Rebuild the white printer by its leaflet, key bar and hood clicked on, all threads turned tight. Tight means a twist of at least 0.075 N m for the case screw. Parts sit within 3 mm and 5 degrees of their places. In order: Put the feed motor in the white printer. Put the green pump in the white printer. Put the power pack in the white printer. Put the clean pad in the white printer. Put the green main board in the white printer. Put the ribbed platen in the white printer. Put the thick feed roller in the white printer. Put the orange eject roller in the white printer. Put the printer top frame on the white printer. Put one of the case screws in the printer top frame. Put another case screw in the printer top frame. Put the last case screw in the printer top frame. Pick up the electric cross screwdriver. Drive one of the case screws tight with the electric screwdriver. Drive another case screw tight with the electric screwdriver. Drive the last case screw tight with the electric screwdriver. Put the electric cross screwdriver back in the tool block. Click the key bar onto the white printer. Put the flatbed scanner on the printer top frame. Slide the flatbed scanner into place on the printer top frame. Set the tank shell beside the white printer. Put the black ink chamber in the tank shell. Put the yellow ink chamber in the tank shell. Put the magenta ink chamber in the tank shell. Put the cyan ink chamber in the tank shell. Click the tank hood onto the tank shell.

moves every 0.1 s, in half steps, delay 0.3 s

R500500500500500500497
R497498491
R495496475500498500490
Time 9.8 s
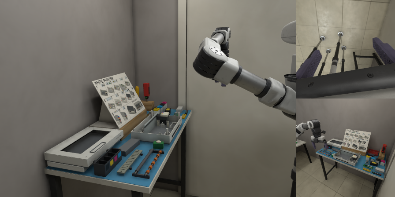C512 R588546523500600500505500600110e553512443

R486492448500496500500
R478488421500494500482
R473486403500494500500
R473486396500492500493
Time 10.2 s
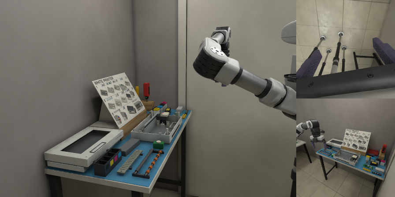C512 R587546520500600500504500600108e553512441

R472484393497492501500e514516392
R471484392497492501492e535498382
R471484392498494499500e546496379
R472484393498492499492e559494378
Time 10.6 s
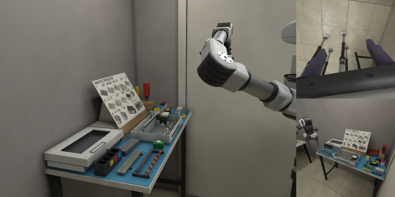C512 R582543500500600501499499600085e552516423

R471484395498492499500e573492383
R471484395499492502493e583494389
R472484393499494502500e582502401
R472484393498494499492e595496407
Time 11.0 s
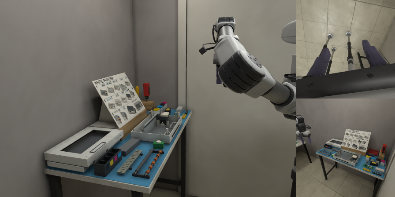C512 R576539478500600500493500600069e561516398

R471484395498492499500e611484415
R471484395498492499493e608486430
R473482396499492502500e608488442
R472484397499492502497e599490455
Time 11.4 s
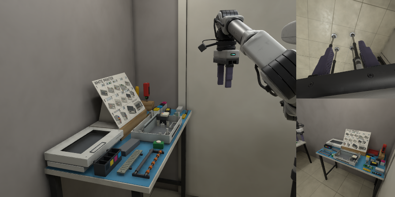C512 R570536455500600501488500599054e579516376

R477486415e576494469
R484490441498496499500e552494484
R490496467e530492494
hold
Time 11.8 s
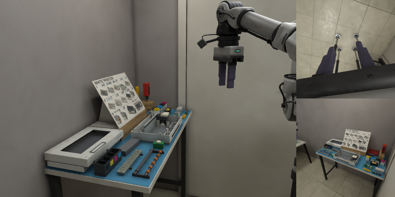C512 R564533434500600500483500598044e602513363

hold
hold
hold
B501499499
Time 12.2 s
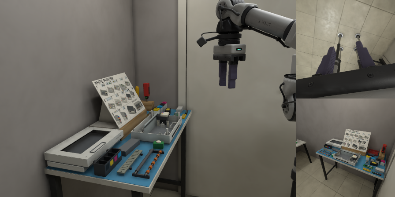C512 R563532428500600500482500598044e609512361

B502496498
B505491496
B507485494
B510481491
B512477489
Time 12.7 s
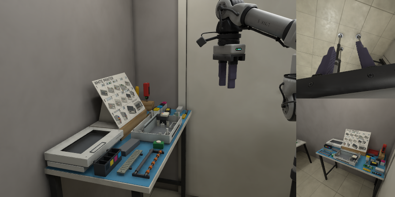C512 R563532429500600500482500598044e608512362

B514473487
B515468486
B517465484
B519462483
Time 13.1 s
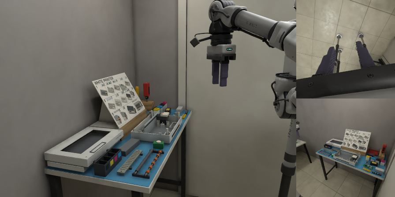C512 R559532439500600500484500599044e603512371

B520460481
B521458480
B522456479
B523454479
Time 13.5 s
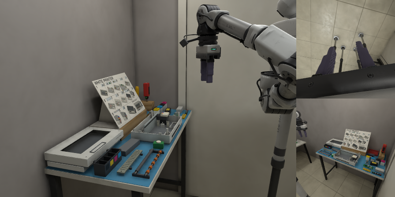C512 R553532460500600500489500599044e594512390

B523454479
B523454479
B522454479
B522455479
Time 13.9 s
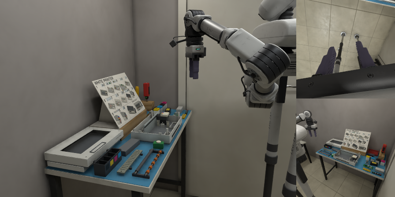C512 R547532487500600500495500600044e583512415

B521456480
B521458481
B520461482
B518464483
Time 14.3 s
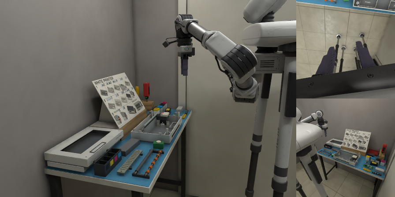C512 R542532515500600500501500600044e574512441

B516467484
B515470486
B513474488
B511479490
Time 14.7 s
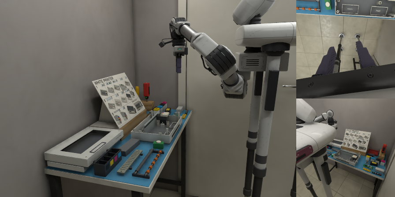C512 R539532540500600499506501600044e567512464

B509483492
B507488494
B504492497
hold
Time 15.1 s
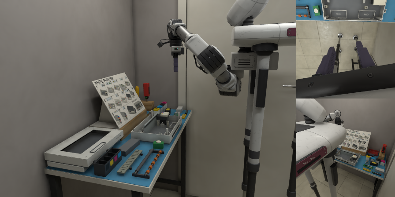C512 R537532557500600499510501600044e563512480

hold
hold
hold
hold
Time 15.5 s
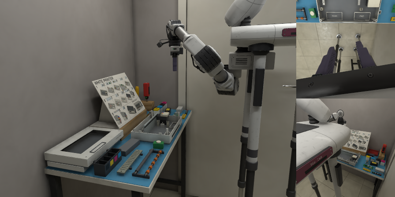C512 R537532563500600499511501599044e562512485

hold
hold
R499512512
R498526528500502500500
R497548551500504500500
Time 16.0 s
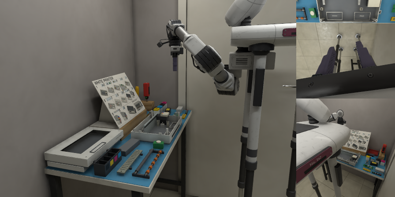C512 R537532562500600500511500599044e562512485

R495566569500506500500
R495576580500506500500e454498541
R495578583502506501500
R495578583502506501500
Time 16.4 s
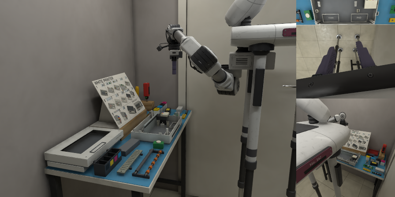C512 R537539569500600499512501599044e559513487

R495578583502506501500
R495578583502506501500e427534567
R495578583502506501500e425544573
R494580585503506499500
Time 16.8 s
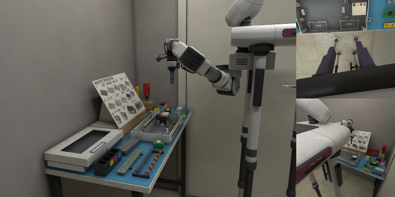C512 R536555586500600499517501599044e548512497

R495580583500506500500
R495578583502506501500
R494578585502506501500
R494578585502506501500
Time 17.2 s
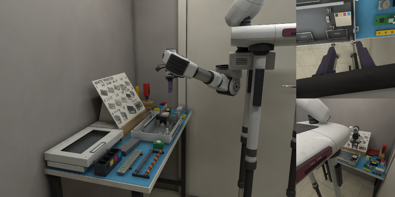C512 R535572604500600499521500598044e534519512

R494578585502506501500
R495578583503506499500
R495578583503506499500
R494576582502506501500
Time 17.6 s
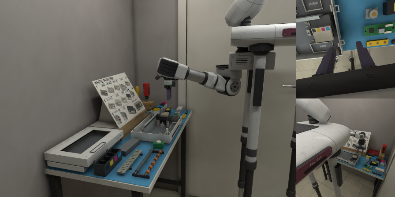C512 R534588621500600499526501597044e525524529

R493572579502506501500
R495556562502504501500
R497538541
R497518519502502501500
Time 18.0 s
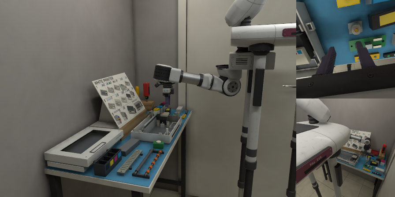C512 R533604638500600499530500595044e520532547

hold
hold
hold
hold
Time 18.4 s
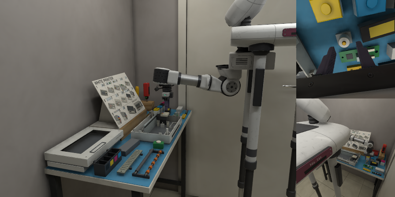C512 R533611645500600500532500595044e519538557

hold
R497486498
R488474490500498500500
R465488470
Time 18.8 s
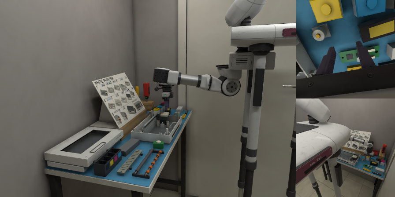C512 R533611645500600500532500595044e519538557

R447512450498496499500
R447522453498496499500
R464516467
R484508485500498500500
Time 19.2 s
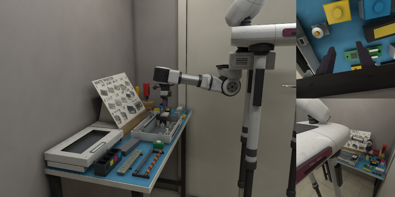C512 R528609641500600500531500595044e519536553

R494504494
hold
hold
R500486500
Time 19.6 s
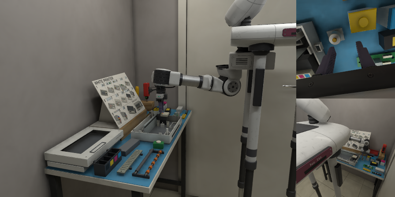C512 R522612635500600500529500596044e519538546

R498472499500500500490
R491454492
R484446485500500500489
R478456483
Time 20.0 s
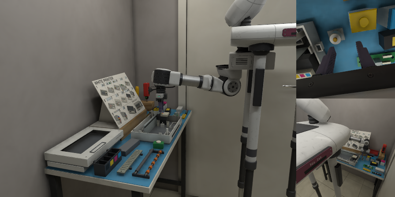C512 R522610635500600500529500596044e519538546

R481476482
R488490490
hold
hold
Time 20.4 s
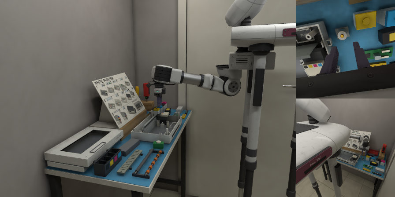C512 R518601632500600500529500596033e520533542

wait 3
R500512500
R500526500
R500538500
R499544502
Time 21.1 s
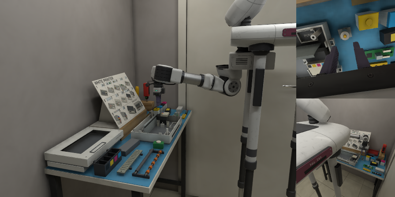C512 R517600631500600500529500596033e520533541

R500546500
R500546500
R500546500
R500544500
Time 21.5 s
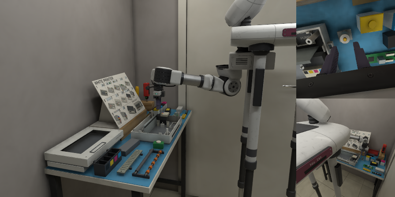C512 R517607631500600500529500596033e520536541

R500536500
R500524500
R500512500
hold
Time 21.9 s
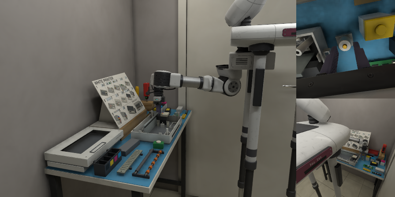C512 R517617631500600500529500596033e519541542

hold
R500500500500500500467
hold
hold
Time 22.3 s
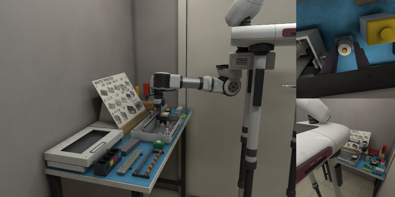C512 R517620631500600500529500596033e519542542

hold
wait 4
R500484500
R500462500
R498432499
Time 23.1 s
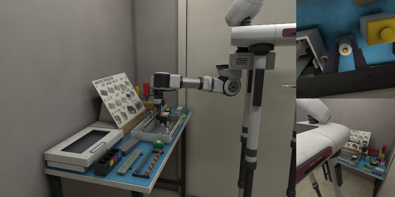C512 R517620631500600500529500596027e519542542

R499408497
R498398489
R490404475
R476438441500502500500
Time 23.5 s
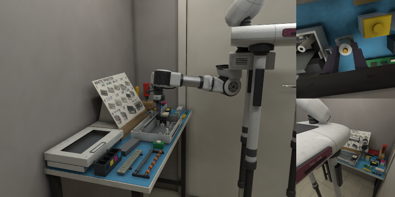C512 R517610631500600500529500596027e519539542

R466474413
R460496397
R457500395
R459500396498502499500
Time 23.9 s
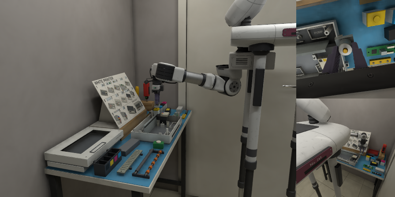C512 R514594623500600500530500595027e522530535

R457500398
R457500398
R459500396499502502500
R459500396
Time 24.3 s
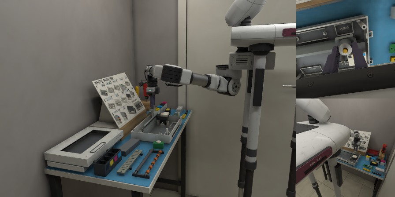C512 R505594601501600500531500595027e528531516

R459500396
R459500396500502500500
R459498396
R459500399
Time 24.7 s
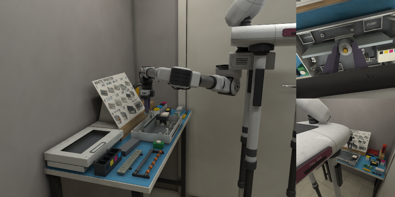C512 R497594580500600500532500595027e536532500

R461502407
R471510431
R483516457
R492512483
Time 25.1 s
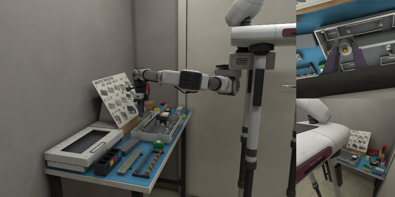C512 R488594559500600500532500595027e545535489

R498504496
R500500500500502500500
hold
hold
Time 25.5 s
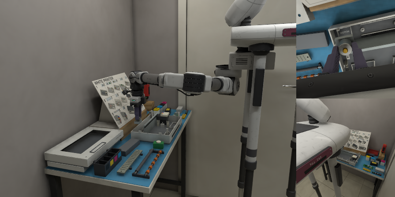C512 R485596551500600500532500595027e548537486

R500512500
R499528497
R499546497498502499500
R499554497
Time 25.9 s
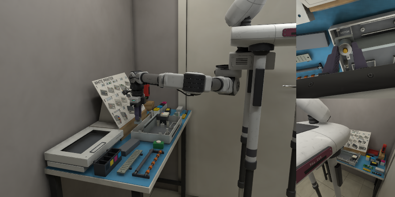C512 R485597551500600500533500594027e548537486

R500560500500500500500
R500558500
R501548498
R498532499
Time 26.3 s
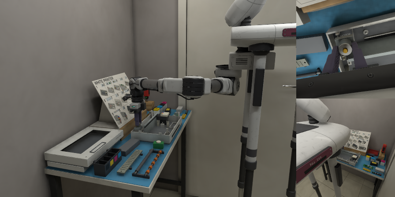C512 R485606550501600499534500594027e547541486

R500522500
R500518500
hold
hold
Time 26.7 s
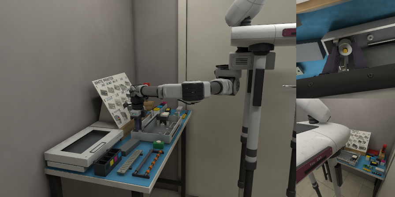C512 R485615550501600500534500594027e547546485

R500500500
hold
R500502500500500500510
R500502500500500500508
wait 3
R500500500
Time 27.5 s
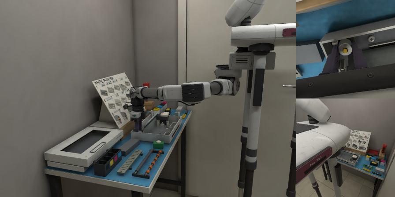C512 R485617550500600500534500594027e547547485

R500496500
R500482500
R500462500
R500436500
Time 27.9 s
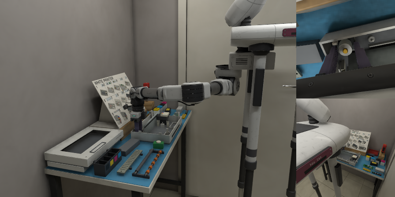C512 R485618550500600500534500594035e547547485

R502420497500496500505
R517428482500474500500
R529450467500448500511
R537476455500432500500
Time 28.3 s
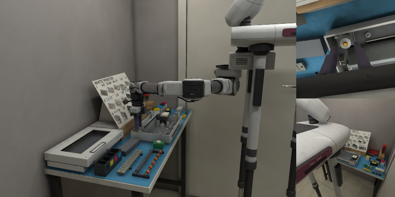C512 R485608550500600500533500594035e547543485

R542494451500426500507
R545504450501422498500
R544504448501422498506
R543504449500422500500
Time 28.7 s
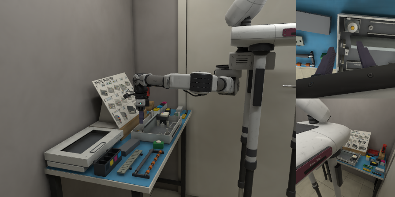C512 R491599543500600500497500600052e554536481

R543504449500422500505
R543510449500422500500
R543520449501422498500
R542540451501424498500
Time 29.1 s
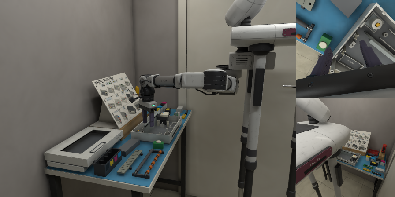C512 R500600532500600500444500583064e567533474

R538554453498430499500
R526556467498452499500
R514544483500474500500
R506526494
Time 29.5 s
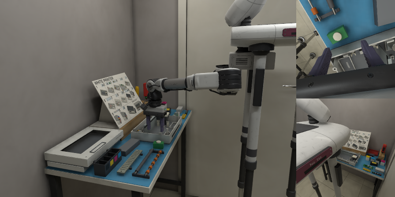C512 R509606522500600501409500541064e579532469

hold
hold
hold
R498510503
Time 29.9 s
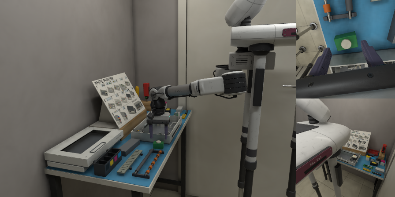C512 R512613519500600500403500524064e583535467

R494520506500498500500
R495532504
R497538501
R500534500
R500524500
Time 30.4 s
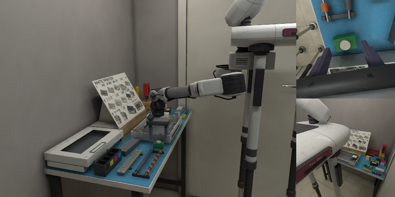C512 R511616519500600500403500524064e582536467

hold
R500504500
hold
R500500500500500500460
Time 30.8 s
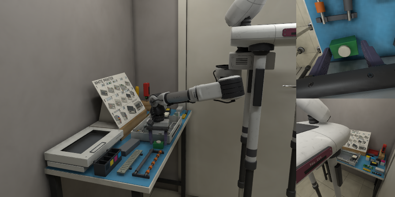C512 R511622520500600500403500524064e581540467

R500500500500500500460
R500500500500500500460
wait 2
R500500500500500500460
R500500500500500500490
R500500500500500500490
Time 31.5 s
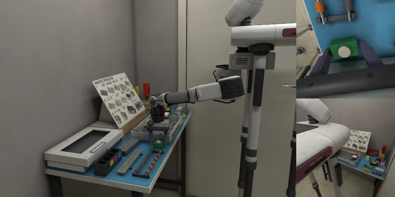C512 R511622520500600500403500524054e581540467

R500500500500500500490
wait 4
R500484500
R500464500
R502434501
R501412506500504500500
R499402516500510500500
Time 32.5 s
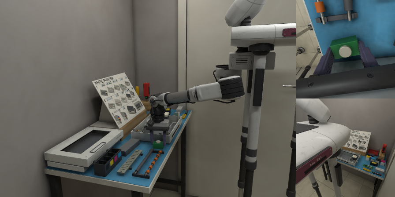C512 R511621520500600500403500524051e581539467

R497408534500518500500
R496440564501536498500
R494472592501552498500
R492494607500560500500
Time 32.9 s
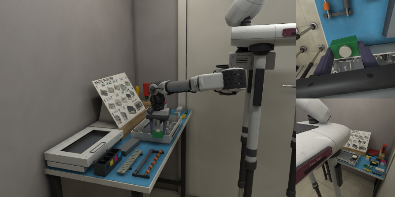C512 R511605521500600500404500527051e583531468

R490500609500562500500
R490500609500562500500
R490500609500562500500
R492500610500560500500
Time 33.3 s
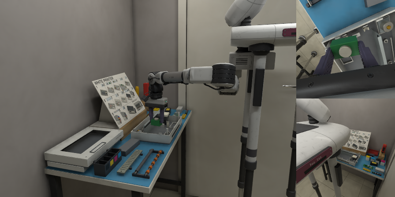C512 R510597537500600500417500556051e572528473

R492500610500560500500
R492500610502562501500
R490500609502562501500
R492500607500562500500
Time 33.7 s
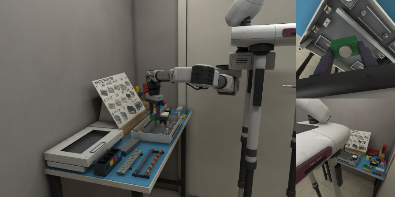C512 R508597560501600499450501586051e554529483

R492500607500560500500
R492500607502560501500
R493502598502556501500
R496510572500540500500
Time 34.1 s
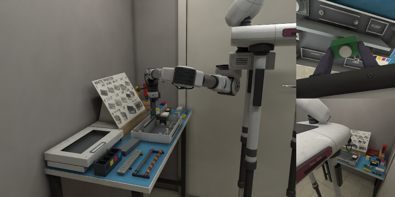C512 R506597583500600499492501600051e538531499

R497516541500524500500
R498512518
hold
hold
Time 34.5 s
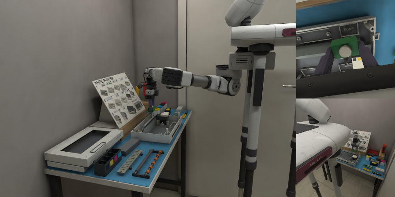C512 R505598602500600499530501596051e527534515

hold
R498512499
R496528499502500501500
R497546501
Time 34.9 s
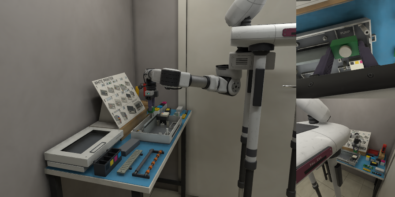C512 R504599604500600499534500594051e526535517

R498556499
R500560500
R500558500
R500546500
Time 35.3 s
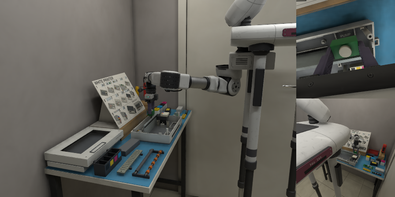C512 R504606604500600500534500594051e526538517

R500532500
R500522500
R500518500
hold
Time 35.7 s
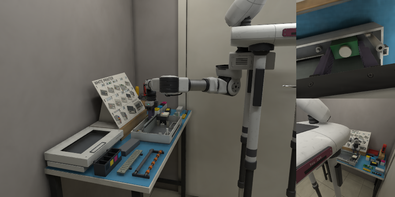C512 R504617604500600500534500594051e525543517

hold
hold
R500500500500500500510
R500500500500500500507
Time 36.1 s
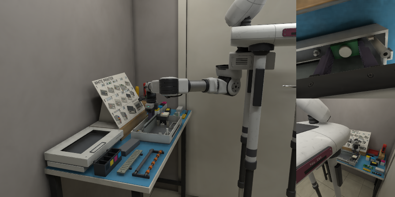C512 R504620604500600500534500594051e525545517

hold
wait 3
R500492500
R500478500
R500456500
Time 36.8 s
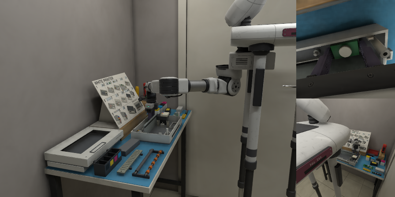C512 R504620604500600500534500594058e525545517

R500434500
R504420508500500500504
R511418519
R523438544498498499516
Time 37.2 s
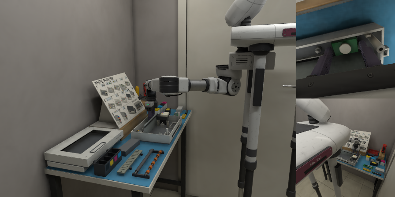C512 R504615604500600500534500594058e525543517

R537470570498496499500
R547496589500494500515
R548504594500494500500
R548504594500494500511
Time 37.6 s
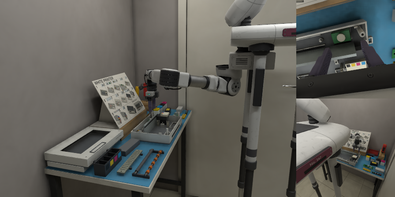C512 R506600608499600500533500594071e525535520

R548506594
R548508594501496498504
R548512594501494498500
R548520591
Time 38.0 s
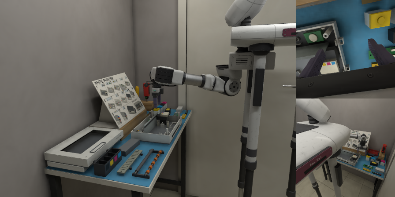C512 R516599627500600499529501596097e521534537

R546530590502496501500
R544538586502496501500
R542544581500494500500
R535542566
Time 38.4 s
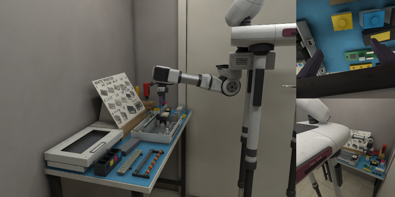C512 R526602647500600499526501597101e519535557

R524532547
R512518525
R503506509502498501500
hold
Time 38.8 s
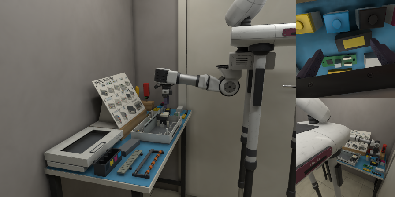C512 R534611663500600499523501597101e521540575

hold
R500484500
R500468500
R500458500
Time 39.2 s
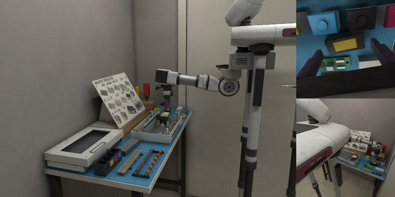C512 R536613666500600499522501598101e522542578

R500462500
R500476500
hold
hold
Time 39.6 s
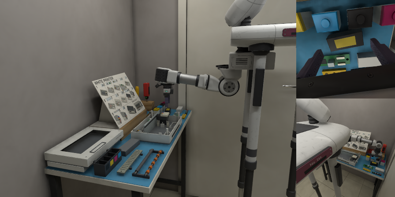C512 R536608666500600500522500598101e522539578

hold
R500512500
R500528500
R500546500
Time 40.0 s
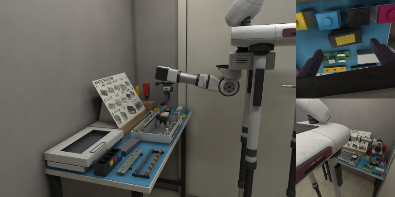C512 R536605666500600500522500598101e522537577

R499558502
R500560500
R498552499
R500538500
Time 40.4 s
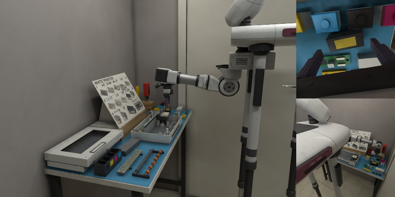C512 R536611666500600499522501598101e522540578

R500524500
R500512500
hold
hold
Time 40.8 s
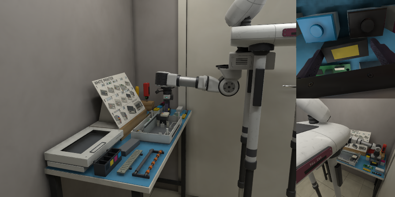C512 R536621666500600499522501598101e522545579

R500500500500500500460
R500500500500500500460
R500500500500500500460
R500500500500500500460
R500500500500500500490
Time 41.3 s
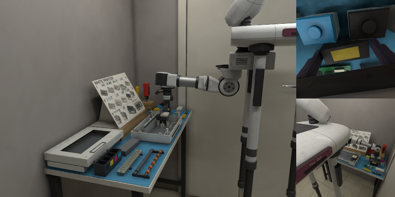C512 R536622666500600500522500598101e522546579

R500500500501500498490
R500500500500500500490
R500500500500500500500
hold
hold
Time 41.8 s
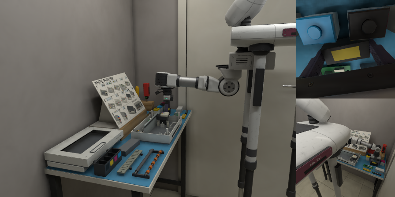C512 R536622666500600500522500598089e522546579

hold
R500486500
R499468497
R498444477
R496432455500502500500
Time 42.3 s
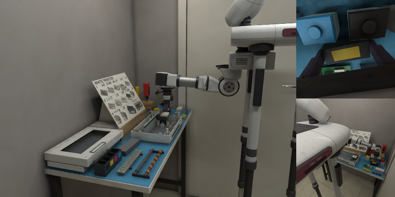C512 R536622666500600500522500598089e522546579

R492434428
R492446411498504499500
R491454401
R491456401498502499500
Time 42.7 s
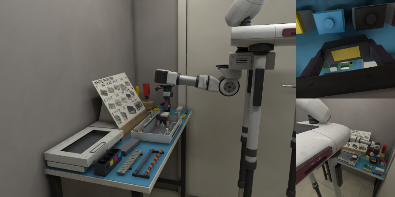C512 R535612662500600500522500597089e521541573

R491460398500502500500
R491464398500504500500
R490476395
R490486392498504499500
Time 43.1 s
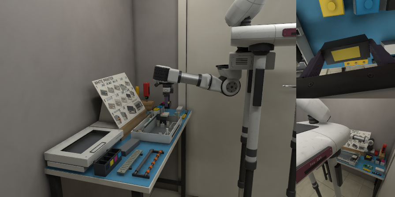C512 R534602643500600500524500597089e519534554

R489496390
R489498390498502499500
R491500391498502499500
R491500391497504501500
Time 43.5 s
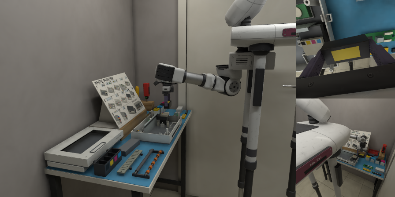C512 R532596621500600501527499596089e523531531

R490500392
R490500392500502500500
R491500391500504500500
R491500391
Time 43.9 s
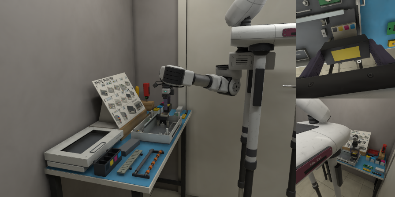C512 R530596599500600500529500596089e531531508

R491500391498502499500
R490500392498502499500
R490502395500504500500
R491504401
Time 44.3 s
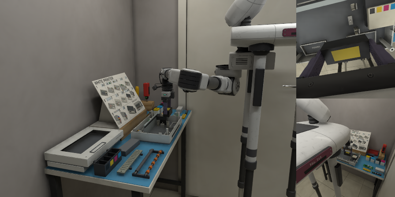C512 R528596576500600500531500595089e547534488

R495506425
R496508452498502499500
R495506478
R498502492
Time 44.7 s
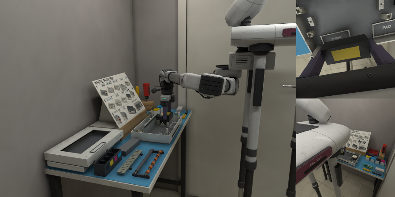C512 R526597555500600501533499594089e566538473

hold
hold
R499512502501498503500
R499528502
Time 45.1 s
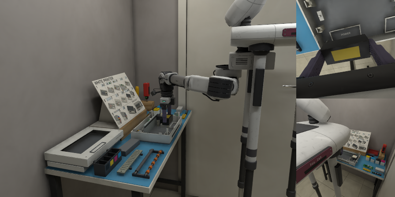C512 R525598548500600500534500594089e571539470

R500546500
R500556500
R500560500
R500558500
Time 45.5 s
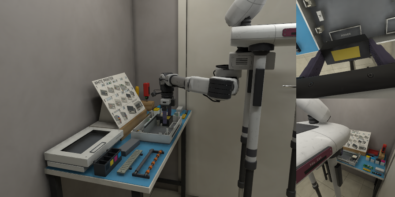C512 R525601548499600500533500594089e571541470

R500546500
R500532500
R500522500
R501518498
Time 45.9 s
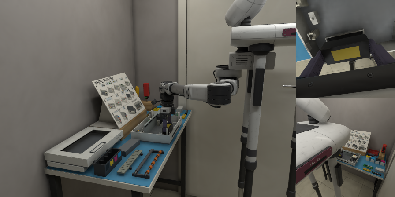C512 R525613548499600500533500594089e570547470

hold
R500502500
hold
hold
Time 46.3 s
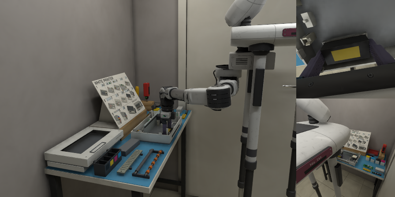C512 R525619548499600500533500594089e570549470

R500500500500500500510
R500500500500500500508
hold
hold
R500492500
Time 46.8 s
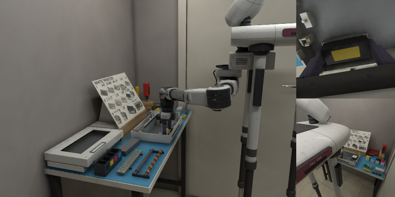C512 R525619548499600500533500594091e570550470

R500476500
R500452500
R500428500
R504420512
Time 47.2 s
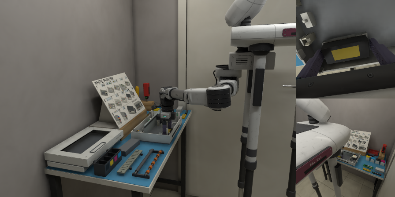C512 R525618548499600500533500594097e570549470

R510426535
R517448564
R524476590
R527496604
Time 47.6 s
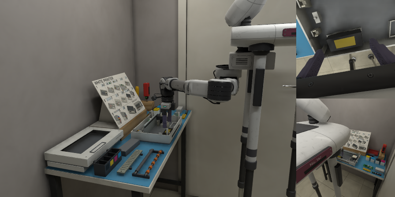C512 R525603550499600500533500594097e571542470

R529502608
R529502608
R529502608
R529502608501500498503
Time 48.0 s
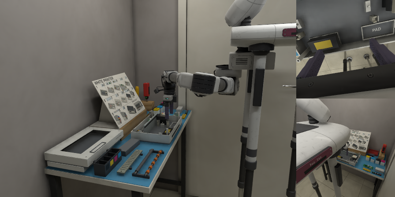C512 R530599568499600500533500594097e557537479

R529502608
R529502608
R529502608
R529500608
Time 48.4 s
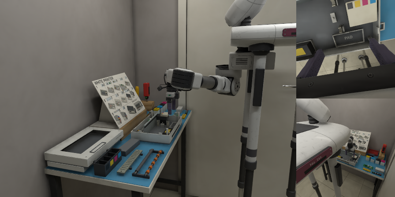C512 R536599591500600500533500594097e538534498

R529502608
R529504605
R528508607
R528514607
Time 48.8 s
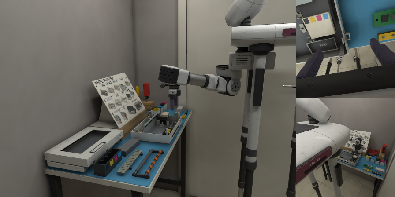C512 R542599613500600500533500594100e525532522

R529520605
R529524605
R530528604
R528530603
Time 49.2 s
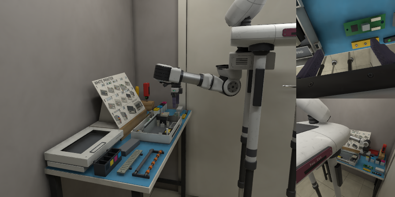C512 R548602635500600499533501594100e520532547

R527530604
R525528603
R528528600
R523524585
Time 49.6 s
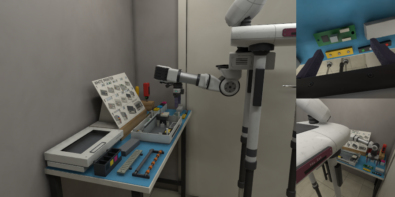C512 R554608656500600499533501594100e521536570

R517518562
R506510535
R500504514
hold
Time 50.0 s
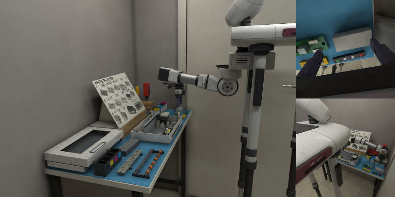C512 R560613675500600499533501594100e527541591

R500500500
hold
R500504500
R500514500
R500526500
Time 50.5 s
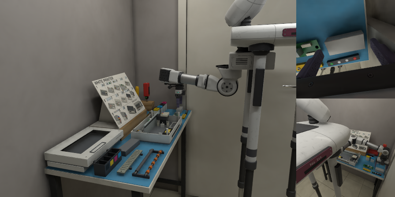C512 R560614678500600500533500594100e529542594

R500536500
R500534500
R500526500
R500516500
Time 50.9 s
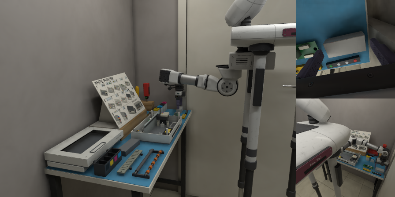C512 R560618678500600500533500594100e529543595

hold
hold
R500500500500500500460
R500500500500500500460
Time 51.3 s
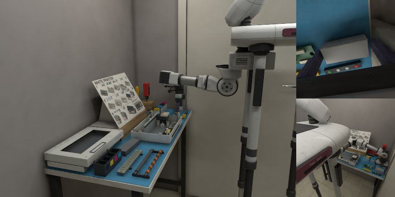C512 R560623678500600500533500594100e529546595

R500500500500500500460
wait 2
R500500500500500500490
R500500500500500500490
R500500500500500500490
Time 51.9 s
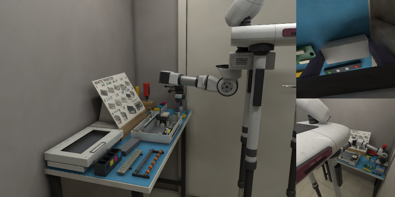C512 R560623678500600500533500594087e529546595

R500500500500500500490
R500500500500500500490
R500500500500500500490
R500500500500500500490
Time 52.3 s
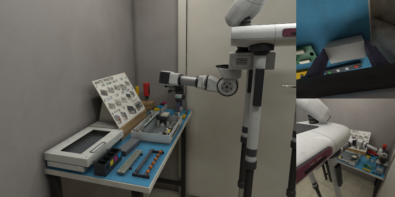C512 R560623678500600500533500594073e529546595

R500500500500500500490
R500500500500500500490
R500500500500500500490
R500500500500500500490
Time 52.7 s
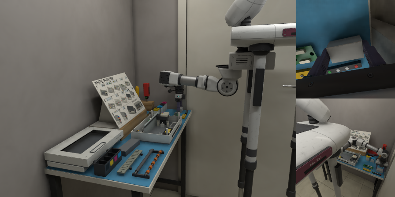C512 R560623678500600500533500594067e529546595

R500498500500500500490
R500486500
R499470497
R497448483
R490436465
R484442437
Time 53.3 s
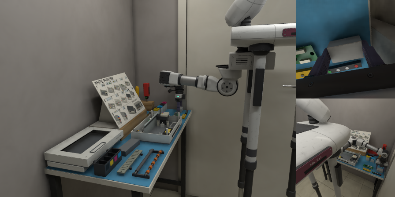C512 R560622678500600500533500594064e529546595

R480458415
R477468404
R476472398
R476472398
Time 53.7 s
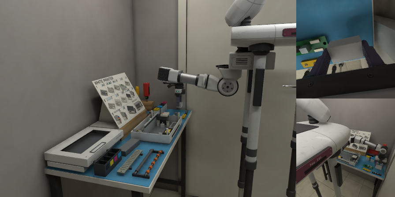C512 R558610671500600500533500594064e526539587

R476472398
R477472401e492488396
R478474399
R476476398
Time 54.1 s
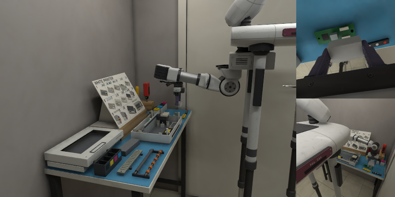C512 R554604651500600501533500594064e521534567

R476480398
R476486398
R475492397
R475496397
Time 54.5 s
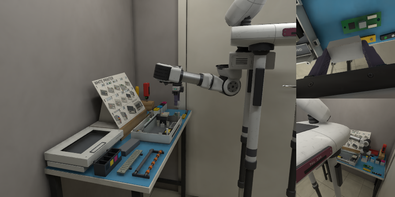C512 R549598630500600501533499594064e520531544

R476500398
R478502399
R478504406
R483510431
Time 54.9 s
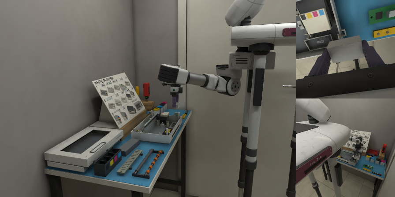C512 R544596609500600501533499594064e526531520

R490514460
R497512483
R499504494
hold
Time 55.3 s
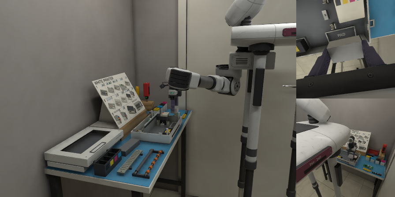C512 R540597591500600501533499594064e536534500

hold
R500514500
R498530499
R498548499
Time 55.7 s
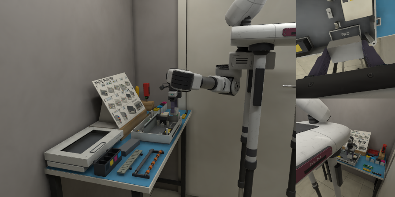C512 R539598588500600500533500594064e538535498

R500556500
R500562500
R500560500
R500548500500500500500
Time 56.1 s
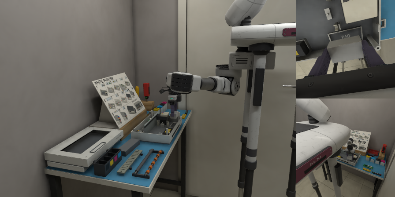C512 R539605588500600500533500594064e537537498

R500534500
R500524500
R500518500
R500510500
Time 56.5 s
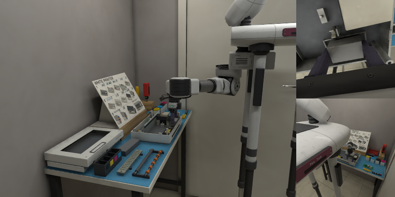C512 R539616588500600500533500594064e535543499

R500504500
hold
hold
R500502500500500500533
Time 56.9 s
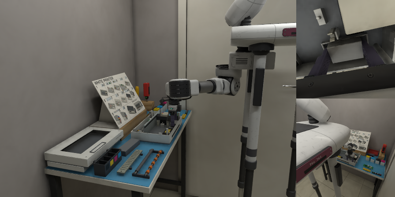C512 R539620588500600500533500594064e535545499

hold
hold
hold
hold
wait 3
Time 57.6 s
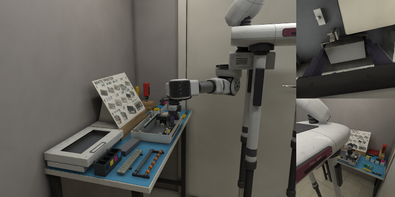C512 R539620588500600500533500594088e535545499

R500490500
R500476500
R500454500
R500432500
R502420508498500499492
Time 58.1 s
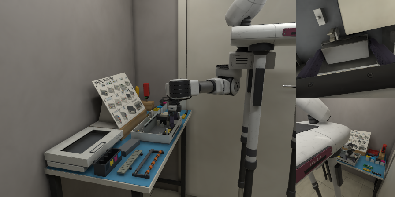C512 R539619588500600500533499594097e535545499

R505420525
R510440554500500500471
R515472582
R519498601500500500462
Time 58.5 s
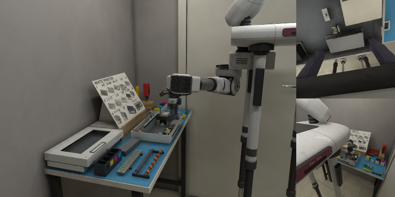C512 R539607589500600500533500594097e536538499

R520506607
R519510606500502500479
R520518604
R519528601
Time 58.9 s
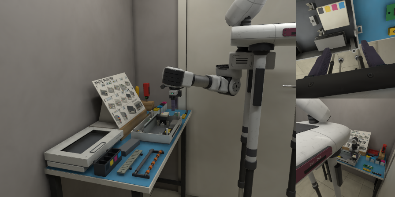C512 R542599604500600500533500594057e528533515

R519538599
R518544596
R517548590
R514542576503500499497
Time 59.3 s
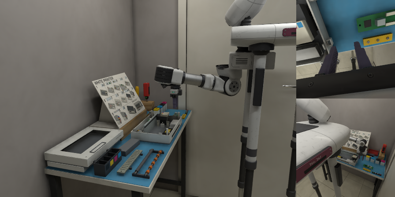C512 R546603625500600499534501594036e520534539

R510530554
R505516529
R502506511
hold
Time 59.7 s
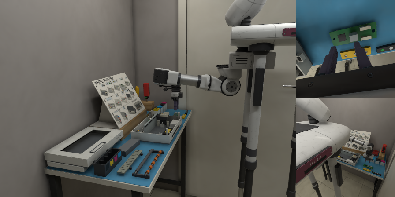C512 R549612643500600499534501594036e519539560

R500500500
hold
hold
hold
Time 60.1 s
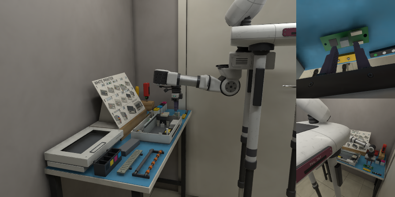C512 R550614647500600500534500594033e519541564

R500516500
R500530500
R500536500
R500530500
R500516500
R500506500
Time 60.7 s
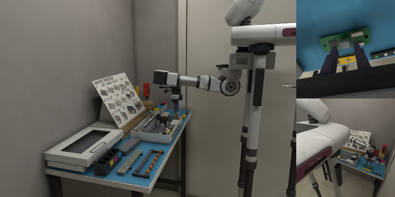C512 R550617647501600500534500594033e519542564

hold
R500500500500500500467
hold
hold
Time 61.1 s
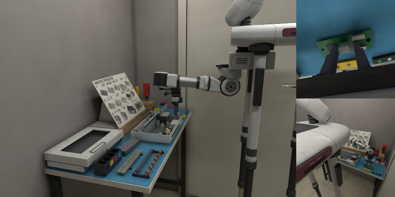C512 R550621647501600500534500594033e519544564

hold
hold
hold
hold
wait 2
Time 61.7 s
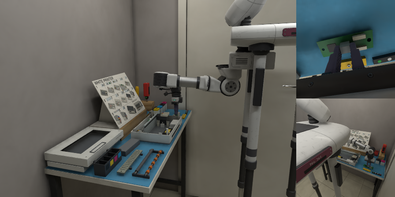C512 R550621647501600500534500594019e519544564

hold
R500486500
R498468496e500492493
R490444486
R479426474
R465424455
R455432441
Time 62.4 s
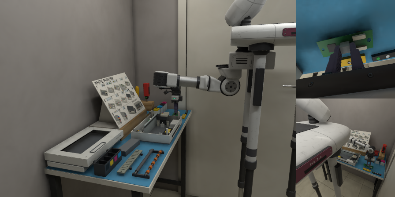C512 R550617647500600500534500594019e519543564

R447442431
R443450426
R439470421
R436490419
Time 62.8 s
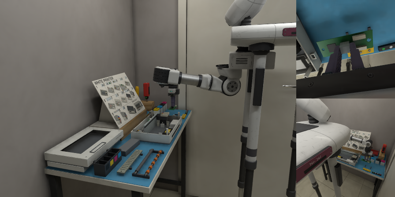C512 R542602637500600501534499594019e519536552

R435500417
R435500417
R435500417
R435500417
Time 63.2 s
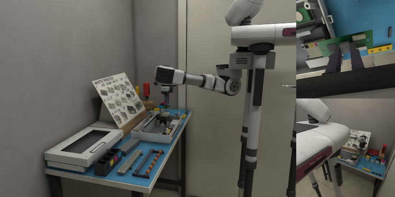C512 R529597621501600501534499594019e521534533

R434502415
R434500415
R435500417
R435500417
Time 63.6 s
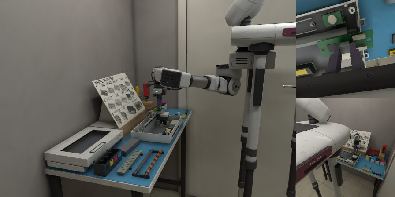C512 R516597604501600501534499594019e527535515

R436502419
R441504425
R459510446
R476514467
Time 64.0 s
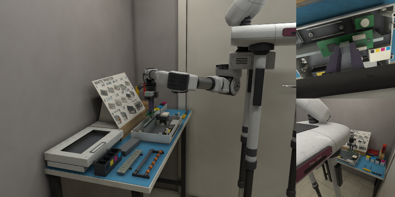C512 R502597586501600500534499594019e534537503

R489512488
hold
hold
hold
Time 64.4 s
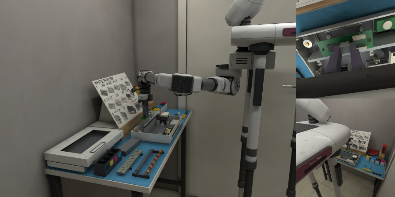C512 R495599576501600500534500594019e537539497

R501514498499498502500
R501532498
R501552498
R500562500
R500562500
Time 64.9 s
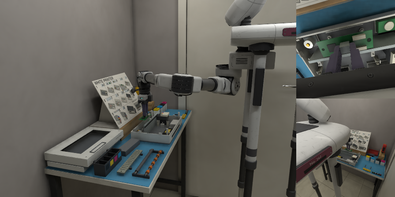C512 R495600576500600500533500594019e538539496

R500552500
R500538500
R500526500
hold
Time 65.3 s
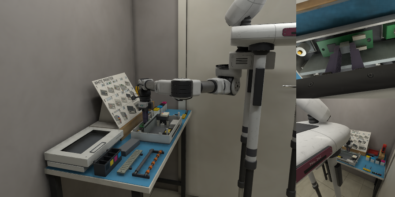C512 R495612576500600500533500594019e537545496

R500504500
hold
hold
R500500500500500500510
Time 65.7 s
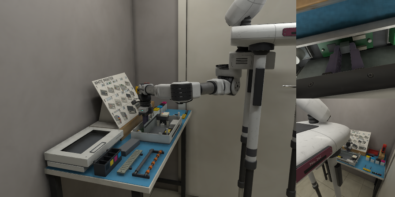C512 R495618576500600500533500594019e537548496

hold
hold
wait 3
R500490500
R500474500
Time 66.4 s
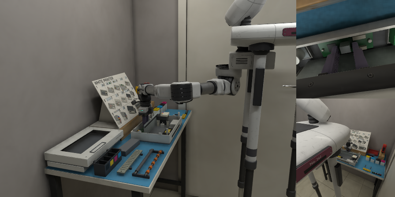C512 R495618576500600500533500594029e537548496

R500450500
R500426500
R498420482500492500503
R493434450500476500500
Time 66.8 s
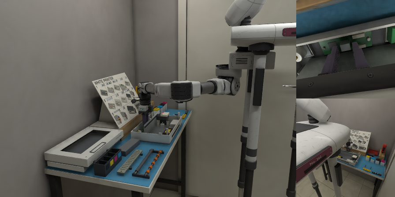C512 R495615576500600500533500594029e537547496

R486460419500462500507
R482482400500452500500
R482498392498448499504
R481504387498446499500
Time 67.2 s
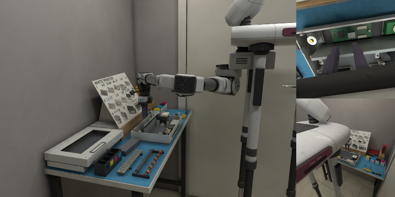C512 R494600569499600500523500597029e540539493

R481504387500446500504
R481504387500446500500
R481504387500446500500
R480504389500446500500
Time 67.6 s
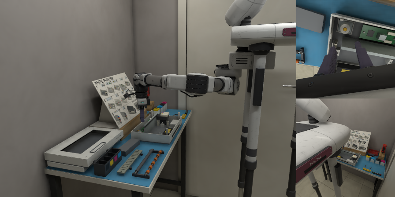C512 R490599547500600499485501599044e551537483

R480504389500446500500
R482504390500446500500
R483506388500446500500
R481506387500446500500
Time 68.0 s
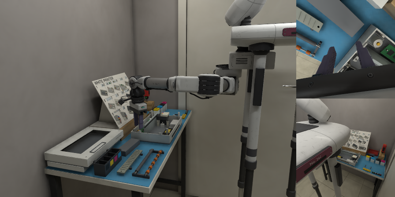C512 R486600524500600500449500586043e561538476

R480504389499448502500
R481504391499448502500
R485504406500456500500
R489502433500468500500
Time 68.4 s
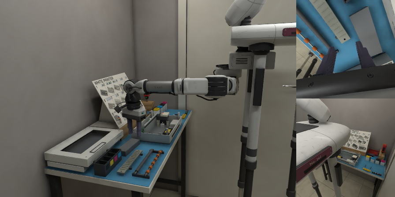C512 R482601500501600500420500560043e567539472

R493500464499482502500
R495500485497492501500
hold
R500500500
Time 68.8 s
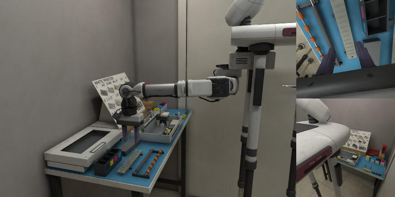C512 R479602483500600501406500535043e569540471

hold
R500508500
R497526501
R496546502
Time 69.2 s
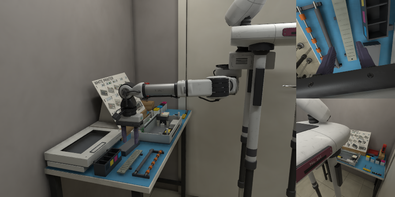C512 R479602482500600500406501533043e569539471

R496564502
R496572502
R497574501
R497562501
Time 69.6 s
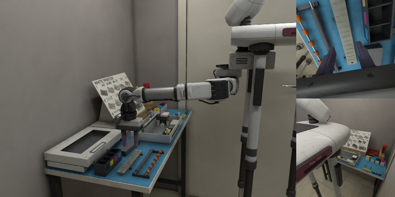C512 R479609482500600500406501534043e568542471

R500546500
R500526500e501524498
Re503516499
hold
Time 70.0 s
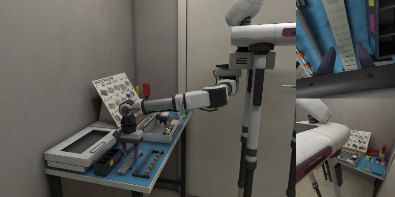C512 R478623483501600500406501534043e567549471

hold
R500500500500500500460
R500500500500500500460
R500500500500500500460
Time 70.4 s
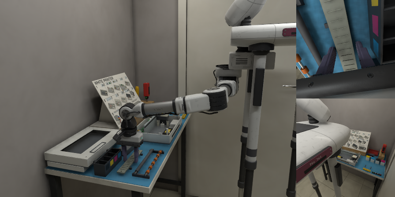C512 R478625483500600500406501534043e567552471

hold
R500500500500500500465
hold
hold
hold
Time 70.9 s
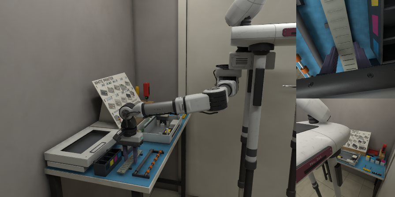C512 R478625483500600500406501534033e567552471

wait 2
R500484500
R501464503
R509440523
R520430547
R530430570
R538440585
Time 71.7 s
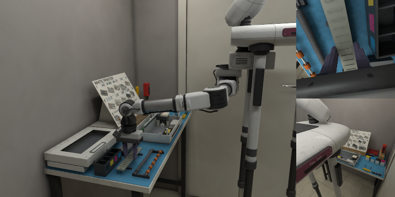C512 R478620483500600500406500534033e567550471

R541450594
R543458595
R543468598
R545480602
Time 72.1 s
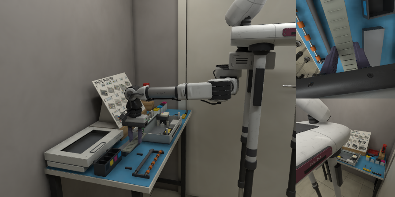C512 R485606498500600499406500534033e570542470

R545490606
R545496606
R544498604
R546498605
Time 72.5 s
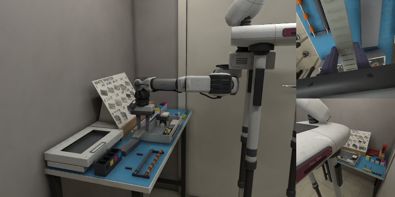C512 R494600519500600499406500533033e571537471

R546498605
R545500606
R543502602
R541504594
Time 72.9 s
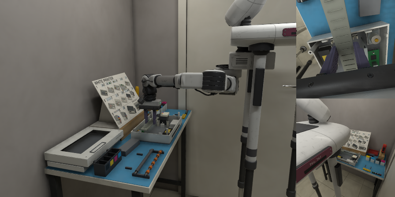C512 R503600540500600499406500533033e566534474

R530510570
R519514544
R508512520
hold
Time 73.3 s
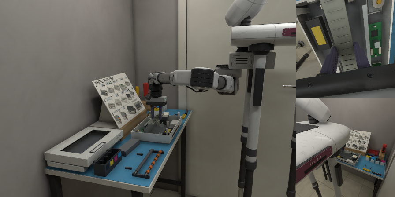C512 R512600561500600500406500533033e556532481

hold
hold
hold
R497514501
R497530501
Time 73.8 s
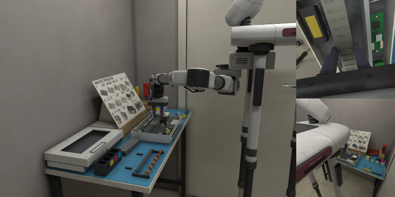C512 R513602565500600500406500534033e552532484

R497548501
R497556501
R500552500
R502542501
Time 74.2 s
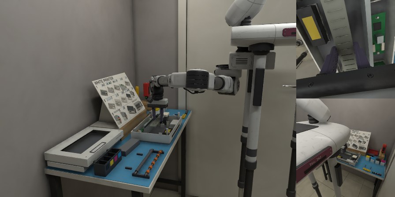C512 R513606565500600500406500533033e551534484

R500530500
R500520500
R500510500
R500504500
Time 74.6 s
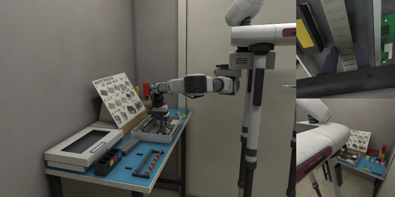C512 R513616565500600500406500534033e550539484

hold
hold
R500502500500500500510
R500502500500500500509
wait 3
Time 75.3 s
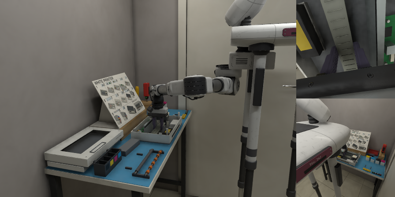C512 R513618565500600500406500534033e549540484

hold
R500490500
R500474500
R500450500
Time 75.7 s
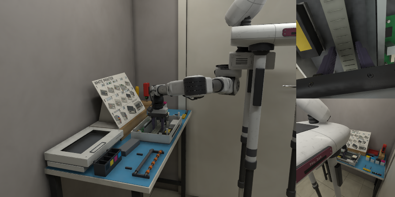C512 R513619565500600500406500534042e549540484

R500428500
R497420483500500500497
R492430458
R486454426
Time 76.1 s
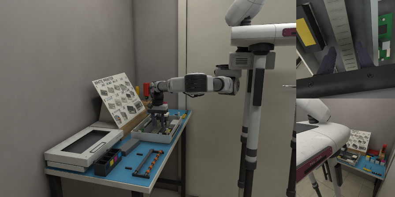C512 R513611565500600500406500534042e550537484

R482482404
R478500392
R477504389500500500489
R477506389500500500487
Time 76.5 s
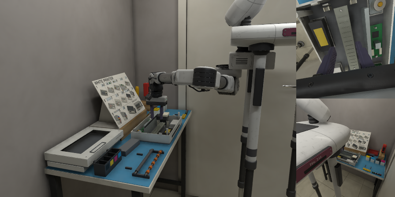C512 R511599554500600500406500534039e558531480

R477510389
R477514389
R479516390
R478516392
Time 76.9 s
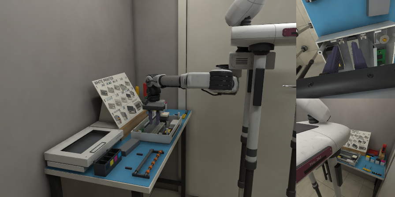C512 R506600531500600501406500534026e572533471

R480518393
R481516409
R487512436
R493506464
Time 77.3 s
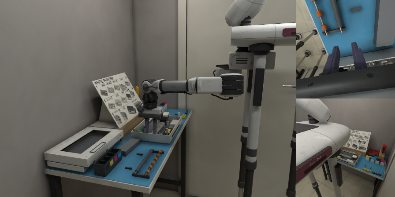C512 R502603509500600501406500534026e581537467

R497502483
hold
hold
hold
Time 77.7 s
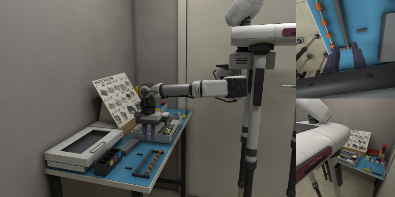C512 R499606497500600501406500534026e584539466

R499512502
R499526502
R499544502
R500554500
R500558500
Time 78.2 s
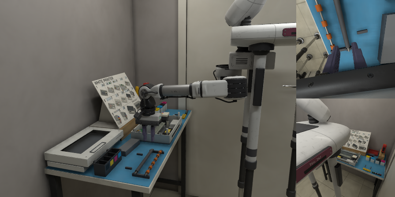C512 R499607497500600500406500534026e584539466

R500554500
R499540502e496528499
R500526500
R498512499
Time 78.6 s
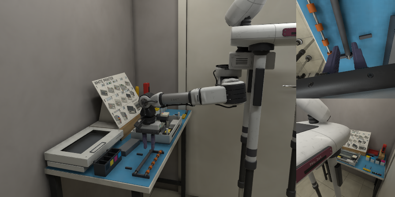C512 R499618497500600500406500534026e583544465

hold
hold
R500500500500500500474
hold
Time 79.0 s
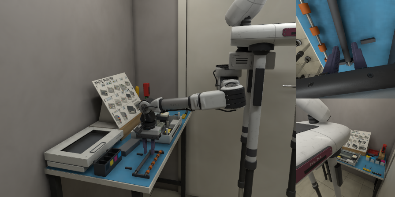C512 R499623497500600500406500534026e583548465

hold
hold
hold
hold
hold
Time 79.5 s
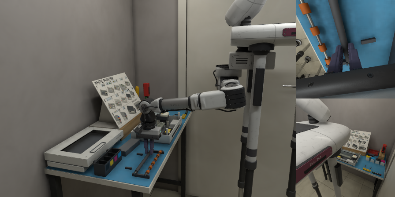C512 R499623497500600500406500534013e583549465

hold
R500484500
R499464504
R503438521501500503500
R507424543501500503500
R512424568501500506500
R516432585503500507500
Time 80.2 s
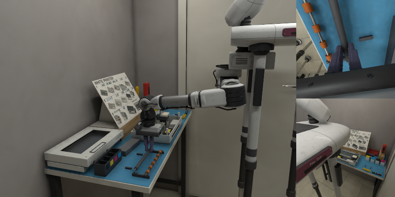C512 R499618497500600501406500534013e583547465

R518444593503500507500
R517454598504500508500
R517472605503500509500
R519488609503500509500
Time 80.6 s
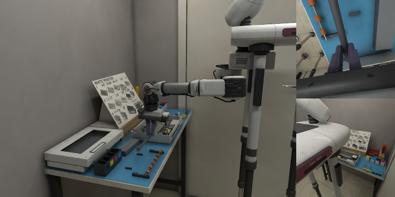C512 R502603512496600502406495533013e583539466

R520498611503502509500
R520500611503502509500
R520500611503500509500
R520500611504500508500
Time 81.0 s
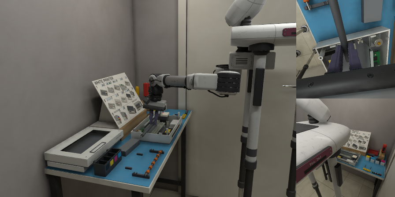C512 R505598534489599504406489533013e578535468

R520500611506500509500e434496538
R520498611505500511500e428496548
R520498607503500509500e426492554
R518502600503500509500e428492558
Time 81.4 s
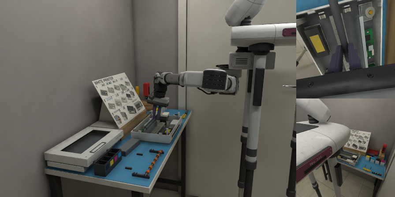C512 R510598557483598506407482533013e566533474

R512512573
R508520542502502504500
R505516515
hold
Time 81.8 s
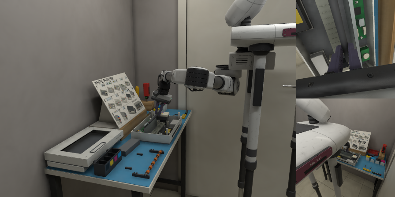C512 R513598578477597509409475532013e551531485

hold
hold
R494514501
R491530503501500498500
R486546507504500498500
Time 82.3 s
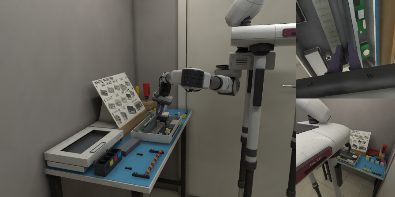C512 R514601582476597510409474533013e547533488

R483554508
R488548504503500499500
R492536502
R497518498
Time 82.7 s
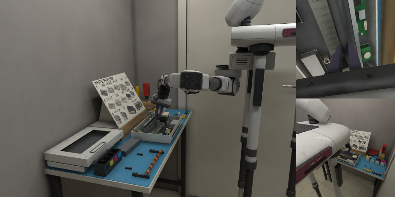C512 R513607582477597511409475532013e545536488

R498508496
hold
R499500497
hold
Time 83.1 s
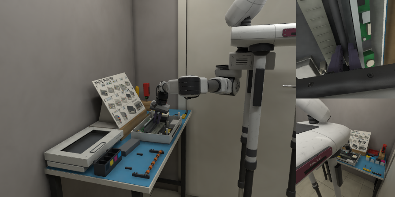C512 R511615583477597512409475532013e544541489

hold
R499500497500500500510
R499500497500500500504
hold
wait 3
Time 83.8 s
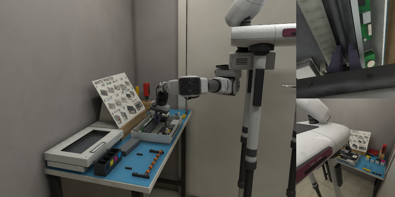C512 R511615583477597512409474532013e544541489

hold
hold
R503486499
R507468497
R512444493
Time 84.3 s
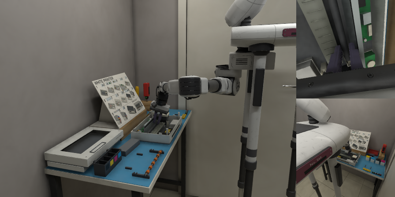C512 R511615582477597512409474532017e544541488

R515430488
R512428474
R507440457498500496500
R500466428497500493500
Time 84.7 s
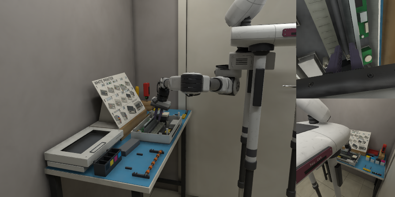C512 R512607581477597512409474532017e546537487

R496492404497500491503
R495506391497500491500
R495508391496500492500
R497508392494500491500
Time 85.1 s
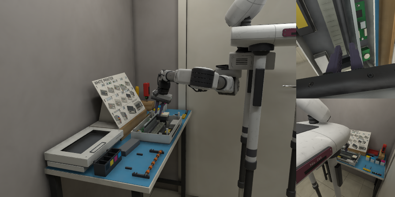C512 R513596570480597511408477532017e556532481

R497508392494500491505
R495508391494500491500
R495508391496500492500
R495510391496500492500
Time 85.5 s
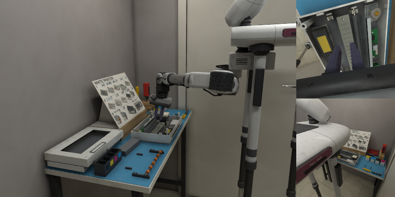C512 R512598548486599508407484533022e572534471

R497514392494500491500
R496516394494500491500
R496518394494500491500
R496518397496498492500
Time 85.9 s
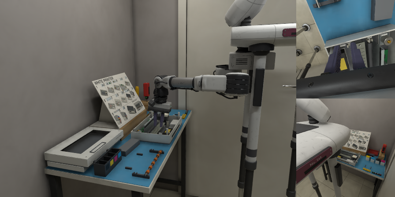C512 R511600525491599505406490534022e586536466

R497518402496498492500
R496514426496500495500
R498510453498500496500
R498504477
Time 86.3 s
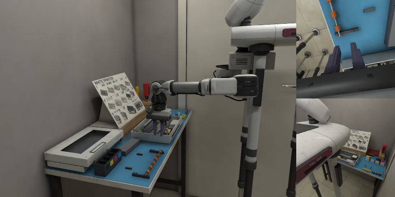C512 R511604503498600502406497533022e593538464

R500500493498500499500
R500500500
hold
R500502500
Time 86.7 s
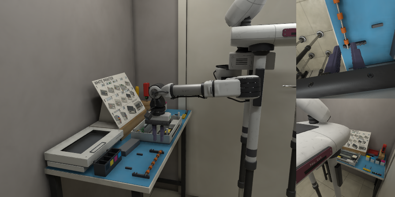C512 R510606494500600501406500533022e595539463

R500512500
R500524500
R499542502
R499554502
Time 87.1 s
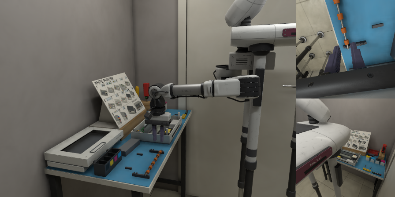C512 R510606494500600500406500534022e595538463

R499560502
R500554500e494534498
R500540500
R500526500
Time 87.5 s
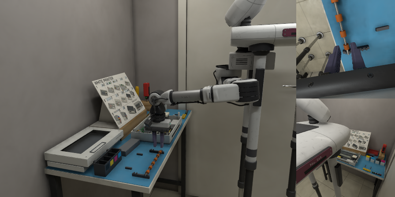C512 R510615495500600500406500534022e594542463

R500512500
hold
hold
R500500500500500500478
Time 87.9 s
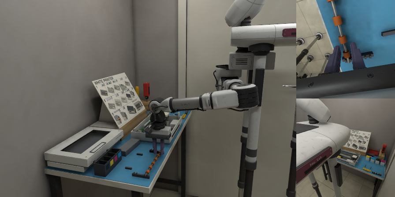C512 R510623495500600500406500534022e593548463

hold
hold
hold
hold
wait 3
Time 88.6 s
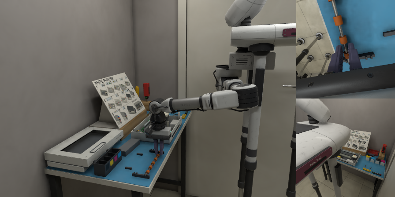C512 R511623495501600500406501534013e593548463

R497500501499500502510
R497500501499500502509
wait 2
R500492500
R500478500
R500454500
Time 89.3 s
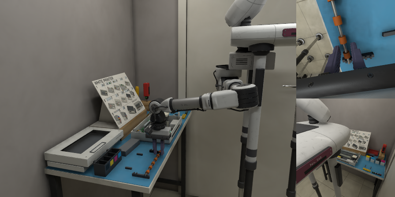C512 R510623495500600500406500534023e593548463

R500428500
R500424500
R500442500
R500466500
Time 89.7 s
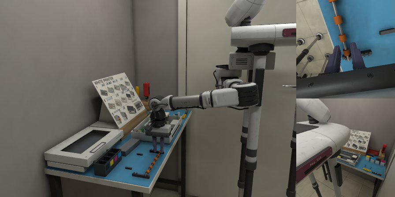C512 R510618495500600500406500534022e594545463

hold
hold
hold
hold
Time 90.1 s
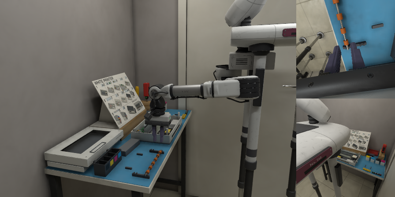C512 R510606495500600500406500534022e595539463

R500512500
R500526500
R500544500
R500554500
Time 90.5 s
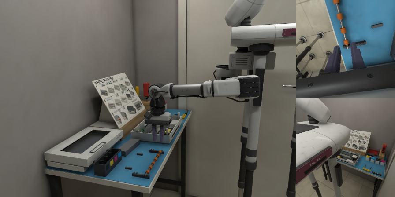C512 R510606495500600500406500534022e595539463

R500558500
R500554500
R500542500
R500526500
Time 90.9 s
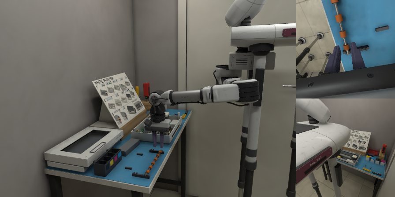C512 R510615495500600500406500534022e594542463

R500512500
hold
hold
R500500500500500500478
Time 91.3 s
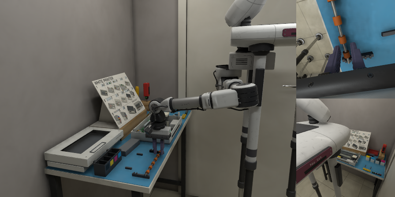C512 R510623495500600500406500534022e593547463

hold
hold
hold
hold
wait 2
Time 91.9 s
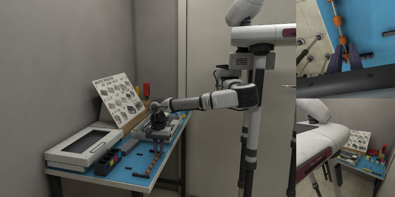C512 R511623495501600500406501534013e593547463

hold
R497498501502500501510
R497498501502500501509
hold
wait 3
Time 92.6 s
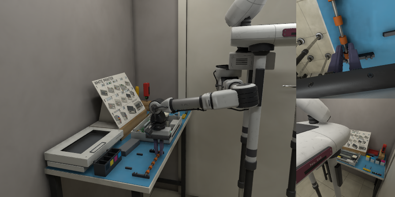C512 R511623495501600500406500534014e593547463

R500492500
R500478500
R500454500
R500430500e506470502
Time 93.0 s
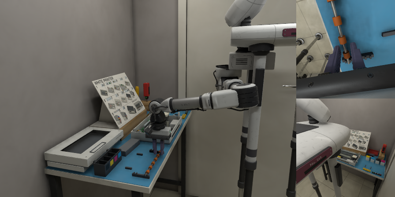C512 R510623495500600501406500534022e593547463

R500426500e509470501
R500442500
R500466500
hold
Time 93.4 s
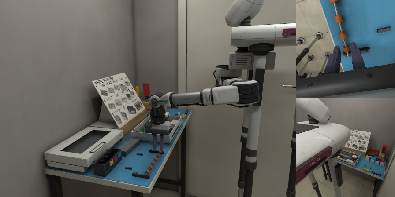C512 R510614495500600501406500534022e594543463

hold
hold
R500512500
R500524500
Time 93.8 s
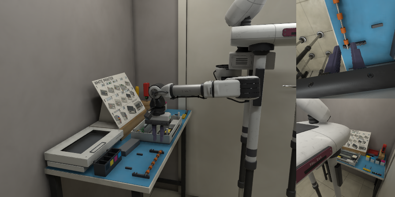C512 R510606495500600501406500533022e595539463

R500542500
R500556500
R500560500
R500554500
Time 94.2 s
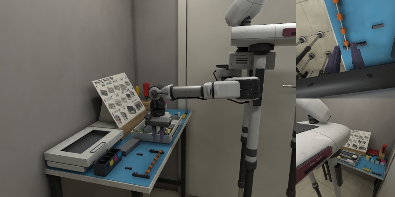C512 R510608495500600501406500533022e595540463

R500540500
R500526500
R500512500
hold
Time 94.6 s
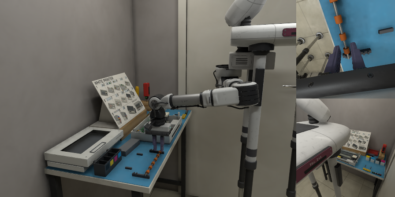C512 R510619495500600501406500534022e594546463

hold
R500500500500500500478
hold
hold
hold
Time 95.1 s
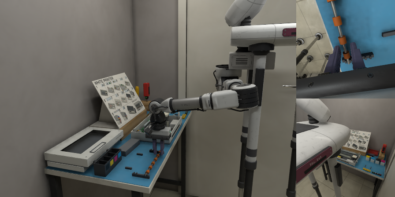C512 R510623495500600501406500534022e593548463

hold
hold
R497500501499500502506
hold
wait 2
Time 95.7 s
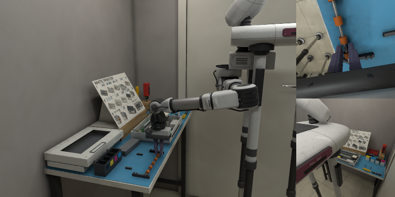C512 R511623495501600500406500533013e593548463

hold
hold
hold
R499500497
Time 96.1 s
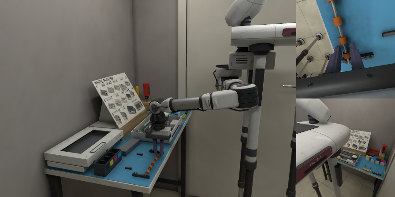C512 R510623495500600500406500534019e593548463

R501502496500500500481
hold
hold
hold
hold
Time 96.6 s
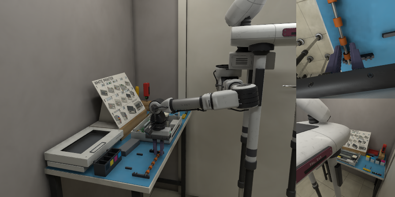C512 R510623494500600500406500534019e594548463

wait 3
R497484501
R499464504
R503440521
R510426543502500501500
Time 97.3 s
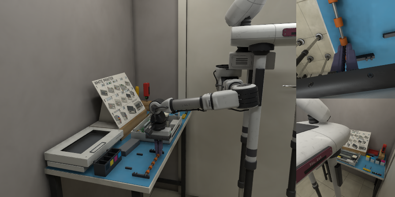C512 R510623494500600500406500534005e594548463

R512424568502502504500
R516434585502500504500
R518444593502500504500
R519454599502500504500
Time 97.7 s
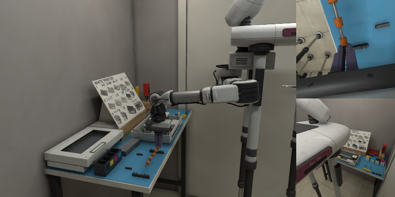C512 R511612498499600500406499533005e594542463

R520472604501500506500
R519490609501500506500
R520500611503500507500e444502516
R520500611e438498517
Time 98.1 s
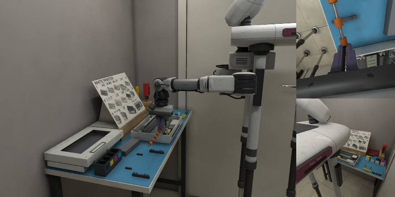C512 R514600517496600502406496533005e591535465

R521500610504502505500
R521500610503502507500
R521500610503500507500
R521500610
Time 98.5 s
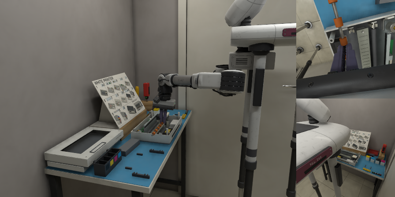C512 R518599540492600503406492533005e580533468

R519500609502500504500
R519502601501500506500
R515510572502500504500
R507518540
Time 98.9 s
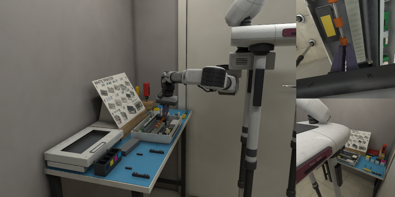C512 R523599562488599504406488533005e563530477

R502516516502500501500
hold
hold
hold
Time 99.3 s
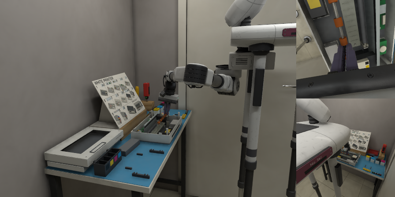C512 R526601578486599505407485533005e550529487

R500512500
R500528500503500499500
R502546501
R502554501504500498500
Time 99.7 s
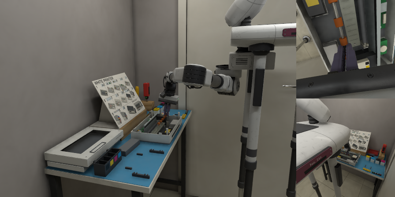C512 R526602579485599505407485533005e549529487

R502548501
R500534500503500499500
R499518497
R499510494
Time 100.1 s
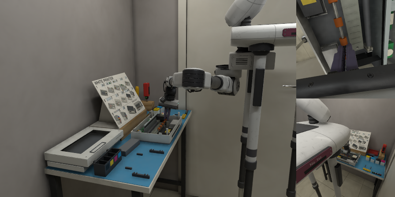C512 R526610579486599507407485533005e548534487

R498506496497500501500
R498506499496500502500
R498506499496500502500
R498506499496500502500
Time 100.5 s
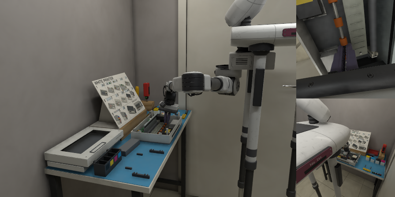C512 R526615578487599508407485533005e548537486

R498506499
hold
hold
R498500499500500500511
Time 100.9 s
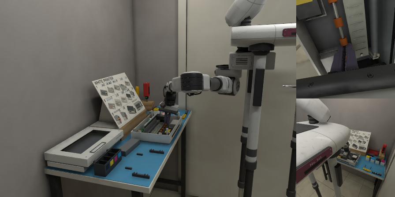C512 R526616578486599506407484533005e546536488

hold
hold
hold
hold
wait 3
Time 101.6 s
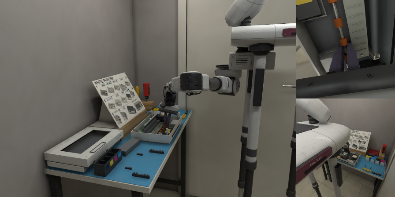C512 R526617578485599505407484533016e546536488

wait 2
R502494501
R503486499
R506470499
R507454497
R508434498e516472494
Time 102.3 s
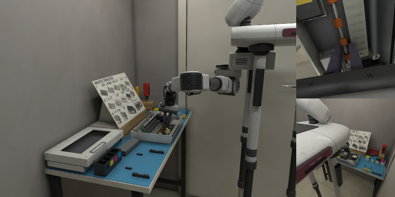C512 R526616578485599506407484533016e546536488

R504424493500500500503
R480436475498500499500
R452458454498500496507
R431480438
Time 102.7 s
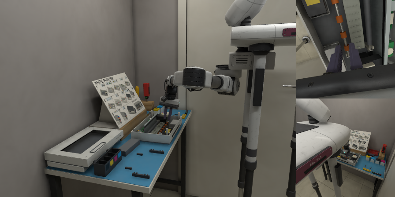C512 R527605578485599506407484533016e549532487

R422494429501500496512
R420502425499500494500
R419502427498500496504
R419502427497500498500
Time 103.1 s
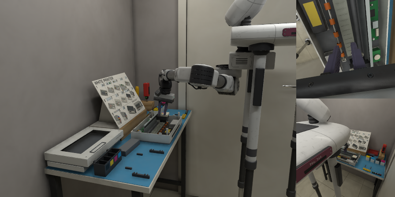C512 R517597568487599505407486533028e556529482

R419502427498498496504
R419502427
R419502427498500496505
R420500425
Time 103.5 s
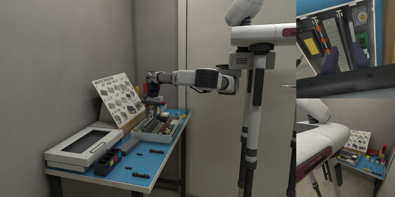C512 R500598553491599504406490534036e560532478

R419500427497500498504
R419500427497500498500
R420502428498500496504
R419502427
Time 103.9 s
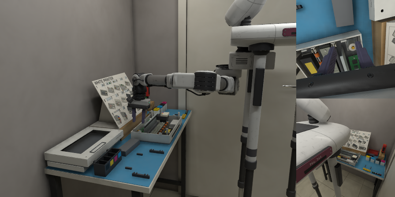C512 R484598537494600503406493533045e558535478

R419502427499500497505
R419500427497500498500
R420500428497500498504
R421500431497500498500
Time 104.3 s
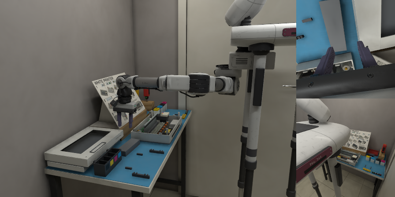C512 R467599522496600502406496533054e552537482

R424502433498500496500
R440502449
R462500467
R481500485
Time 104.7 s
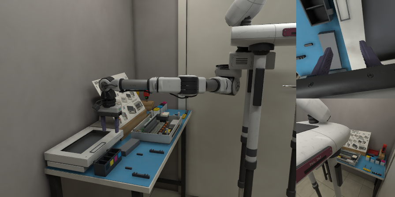C512 R451599507500600501406500534058e542540491

hold
hold
hold
R498512499
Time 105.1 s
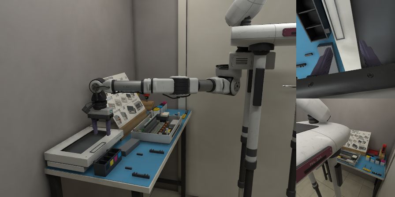C512 R444599501501600500406500534058e534542500

R497526501
R497544501
R500552500
R500556500
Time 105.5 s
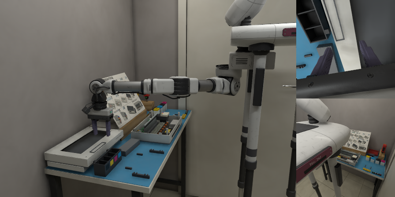C512 R444601500500600500406500534058e534542500

R500550500
R500538500
R500526500
R500512500
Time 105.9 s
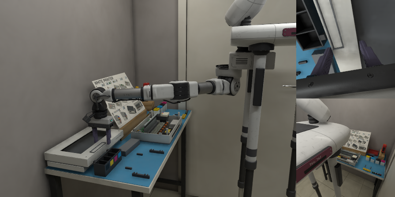C512 R444611501500600500406500534058e534547500

hold
hold
R500500500500500500460
R500500500500500500460
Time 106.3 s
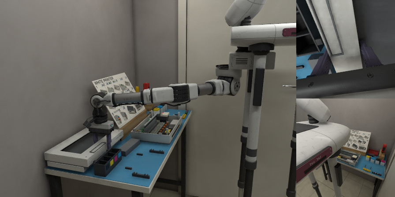C512 R444616501500600500406500534058e534550500

R500500500500500500460
R500500500500500500460
R500500500500500500490
R500500500500500500490
R500500500500500500490
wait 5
R500484500
R504468498
R515446491
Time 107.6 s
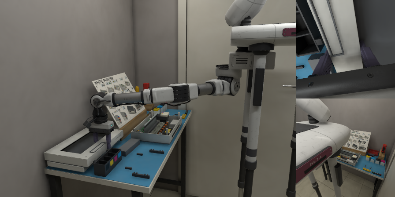C512 R444616501500600500406500534054e534550500

R532436480501500503500
R559446472
R583468466
R594482464
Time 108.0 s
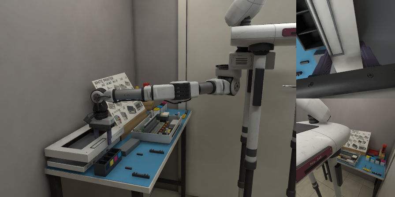C512 R446609500501600499406501534054e535547498

R596484463
R596484463
R596484463
R597484466
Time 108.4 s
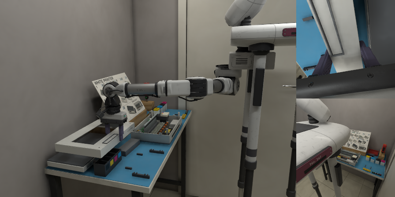C512 R462602493500600499406500534054e550541483

R597484469
R598484486
R597486509
R585490542
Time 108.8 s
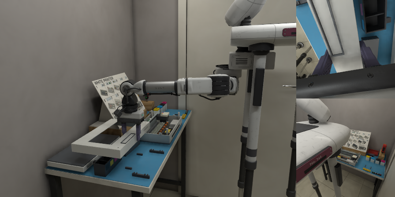C512 R482600485500600500406500534054e569538471

R570494568
R554498586
R544500594
R538498599
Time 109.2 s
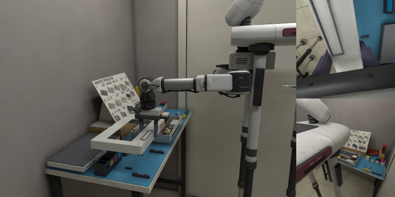C512 R501597489500600500406500533054e587534466

R538498599
R538500599
R537500596
R537500596
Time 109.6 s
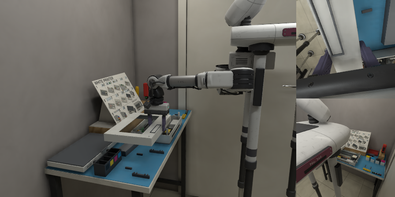C512 R510597509500600500406500533054e590532466

R536500598
R538500599e457498515
R537498596
R538500595
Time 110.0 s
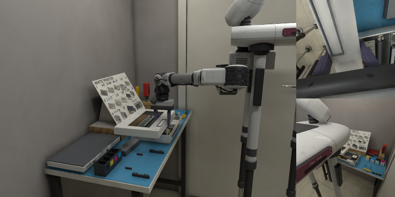C512 R518597529500600500406500533054e585529467

R537500596
R537500596
R536498591
R529498572
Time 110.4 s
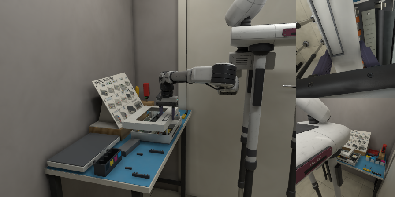C512 R526598549500600500406500533054e575528471

R520498549
R508498524
hold
R500498500
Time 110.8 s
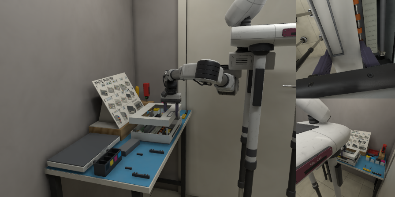C512 R533598565500600500406500533054e561524480

hold
R500500500
R500512500
R500524500
R498528499
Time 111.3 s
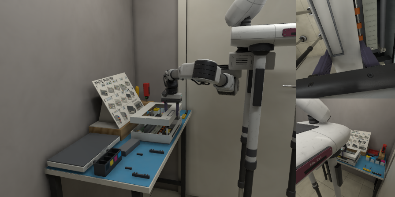C512 R533598567501600500406500534054e559524481

R498524499
R500520500
R502520501
R500520500
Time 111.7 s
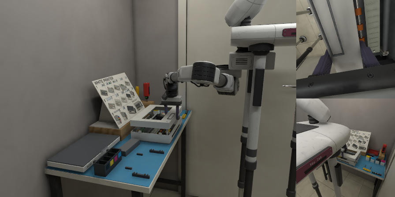C512 R533603567501600500406501534054e557526482

R500520500
R498518499
R500516500
R499510502
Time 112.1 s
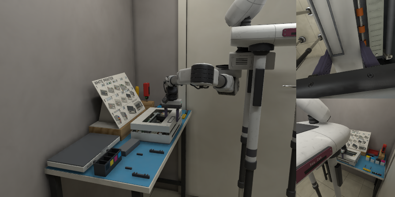C512 R534608567501600500406501534054e556528482

hold
hold
hold
R500500500500500500512
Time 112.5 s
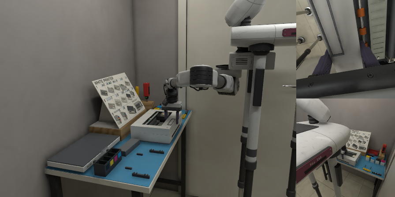C512 R533611567500600500406500534054e555530482

hold
hold
hold
hold
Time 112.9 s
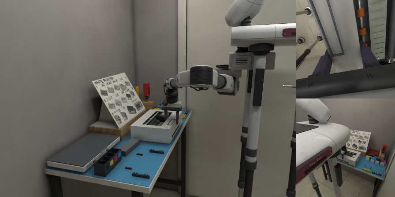C512 R533611567500600500406500534054e555530482

hold
R500490500
R500474500
R503454507500504500497
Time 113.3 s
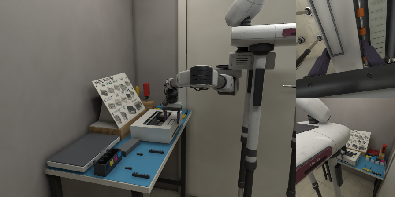C512 R533611567500600501406500534066e555530482

R507434519500514500500
R516438544500530500500
R530466575499550497500
R540494599498564499479
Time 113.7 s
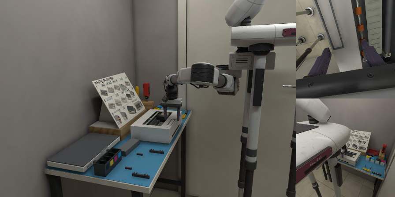C512 R534604568500600501407500536066e556527482

R543504605500570500500
R543504605500570500484
R541502604501568498500
R541506604501568498492
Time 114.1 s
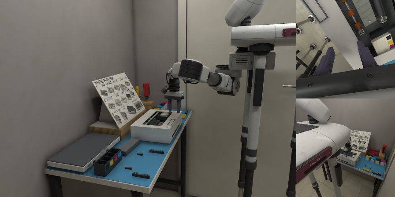C512 R540598584500600500426500567043e546524492

R541512604502568501500
R541522601502568501497
R539534597500564500500
R538544592500560500500
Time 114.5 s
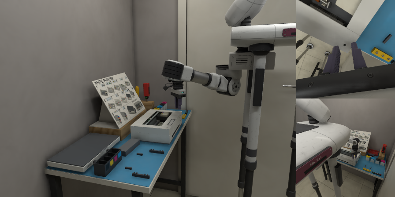C512 R549599606501600499467501594025e529526516

R535552585503558499500
R529550572503548499500
R519538551500534500500
R512522529500520500500
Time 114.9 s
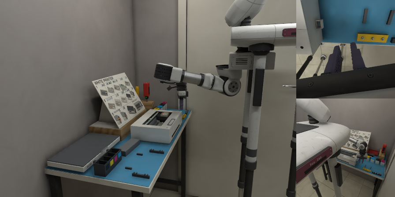C512 R557606625500600499512501599022e521531542

hold
hold
hold
hold
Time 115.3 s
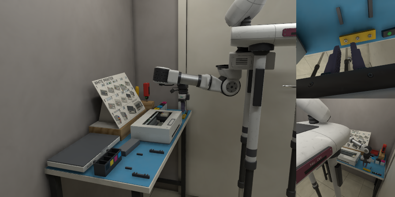C512 R561614635500600499534501594022e519537556

R500512500
R500524500
R498538499
R498542499
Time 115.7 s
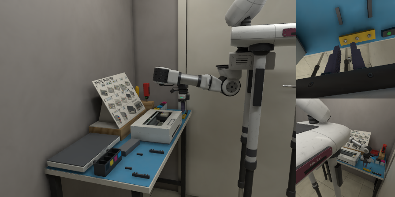C512 R561614635500600500534500594022e519537556

R500534500
R500522500
hold
hold
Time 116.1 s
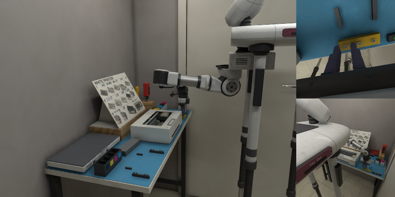C512 R561621635500600500533500594022e518540557

hold
R500500500500500500478
hold
hold
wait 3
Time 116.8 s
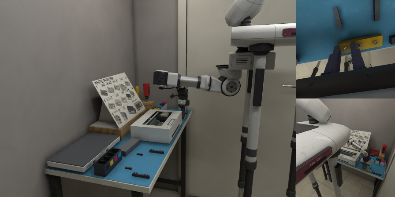C512 R560623635500600500533500594022e518542558

hold
hold
hold
hold
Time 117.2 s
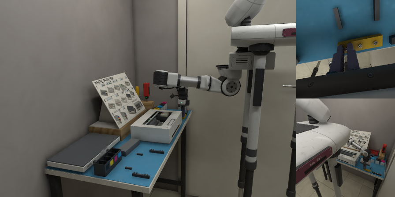C512 R560623635500600500533500594008e518542558

R500484500
R498466496
R492444476
R483430453
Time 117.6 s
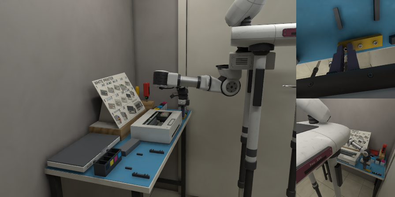C512 R561623635500600500533500594008e518542558

R474430430
R471438416
R469442410
R467446409
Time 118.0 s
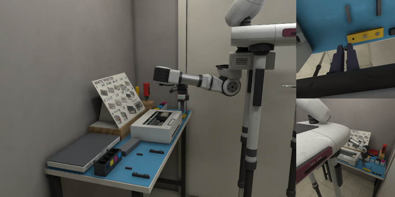C512 R558611628500600500533500594008e519536550

R465460405
R465476400
R463488396500498500500
R464494395
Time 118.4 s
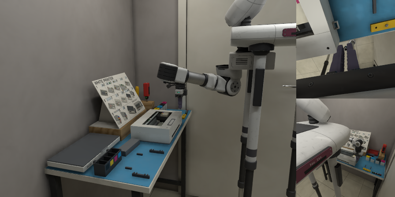C512 R551599610500600500533500594008e524529527

R462496394
R461496395
R461496395
R463496396
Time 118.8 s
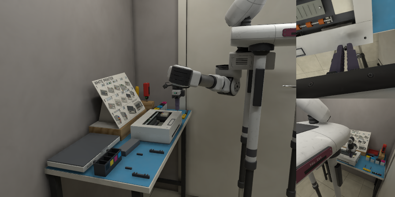C512 R544596588500600501533499595008e536531501

R464496395
R462496394497498501500
R461496395
R463496396
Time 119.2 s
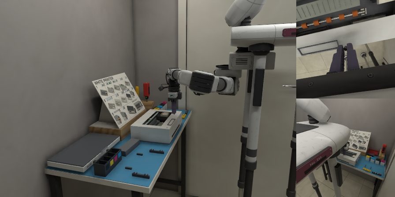C512 R536595567500600501533499594008e555535480

R463494396
R466494403
R473496425
R481500452
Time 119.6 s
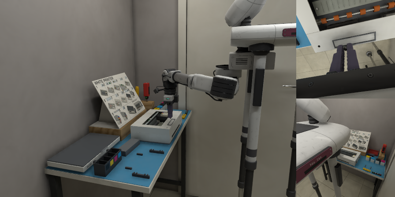C512 R528595545500600501532499595008e574539469

R491500477
R497500493500498500500
hold
R500500500
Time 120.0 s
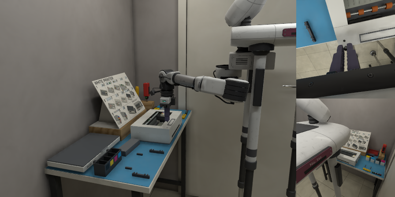C512 R523594531500600500532500595008e585542465

R500502500
R499514502
R499526502
R499532502
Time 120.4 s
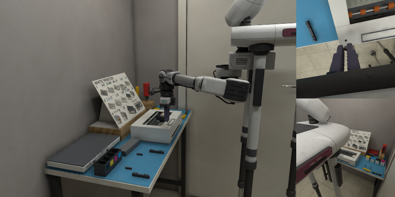C512 R523594531500600500531500595008e585542465

R499532502
R499526502
R500518500
hold
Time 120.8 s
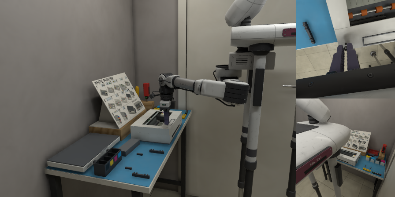C512 R523599531500600500531500595008e585544465

R500502500
hold
hold
R500502500500500500514
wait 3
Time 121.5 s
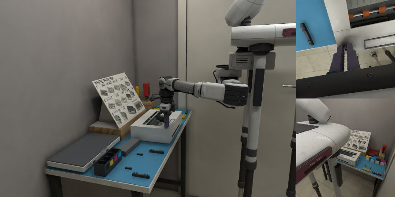C512 R523602531500600500531500595008e585546465

hold
hold
R501490503
R501476506
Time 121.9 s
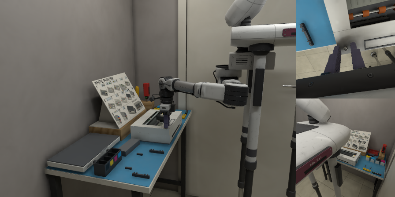C512 R523602531500600500531500595022e585546465

R510468525
R521472559
R533484589500502500500
R537496604
R538502606
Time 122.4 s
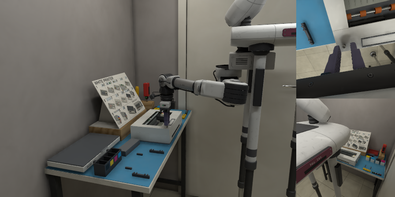C512 R524598533500600500531500595022e584544465

R538504606
R539504607
R539504607
R538504606
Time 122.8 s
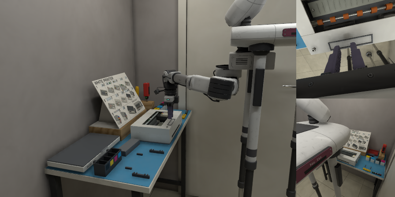C512 R531597553500600500532500595022e569540471

R539504607501502498500
R539504607
R539504607
R538504606
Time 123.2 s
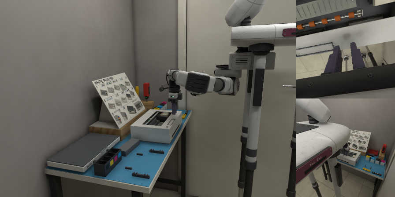C512 R539597575500600500532500595022e549536485

R538502606
R538508606502502501500
R538514606
R537526604
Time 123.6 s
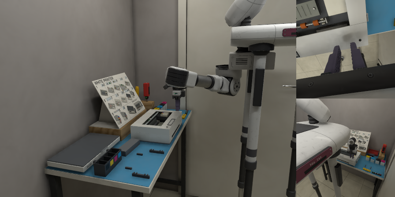C512 R547598597501600500532500595022e531532509

R536538598
R534548594
R532552593
R528544578
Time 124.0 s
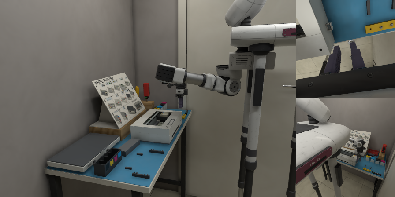C512 R555601619500600500533500594022e521531536

R520532556
R512518532
hold
hold
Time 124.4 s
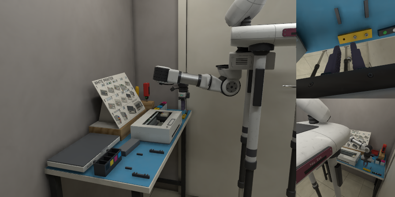C512 R561611638500600499533501594022e519536559

hold
R499500502
R499502502
R500512500
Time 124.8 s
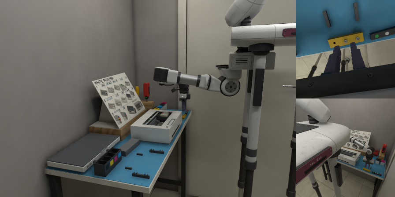C512 R563614642500600500533500594022e520538564

R498524499
R500536500
R500540500
R500532500
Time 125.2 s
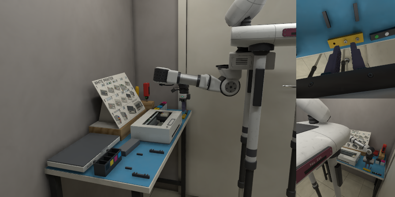C512 R563615642500600500533500594022e519538564

R498522499
R500510500
hold
hold
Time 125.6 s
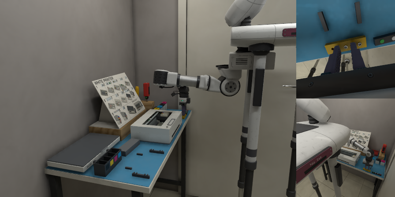C512 R563622642500600500533500594022e519542565

R500500500500502500478
hold
hold
hold
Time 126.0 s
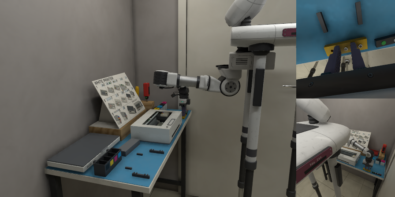C512 R563623642500600500533500594022e519542565

hold
hold
hold
hold
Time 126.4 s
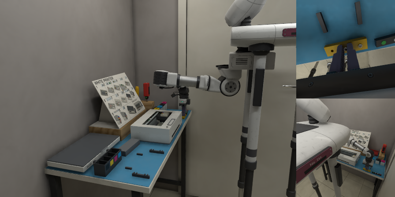C512 R563623642500600500534500594008e519542565

R500484500
R499466494
R489444473
R479434448
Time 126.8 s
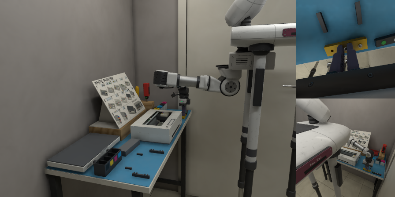C512 R563623642500600500534500594008e519542565

R473436425
R469444412
R466448406
R466450406
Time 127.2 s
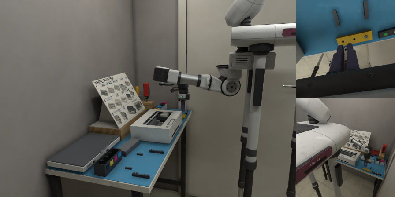C512 R560611635500600501534500594008e519536558

R466452406
R467456411
R474466430
R483478453
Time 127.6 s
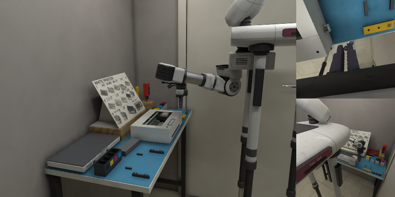C512 R553600616500600501534499594008e522530534

R493490478
R497498493
hold
hold
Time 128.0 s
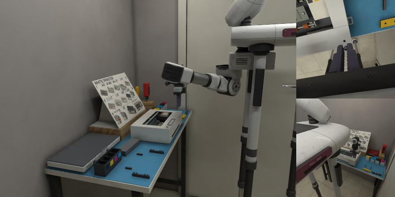C512 R549594603500600501534499594008e529528515

R499514502
R499526502
R500534500
R500532500
R500526500
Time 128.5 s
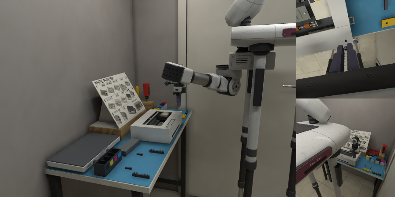C512 R548595602500600500534500594008e529529514

R500518500
hold
hold
hold
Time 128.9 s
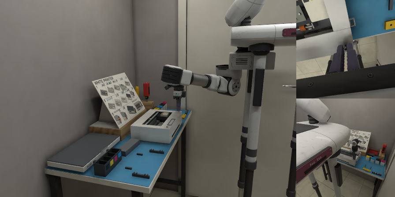C512 R548601603500600500534500594008e528531515

R499502502500498500514
hold
R499502502500500500500
hold
hold
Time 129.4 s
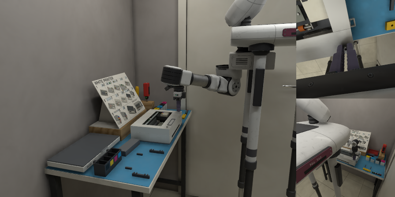C512 R548602603500600500533500594008e528532515

R500500500
R500492500
R502480501
R506474516
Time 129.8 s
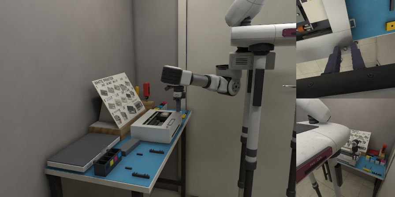C512 R548602603500600500534500594022e528532515

R516478544
R526494570
R530514585
R533530589
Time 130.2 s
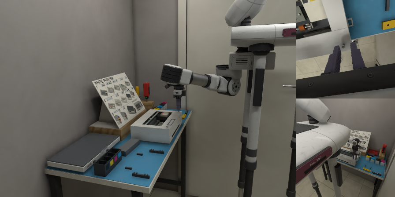C512 R549598605500600500534500594022e528530516

R533536589
R533538589
R531538588
R530536585
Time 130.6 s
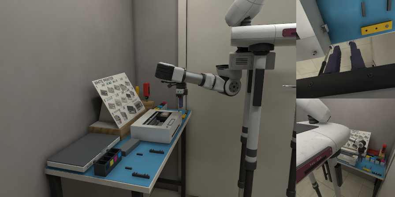C512 R555602622500600500534500594022e522530536

R530534582
R527530568
R519522548
R510512525
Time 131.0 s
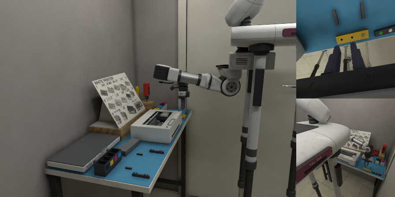C512 R562610640500600499534501594022e520534559

R504504512
R501500503
hold
hold
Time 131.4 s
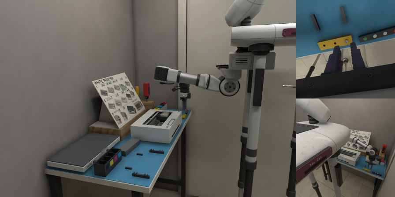C512 R565614649500600500534500594022e521537572

hold
R500512500
R500524500
R500536500
R500540500
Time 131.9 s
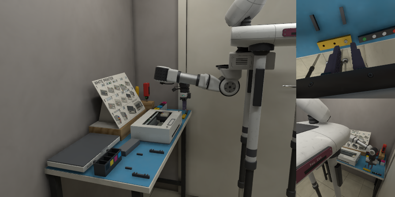C512 R565614649500600500534500594022e521537572

R500534500
R502522501
R500510500
hold
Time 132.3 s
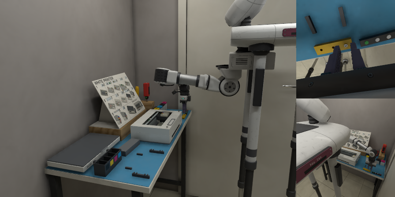C512 R565620649500600500534500594022e521540573

hold
R500500500500500500478
hold
hold
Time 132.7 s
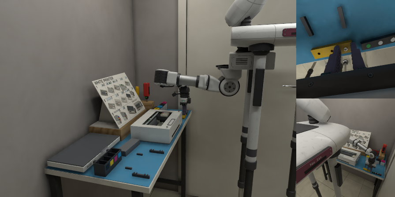C512 R565623649500600500534500594022e521542573

hold
hold
hold
hold
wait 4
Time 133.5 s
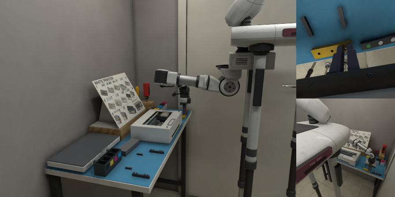C512 R565623649500600500534500594008e521542573

hold
R500482500e499500497
R495464497e499488490
R472450484
R445444471
R421450460
R408460454
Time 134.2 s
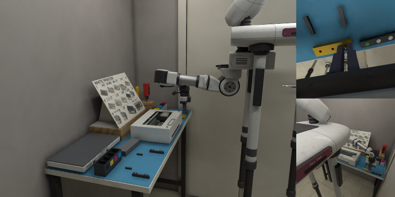C512 R565620649500600500534500594008e520541572

R403466450
R403468450
R403468450
R403468450
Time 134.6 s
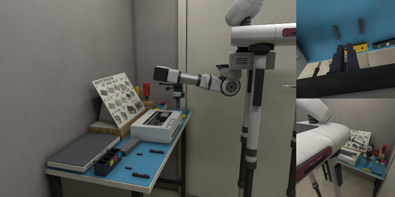C512 R550610641500600500534500594008e519536557

R403466450
R403468450
R405468452
R411470453
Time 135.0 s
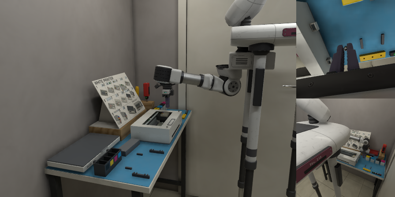C512 R530603631500600500534500594008e520533541

R431476464
R453484476
R478492490
hold
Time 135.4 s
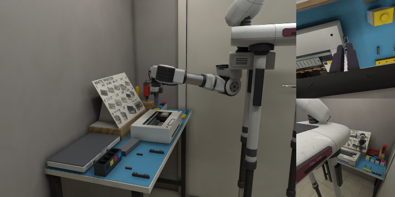C512 R511596621500600500534500594008e522532531

R500500500
hold
R500502500
R502514501
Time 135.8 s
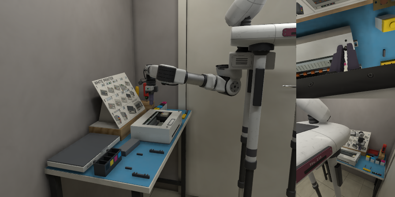C512 R505594618500600500534500594008e523532529

R502526501
R500534500
R500534500
R500526500
R500518500
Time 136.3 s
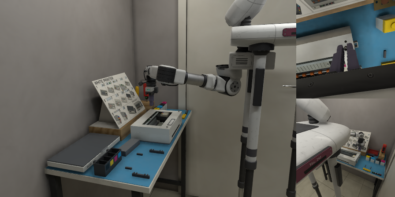C512 R505597618500600500534500594008e523533529

hold
hold
hold
R500500500500500500514
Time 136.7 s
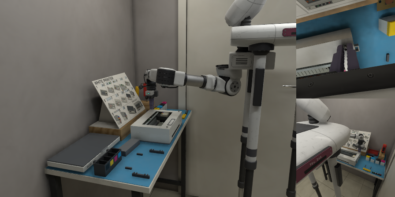C512 R505602618500600500534500594008e522535529

hold
hold
hold
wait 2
R501492503
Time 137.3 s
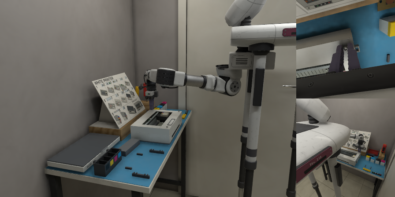C512 R505603618500600500534500594018e522536529

R499478504
R501458520500500500506
R501442546
R501436570500500500512
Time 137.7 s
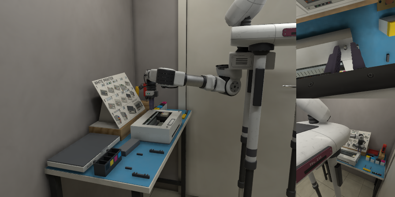C512 R505602618500600500534500594022e522535529

R501438585
R501440589500500500519
R503440590
R503440590500500500526
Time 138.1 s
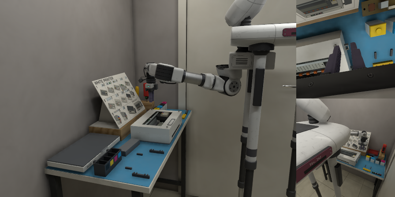C512 R505590628500600500534500594022e521531537

R503440590
R501442589500500500523
R500442587
R502452573502500501503
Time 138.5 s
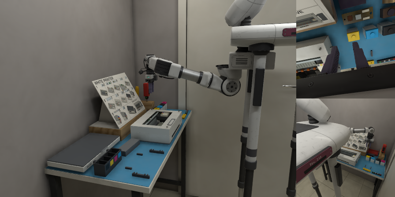C512 R505578647500600499533500594038e521526556

R501466553
R499480531
hold
hold
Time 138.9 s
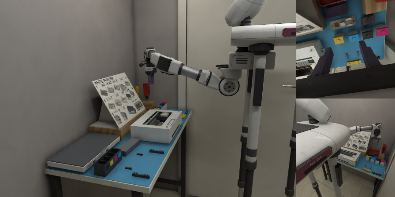C512 R505567664501600499534500594056e526523576

hold
R500500500
B501500500
B508495499
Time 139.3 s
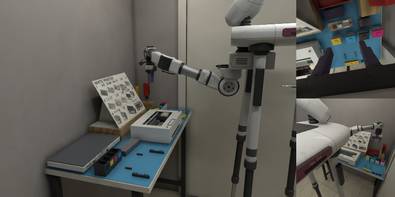C512 R505565666500600500533500594056e527522580

B520486499
B531478498
B535475498
B529480498
B516489499
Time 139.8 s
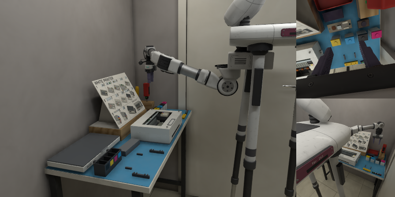C512 R503564669500600500534500594056e525522583

hold
hold
hold
hold
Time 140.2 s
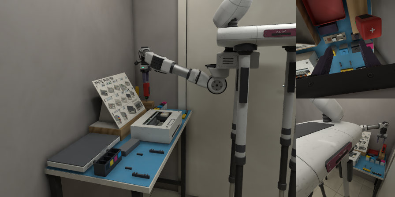C512 R495566682500600499534500594056e517522596

hold
hold
R501484506
R499472516
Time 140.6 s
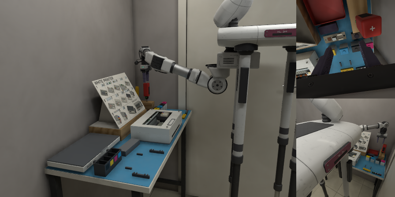C512 R496565682500600500534500594056e517522595

R500476548
R501490575500498500500
R504500574
R501504553
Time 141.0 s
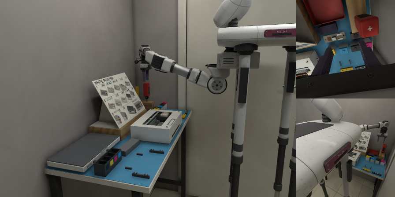C512 R495562683500600500534500594056e518521597

R500504526499500502500
hold
hold
hold
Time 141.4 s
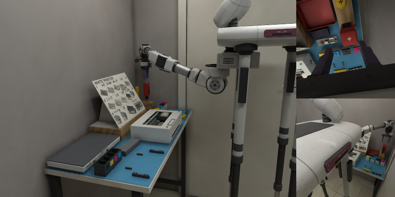C512 R496561696500600499533500594056e526523614

R499510502
R501526503
R501542503500502500500
R501552503
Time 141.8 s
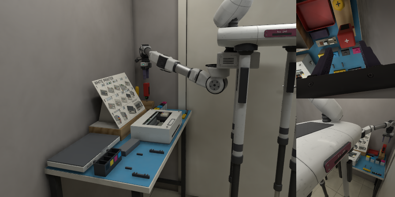C512 R496561697500600499533501594056e527523615

R499554502
R499550502
R500548500
R500548500
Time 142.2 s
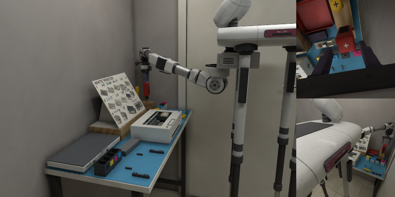C512 R496569698500600499534501594056e525526614

R502548501
R502546501
R500536500
R498526499
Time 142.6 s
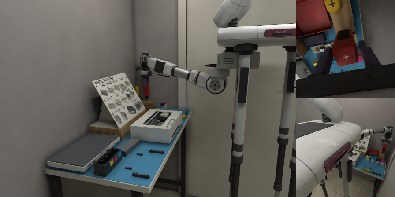C512 R496579698500600499534501594056e523531613

hold
R500504500
hold
R500500500500500500460
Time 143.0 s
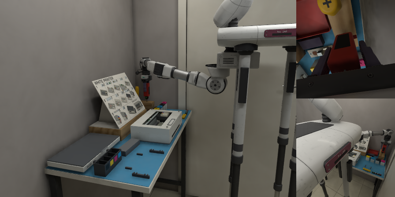C512 R496587698500600499534501594056e521534612

R500500500500500500460
R500500500500500500460
hold
R500500500500500500460
R502500501500500500490
R502500501500500500490
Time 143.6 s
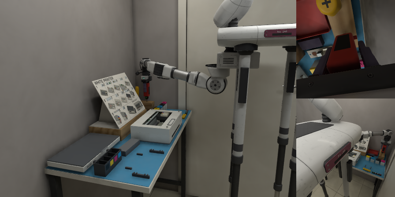C512 R496588698500600499534501594045e521535612

R502500501500500500490
hold
hold
R500500500
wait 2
R500484500
R500466500
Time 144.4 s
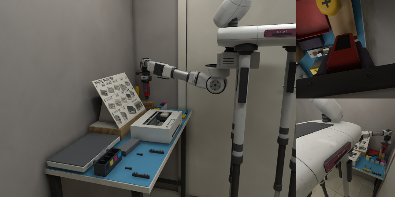C512 R496588698499600499534502594042e521535612

R500444500
R500434500
R500428500
R502430497
R504436472
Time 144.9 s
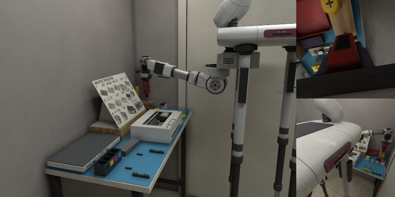C512 R496582698500600499534501594042e522532612

R505444441
R505462412
R510480394
R513490386
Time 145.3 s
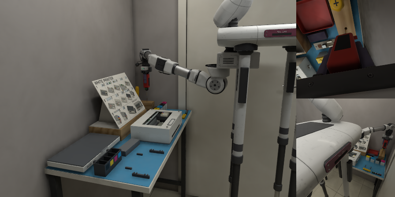C512 R496568696500600499534501594042e524526612

R513490386501500498500
R513490386
R511490385e495482381
R511490385
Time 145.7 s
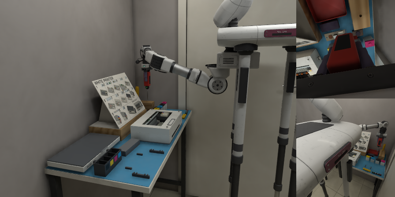C512 R498563676499600499534501594042e516520589

R513488386
R513490386
R513490386
R512492388
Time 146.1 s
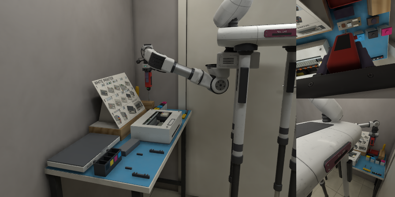C512 R500561653499600500534500594042e514517565

R510492394
R509494417
R506494444
R503496473
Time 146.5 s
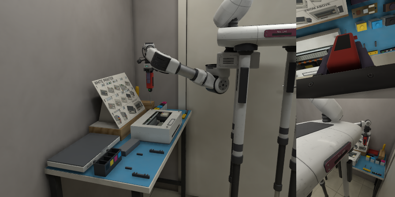C512 R503559630500600501534500594042e518517542

R501498491
hold
hold
R500510500
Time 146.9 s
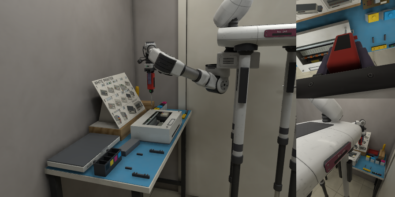C512 R504558617500600500534500594042e522518531

R501522503
R501528503
R501526503e499506497
R500522500
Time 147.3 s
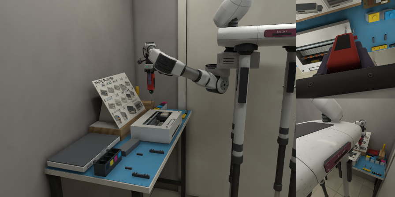C512 R504560617500600500534500594042e522519530

R500518500
R500512500
R500516500
hold
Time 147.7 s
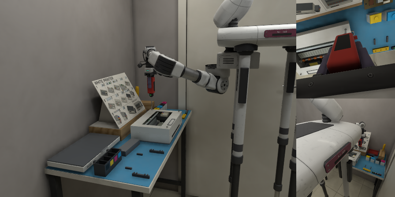C512 R504565618500600500534500594042e521521530

hold
hold
hold
R500516500
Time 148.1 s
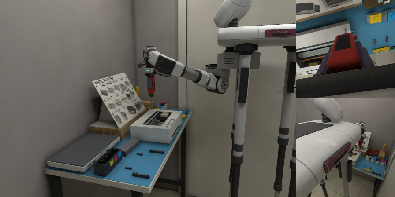C512 R505565618500600500534500594042e521521530

R500516500
hold
hold
hold
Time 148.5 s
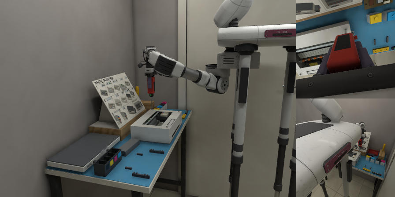C512 R505565618500600500534500594042e521521530

hold
hold
hold
R499514502
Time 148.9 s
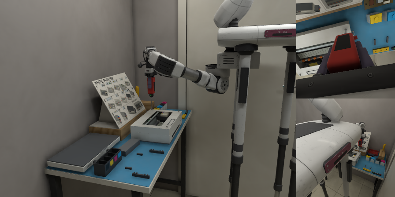C512 R505565618500600500534500594042e521521530

hold
R500514500
hold
hold
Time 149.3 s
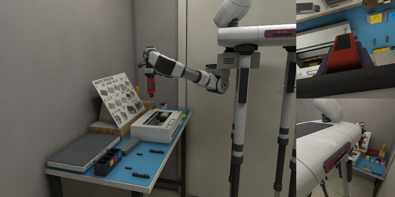C512 R505566618500600500534500594042e521521530

hold
hold
hold
hold
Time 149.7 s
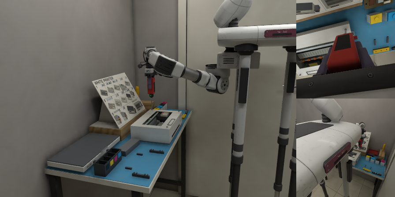C512 R505566618500600500534500594042e521521530

hold
hold
hold
hold
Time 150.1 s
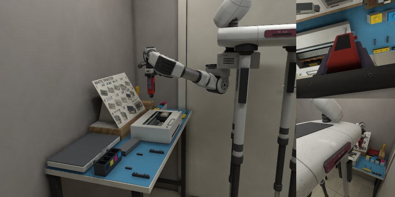C512 R505566618500600500534500594042e521521530

hold
hold
hold
R500512500
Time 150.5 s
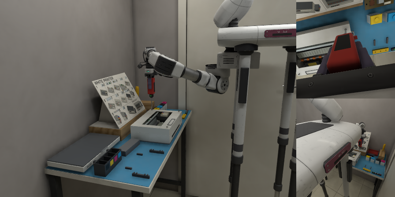C512 R505566618500600500532500595042e521521530

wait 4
R500506500
R500500500
R500498500500502500500
R500498500500500500500
R500496500500498500500
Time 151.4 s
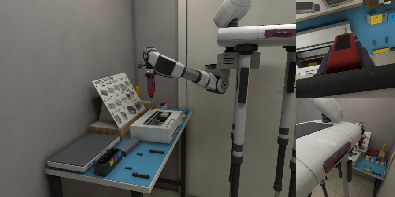C512 R504566618500600500533500595042e521521530

R500494500500496500500
R500484500
R502472497
R507462476500498500500
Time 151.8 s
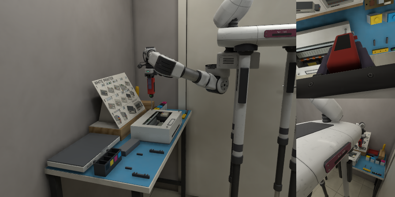C512 R504566618500600500532500595042e521521530

R510462452500496500500
R516474422500492500500
R521488403500490500500
R522498395500490500500
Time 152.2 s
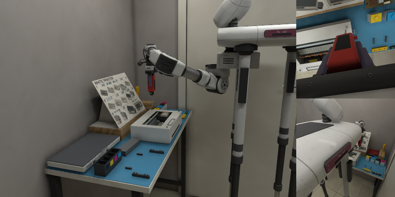C512 R505561615500600500530500595042e523519529

R523500393498492499500e566516412
R524498391498490499500e573518414
R524498391498490499500e590502418
R523498393500490500500e602494426
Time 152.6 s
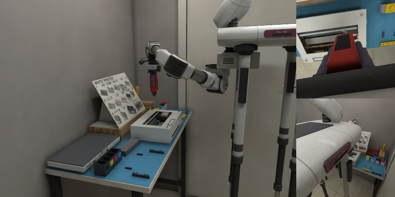C512 R509558595499600501524499597042e532521513

R523498393500490500500e600506432
R523498393498490499500e603504441
R521498392498492499500e610498450
R523498393498492499500e610502457
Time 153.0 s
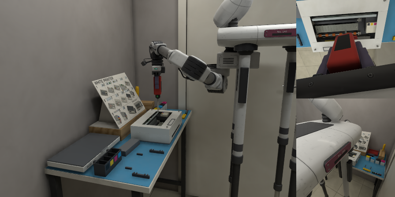C512 R514558573499600501517499599042e550522496

R523498393500490500500e613500467
R521498396500490500500e605502476
R519498402500490500500e598496486
R516498424e579486497
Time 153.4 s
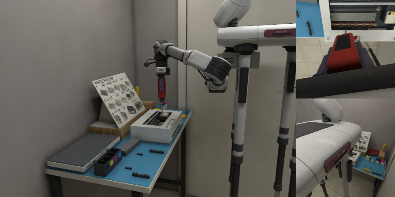C512 R519558551500600501511499599042e572523485

R511498450498496499500e552486501
R505498477e521494502
R500498493
hold
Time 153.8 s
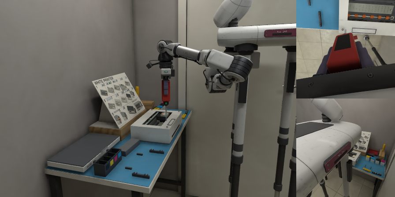C512 R522558532499600501505499600042e593523481

hold
R500510500
R501522498
R501528498
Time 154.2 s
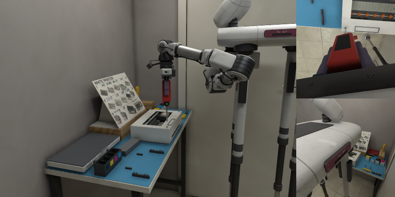C512 R523558531500600500504500600042e595522481

R500526500
R502522501
R500518500
R500514500
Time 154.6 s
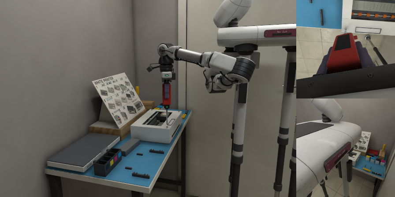C512 R523563530500600501505499600042e596524481

R500516500
R500518500
hold
hold
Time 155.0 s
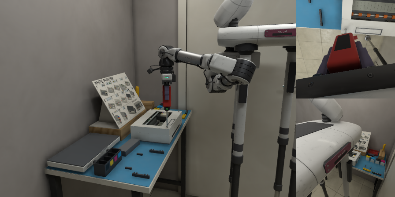C512 R523564531500600501504499600042e595526480

hold
hold
hold
hold
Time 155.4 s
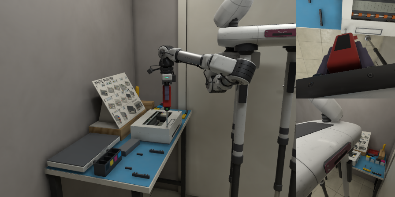C512 R523565531499600501504499600042e596526480

hold
R499516502
hold
R500516500500500500500
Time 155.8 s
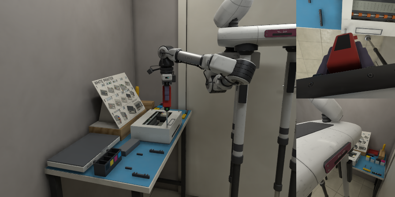C512 R523565531500600501504499600042e596526480

hold
hold
hold
hold
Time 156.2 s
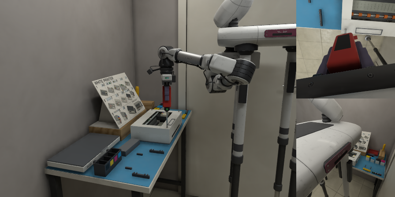C512 R523565531499600501504500600042e595526480

hold
hold
R499512502
hold
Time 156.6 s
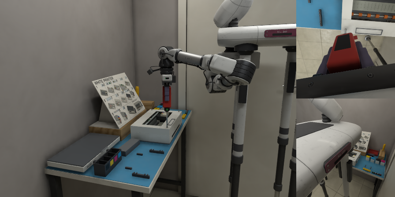C512 R523565531499600501504499600042e596526480

hold
hold
R500512500
hold
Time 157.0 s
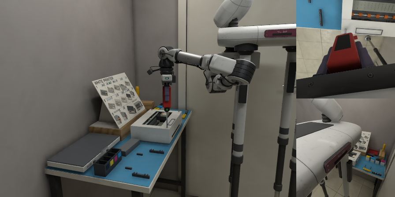C512 R523566531500600500504500600042e596526480

hold
hold
hold
hold
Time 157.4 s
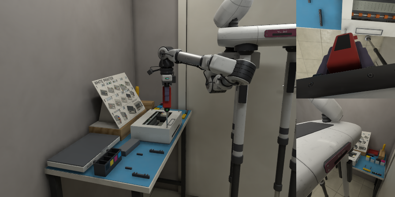C512 R523566531499600500504500600042e596526480

hold
R499510502
hold
hold
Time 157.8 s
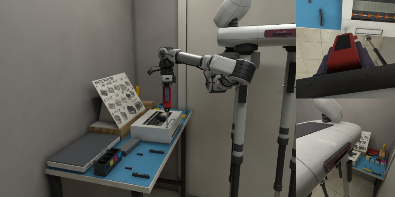C512 R523566531499600500504500600042e596526480

hold
hold
hold
hold
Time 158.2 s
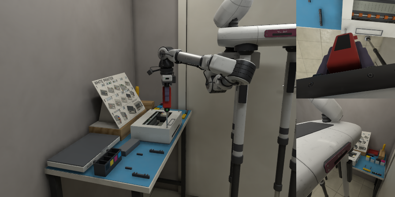C512 R523566531500600500503500600042e596526480

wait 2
R500504500
R500500500
R500498500500502500500
R500496500500500500500
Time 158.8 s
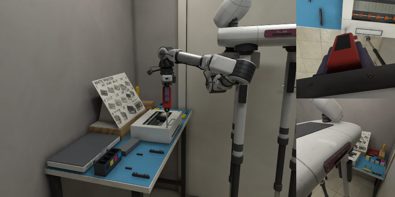C512 R523566531500600500502500600042e596526480

R500496500500498500500
R500492500500496500500
R500484500
R501474503e501480506
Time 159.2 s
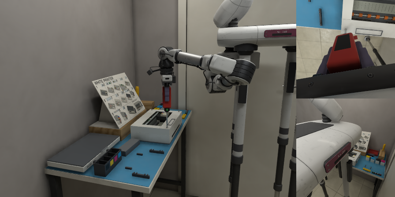C512 R523566531500600500502500600042e596526480

R507466522
R516462542
R526472570
R531488590500502500500e475462517
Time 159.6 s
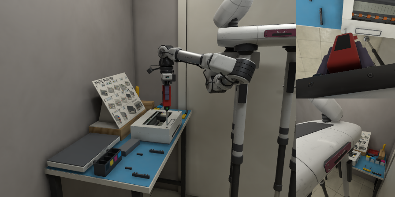C512 R523563531500600501500499600042e596524481

R535496602e455476514
R537498604e436488513
R535498602501502498500e419496514
R535498602e414488522
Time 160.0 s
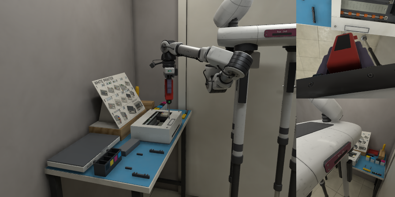C512 R527558544499600500501500600042e592517483

R537498604e405488531
R537498604502502501500e387500540
R535498602e379500552
R535498602503502499500e381494568
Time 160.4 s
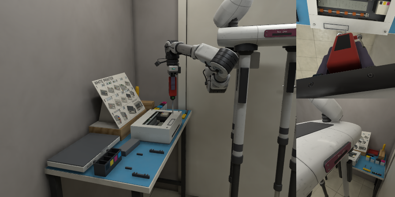C512 R535558565500600500502500600042e577515487

R535498602501502498500e387488581
R533498596e388500589
R524498573500502500500e408510578
R516498549e444504552
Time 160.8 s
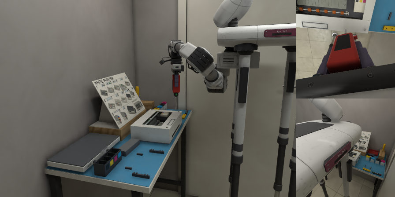C512 R542557586499600500503500600042e554513497

R508498524
hold
hold
hold
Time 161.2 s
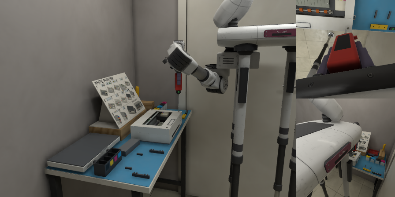C512 R547557601500600500504500600042e536513513

hold
R500510500
R501522498
R501528498
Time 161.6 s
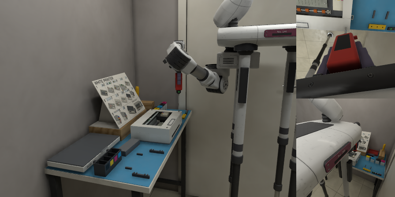C512 R548557603500600500504500600042e536512514

R500528500
R502524501
R502518501
R500512500
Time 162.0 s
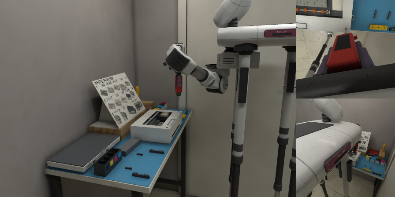C512 R548562602500600500504500600042e535514514

R500514500
hold
R498516499
hold
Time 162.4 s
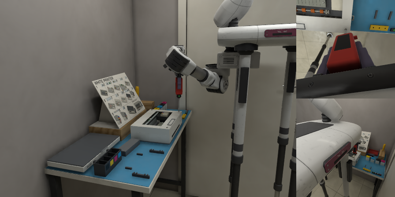C512 R548564603500600500504500600042e534515514

hold
hold
hold
R500514500
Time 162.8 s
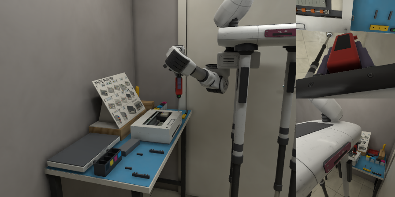C512 R548565602500600500504500600042e534515514

R500514500
R500514500
hold
hold
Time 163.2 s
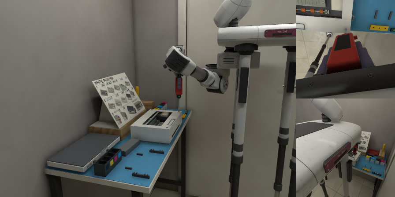C512 R548565603500600500504500600042e534515514

hold
hold
hold
R500512500
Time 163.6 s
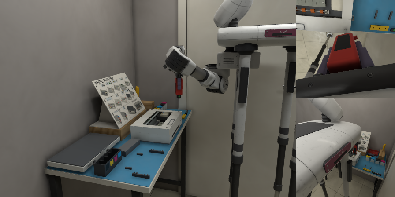C512 R548565603500600500504500600042e534515514

hold
hold
hold
hold
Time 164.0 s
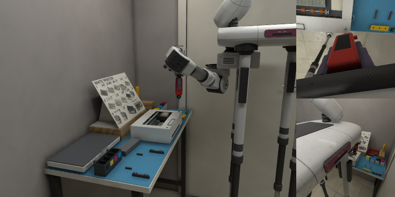C512 R548565603500600500504500600042e534515514

hold
R500510500
hold
hold
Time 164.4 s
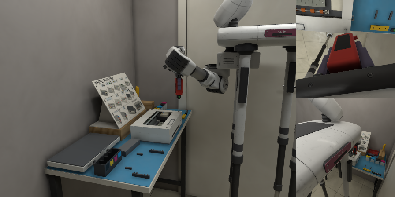C512 R548566603500600500504500600042e534515514

hold
hold
hold
hold
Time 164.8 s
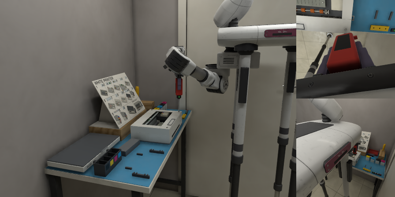C512 R548566603500600500504500600042e534515514

R500510500
hold
hold
hold
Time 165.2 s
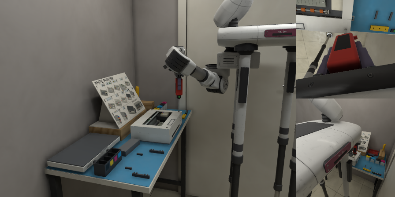C512 R548566603500600500503500600042e534515514

hold
hold
R498504499
R498498499
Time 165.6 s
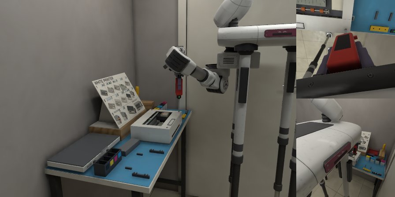C512 R548566603500600500502500600042e534515514

R498496499500502500500
R500496500500498500500
R500492500500496500500
R500488500
R500478500500498500500
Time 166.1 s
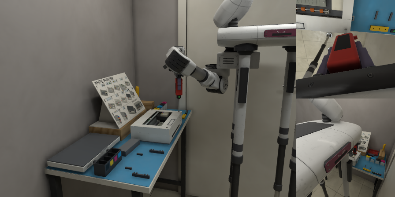C512 R548566602500600500502500600042e534515513

R496472507
R481468533500502500500e466504540
R466472562500506500500e446504570
R454488587500510500500e447492587
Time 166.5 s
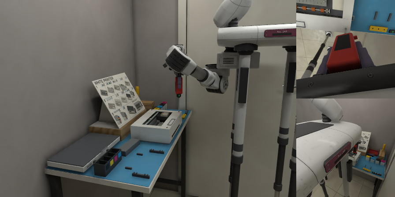C512 R548563603500600500500500600042e535514513

R448500597500510500500e453492593
R446504601502510501500e443520604
R444504602502510501500e446528603
R444506602502510501500
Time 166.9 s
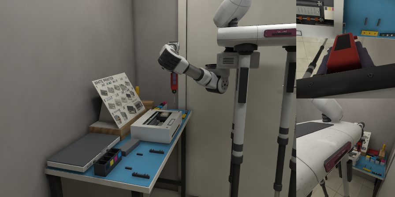C512 R540559616501600500505500600042e527514525

R446506603501510503500
R447506602501512503500
R444506602502512501500
R443506601502510501500
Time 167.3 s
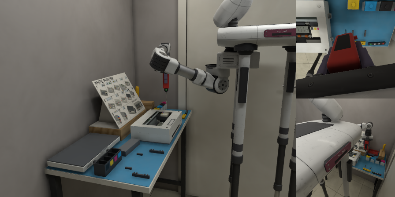C512 R529560637501600500512500599042e517517546

R444504602502510501500
R444504602502510501500
R444504602502510501500
R446506601502512501500
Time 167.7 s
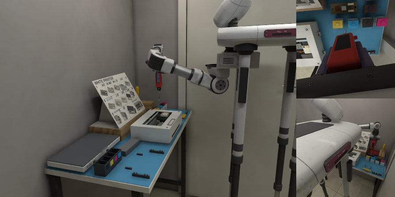C512 R518562658500600499519501598042e513519567

R446506601501512503500e529504605
R446504601501510503500e539506612
R448500597502510501500e548512613
R459502573502508501500
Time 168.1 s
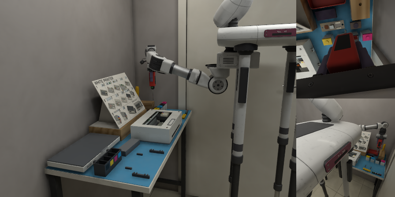C512 R506564679501600499527501596042e515522588

R472502549
R486500524
R494498508502502501500
hold
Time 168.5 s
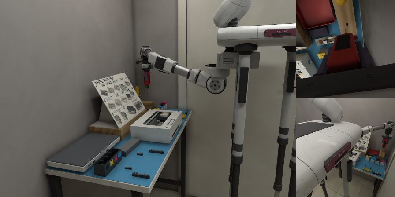C512 R497565696500600499533501594042e524524611

R498496499
hold
R500498500
R501508498
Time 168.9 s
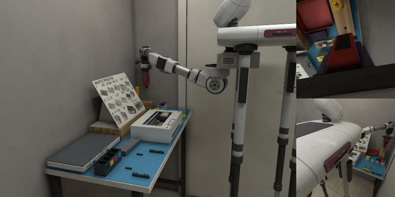C512 R496565698500600500533501594042e526525615

R501520498
R500528500
R500528500
R498528499
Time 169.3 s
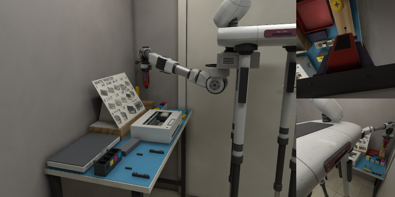C512 R496566698500600500533500594042e526525615

R501528498
R501538498
R500546500
R500552500
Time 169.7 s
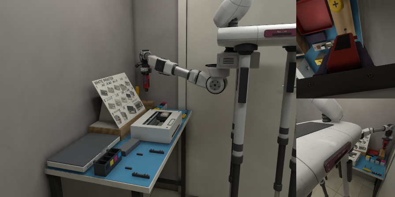C512 R496573698500600500534500594042e524528613

R500550500
R500536500
R501524498
hold
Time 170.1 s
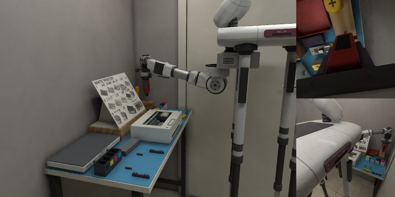C512 R496583698500600500534501594042e522532612

R500502500
hold
hold
R500498500500500500514
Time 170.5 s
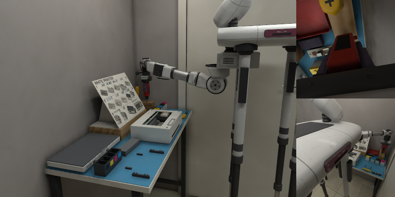C512 R496588698500600500534500594042e520535611

hold
hold
hold
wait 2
R501500498500500500503
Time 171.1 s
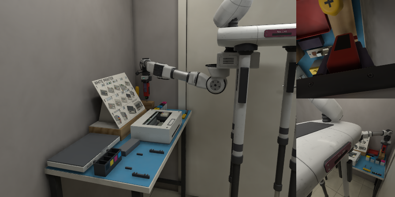C512 R496588698500600500534500594046e521535611

R504488498
R512476496500498500527
R540484486
R568502473500498500529
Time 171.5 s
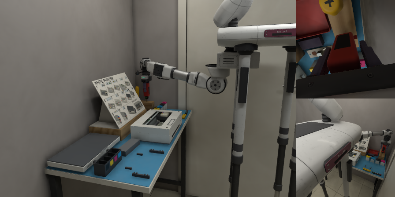C512 R496587698500600500534500594059e521535611

R585522465
R591532464500498500505
R592540465
R591544464498498499500
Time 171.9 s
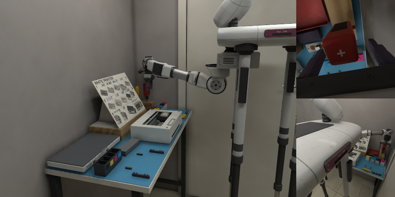C512 R504585695499600500533500595100e518533606

R591548464
R591548464499498497500
R588548465499496497500
R587546466
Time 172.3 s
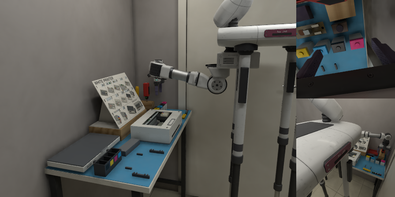C512 R522592688499600500531500595105e515533598

R588548465
R590548466500498500500
R588546465
R587546466499498497500
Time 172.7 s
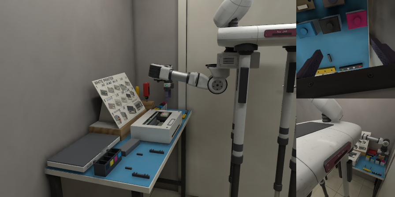C512 R541602681500600500529500596105e513536595

R586544468499498497500
R580542469
R561532476
R539522485
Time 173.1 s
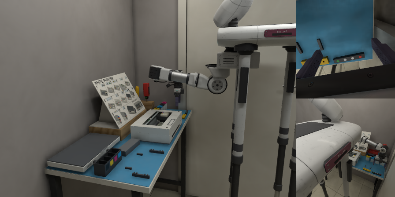C512 R559612673500600500528500596105e513538597

R519510493
hold
hold
hold
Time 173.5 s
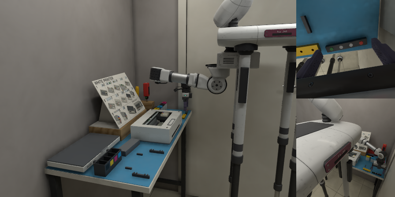C512 R572618668500600500528500596105e515541601

R497514501
R497528501
R500532500
R500526500
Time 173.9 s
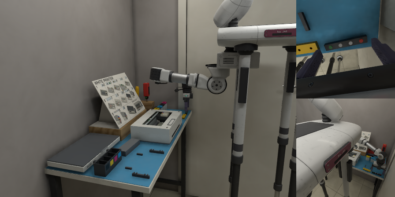C512 R573619668500600500528500596105e515541601

R500516500
hold
hold
R500500500500498500460
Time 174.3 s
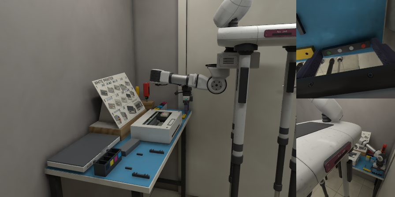C512 R573625668501600500528500596105e515544602

R500500500500498500460
R500500500500500500460
hold
hold
R500500500500500500490
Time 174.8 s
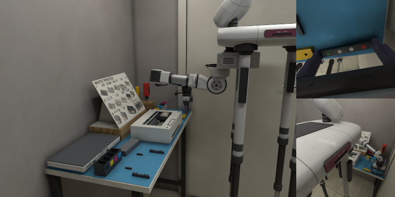C512 R573625668500600500527500596105e515545602

R500500500500500500490
R500500500500500500490
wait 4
R500482500
R498464496
R487446477
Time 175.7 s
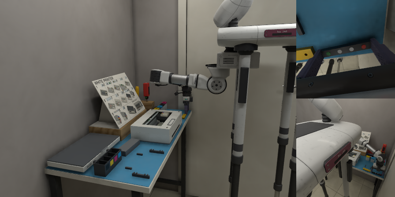C512 R573625668500600500527500596099e515545602

R474438452
R462444427500502500500
R453456411
R449464406
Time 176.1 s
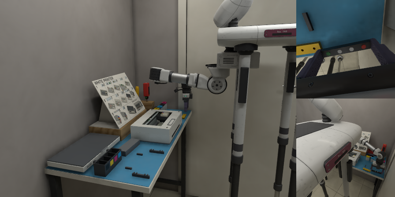C512 R571617665500600500527500596099e514541599

R449464406
R450464405497502501500
R450464405
R449466406500502500500
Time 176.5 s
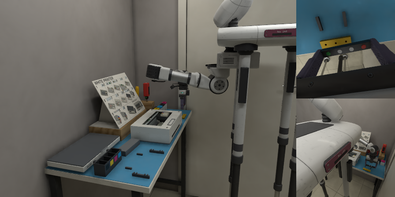C512 R562608647501600501528499596099e510534578

R447468405500502500500
R447474403
R448482401497502501500
R448486401
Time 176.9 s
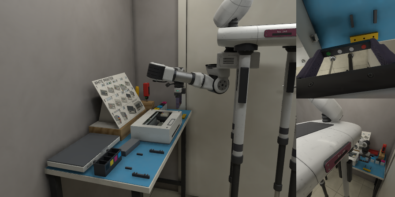C512 R551600628500600501529499596099e511530550

R447488403498502499500
R447490403
R445490401
R446490400499502502500
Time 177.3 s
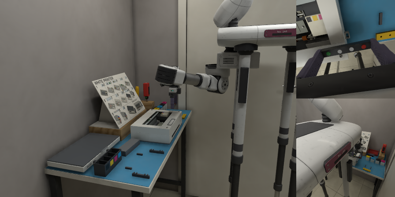C512 R540596608500600500531499595099e522532522

R446490400
R447490403
R447490403500502500500
R447490403
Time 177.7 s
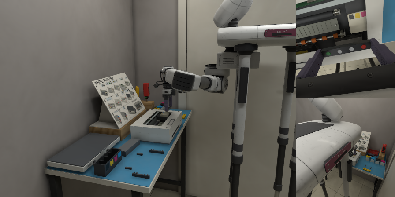C512 R529594587500600501532499595099e539536499

R450490409
R463492430497500501500
R475496455
R487498477
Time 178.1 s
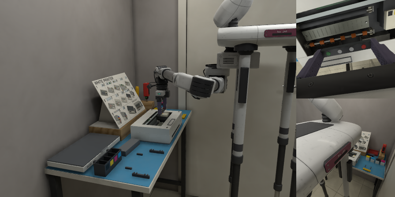C512 R518592567501600501533499594099e557541487

hold
hold
hold
B495500500
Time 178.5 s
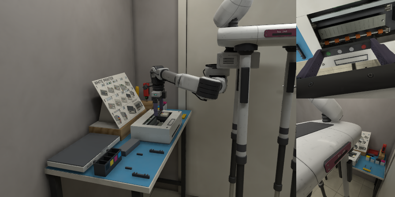C512 R514591558500600500533500594099e563542483

B483500500
B468500500
B458499500
B458499501
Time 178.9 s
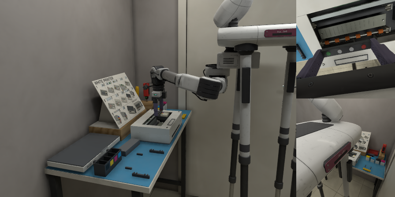C512 R515591558501600500533500594099e564542483

B470499501
hold
hold
hold
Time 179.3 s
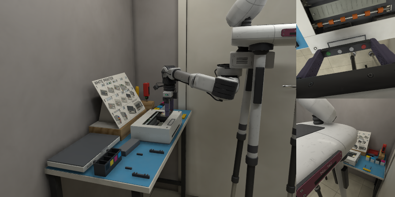C512 R530591553500600500533500594099e578542478

hold
hold
hold
hold
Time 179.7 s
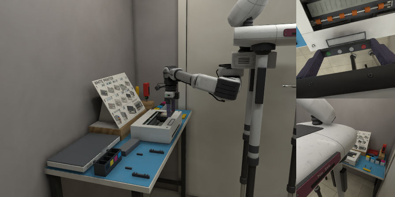C512 R531591553500600500533500594099e581542478

R500516500
R500532500501502503500
R500546500
R500550500
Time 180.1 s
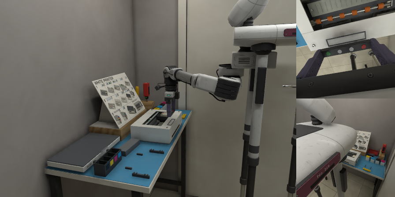C512 R531591552500600500533500594099e581542478

R500542500
R500530500
R500522500
R500522500
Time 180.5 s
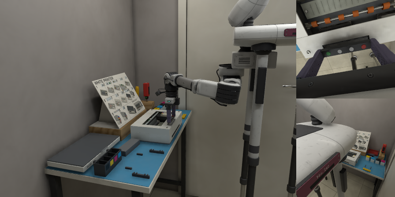C512 R531601553499600500534500594099e581547477

R500524500
hold
hold
R500516500
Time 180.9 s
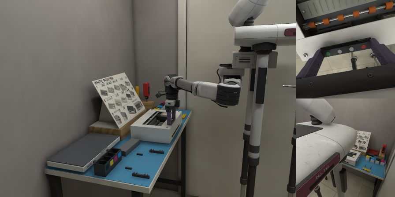C512 R531603553499600501534500594099e581548477

R500510500
R500504500
R500498500
hold
hold
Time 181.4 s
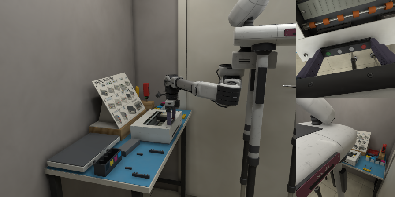C512 R531603553499600501534500594099e581548477

hold
hold
R500496500500500500510
R500496500500500500509
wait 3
R498502499
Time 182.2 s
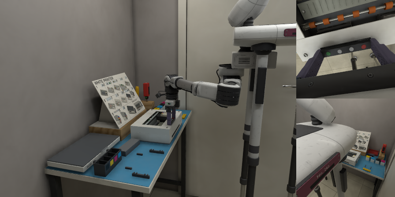C512 R531603553499600501534500594099e582548477

R498494499
R500476500
R503452509506496499500
R504430527515488495500
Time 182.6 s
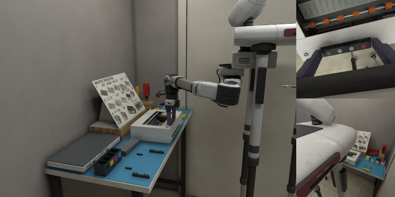C512 R531602553499600501534500594108e582548477

R508424553529478493482
R511432581547468490500
R513442600557460490460
R512444606560458492460
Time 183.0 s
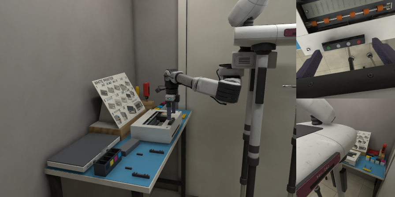C512 R532593555500600505530495595108e581545477

R509452592554464495460
R505464565541474496460
R503478538526484498460
R501490517512492501460
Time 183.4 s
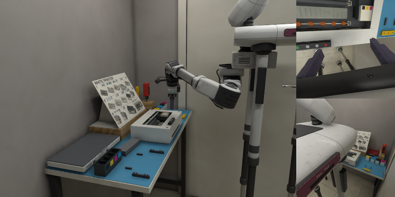C512 R534580573500592540504460592093e581552477

R499498504504498501460
R500502500500500500460
hold
R500500500500500500460
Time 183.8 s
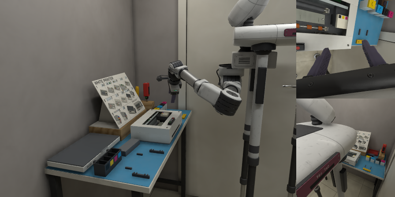C512 R534575583494582557492443582068e582558477

R500500500500500500460
R500500500500500500466
hold
hold
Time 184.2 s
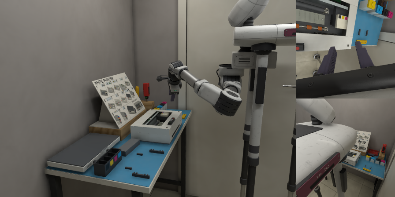C512 R534575583494582557492443581034e582558477

hold
hold
B500502500
B500505500
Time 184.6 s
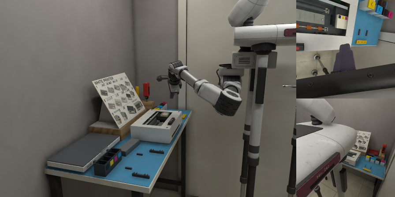C512 R534575583494582557492443581000e582558477

B500508500
B500511500
B499514500
B499516500
B499518500
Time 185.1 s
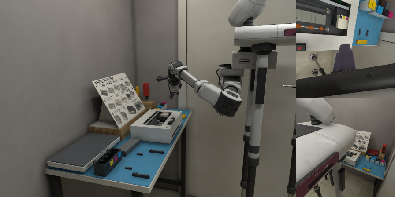C512 R534575581494582557492443581000e581558475

B499521500
B499524500
B499526500
B499528500
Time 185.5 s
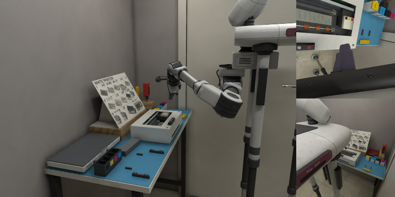C512 R532575575494582557492443581000e580558469

B499530499
B498533499
B498535500
B498536500
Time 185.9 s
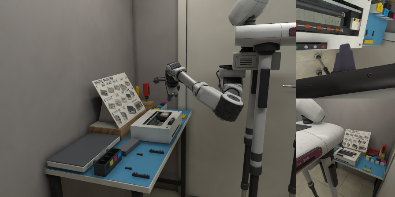C512 R529575565494582557492443581000e576558459

B498538500
B498540500
B498542500
B498543499
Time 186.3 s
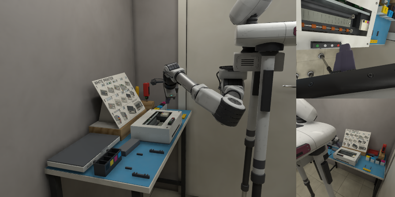C512 R525575551494582557492443581000e572558445

B498544499
B498545500
B498546500
B498546500
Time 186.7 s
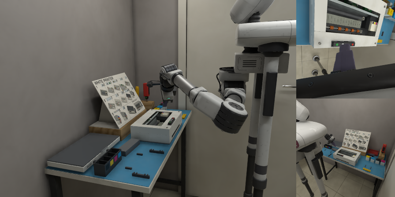C512 R520575535495582557492443581000e567558429

B498547500
B498548500
B498548499
B497548499
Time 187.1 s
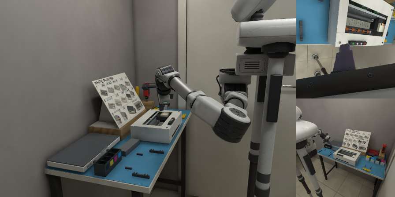C512 R515575517495582557492443581000e562558411

B497548500
B498549500
B498548500
B498548499
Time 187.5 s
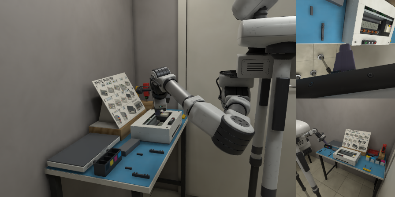C512 R509575498495582557492443581000e556558392

B498547500
B498546500
B498545500
B498544499
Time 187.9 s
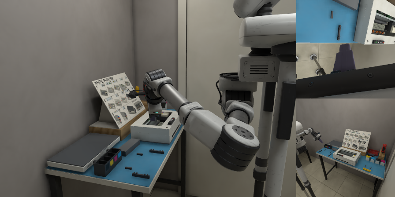C512 R503575479495582557492443581000e550558373

B498543499
B498541500
B498540500
B498538500
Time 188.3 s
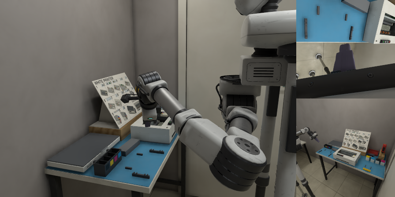C512 R498575461495582557492443581000e545558355

B498537500
B498535500
B498533500
B499530500
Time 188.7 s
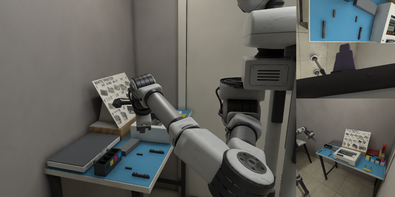C512 R493575445495582557492443581000e540558339

B499528500
B499526499
B499524499
B499522500
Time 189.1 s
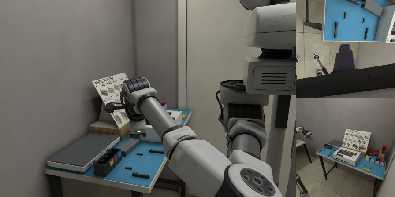C512 R489575432495582557492442581000e536558326

B499519500
B499516500
B499513500
B499511500
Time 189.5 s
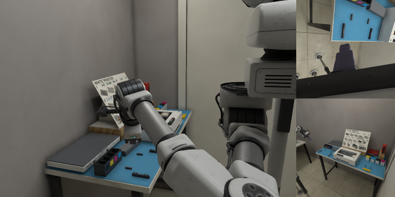C512 R486575423495582557492443581000e533558316

B500508500
B500506500
hold
hold
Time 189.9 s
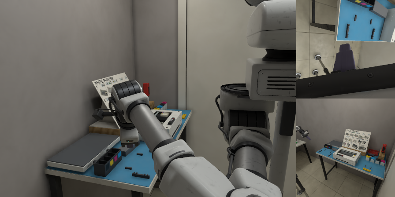C512 R484575417495582557492443581000e531558311

hold
hold
hold
R486506510
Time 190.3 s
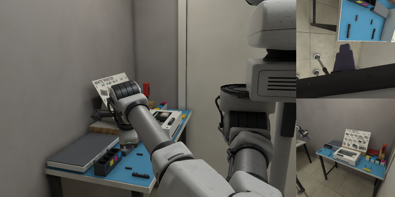C512 R484575416495582557492442581000e531558309

R468512522503498499500
R445520540506496502500
R424528553508494503500
R412532561508492503500
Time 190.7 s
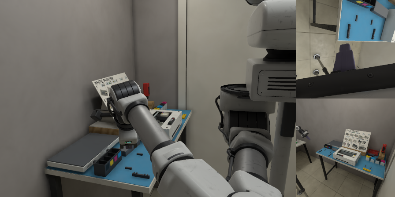C512 R483575416495582557492443581000e530558310

R408534564509492501500
R408534564511492502500
R409534565509492504500
R409534565509492504500
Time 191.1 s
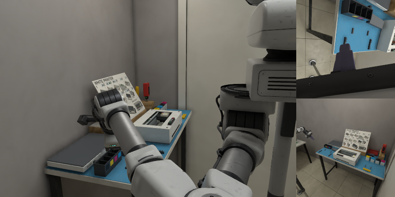C512 R469580426492579561490439578000e517560316

R407534565509494504500
R405534564509494504500
R408534564509492504500
R408534564509492504500
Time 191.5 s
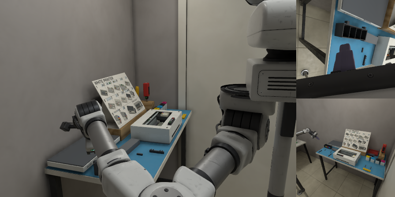C512 R450588440488575565487434574000e504564327

R408534564511492502500
R408534564509492501500
R411534566508492503500
R425540573508492503500
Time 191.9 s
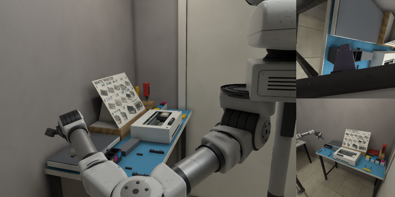C512 R432595453485570569485429569000e493569340

R447548577508494503500
R477552571
R502548559
R510540535501498503500
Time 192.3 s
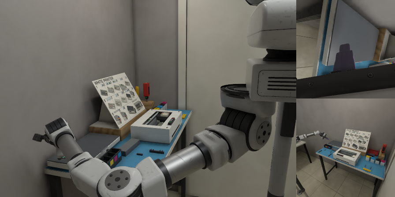C512 R414603467481566572482425564000e484573356

R505534515
R500524500
R497516493
R493508478
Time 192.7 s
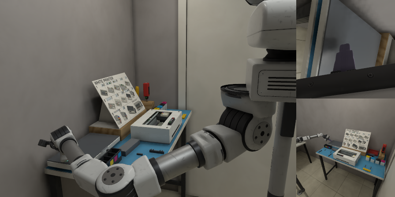C512 R412613479479565573482424562000e482578366

R488508463
R483508453
R483508453
R483508453
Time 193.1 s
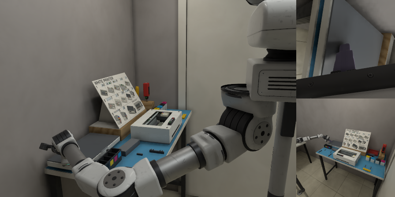C512 R412615478479564574483423562000e483580366

R483508453
R483508453
R483508453
R483508453
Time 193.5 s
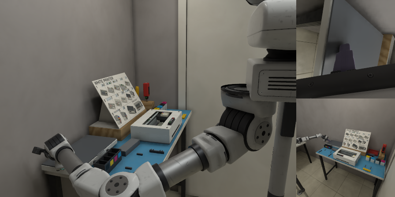C512 R409615470479564574483423561000e485581361

R484508456
R487504465
R491498477
R498478484
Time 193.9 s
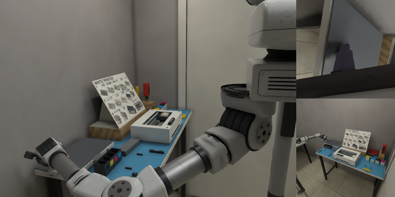C512 R407615461479564574483423561000e486581358

R507458483503498499500
R527458463512498503500
R544474440520498506520
R555492428522500507500
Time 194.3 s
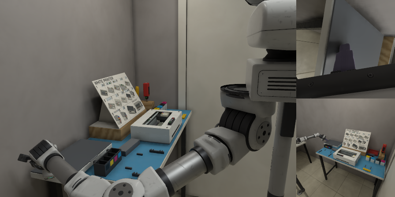C512 R405614456479564573482423562000e487580355

R556504429523500508540
R556514429524500507540
R552518432523500505539
R544516445518500505500
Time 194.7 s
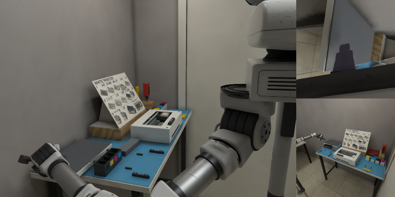C512 R413608446476555580485416553005e497586343

R530510462514500504500
R516506479
hold
hold
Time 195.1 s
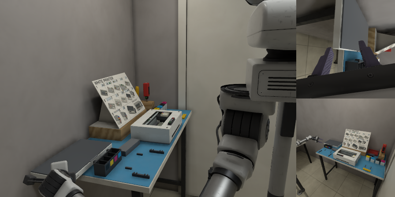C512 R423611432472541587488409539058e515601335

hold
R499506502504500501500
R499510504511500502500
R498518506517500504500
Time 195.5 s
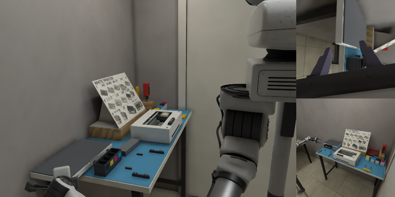C512 R425611430472538588489407536058e519604334

R497520505522500507500
R497524505523500508500
R497524508523500508500
R497524508523500508500
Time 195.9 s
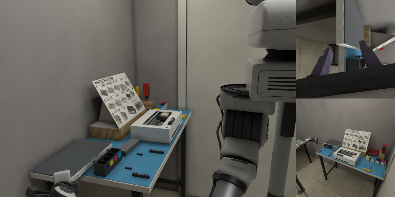C512 R425614431472529591491404528058e521608337

R497522508522502507500
R496522517522502507500
R494518527520504506500
R493512543512508503500
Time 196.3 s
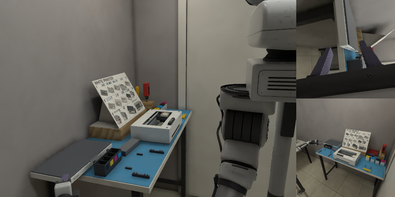C512 R424619432471512595497401511058e526619345

R491504554504510501500e466500533
R491500561500512500500e464500541
R491500561500512500500e465502549
R490500558500510500500e467500550
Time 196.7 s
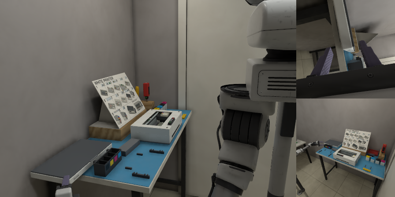C512 R423622439475500597500400500058e525624354

R491500554500508500496e472500549
R494500546500506500500e480500537
R496500536500502500492e486500524
R496500528e493500514
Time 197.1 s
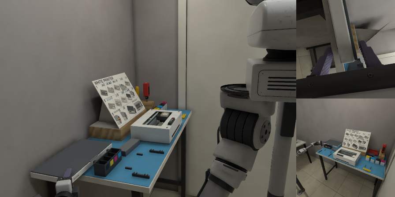C512 R421622451483500599500400500058e517623363

R495500523e494500513
R497500515
hold
R500500500
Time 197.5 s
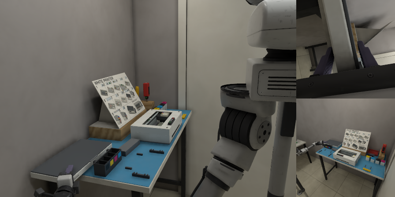C512 R420622459485500599500400500050e514623369

R500500500500500500460
R500500500500500500460
R500500500500500500460
hold
R500500500500500500461
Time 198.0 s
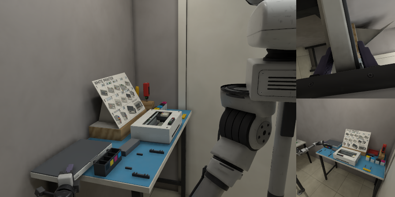C512 R420622460484500599500400500050e514623370

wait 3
R500492500
R500484500
R500472500500500500500
R501466498
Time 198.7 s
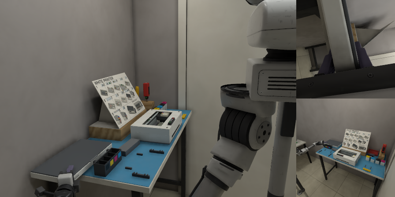C512 R420622460484500599500400500038e514623370

R501464498
R501466498
R503470499516500501500
hold
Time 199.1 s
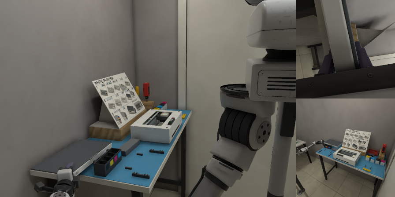C512 R420618460484506599499400506038e513622368

hold
hold
R500490500512502503500
R502488501
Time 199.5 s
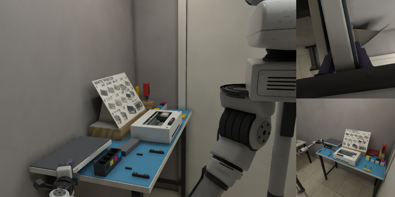C512 R420615460484503599499400503038e512622368

R504476501512500503500
R507460500
R507442500511500502500
R509432501508502503500
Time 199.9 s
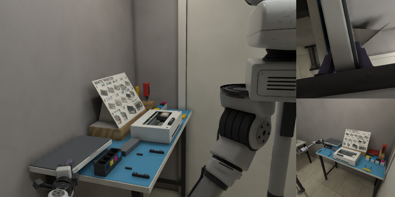C512 R420615460485503599500400503038e512621368

R509426501507500504500
R510426499507500504500
R512426501
R513426502507502504500
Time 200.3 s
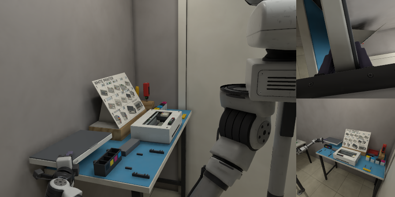C512 R421605460485504599501400504038e511620366

R524422504505500503500
R539422506504498505500
R558432510507498504500
R572448514507500504500
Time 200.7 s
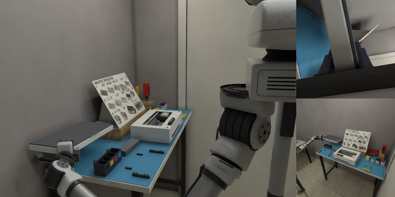C512 R423591460484507599502400507038e508616362

R582460518506500502500
R584466517505498503500e524506478
R584466517507498504500e523504479
R584468517507498504500e523512494
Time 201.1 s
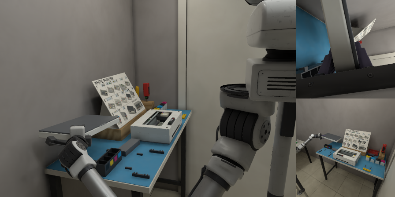C512 R435580462481511598503401511038e510614357

R587470521508498503500e523520508
R584472525508498503500e521522516
R583474531e517524525
R581480537e512524532
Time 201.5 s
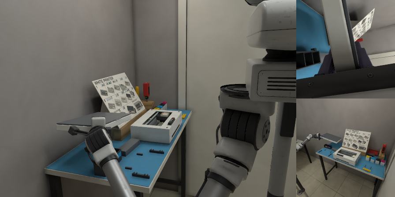C512 R451575466477514596504401515038e513614350

R579486547e511526541
R576490552e510528550
R571494559513506502500e510528557
R565500565515506503500e511530563
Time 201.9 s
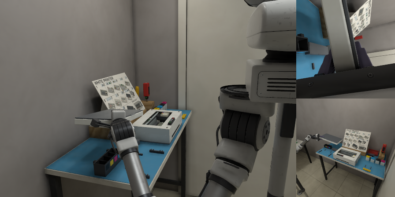C512 R468572473476515596504401517038e516617352

R557504569516506501500e512528565
R555506570516506501500e516528566
R554508571516508501500e519524563
R551510572516508501500e520524564
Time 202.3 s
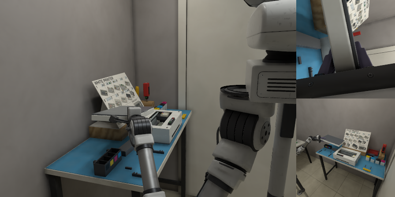C512 R481572485476513596504401515038e515622361

R551510572516508501500e521522562
R551508572516508501500e521518562
R551508572516506501500e524516561
R550508569517506499500e523514556
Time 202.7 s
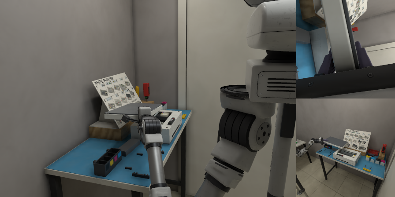C512 R492575500480509598503401510038e517627373

R540506555514506500500e521510545
R530500539513506502500e515504532
R512496518e512500518
Re512504510
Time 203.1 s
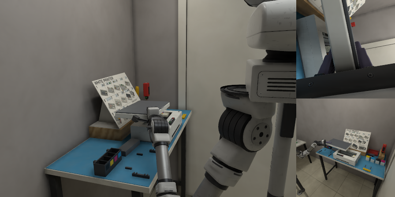C512 R502579515483505598502400506038e520631385

Re510504507
Re512504508
Re512504508
R502492501512500501500e513502506
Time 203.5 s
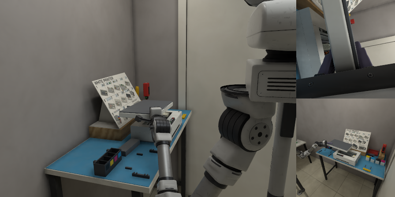C512 R504580518485505599502400505038e520631389

R503494502e514502507
R508502510511500502500e518506512
R514512519e522508517
R521524530508500503500e528510523
R526530537e531510525
R526536537507502504500e534510520
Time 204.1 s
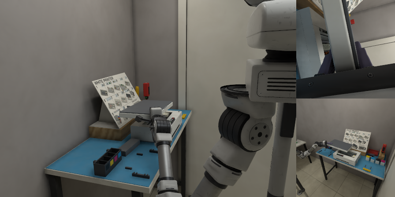C512 R505580519485505599502400505038e520632389

R522540529e537510513
R512532515e539512506
R505518503e543514507
R502506501e539512506
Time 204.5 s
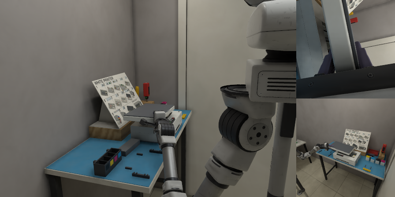C512 R509588526484506599503400507038e525634393

R502506501500500500540e534512510
R500504500497500501540
R500504500499500502540
R500504500499500504540
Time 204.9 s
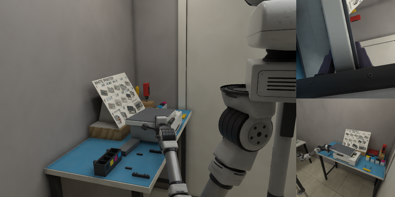C512 R511594528485506599504400506038e532637394

R502500501499500504540
R500496500501500503524
hold
R500502500
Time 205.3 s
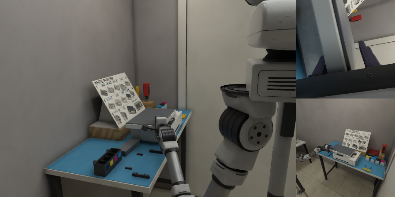C512 R511595529485507599503400508063e535638395

R501502498
R503500485
R505498467
R508496452
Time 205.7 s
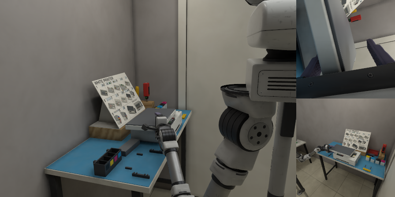C512 R511594528485507599504400507087e534637395

R510494442e522504452
R510494437
R507496435497500501497
R502498439496502499500
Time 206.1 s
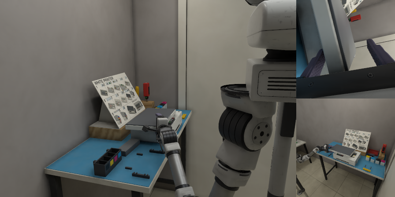C512 R512594523484506599504400507087e540639391

R493500445493506500500
R477506466487512498500
R462508489481514497485e433470489
R456510502479516496500e423464504
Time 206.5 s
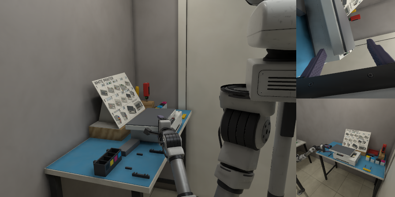C512 R513593510484507599504400508087e537637377

R453508502481516497492
R452506500481516497500
R452506500481514497492
R453508502481514497500
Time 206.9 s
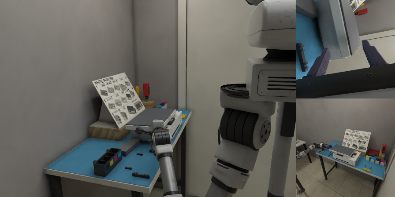C512 R506594506494519598503402520069e524630372

R454508501481514497496
R461506501484512499500
R471504500488510499500
R484502499493506500500
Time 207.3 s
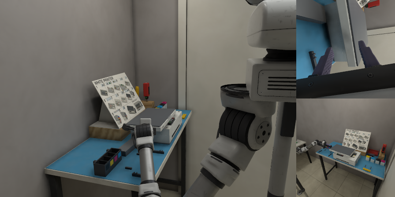C512 R496596506505533594504406533054e506618371

hold
hold
hold
R500500500500500500460
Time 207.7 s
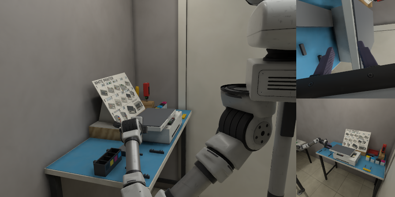C512 R490597506512542590506409541050e498609371

R500500500500500500460
R500500500500500500460
hold
R500500500500500500460
R500500500500500500468
hold
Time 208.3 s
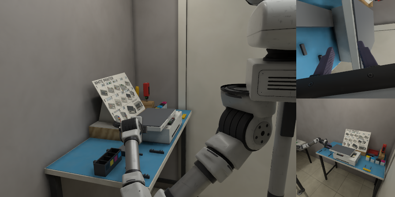C512 R490597506512542590506409541046e498609371

hold
hold
hold
R503502507
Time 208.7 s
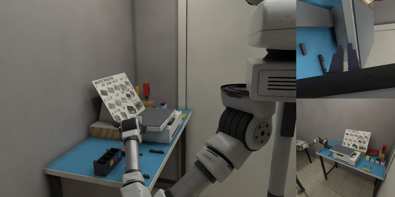C512 R490597506512542590506409541010e498609371

R505508518
R510512528
R513514535
R515512539
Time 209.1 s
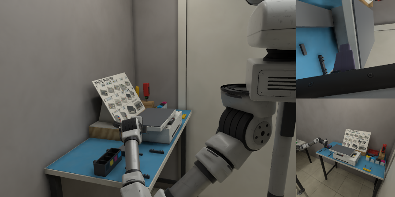C512 R490597506512542590506409541000e497609372

R514508540
R512502539e495504537
R515500539
R515500539
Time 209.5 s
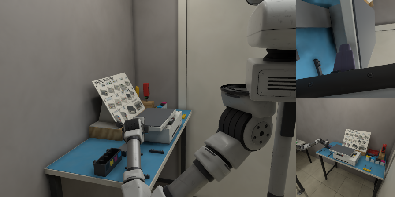C512 R493600513512542590506409542000e496609377

R515500539
R515500539
R512500539
R512500539
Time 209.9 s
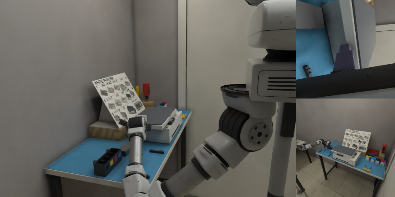C512 R495600521512542590506409542000e495609384

R513500538
R514502533
R510502528
R506504521
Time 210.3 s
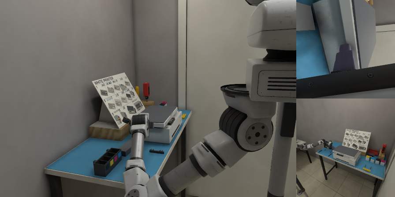C512 R498601529512542590506409542000e493608392

R506504513
R505504511
hold
hold
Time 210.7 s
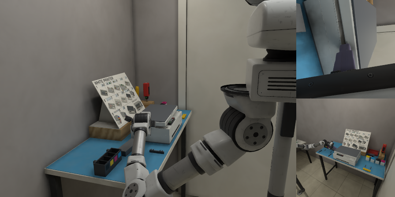C512 R500601534512542590506409542000e493607397

R498498496
R494490484
R486478474496494499500
R481464471494490498500
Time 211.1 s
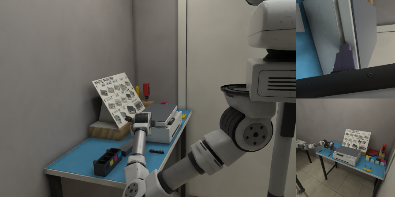C512 R500601535512542590506409542000e493607397

R479458481491484499500
R481458492488482499500
R484460502487480498500
R487462506487480498500
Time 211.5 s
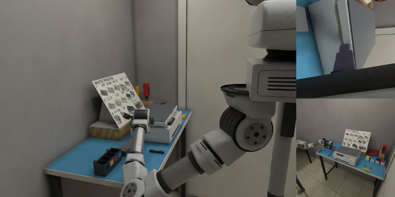C512 R497596530508545589503410544000e491606394

R490472515487482498500
R493482524487482498500e489468550
R500490533488480499500
R503496538487480501500
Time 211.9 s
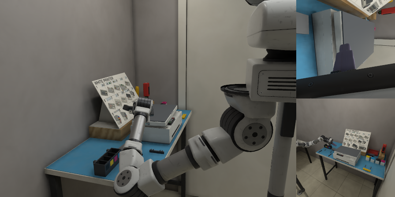C512 R494588530496553585496415553000e487598399

R504496541487480501500
R505498544488482499500
R510506547493488500500
R514514548496494499500
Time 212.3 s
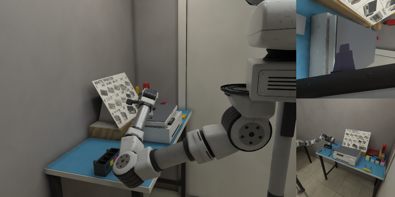C512 R494586537485561578488420559000e485591410

R513516542
R512512532
R508506517
R503502507
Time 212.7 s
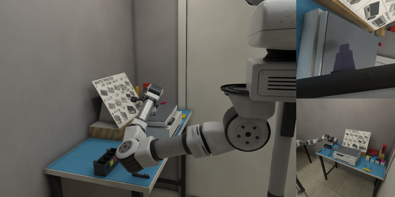C512 R496588547480565574483424562000e486586422

hold
hold
R498510499
R498518499
R500520500
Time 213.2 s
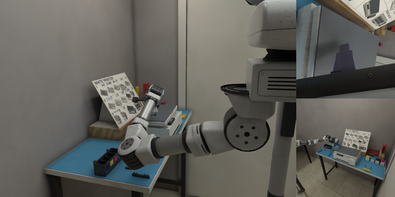C512 R497589550480564574483424562000e487585426

R500518500
R500516500
R498512499
R498510499
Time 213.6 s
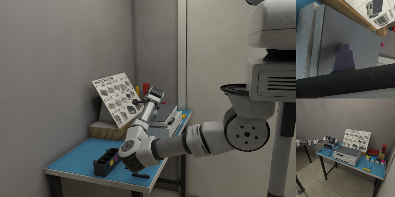C512 R497592550480564574483423562000e487587425

R497510498
R495510497
R493510496
R489510495
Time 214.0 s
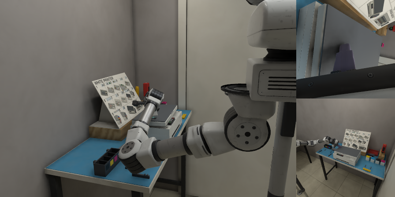C512 R497593550480564574483423561000e487588425

R487510494
R489510495
R492510497
R491510496
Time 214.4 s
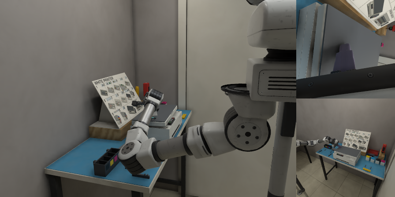C512 R496593550480563575483423561000e487588424

R489510495
hold
hold
R488510497
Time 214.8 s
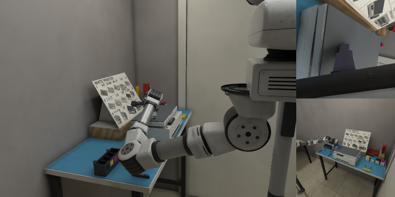C512 R496593549481563575483423561000e487588423

R486510496e502504501
R484510495
R484510495
R484510495
R484510495
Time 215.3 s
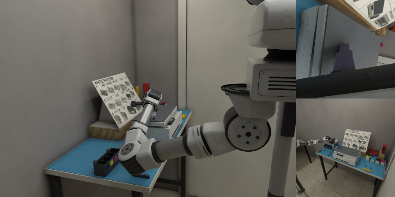C512 R495593549481563575483423561000e487589423

hold
hold
hold
R488510499
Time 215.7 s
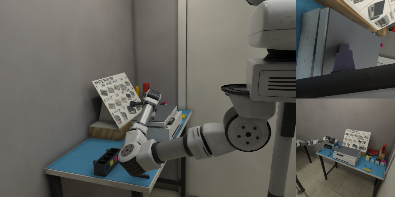C512 R494593549481563575483423561000e487589422

R486510503
R487510506
R488508507497498501500
R488510507
R487510508
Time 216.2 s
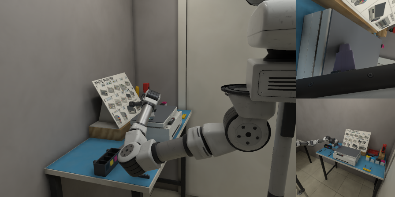C512 R493594548481564575483423562000e487589422

R487510508
R488510507
R491510506
hold
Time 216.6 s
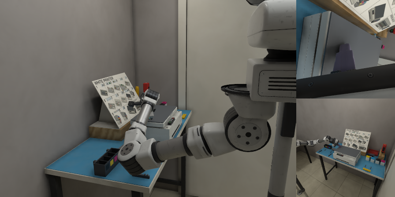C512 R492594549480564574483423562000e487588423

hold
hold
R495496504
R496480502
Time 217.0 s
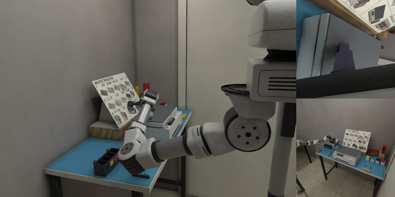C512 R491594550480564574483423562000e487588423

R500458500
R503442492498498499500
R493454471493492496500
R478478447488484490500
R466504427484476485500e490500472
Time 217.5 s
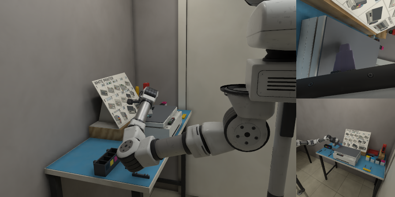C512 R491590550480565573483424562000e486585424

R465520419482474481510e492508468
R465532415479472481508e493512464
R464534414479472481510e492510461
R464534414479472481500e494510462
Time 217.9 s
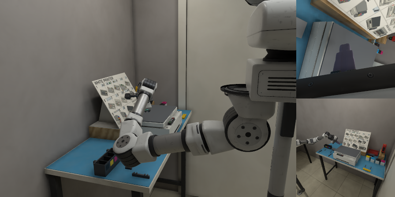C512 R487584540477571566471430565000e483581422

R464532414477472480507e494510462
R465532412477472480500e495510463
R466532413479472481500e495506461
R466532413479474481500e485482450
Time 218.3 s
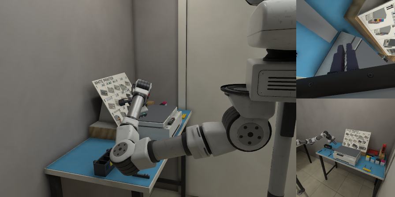C512 R480590523476583551450444566006e482583414

R468532414480474480505e475454436
R466530413479472481500e473436432
R466530413479472481500e478432435
R468528414477472480500e485440440
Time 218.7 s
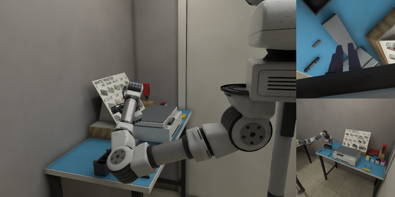C512 R473597505480592533431462562012e480584405

R468528414480472480504e491452444
R470528415480474480500e495456449
R471526421481476482500e498464456
R479518441486480486500e498466470
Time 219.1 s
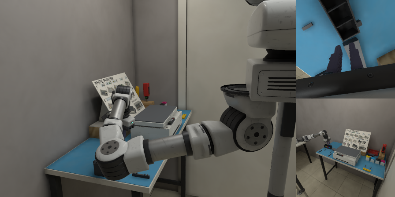C512 R466603487488598516416481550017e476571391

R488512461489486491500e499470480
R492506480e499480490
R497502493e499490497
hold
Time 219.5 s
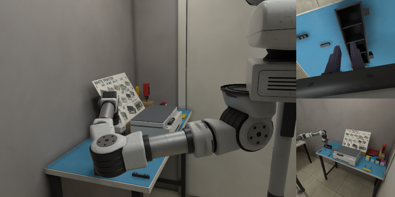C512 R460608471499600502407498536021e475563382

hold
R500510500
R500524500
R501536498
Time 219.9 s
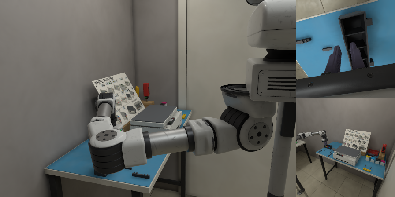C512 R459609468500600500406500533021e475560380

R500538500
R500534500
R500524500
R500512500
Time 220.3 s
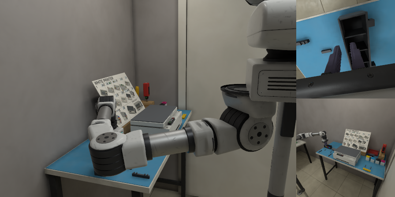C512 R459613468500600500406500534021e475562380

hold
R500500500
R500500500500500500479
hold
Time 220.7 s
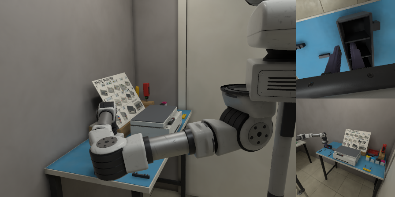C512 R459618468500600500406500534021e476565380

hold
hold
hold
hold
hold
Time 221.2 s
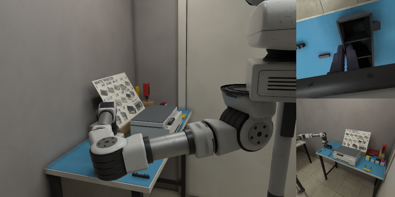C512 R459619468500600500406500534003e476565380

hold
R500484500
R502466501500498500500
R509442511500486500500
R522430524500470500500
R538434544500450500500
R551446557500434500500e493452551
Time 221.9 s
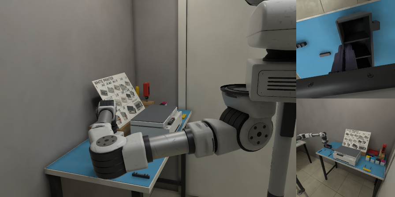C512 R459615468500600500406500533003e475563380

R556454564500426500500e494452556
R556456561500424500500e499460559
R556456561501424498500
R557458562500426500500
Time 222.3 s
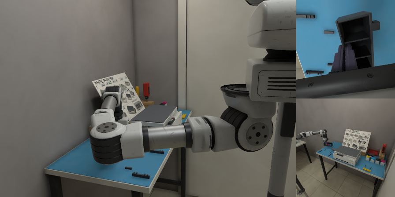C512 R466603476500600499400500501003e474555387

R556456564500426500500
R556456564502426501500
R554456560502426501500
R552460556500430500500e517448557
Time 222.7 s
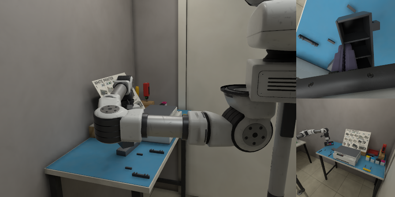C512 R478594489501600499414500449003e474548400

R541470544500446500500e516452544
R526480529500464500500e513466528
R512490515500482500500e507486512
Re502498504
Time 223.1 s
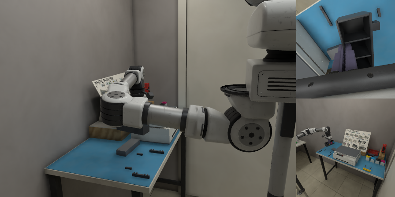C512 R489585502501600500451500413003e477540413

R500498500
hold
hold
B500498500
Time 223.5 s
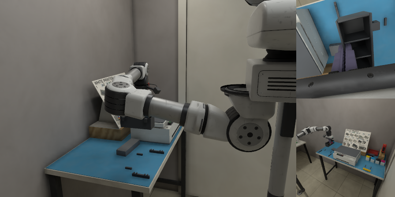C512 R492582506500600500466500406003e479536417

B500496500
B500493500
B501490500
B501486500
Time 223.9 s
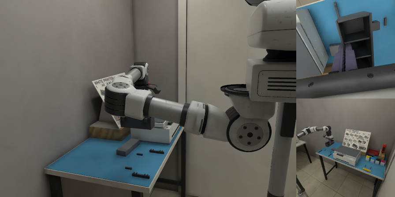C512 R493582506500600500466500406003e479536417

B501483500
B501481500
B501479500
B501476500
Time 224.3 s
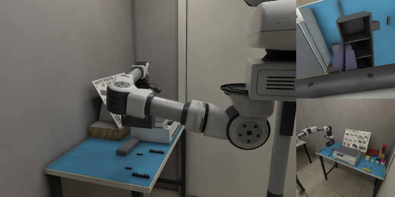C512 R494582509500600500466500406003e480536421

B501473501
B502470501
B502468500
B502465500
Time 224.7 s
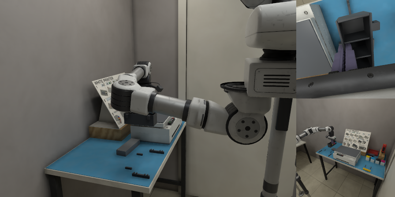C512 R496582518500600500466500406003e482536429

B502463500
B502462500
B502460500
B502459501
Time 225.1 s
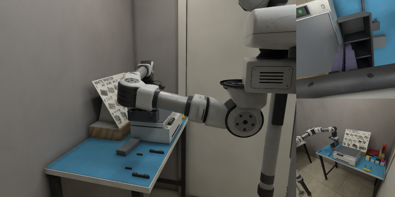C512 R500582530500600500466500406003e486536442

B502457501
B502456500
B502454500
B502453500
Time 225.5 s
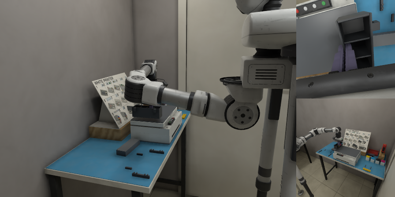C512 R504582546500600500466500406003e491536457

B502453501
B503453500
B503452500
B503452500
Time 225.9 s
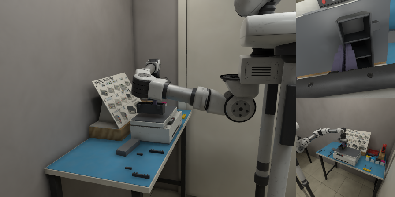C512 R510582564500600500466500406003e496536475

B502452501
B502452501
B502453500
B503454500
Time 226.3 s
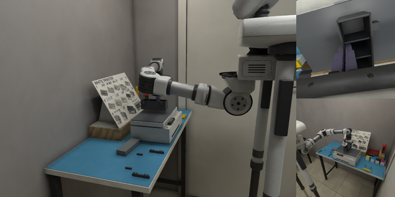C512 R515582583500600500466500406003e502536494

B503455500
B502455501
B502456501
B502458500
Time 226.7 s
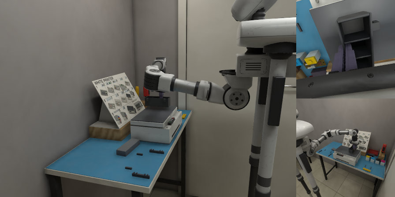C512 R521582602500600500466500406003e507536513

B502460500
B502462500
B502463501
B502465500
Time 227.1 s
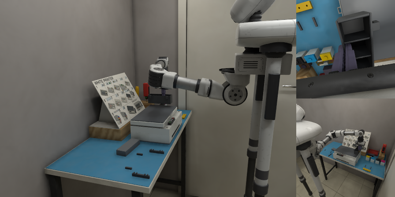C512 R526582619500600500466500406003e512536530

B501468500
B501471500
B501473500
B502475500
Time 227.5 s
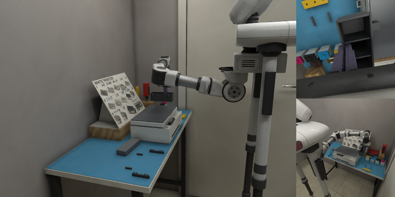C512 R530582633500600500466500406003e517536545

B502477500
B501480501
B500484500
B500487500
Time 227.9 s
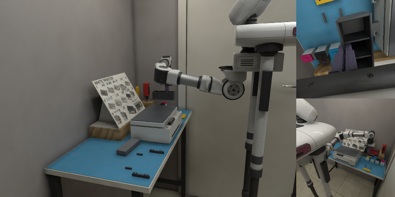C512 R533582644500600500466500406003e520536556

B501490500
B501492500
B500495500
hold
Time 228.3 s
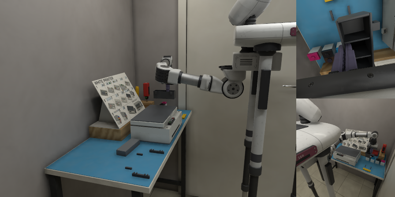C512 R535582651500600500466500406003e522536563

hold
hold
hold
hold
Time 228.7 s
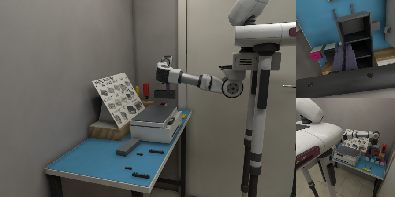C512 R536582653500600500466500406003e523536565

hold
R501506484
R503516466
R506528444
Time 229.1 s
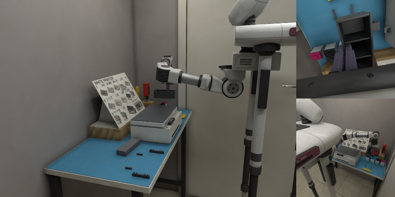C512 R536582653500600500466500406003e523536565

R508536426
R509544417500500500500
R507548421
R505556441
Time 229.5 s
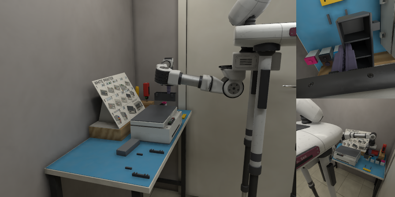C512 R537587645500600500466500406003e521537558

R501566462
R499568480
R498564489
R497558493e494536494
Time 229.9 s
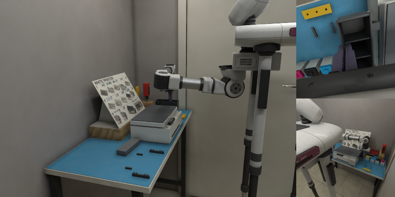C512 R538597631500600500466500406003e519542543

R499554494
R499544497
R498530499
R500522500
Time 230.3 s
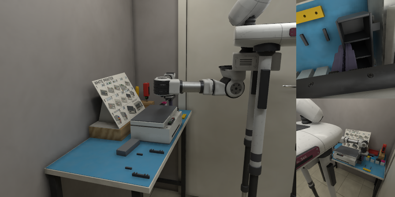C512 R538611628500600500466500406003e518549540

R500518500
R500512500
hold
hold
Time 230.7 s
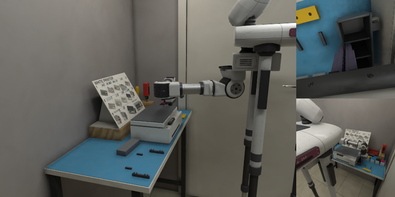C512 R538617628500600500466500406003e518553540

hold
R500500500500500500515
hold
hold
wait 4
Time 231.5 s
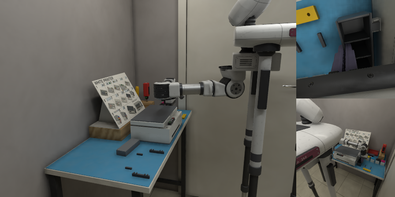C512 R538618628500600500466500406003e518554540

hold
R500492500
R500478500
R498458511500500500503
R494440527
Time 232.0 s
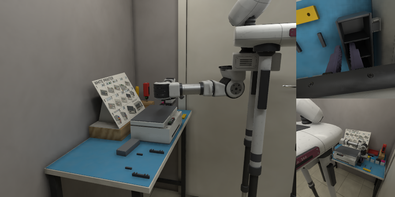C512 R538618628500600500466500406018e518554540

R486440553500500500510
R481458579
R479474597500500500507
R478480603
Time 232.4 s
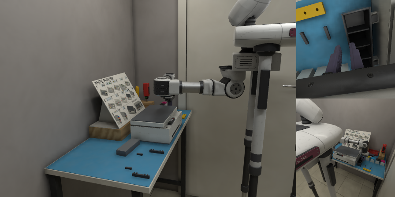C512 R537609632500600500466500406020e518550542

R478480603500498500506
R476480602
R476482602502498501507
R475482599
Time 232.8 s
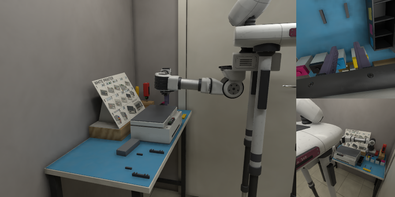C512 R532603651501600500466500406040e520546559

R480484585
R486488561
R492496533
R494500513
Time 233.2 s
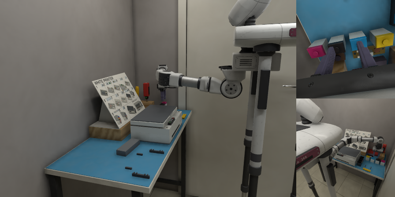C512 R528599672501600499468500405047e527544579

hold
hold
R500500500
R500506500
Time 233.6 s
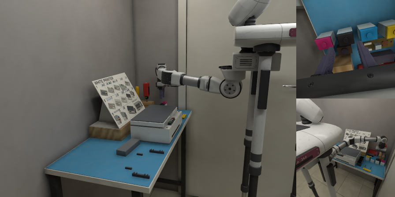C512 R526598678500600500468500405047e532544588

R500516500
R500534500500502500500
R497550501
R497556501
R498552499
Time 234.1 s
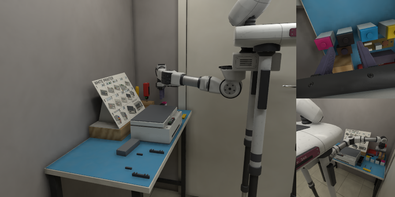C512 R526599678500600500468500405047e531545588

R500542500
R500528500
R502516501
R500508500
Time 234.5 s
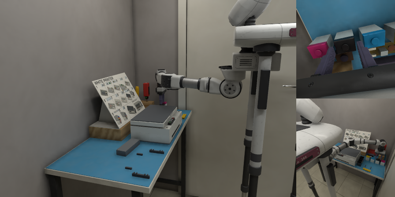C512 R526610678500600500467500406047e531550588

R500502500
hold
R500498500499500502460
R500500500499500502460
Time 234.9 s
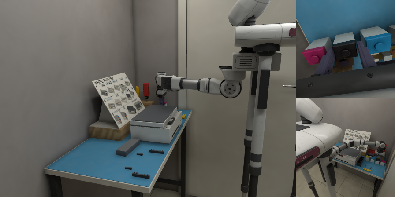C512 R526614678500600500467500406047e531552588

R500500500500500500460
hold
R500500500500500500490
R500500500500500500490
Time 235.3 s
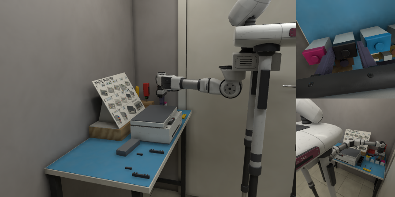C512 R526614678499600500467499406044e531552588

R500500500500500500490
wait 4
R500484500
R500466500
R500446500
R501434498
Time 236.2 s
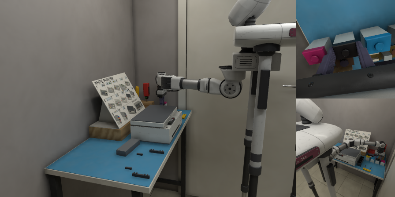C512 R526614678500600500467500406043e531552588

R504420491
R508420477
R518442444e474478449
R526470414
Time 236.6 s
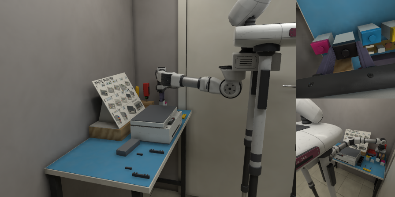C512 R526602678500600500467500406043e531547588

R530490397
R532494394
R534496393
R534496393
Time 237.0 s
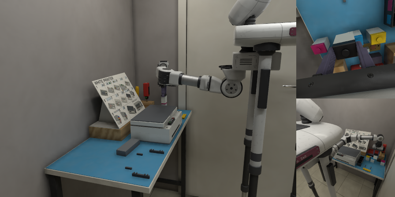C512 R530592665499600501467500406043e526541577

R534496393
R533496395
R534496398
R531498403498502499500
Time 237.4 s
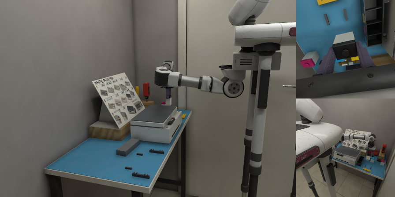C512 R537590643499600501467500406043e520540557

R523508429
R514516457e501514462
R507514483e499518487
Re499508497
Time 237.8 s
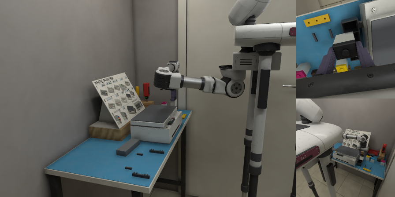C512 R543590623499600501466500406043e519539538

R500500500
hold
R500502500
R500516500
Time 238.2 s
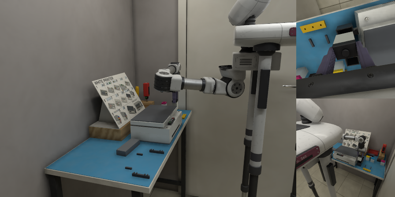C512 R545592619500600500466500406043e519542533

R500530500
R498540499
R500542500
R501536498
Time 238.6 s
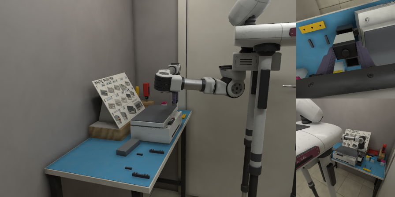C512 R545594619500600500466500406043e519542533

R500528500
R500524500
R500522500
R500522500
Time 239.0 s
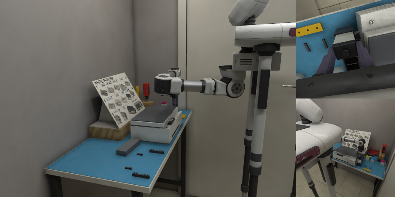C512 R545602619500600500466500406043e519546533

R500522500
R500524500
R500522500
R500522500
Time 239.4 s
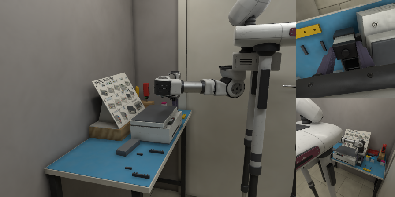C512 R545606619500600500466500406043e519548532

R500520500
hold
hold
hold
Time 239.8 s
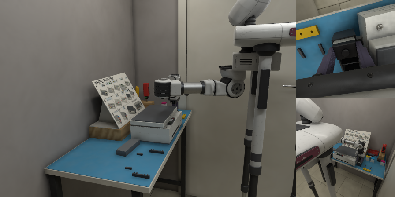C512 R545611619500600500466500406043e519550532

hold
hold
R500500500500500500510
R499500502500500500504
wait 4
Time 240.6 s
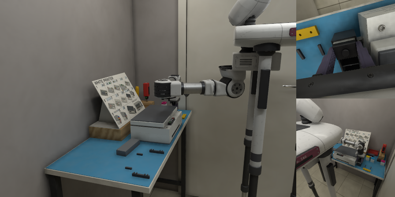C512 R545612619500600500466500406047e519551533

R500498500
R500484500
R500464500
R501436498
R499418502500500500504e502464501
R487418513e501470510
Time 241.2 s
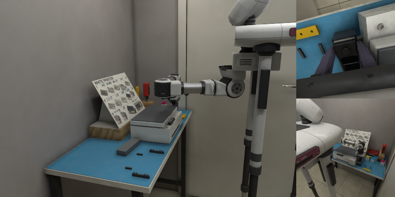C512 R545610619500600500466500406047e519550533

R472436527500500500506e500476522
R449478548
R432518563
R422540571
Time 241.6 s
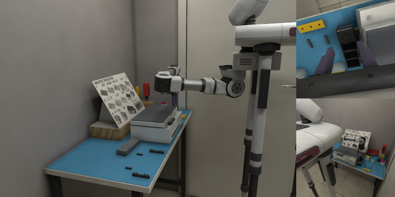C512 R543594621500600500466500406053e519544533

R421542572
R424542572
R427540567
R443532553500502500500
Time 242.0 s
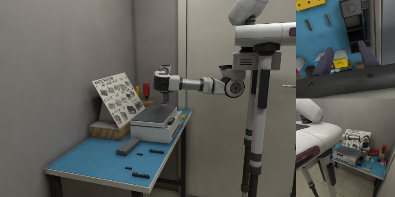C512 R529598634500600500466500406053e519544542

R460522536
R481510518502500501500
hold
hold
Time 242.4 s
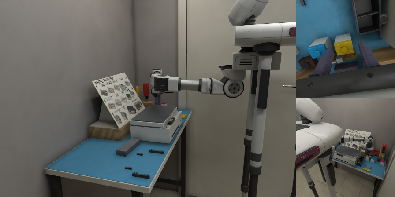C512 R516605646501600499465500406053e519548555

hold
R499510502
R498520503
R498532503
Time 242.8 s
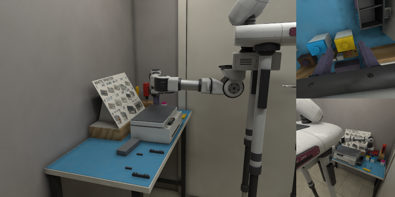C512 R514605647500600500465500406053e520548557

R499536502
R500532500
R500520500
R500510500
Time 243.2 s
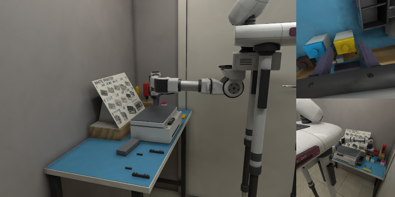C512 R514610648500600500465500406053e520550557

hold
hold
R500500500500500500460
R500500500500500500460
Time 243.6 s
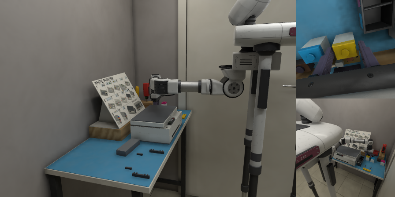C512 R514614648500600500465500406053e520552557

R500500500500500500460
hold
R500500500500500500490
R500500500500500500490
R500500500500500500490
hold
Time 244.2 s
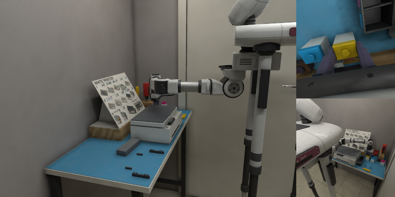C512 R514614648500600500465500406043e520552557

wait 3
R500484500
R500466500
R503436495
R512418486
R530422465e497464465
R550440442e495478446
R561456425
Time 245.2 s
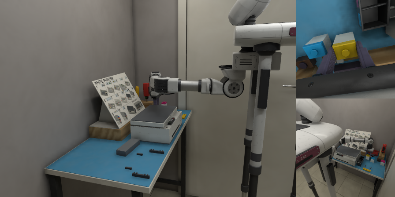C512 R514607648500600500466500406043e520549557

R566464422498498499500
R568472423
R563480427
R543500449
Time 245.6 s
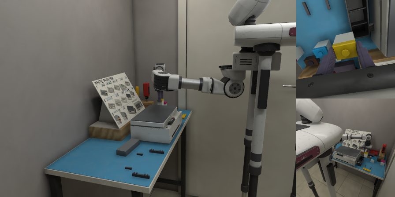C512 R523594637500600500466500406043e519543547

R521518476
R507520493
hold
hold
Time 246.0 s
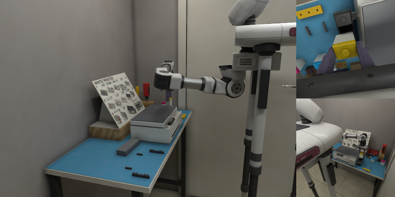C512 R535589623500600500466500406043e519540535

hold
R500516500
R500532500
R500542500
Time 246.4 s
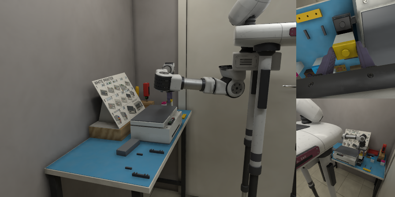C512 R536592622501600500466500406043e519542534

R500540500
R500534500
R500528500
R500524500
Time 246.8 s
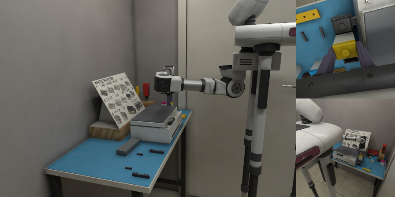C512 R536598622501600500466500406043e519544534

R500522500
R500522500
R500524500
R500524500
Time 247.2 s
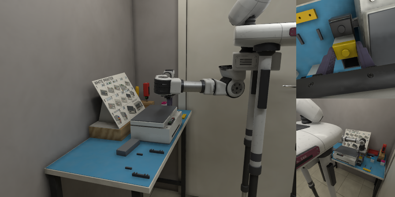C512 R536604622501600500466500406043e519547534

R500522500
R500522500e498520499
R500518500
R500512500
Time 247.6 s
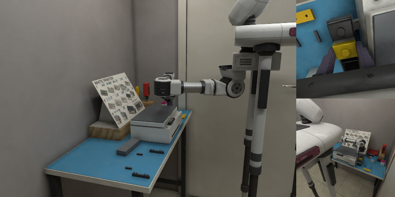C512 R536609622501600500466500406043e519549534

hold
hold
hold
hold
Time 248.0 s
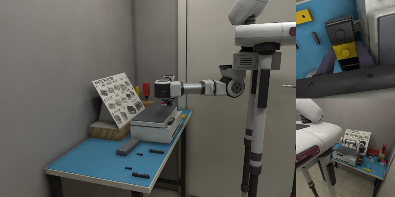C512 R536612622501600500466500406043e518552533

R500500500500500500510
R500500500500500500504
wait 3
R500500500
hold
hold
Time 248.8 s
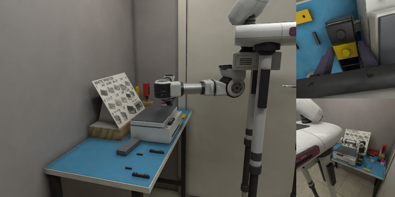C512 R536612622501600500466500406047e518552534

R500492500
R500478500
R500456500
R500434500
R498420506
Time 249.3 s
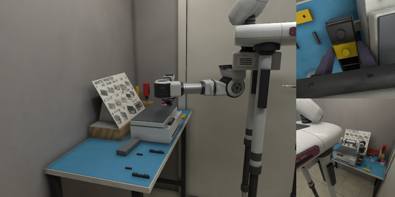C512 R536611622501600500466500406047e518552534

R498418518
R497440544
R496480574
R494510597500500500503
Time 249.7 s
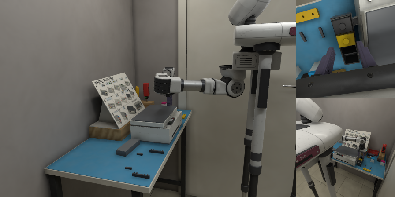C512 R536597623500600500466500406047e519545534

R491522604
R491524604e513514600
R494524604e519516599
R494524604e524516598
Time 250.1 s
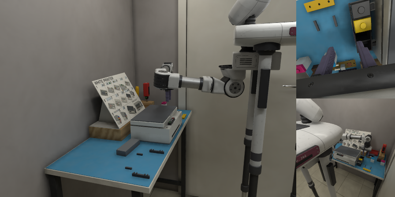C512 R535594639501600499466500406047e519541548

R493522605
R491524604
R491524604
R492524603502500501503
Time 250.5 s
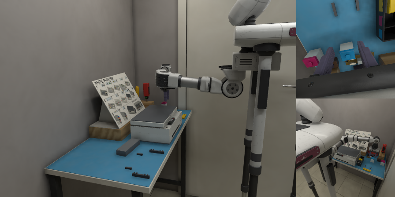C512 R533598660501600499466499406050e523544568

R492522600
R493520584
R494516560
R497510534
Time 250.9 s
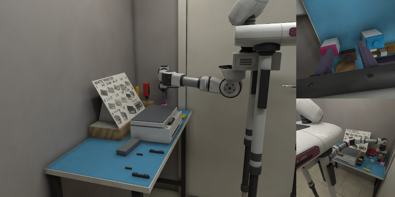C512 R532603681501600499466499406050e532546589

R497504515
hold
hold
hold
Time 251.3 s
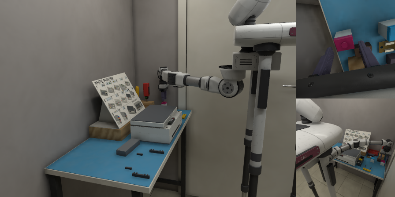C512 R531605692500600499466499406053e542548603

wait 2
R502510501
R502520501
R502532501
R500538500
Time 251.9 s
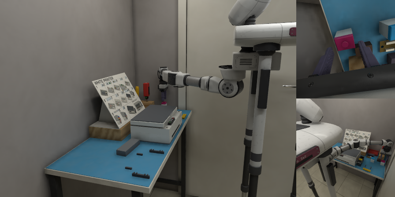C512 R531605693500600500466500406053e543548603

R500534500
R500522500
hold
hold
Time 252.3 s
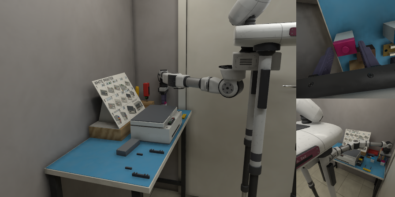C512 R531612693500600500466499406053e543551603

R500500500500500500460
R500500500500500500460
R500500500500500500460
hold
R500500500500500500460
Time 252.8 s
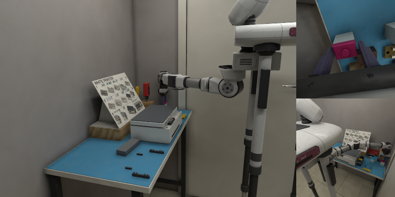C512 R531614693500600500466500406053e543552603

R500500500500500500490
R500500500500500500490
R500500500500500500490
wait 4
R500486500
R499470497
R498446484
R499430466
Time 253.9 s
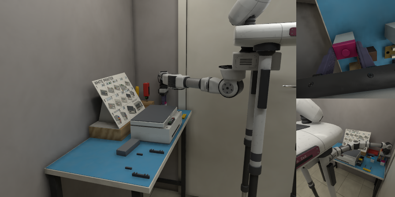C512 R531614693500600500466499406043e543552603

R496430440
R495442420
R493454409
R493462405
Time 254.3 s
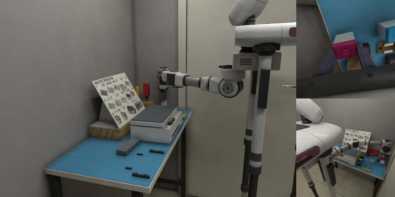C512 R531604690499600500466500406043e539547599

R494474400e455494405
R493482397
R495490396
R495492396
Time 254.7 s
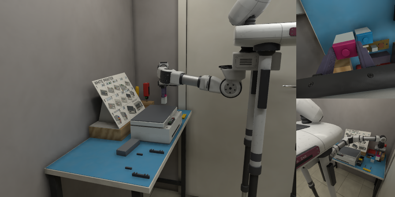C512 R530594672499600500466500406043e528541582

R495494396
R493496397
R492498399
R494500407
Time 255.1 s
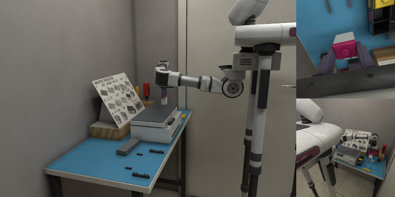C512 R529591651500600500466500406043e521541561

R496508433
R498514460
R499512483
R501506496
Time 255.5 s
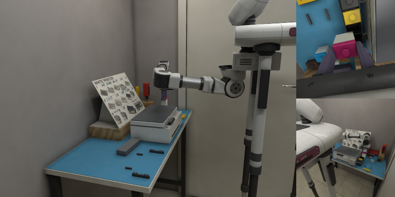C512 R527590631500600500466500406043e519540541

hold
hold
R500514500
R500530500
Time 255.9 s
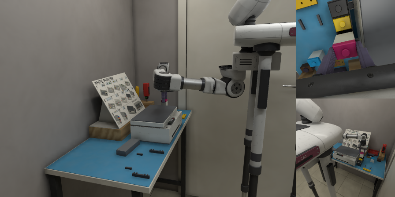C512 R527592625500600500466500406043e519542536

R500542500
R500542500
R500534500
R500528500
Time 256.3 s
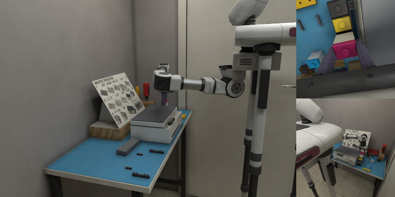C512 R527595625500600500466500406043e519543536

R500524500e499520502
R500524500
R500524500
R500524500
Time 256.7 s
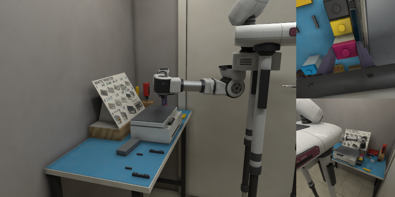C512 R527602625500600500466500406043e519546535

R500522500
R500522500
R500522500
R500518500
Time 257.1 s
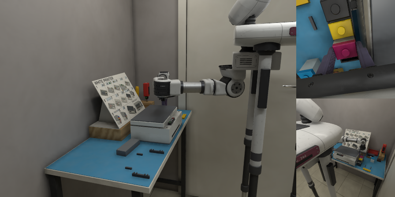C512 R527607625500600500466500406043e518550535

R500510500
hold
hold
R500502500
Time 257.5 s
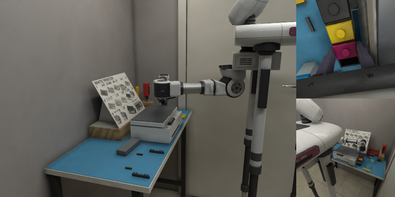C512 R527612625500600500466500406043e518552535

hold
R500502500500500500510
R500502500500500500504
hold
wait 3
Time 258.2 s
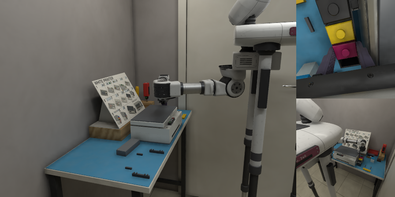C512 R527612625500600500466500406049e518552535

hold
hold
R500490500
R500476500
R500454500
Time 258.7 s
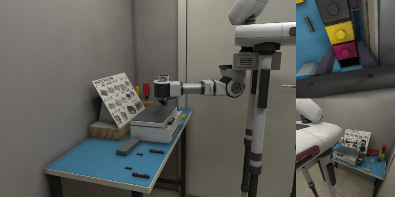C512 R527612625500600500466500406047e518552535

R500432500
R499420509
R496422524
R493452551500500500503
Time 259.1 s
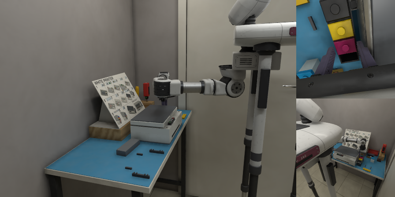C512 R527606625500600500466500406047e518550535

R487496578
R483530594500500500504
R484540600
R484540600e514526598
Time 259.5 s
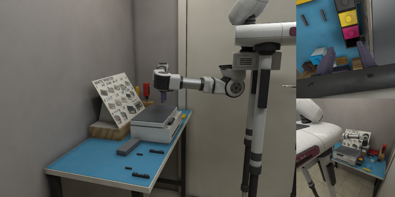C512 R526593632500600500466500406047e519542540

R484538597
R486534582
R490526558
R494516534502500501503
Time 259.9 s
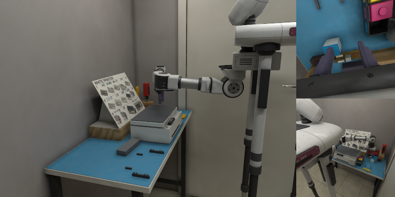C512 R523601653500600500466500406051e520545560

hold
hold
hold
hold
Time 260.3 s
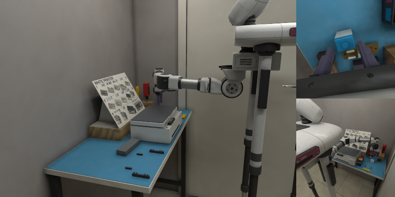C512 R521605663500600500466500406051e524548573

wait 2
R499510502
R499520502
R500532500
R500536500
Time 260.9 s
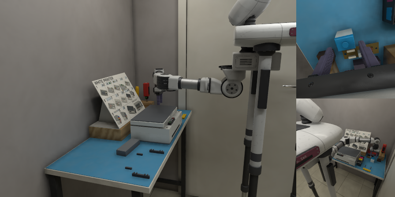C512 R521605663500600500466500406054e524548573

R500532500
R500522500
hold
hold
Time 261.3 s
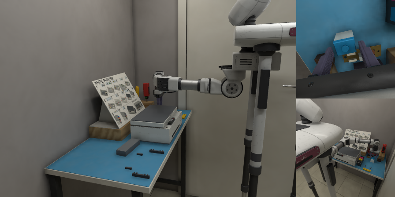C512 R521611663500600500466500406054e524551573

R500500500
R500500500500500500460
R500500500500500500460
R500500500500500500460
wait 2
R500500500500500500460
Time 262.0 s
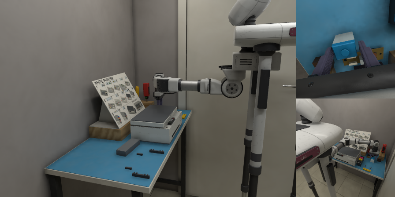C512 R521614663500600500466500406054e524552573

R500500500500500500490
R500500500500500500490
R500500500500500500490
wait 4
R500486500
R499470497
R499448483
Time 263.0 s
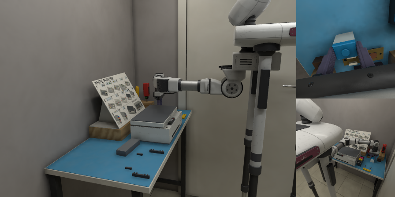C512 R521614663500600500466500406043e524552573

R498436463
R494438436
R493448416
R492456406
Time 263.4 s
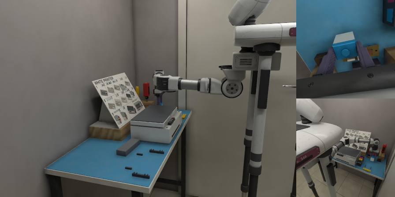C512 R521607661500600500466500406043e523550572

R495458406
R494462407e492488411
R494468415e496492418
R495488439e499500444
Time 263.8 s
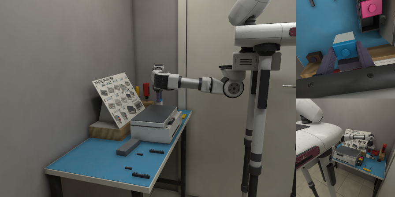C512 R519596644500600501466500406043e520543556

R497508465
R500512486
hold
R500500500
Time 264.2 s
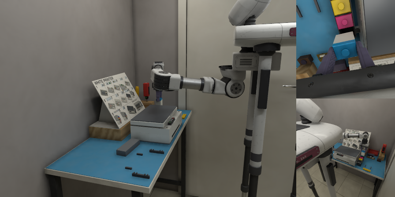C512 R518591629500600500467500406043e519542540

hold
R499502502
R500516500
R500530500
R500540500
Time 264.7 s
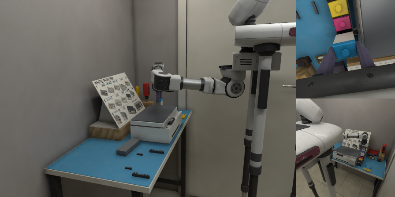C512 R518592628500600500466500406043e519542538

R500542500
R500536500
R500528500
R500522500
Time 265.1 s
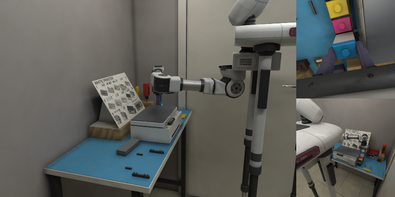C512 R518598629500600500466500406043e519545538

R500522500
R500522500
R500524500
R500524500
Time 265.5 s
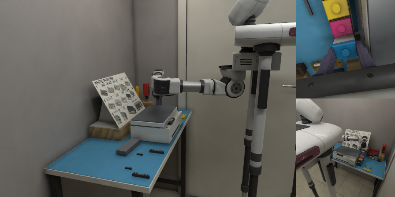C512 R518604628500600500466500406043e518548538

R500524500
R500520500
R500518500
R500512500
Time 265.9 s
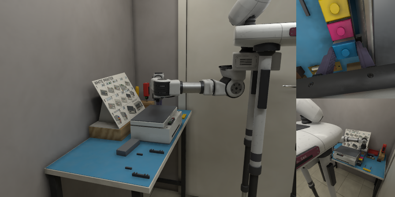C512 R518609628500600500466500406043e518550538

hold
hold
hold
hold
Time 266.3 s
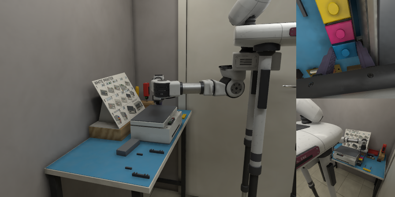C512 R518612628500600500466500406043e518552538

R500502500500500500510
R500500500500500500504
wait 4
R500500500
hold
R499492502
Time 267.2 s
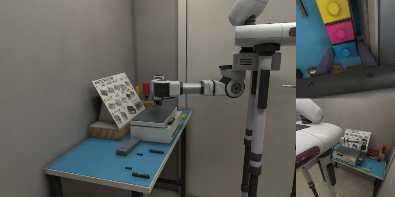C512 R518612629500600500466500406047e518552538

R500476500
R500452500
R500428500
R496416492500504500500
R491414477500510500500
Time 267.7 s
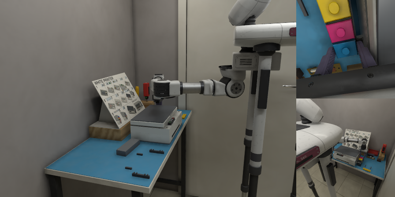C512 R518610629500600500466500406047e518551538

R482436455500518500503e505478460
R473468432500528500500
R465494415498536499505
R463502411498540499500
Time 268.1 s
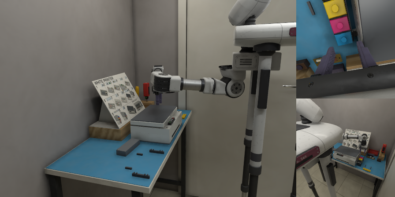C512 R517594627500600500463500407047e519543536

R463502411500540500500
R463502411500538500500
R462502408500538500503
R464502409500538500500
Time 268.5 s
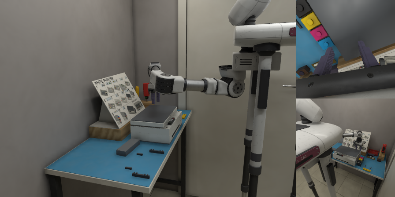C512 R511590611500600500443500418052e521543521

R463502411500538500500
R463502411498538499500e534488434
R463502411497538501504e536480438
R463500411499538502500e536492442
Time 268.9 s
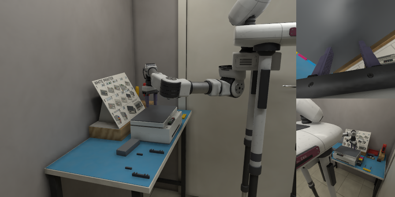C512 R503591592500600501422501437055e526545505

R463500411500538500500e534504448
R461502410500538500500e535506451
R464502409500540500504e535508454
R464500409500540500500e531510460
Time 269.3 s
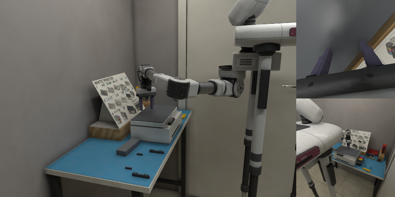C512 R496591574500600500408500460059e533544492

R463500411500538500500
R463502411499538502500
R463512411497538501503
R463524411497538501500
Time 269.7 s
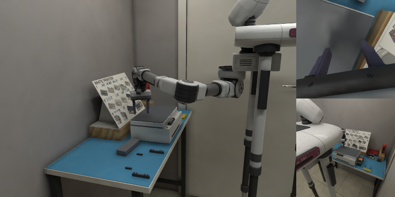C512 R488591555501600501401501487063e541546482

R465542412500538500500
R467558416500536500500
R470572425500532500500
R473580436499528502500
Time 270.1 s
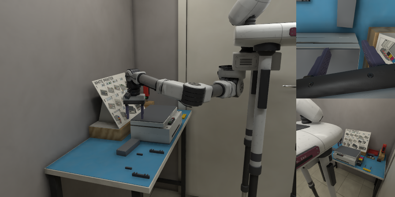C512 R480593536500600500401500515066e546548476

R480576453499520502500
R490558475500512500500
R495534489
hold
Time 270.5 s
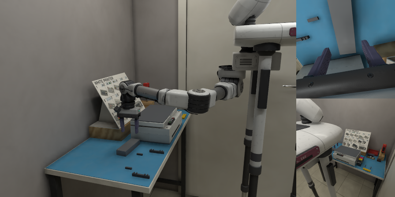C512 R474608521501600500407500537066e550555472

R500504500499500502500
hold
R500500500
R500506500
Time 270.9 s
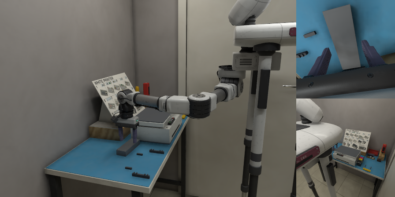C512 R473616517501600500409501542066e551558472

R500522500
R501532498
R500532500
R498522499
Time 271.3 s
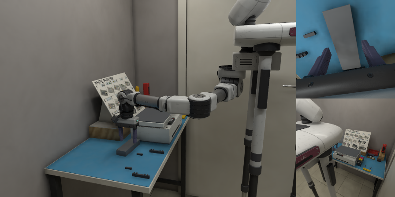C512 R473616517500600500409500542066e551559472

hold
R500502500
hold
R500500500500500500460
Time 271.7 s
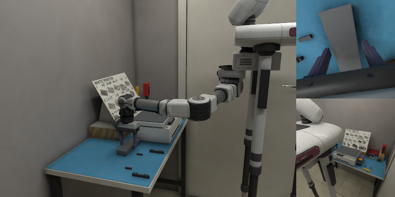C512 R473622517500600500409500543066e551561472

R500500500500500500460
R500500500500500500460
hold
R500500500500500500460
R500500500500500500460
R500500500500500500490
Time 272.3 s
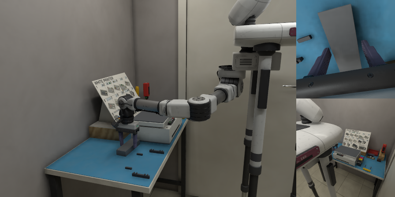C512 R473623517500600500409500542064e551562472

R500500500500500500490
R500500500500500500490
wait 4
R500484500
R500464500
R500434500e498476499
R502410501
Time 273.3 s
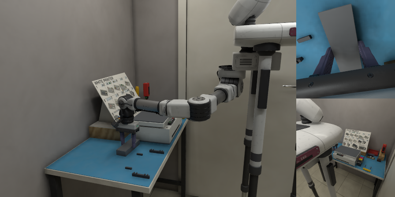C512 R473623517500600500409500542051e551562472

R503396502500502500500
R503392507498504499500
R511398519498508499500
R519410537500514500500e493440510
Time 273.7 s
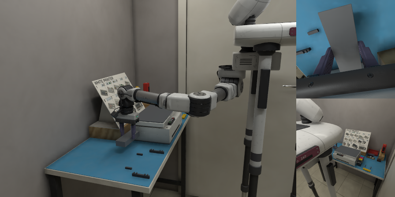C512 R473608517500600500409500542051e551557472

R533446563500524500500e496448509
R545478585501534498500e492468512
R551500596501538498500
R551502596501538498500
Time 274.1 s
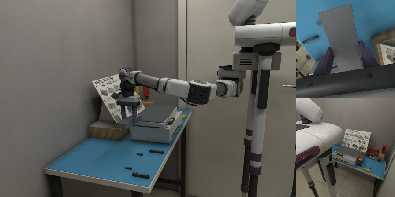C512 R476588522500600499413500549051e550545473

R554500596500538500500
R554500596500538500500
R553500597501538498500
R551500596501538498500
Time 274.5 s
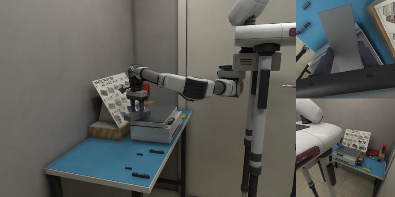C512 R486587542500600500429501571051e548540476

R551500596500538500500
R554500596500536500500
R554500596501536498500
R553500595501538498500
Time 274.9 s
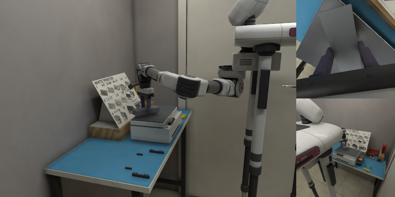C512 R497587562500600499451501587051e541540482

R551500596500538500500
R551500596500538500500
R554500596500538500500
R553500595503538499500
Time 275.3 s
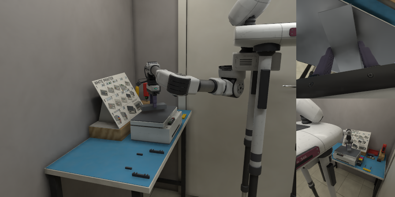C512 R508587582500600499476501597051e533539494

R553500595503538499500
R551500596501538498500
R553502595500536500500
R548504587500534500500
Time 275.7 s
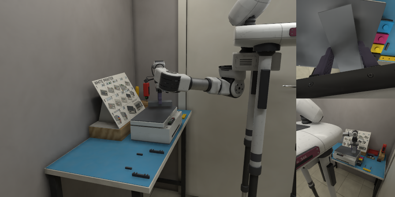C512 R519587602500600500503500600051e525538510

R538506566502526501500
R523508544502518501500
R510506521
R503502507
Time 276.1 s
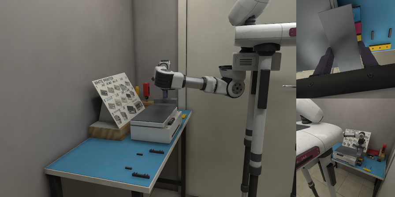C512 R529588620500600499528501596051e520538529

hold
hold
R500514500497500501500
R500530500494500501500
R500544500492500502500
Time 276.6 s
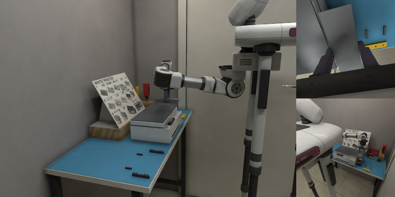C512 R531589624500600500533500594051e520538535

R500548500493500503500
R501546503
R502540501
R500532500
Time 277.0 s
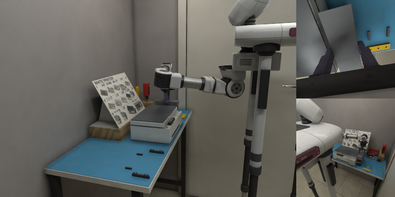C512 R531594624499600496533504594051e519540537

R498524499
R500516500501500498500
R500512500504500498500e498520492
R501510498506500499500
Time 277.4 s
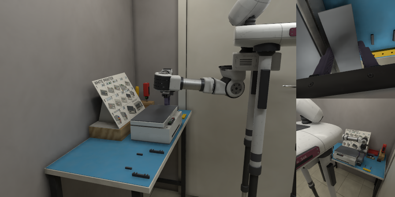C512 R532603624498600495533505594051e519543538

R499510497506500499500
R498514499504500498500
R500514500
R500516500503500499500
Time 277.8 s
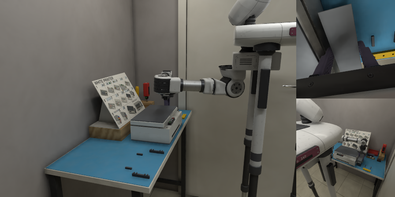C512 R532606624499600497534503594051e518546536

R500516500
R500516500
R500522500
R500524500
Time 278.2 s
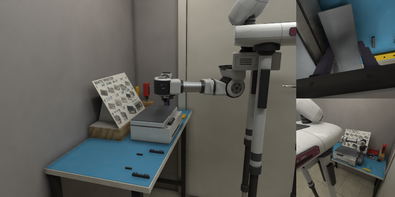C512 R532609624500600499534500594051e518549535

hold
hold
R500516500
R500510500
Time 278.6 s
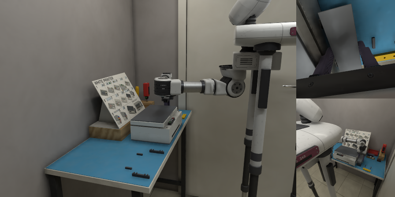C512 R532609624500600500534500594051e518549535

R500504500
R500498500
hold
hold
hold
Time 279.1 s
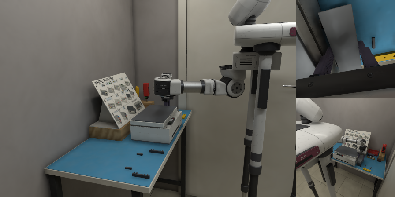C512 R532609624500600500534500594051e518549534

hold
R500500500500500500510
R500500500500500500503
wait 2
R500498500
R499490494
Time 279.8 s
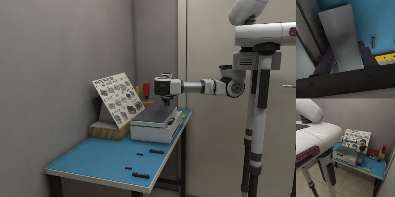C512 R532609624500600500534500594051e518549534

R500480500500500500504
R502470504
R503458509500500500513
R505442515
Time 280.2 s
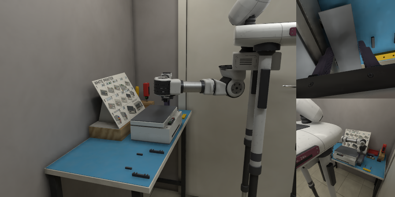C512 R532608624500600500534500594054e518548535

R506428521500500500513
R507422522
R509424523500500500504
R507438519
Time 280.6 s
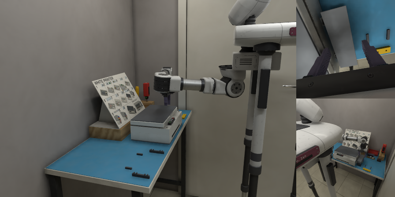C512 R532598626500600500534500594074e519544536

R506454513
R503476507
hold
hold
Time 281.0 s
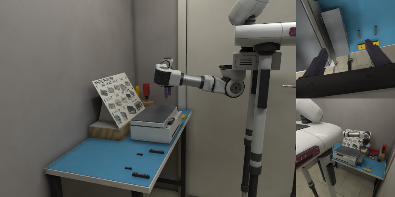C512 R534583631500600500533500594080e520536542

hold
hold
hold
hold
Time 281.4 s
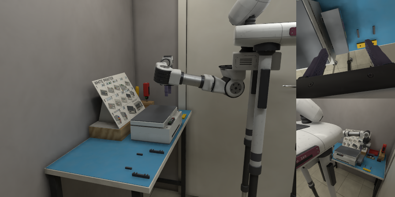C512 R534581631500600500534500594080e520534543

hold
hold
hold
hold
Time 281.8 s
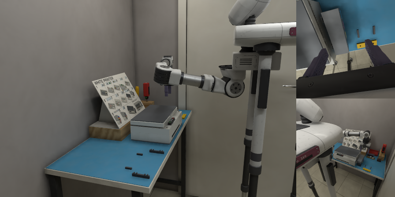C512 R534581631500600500534500594080e520534543

hold
hold
hold
hold
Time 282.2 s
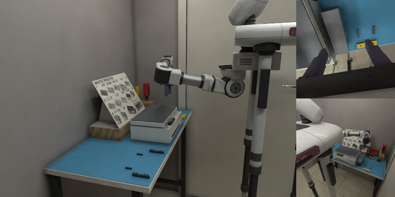C512 R534581631500600500534500594080e520534543

done
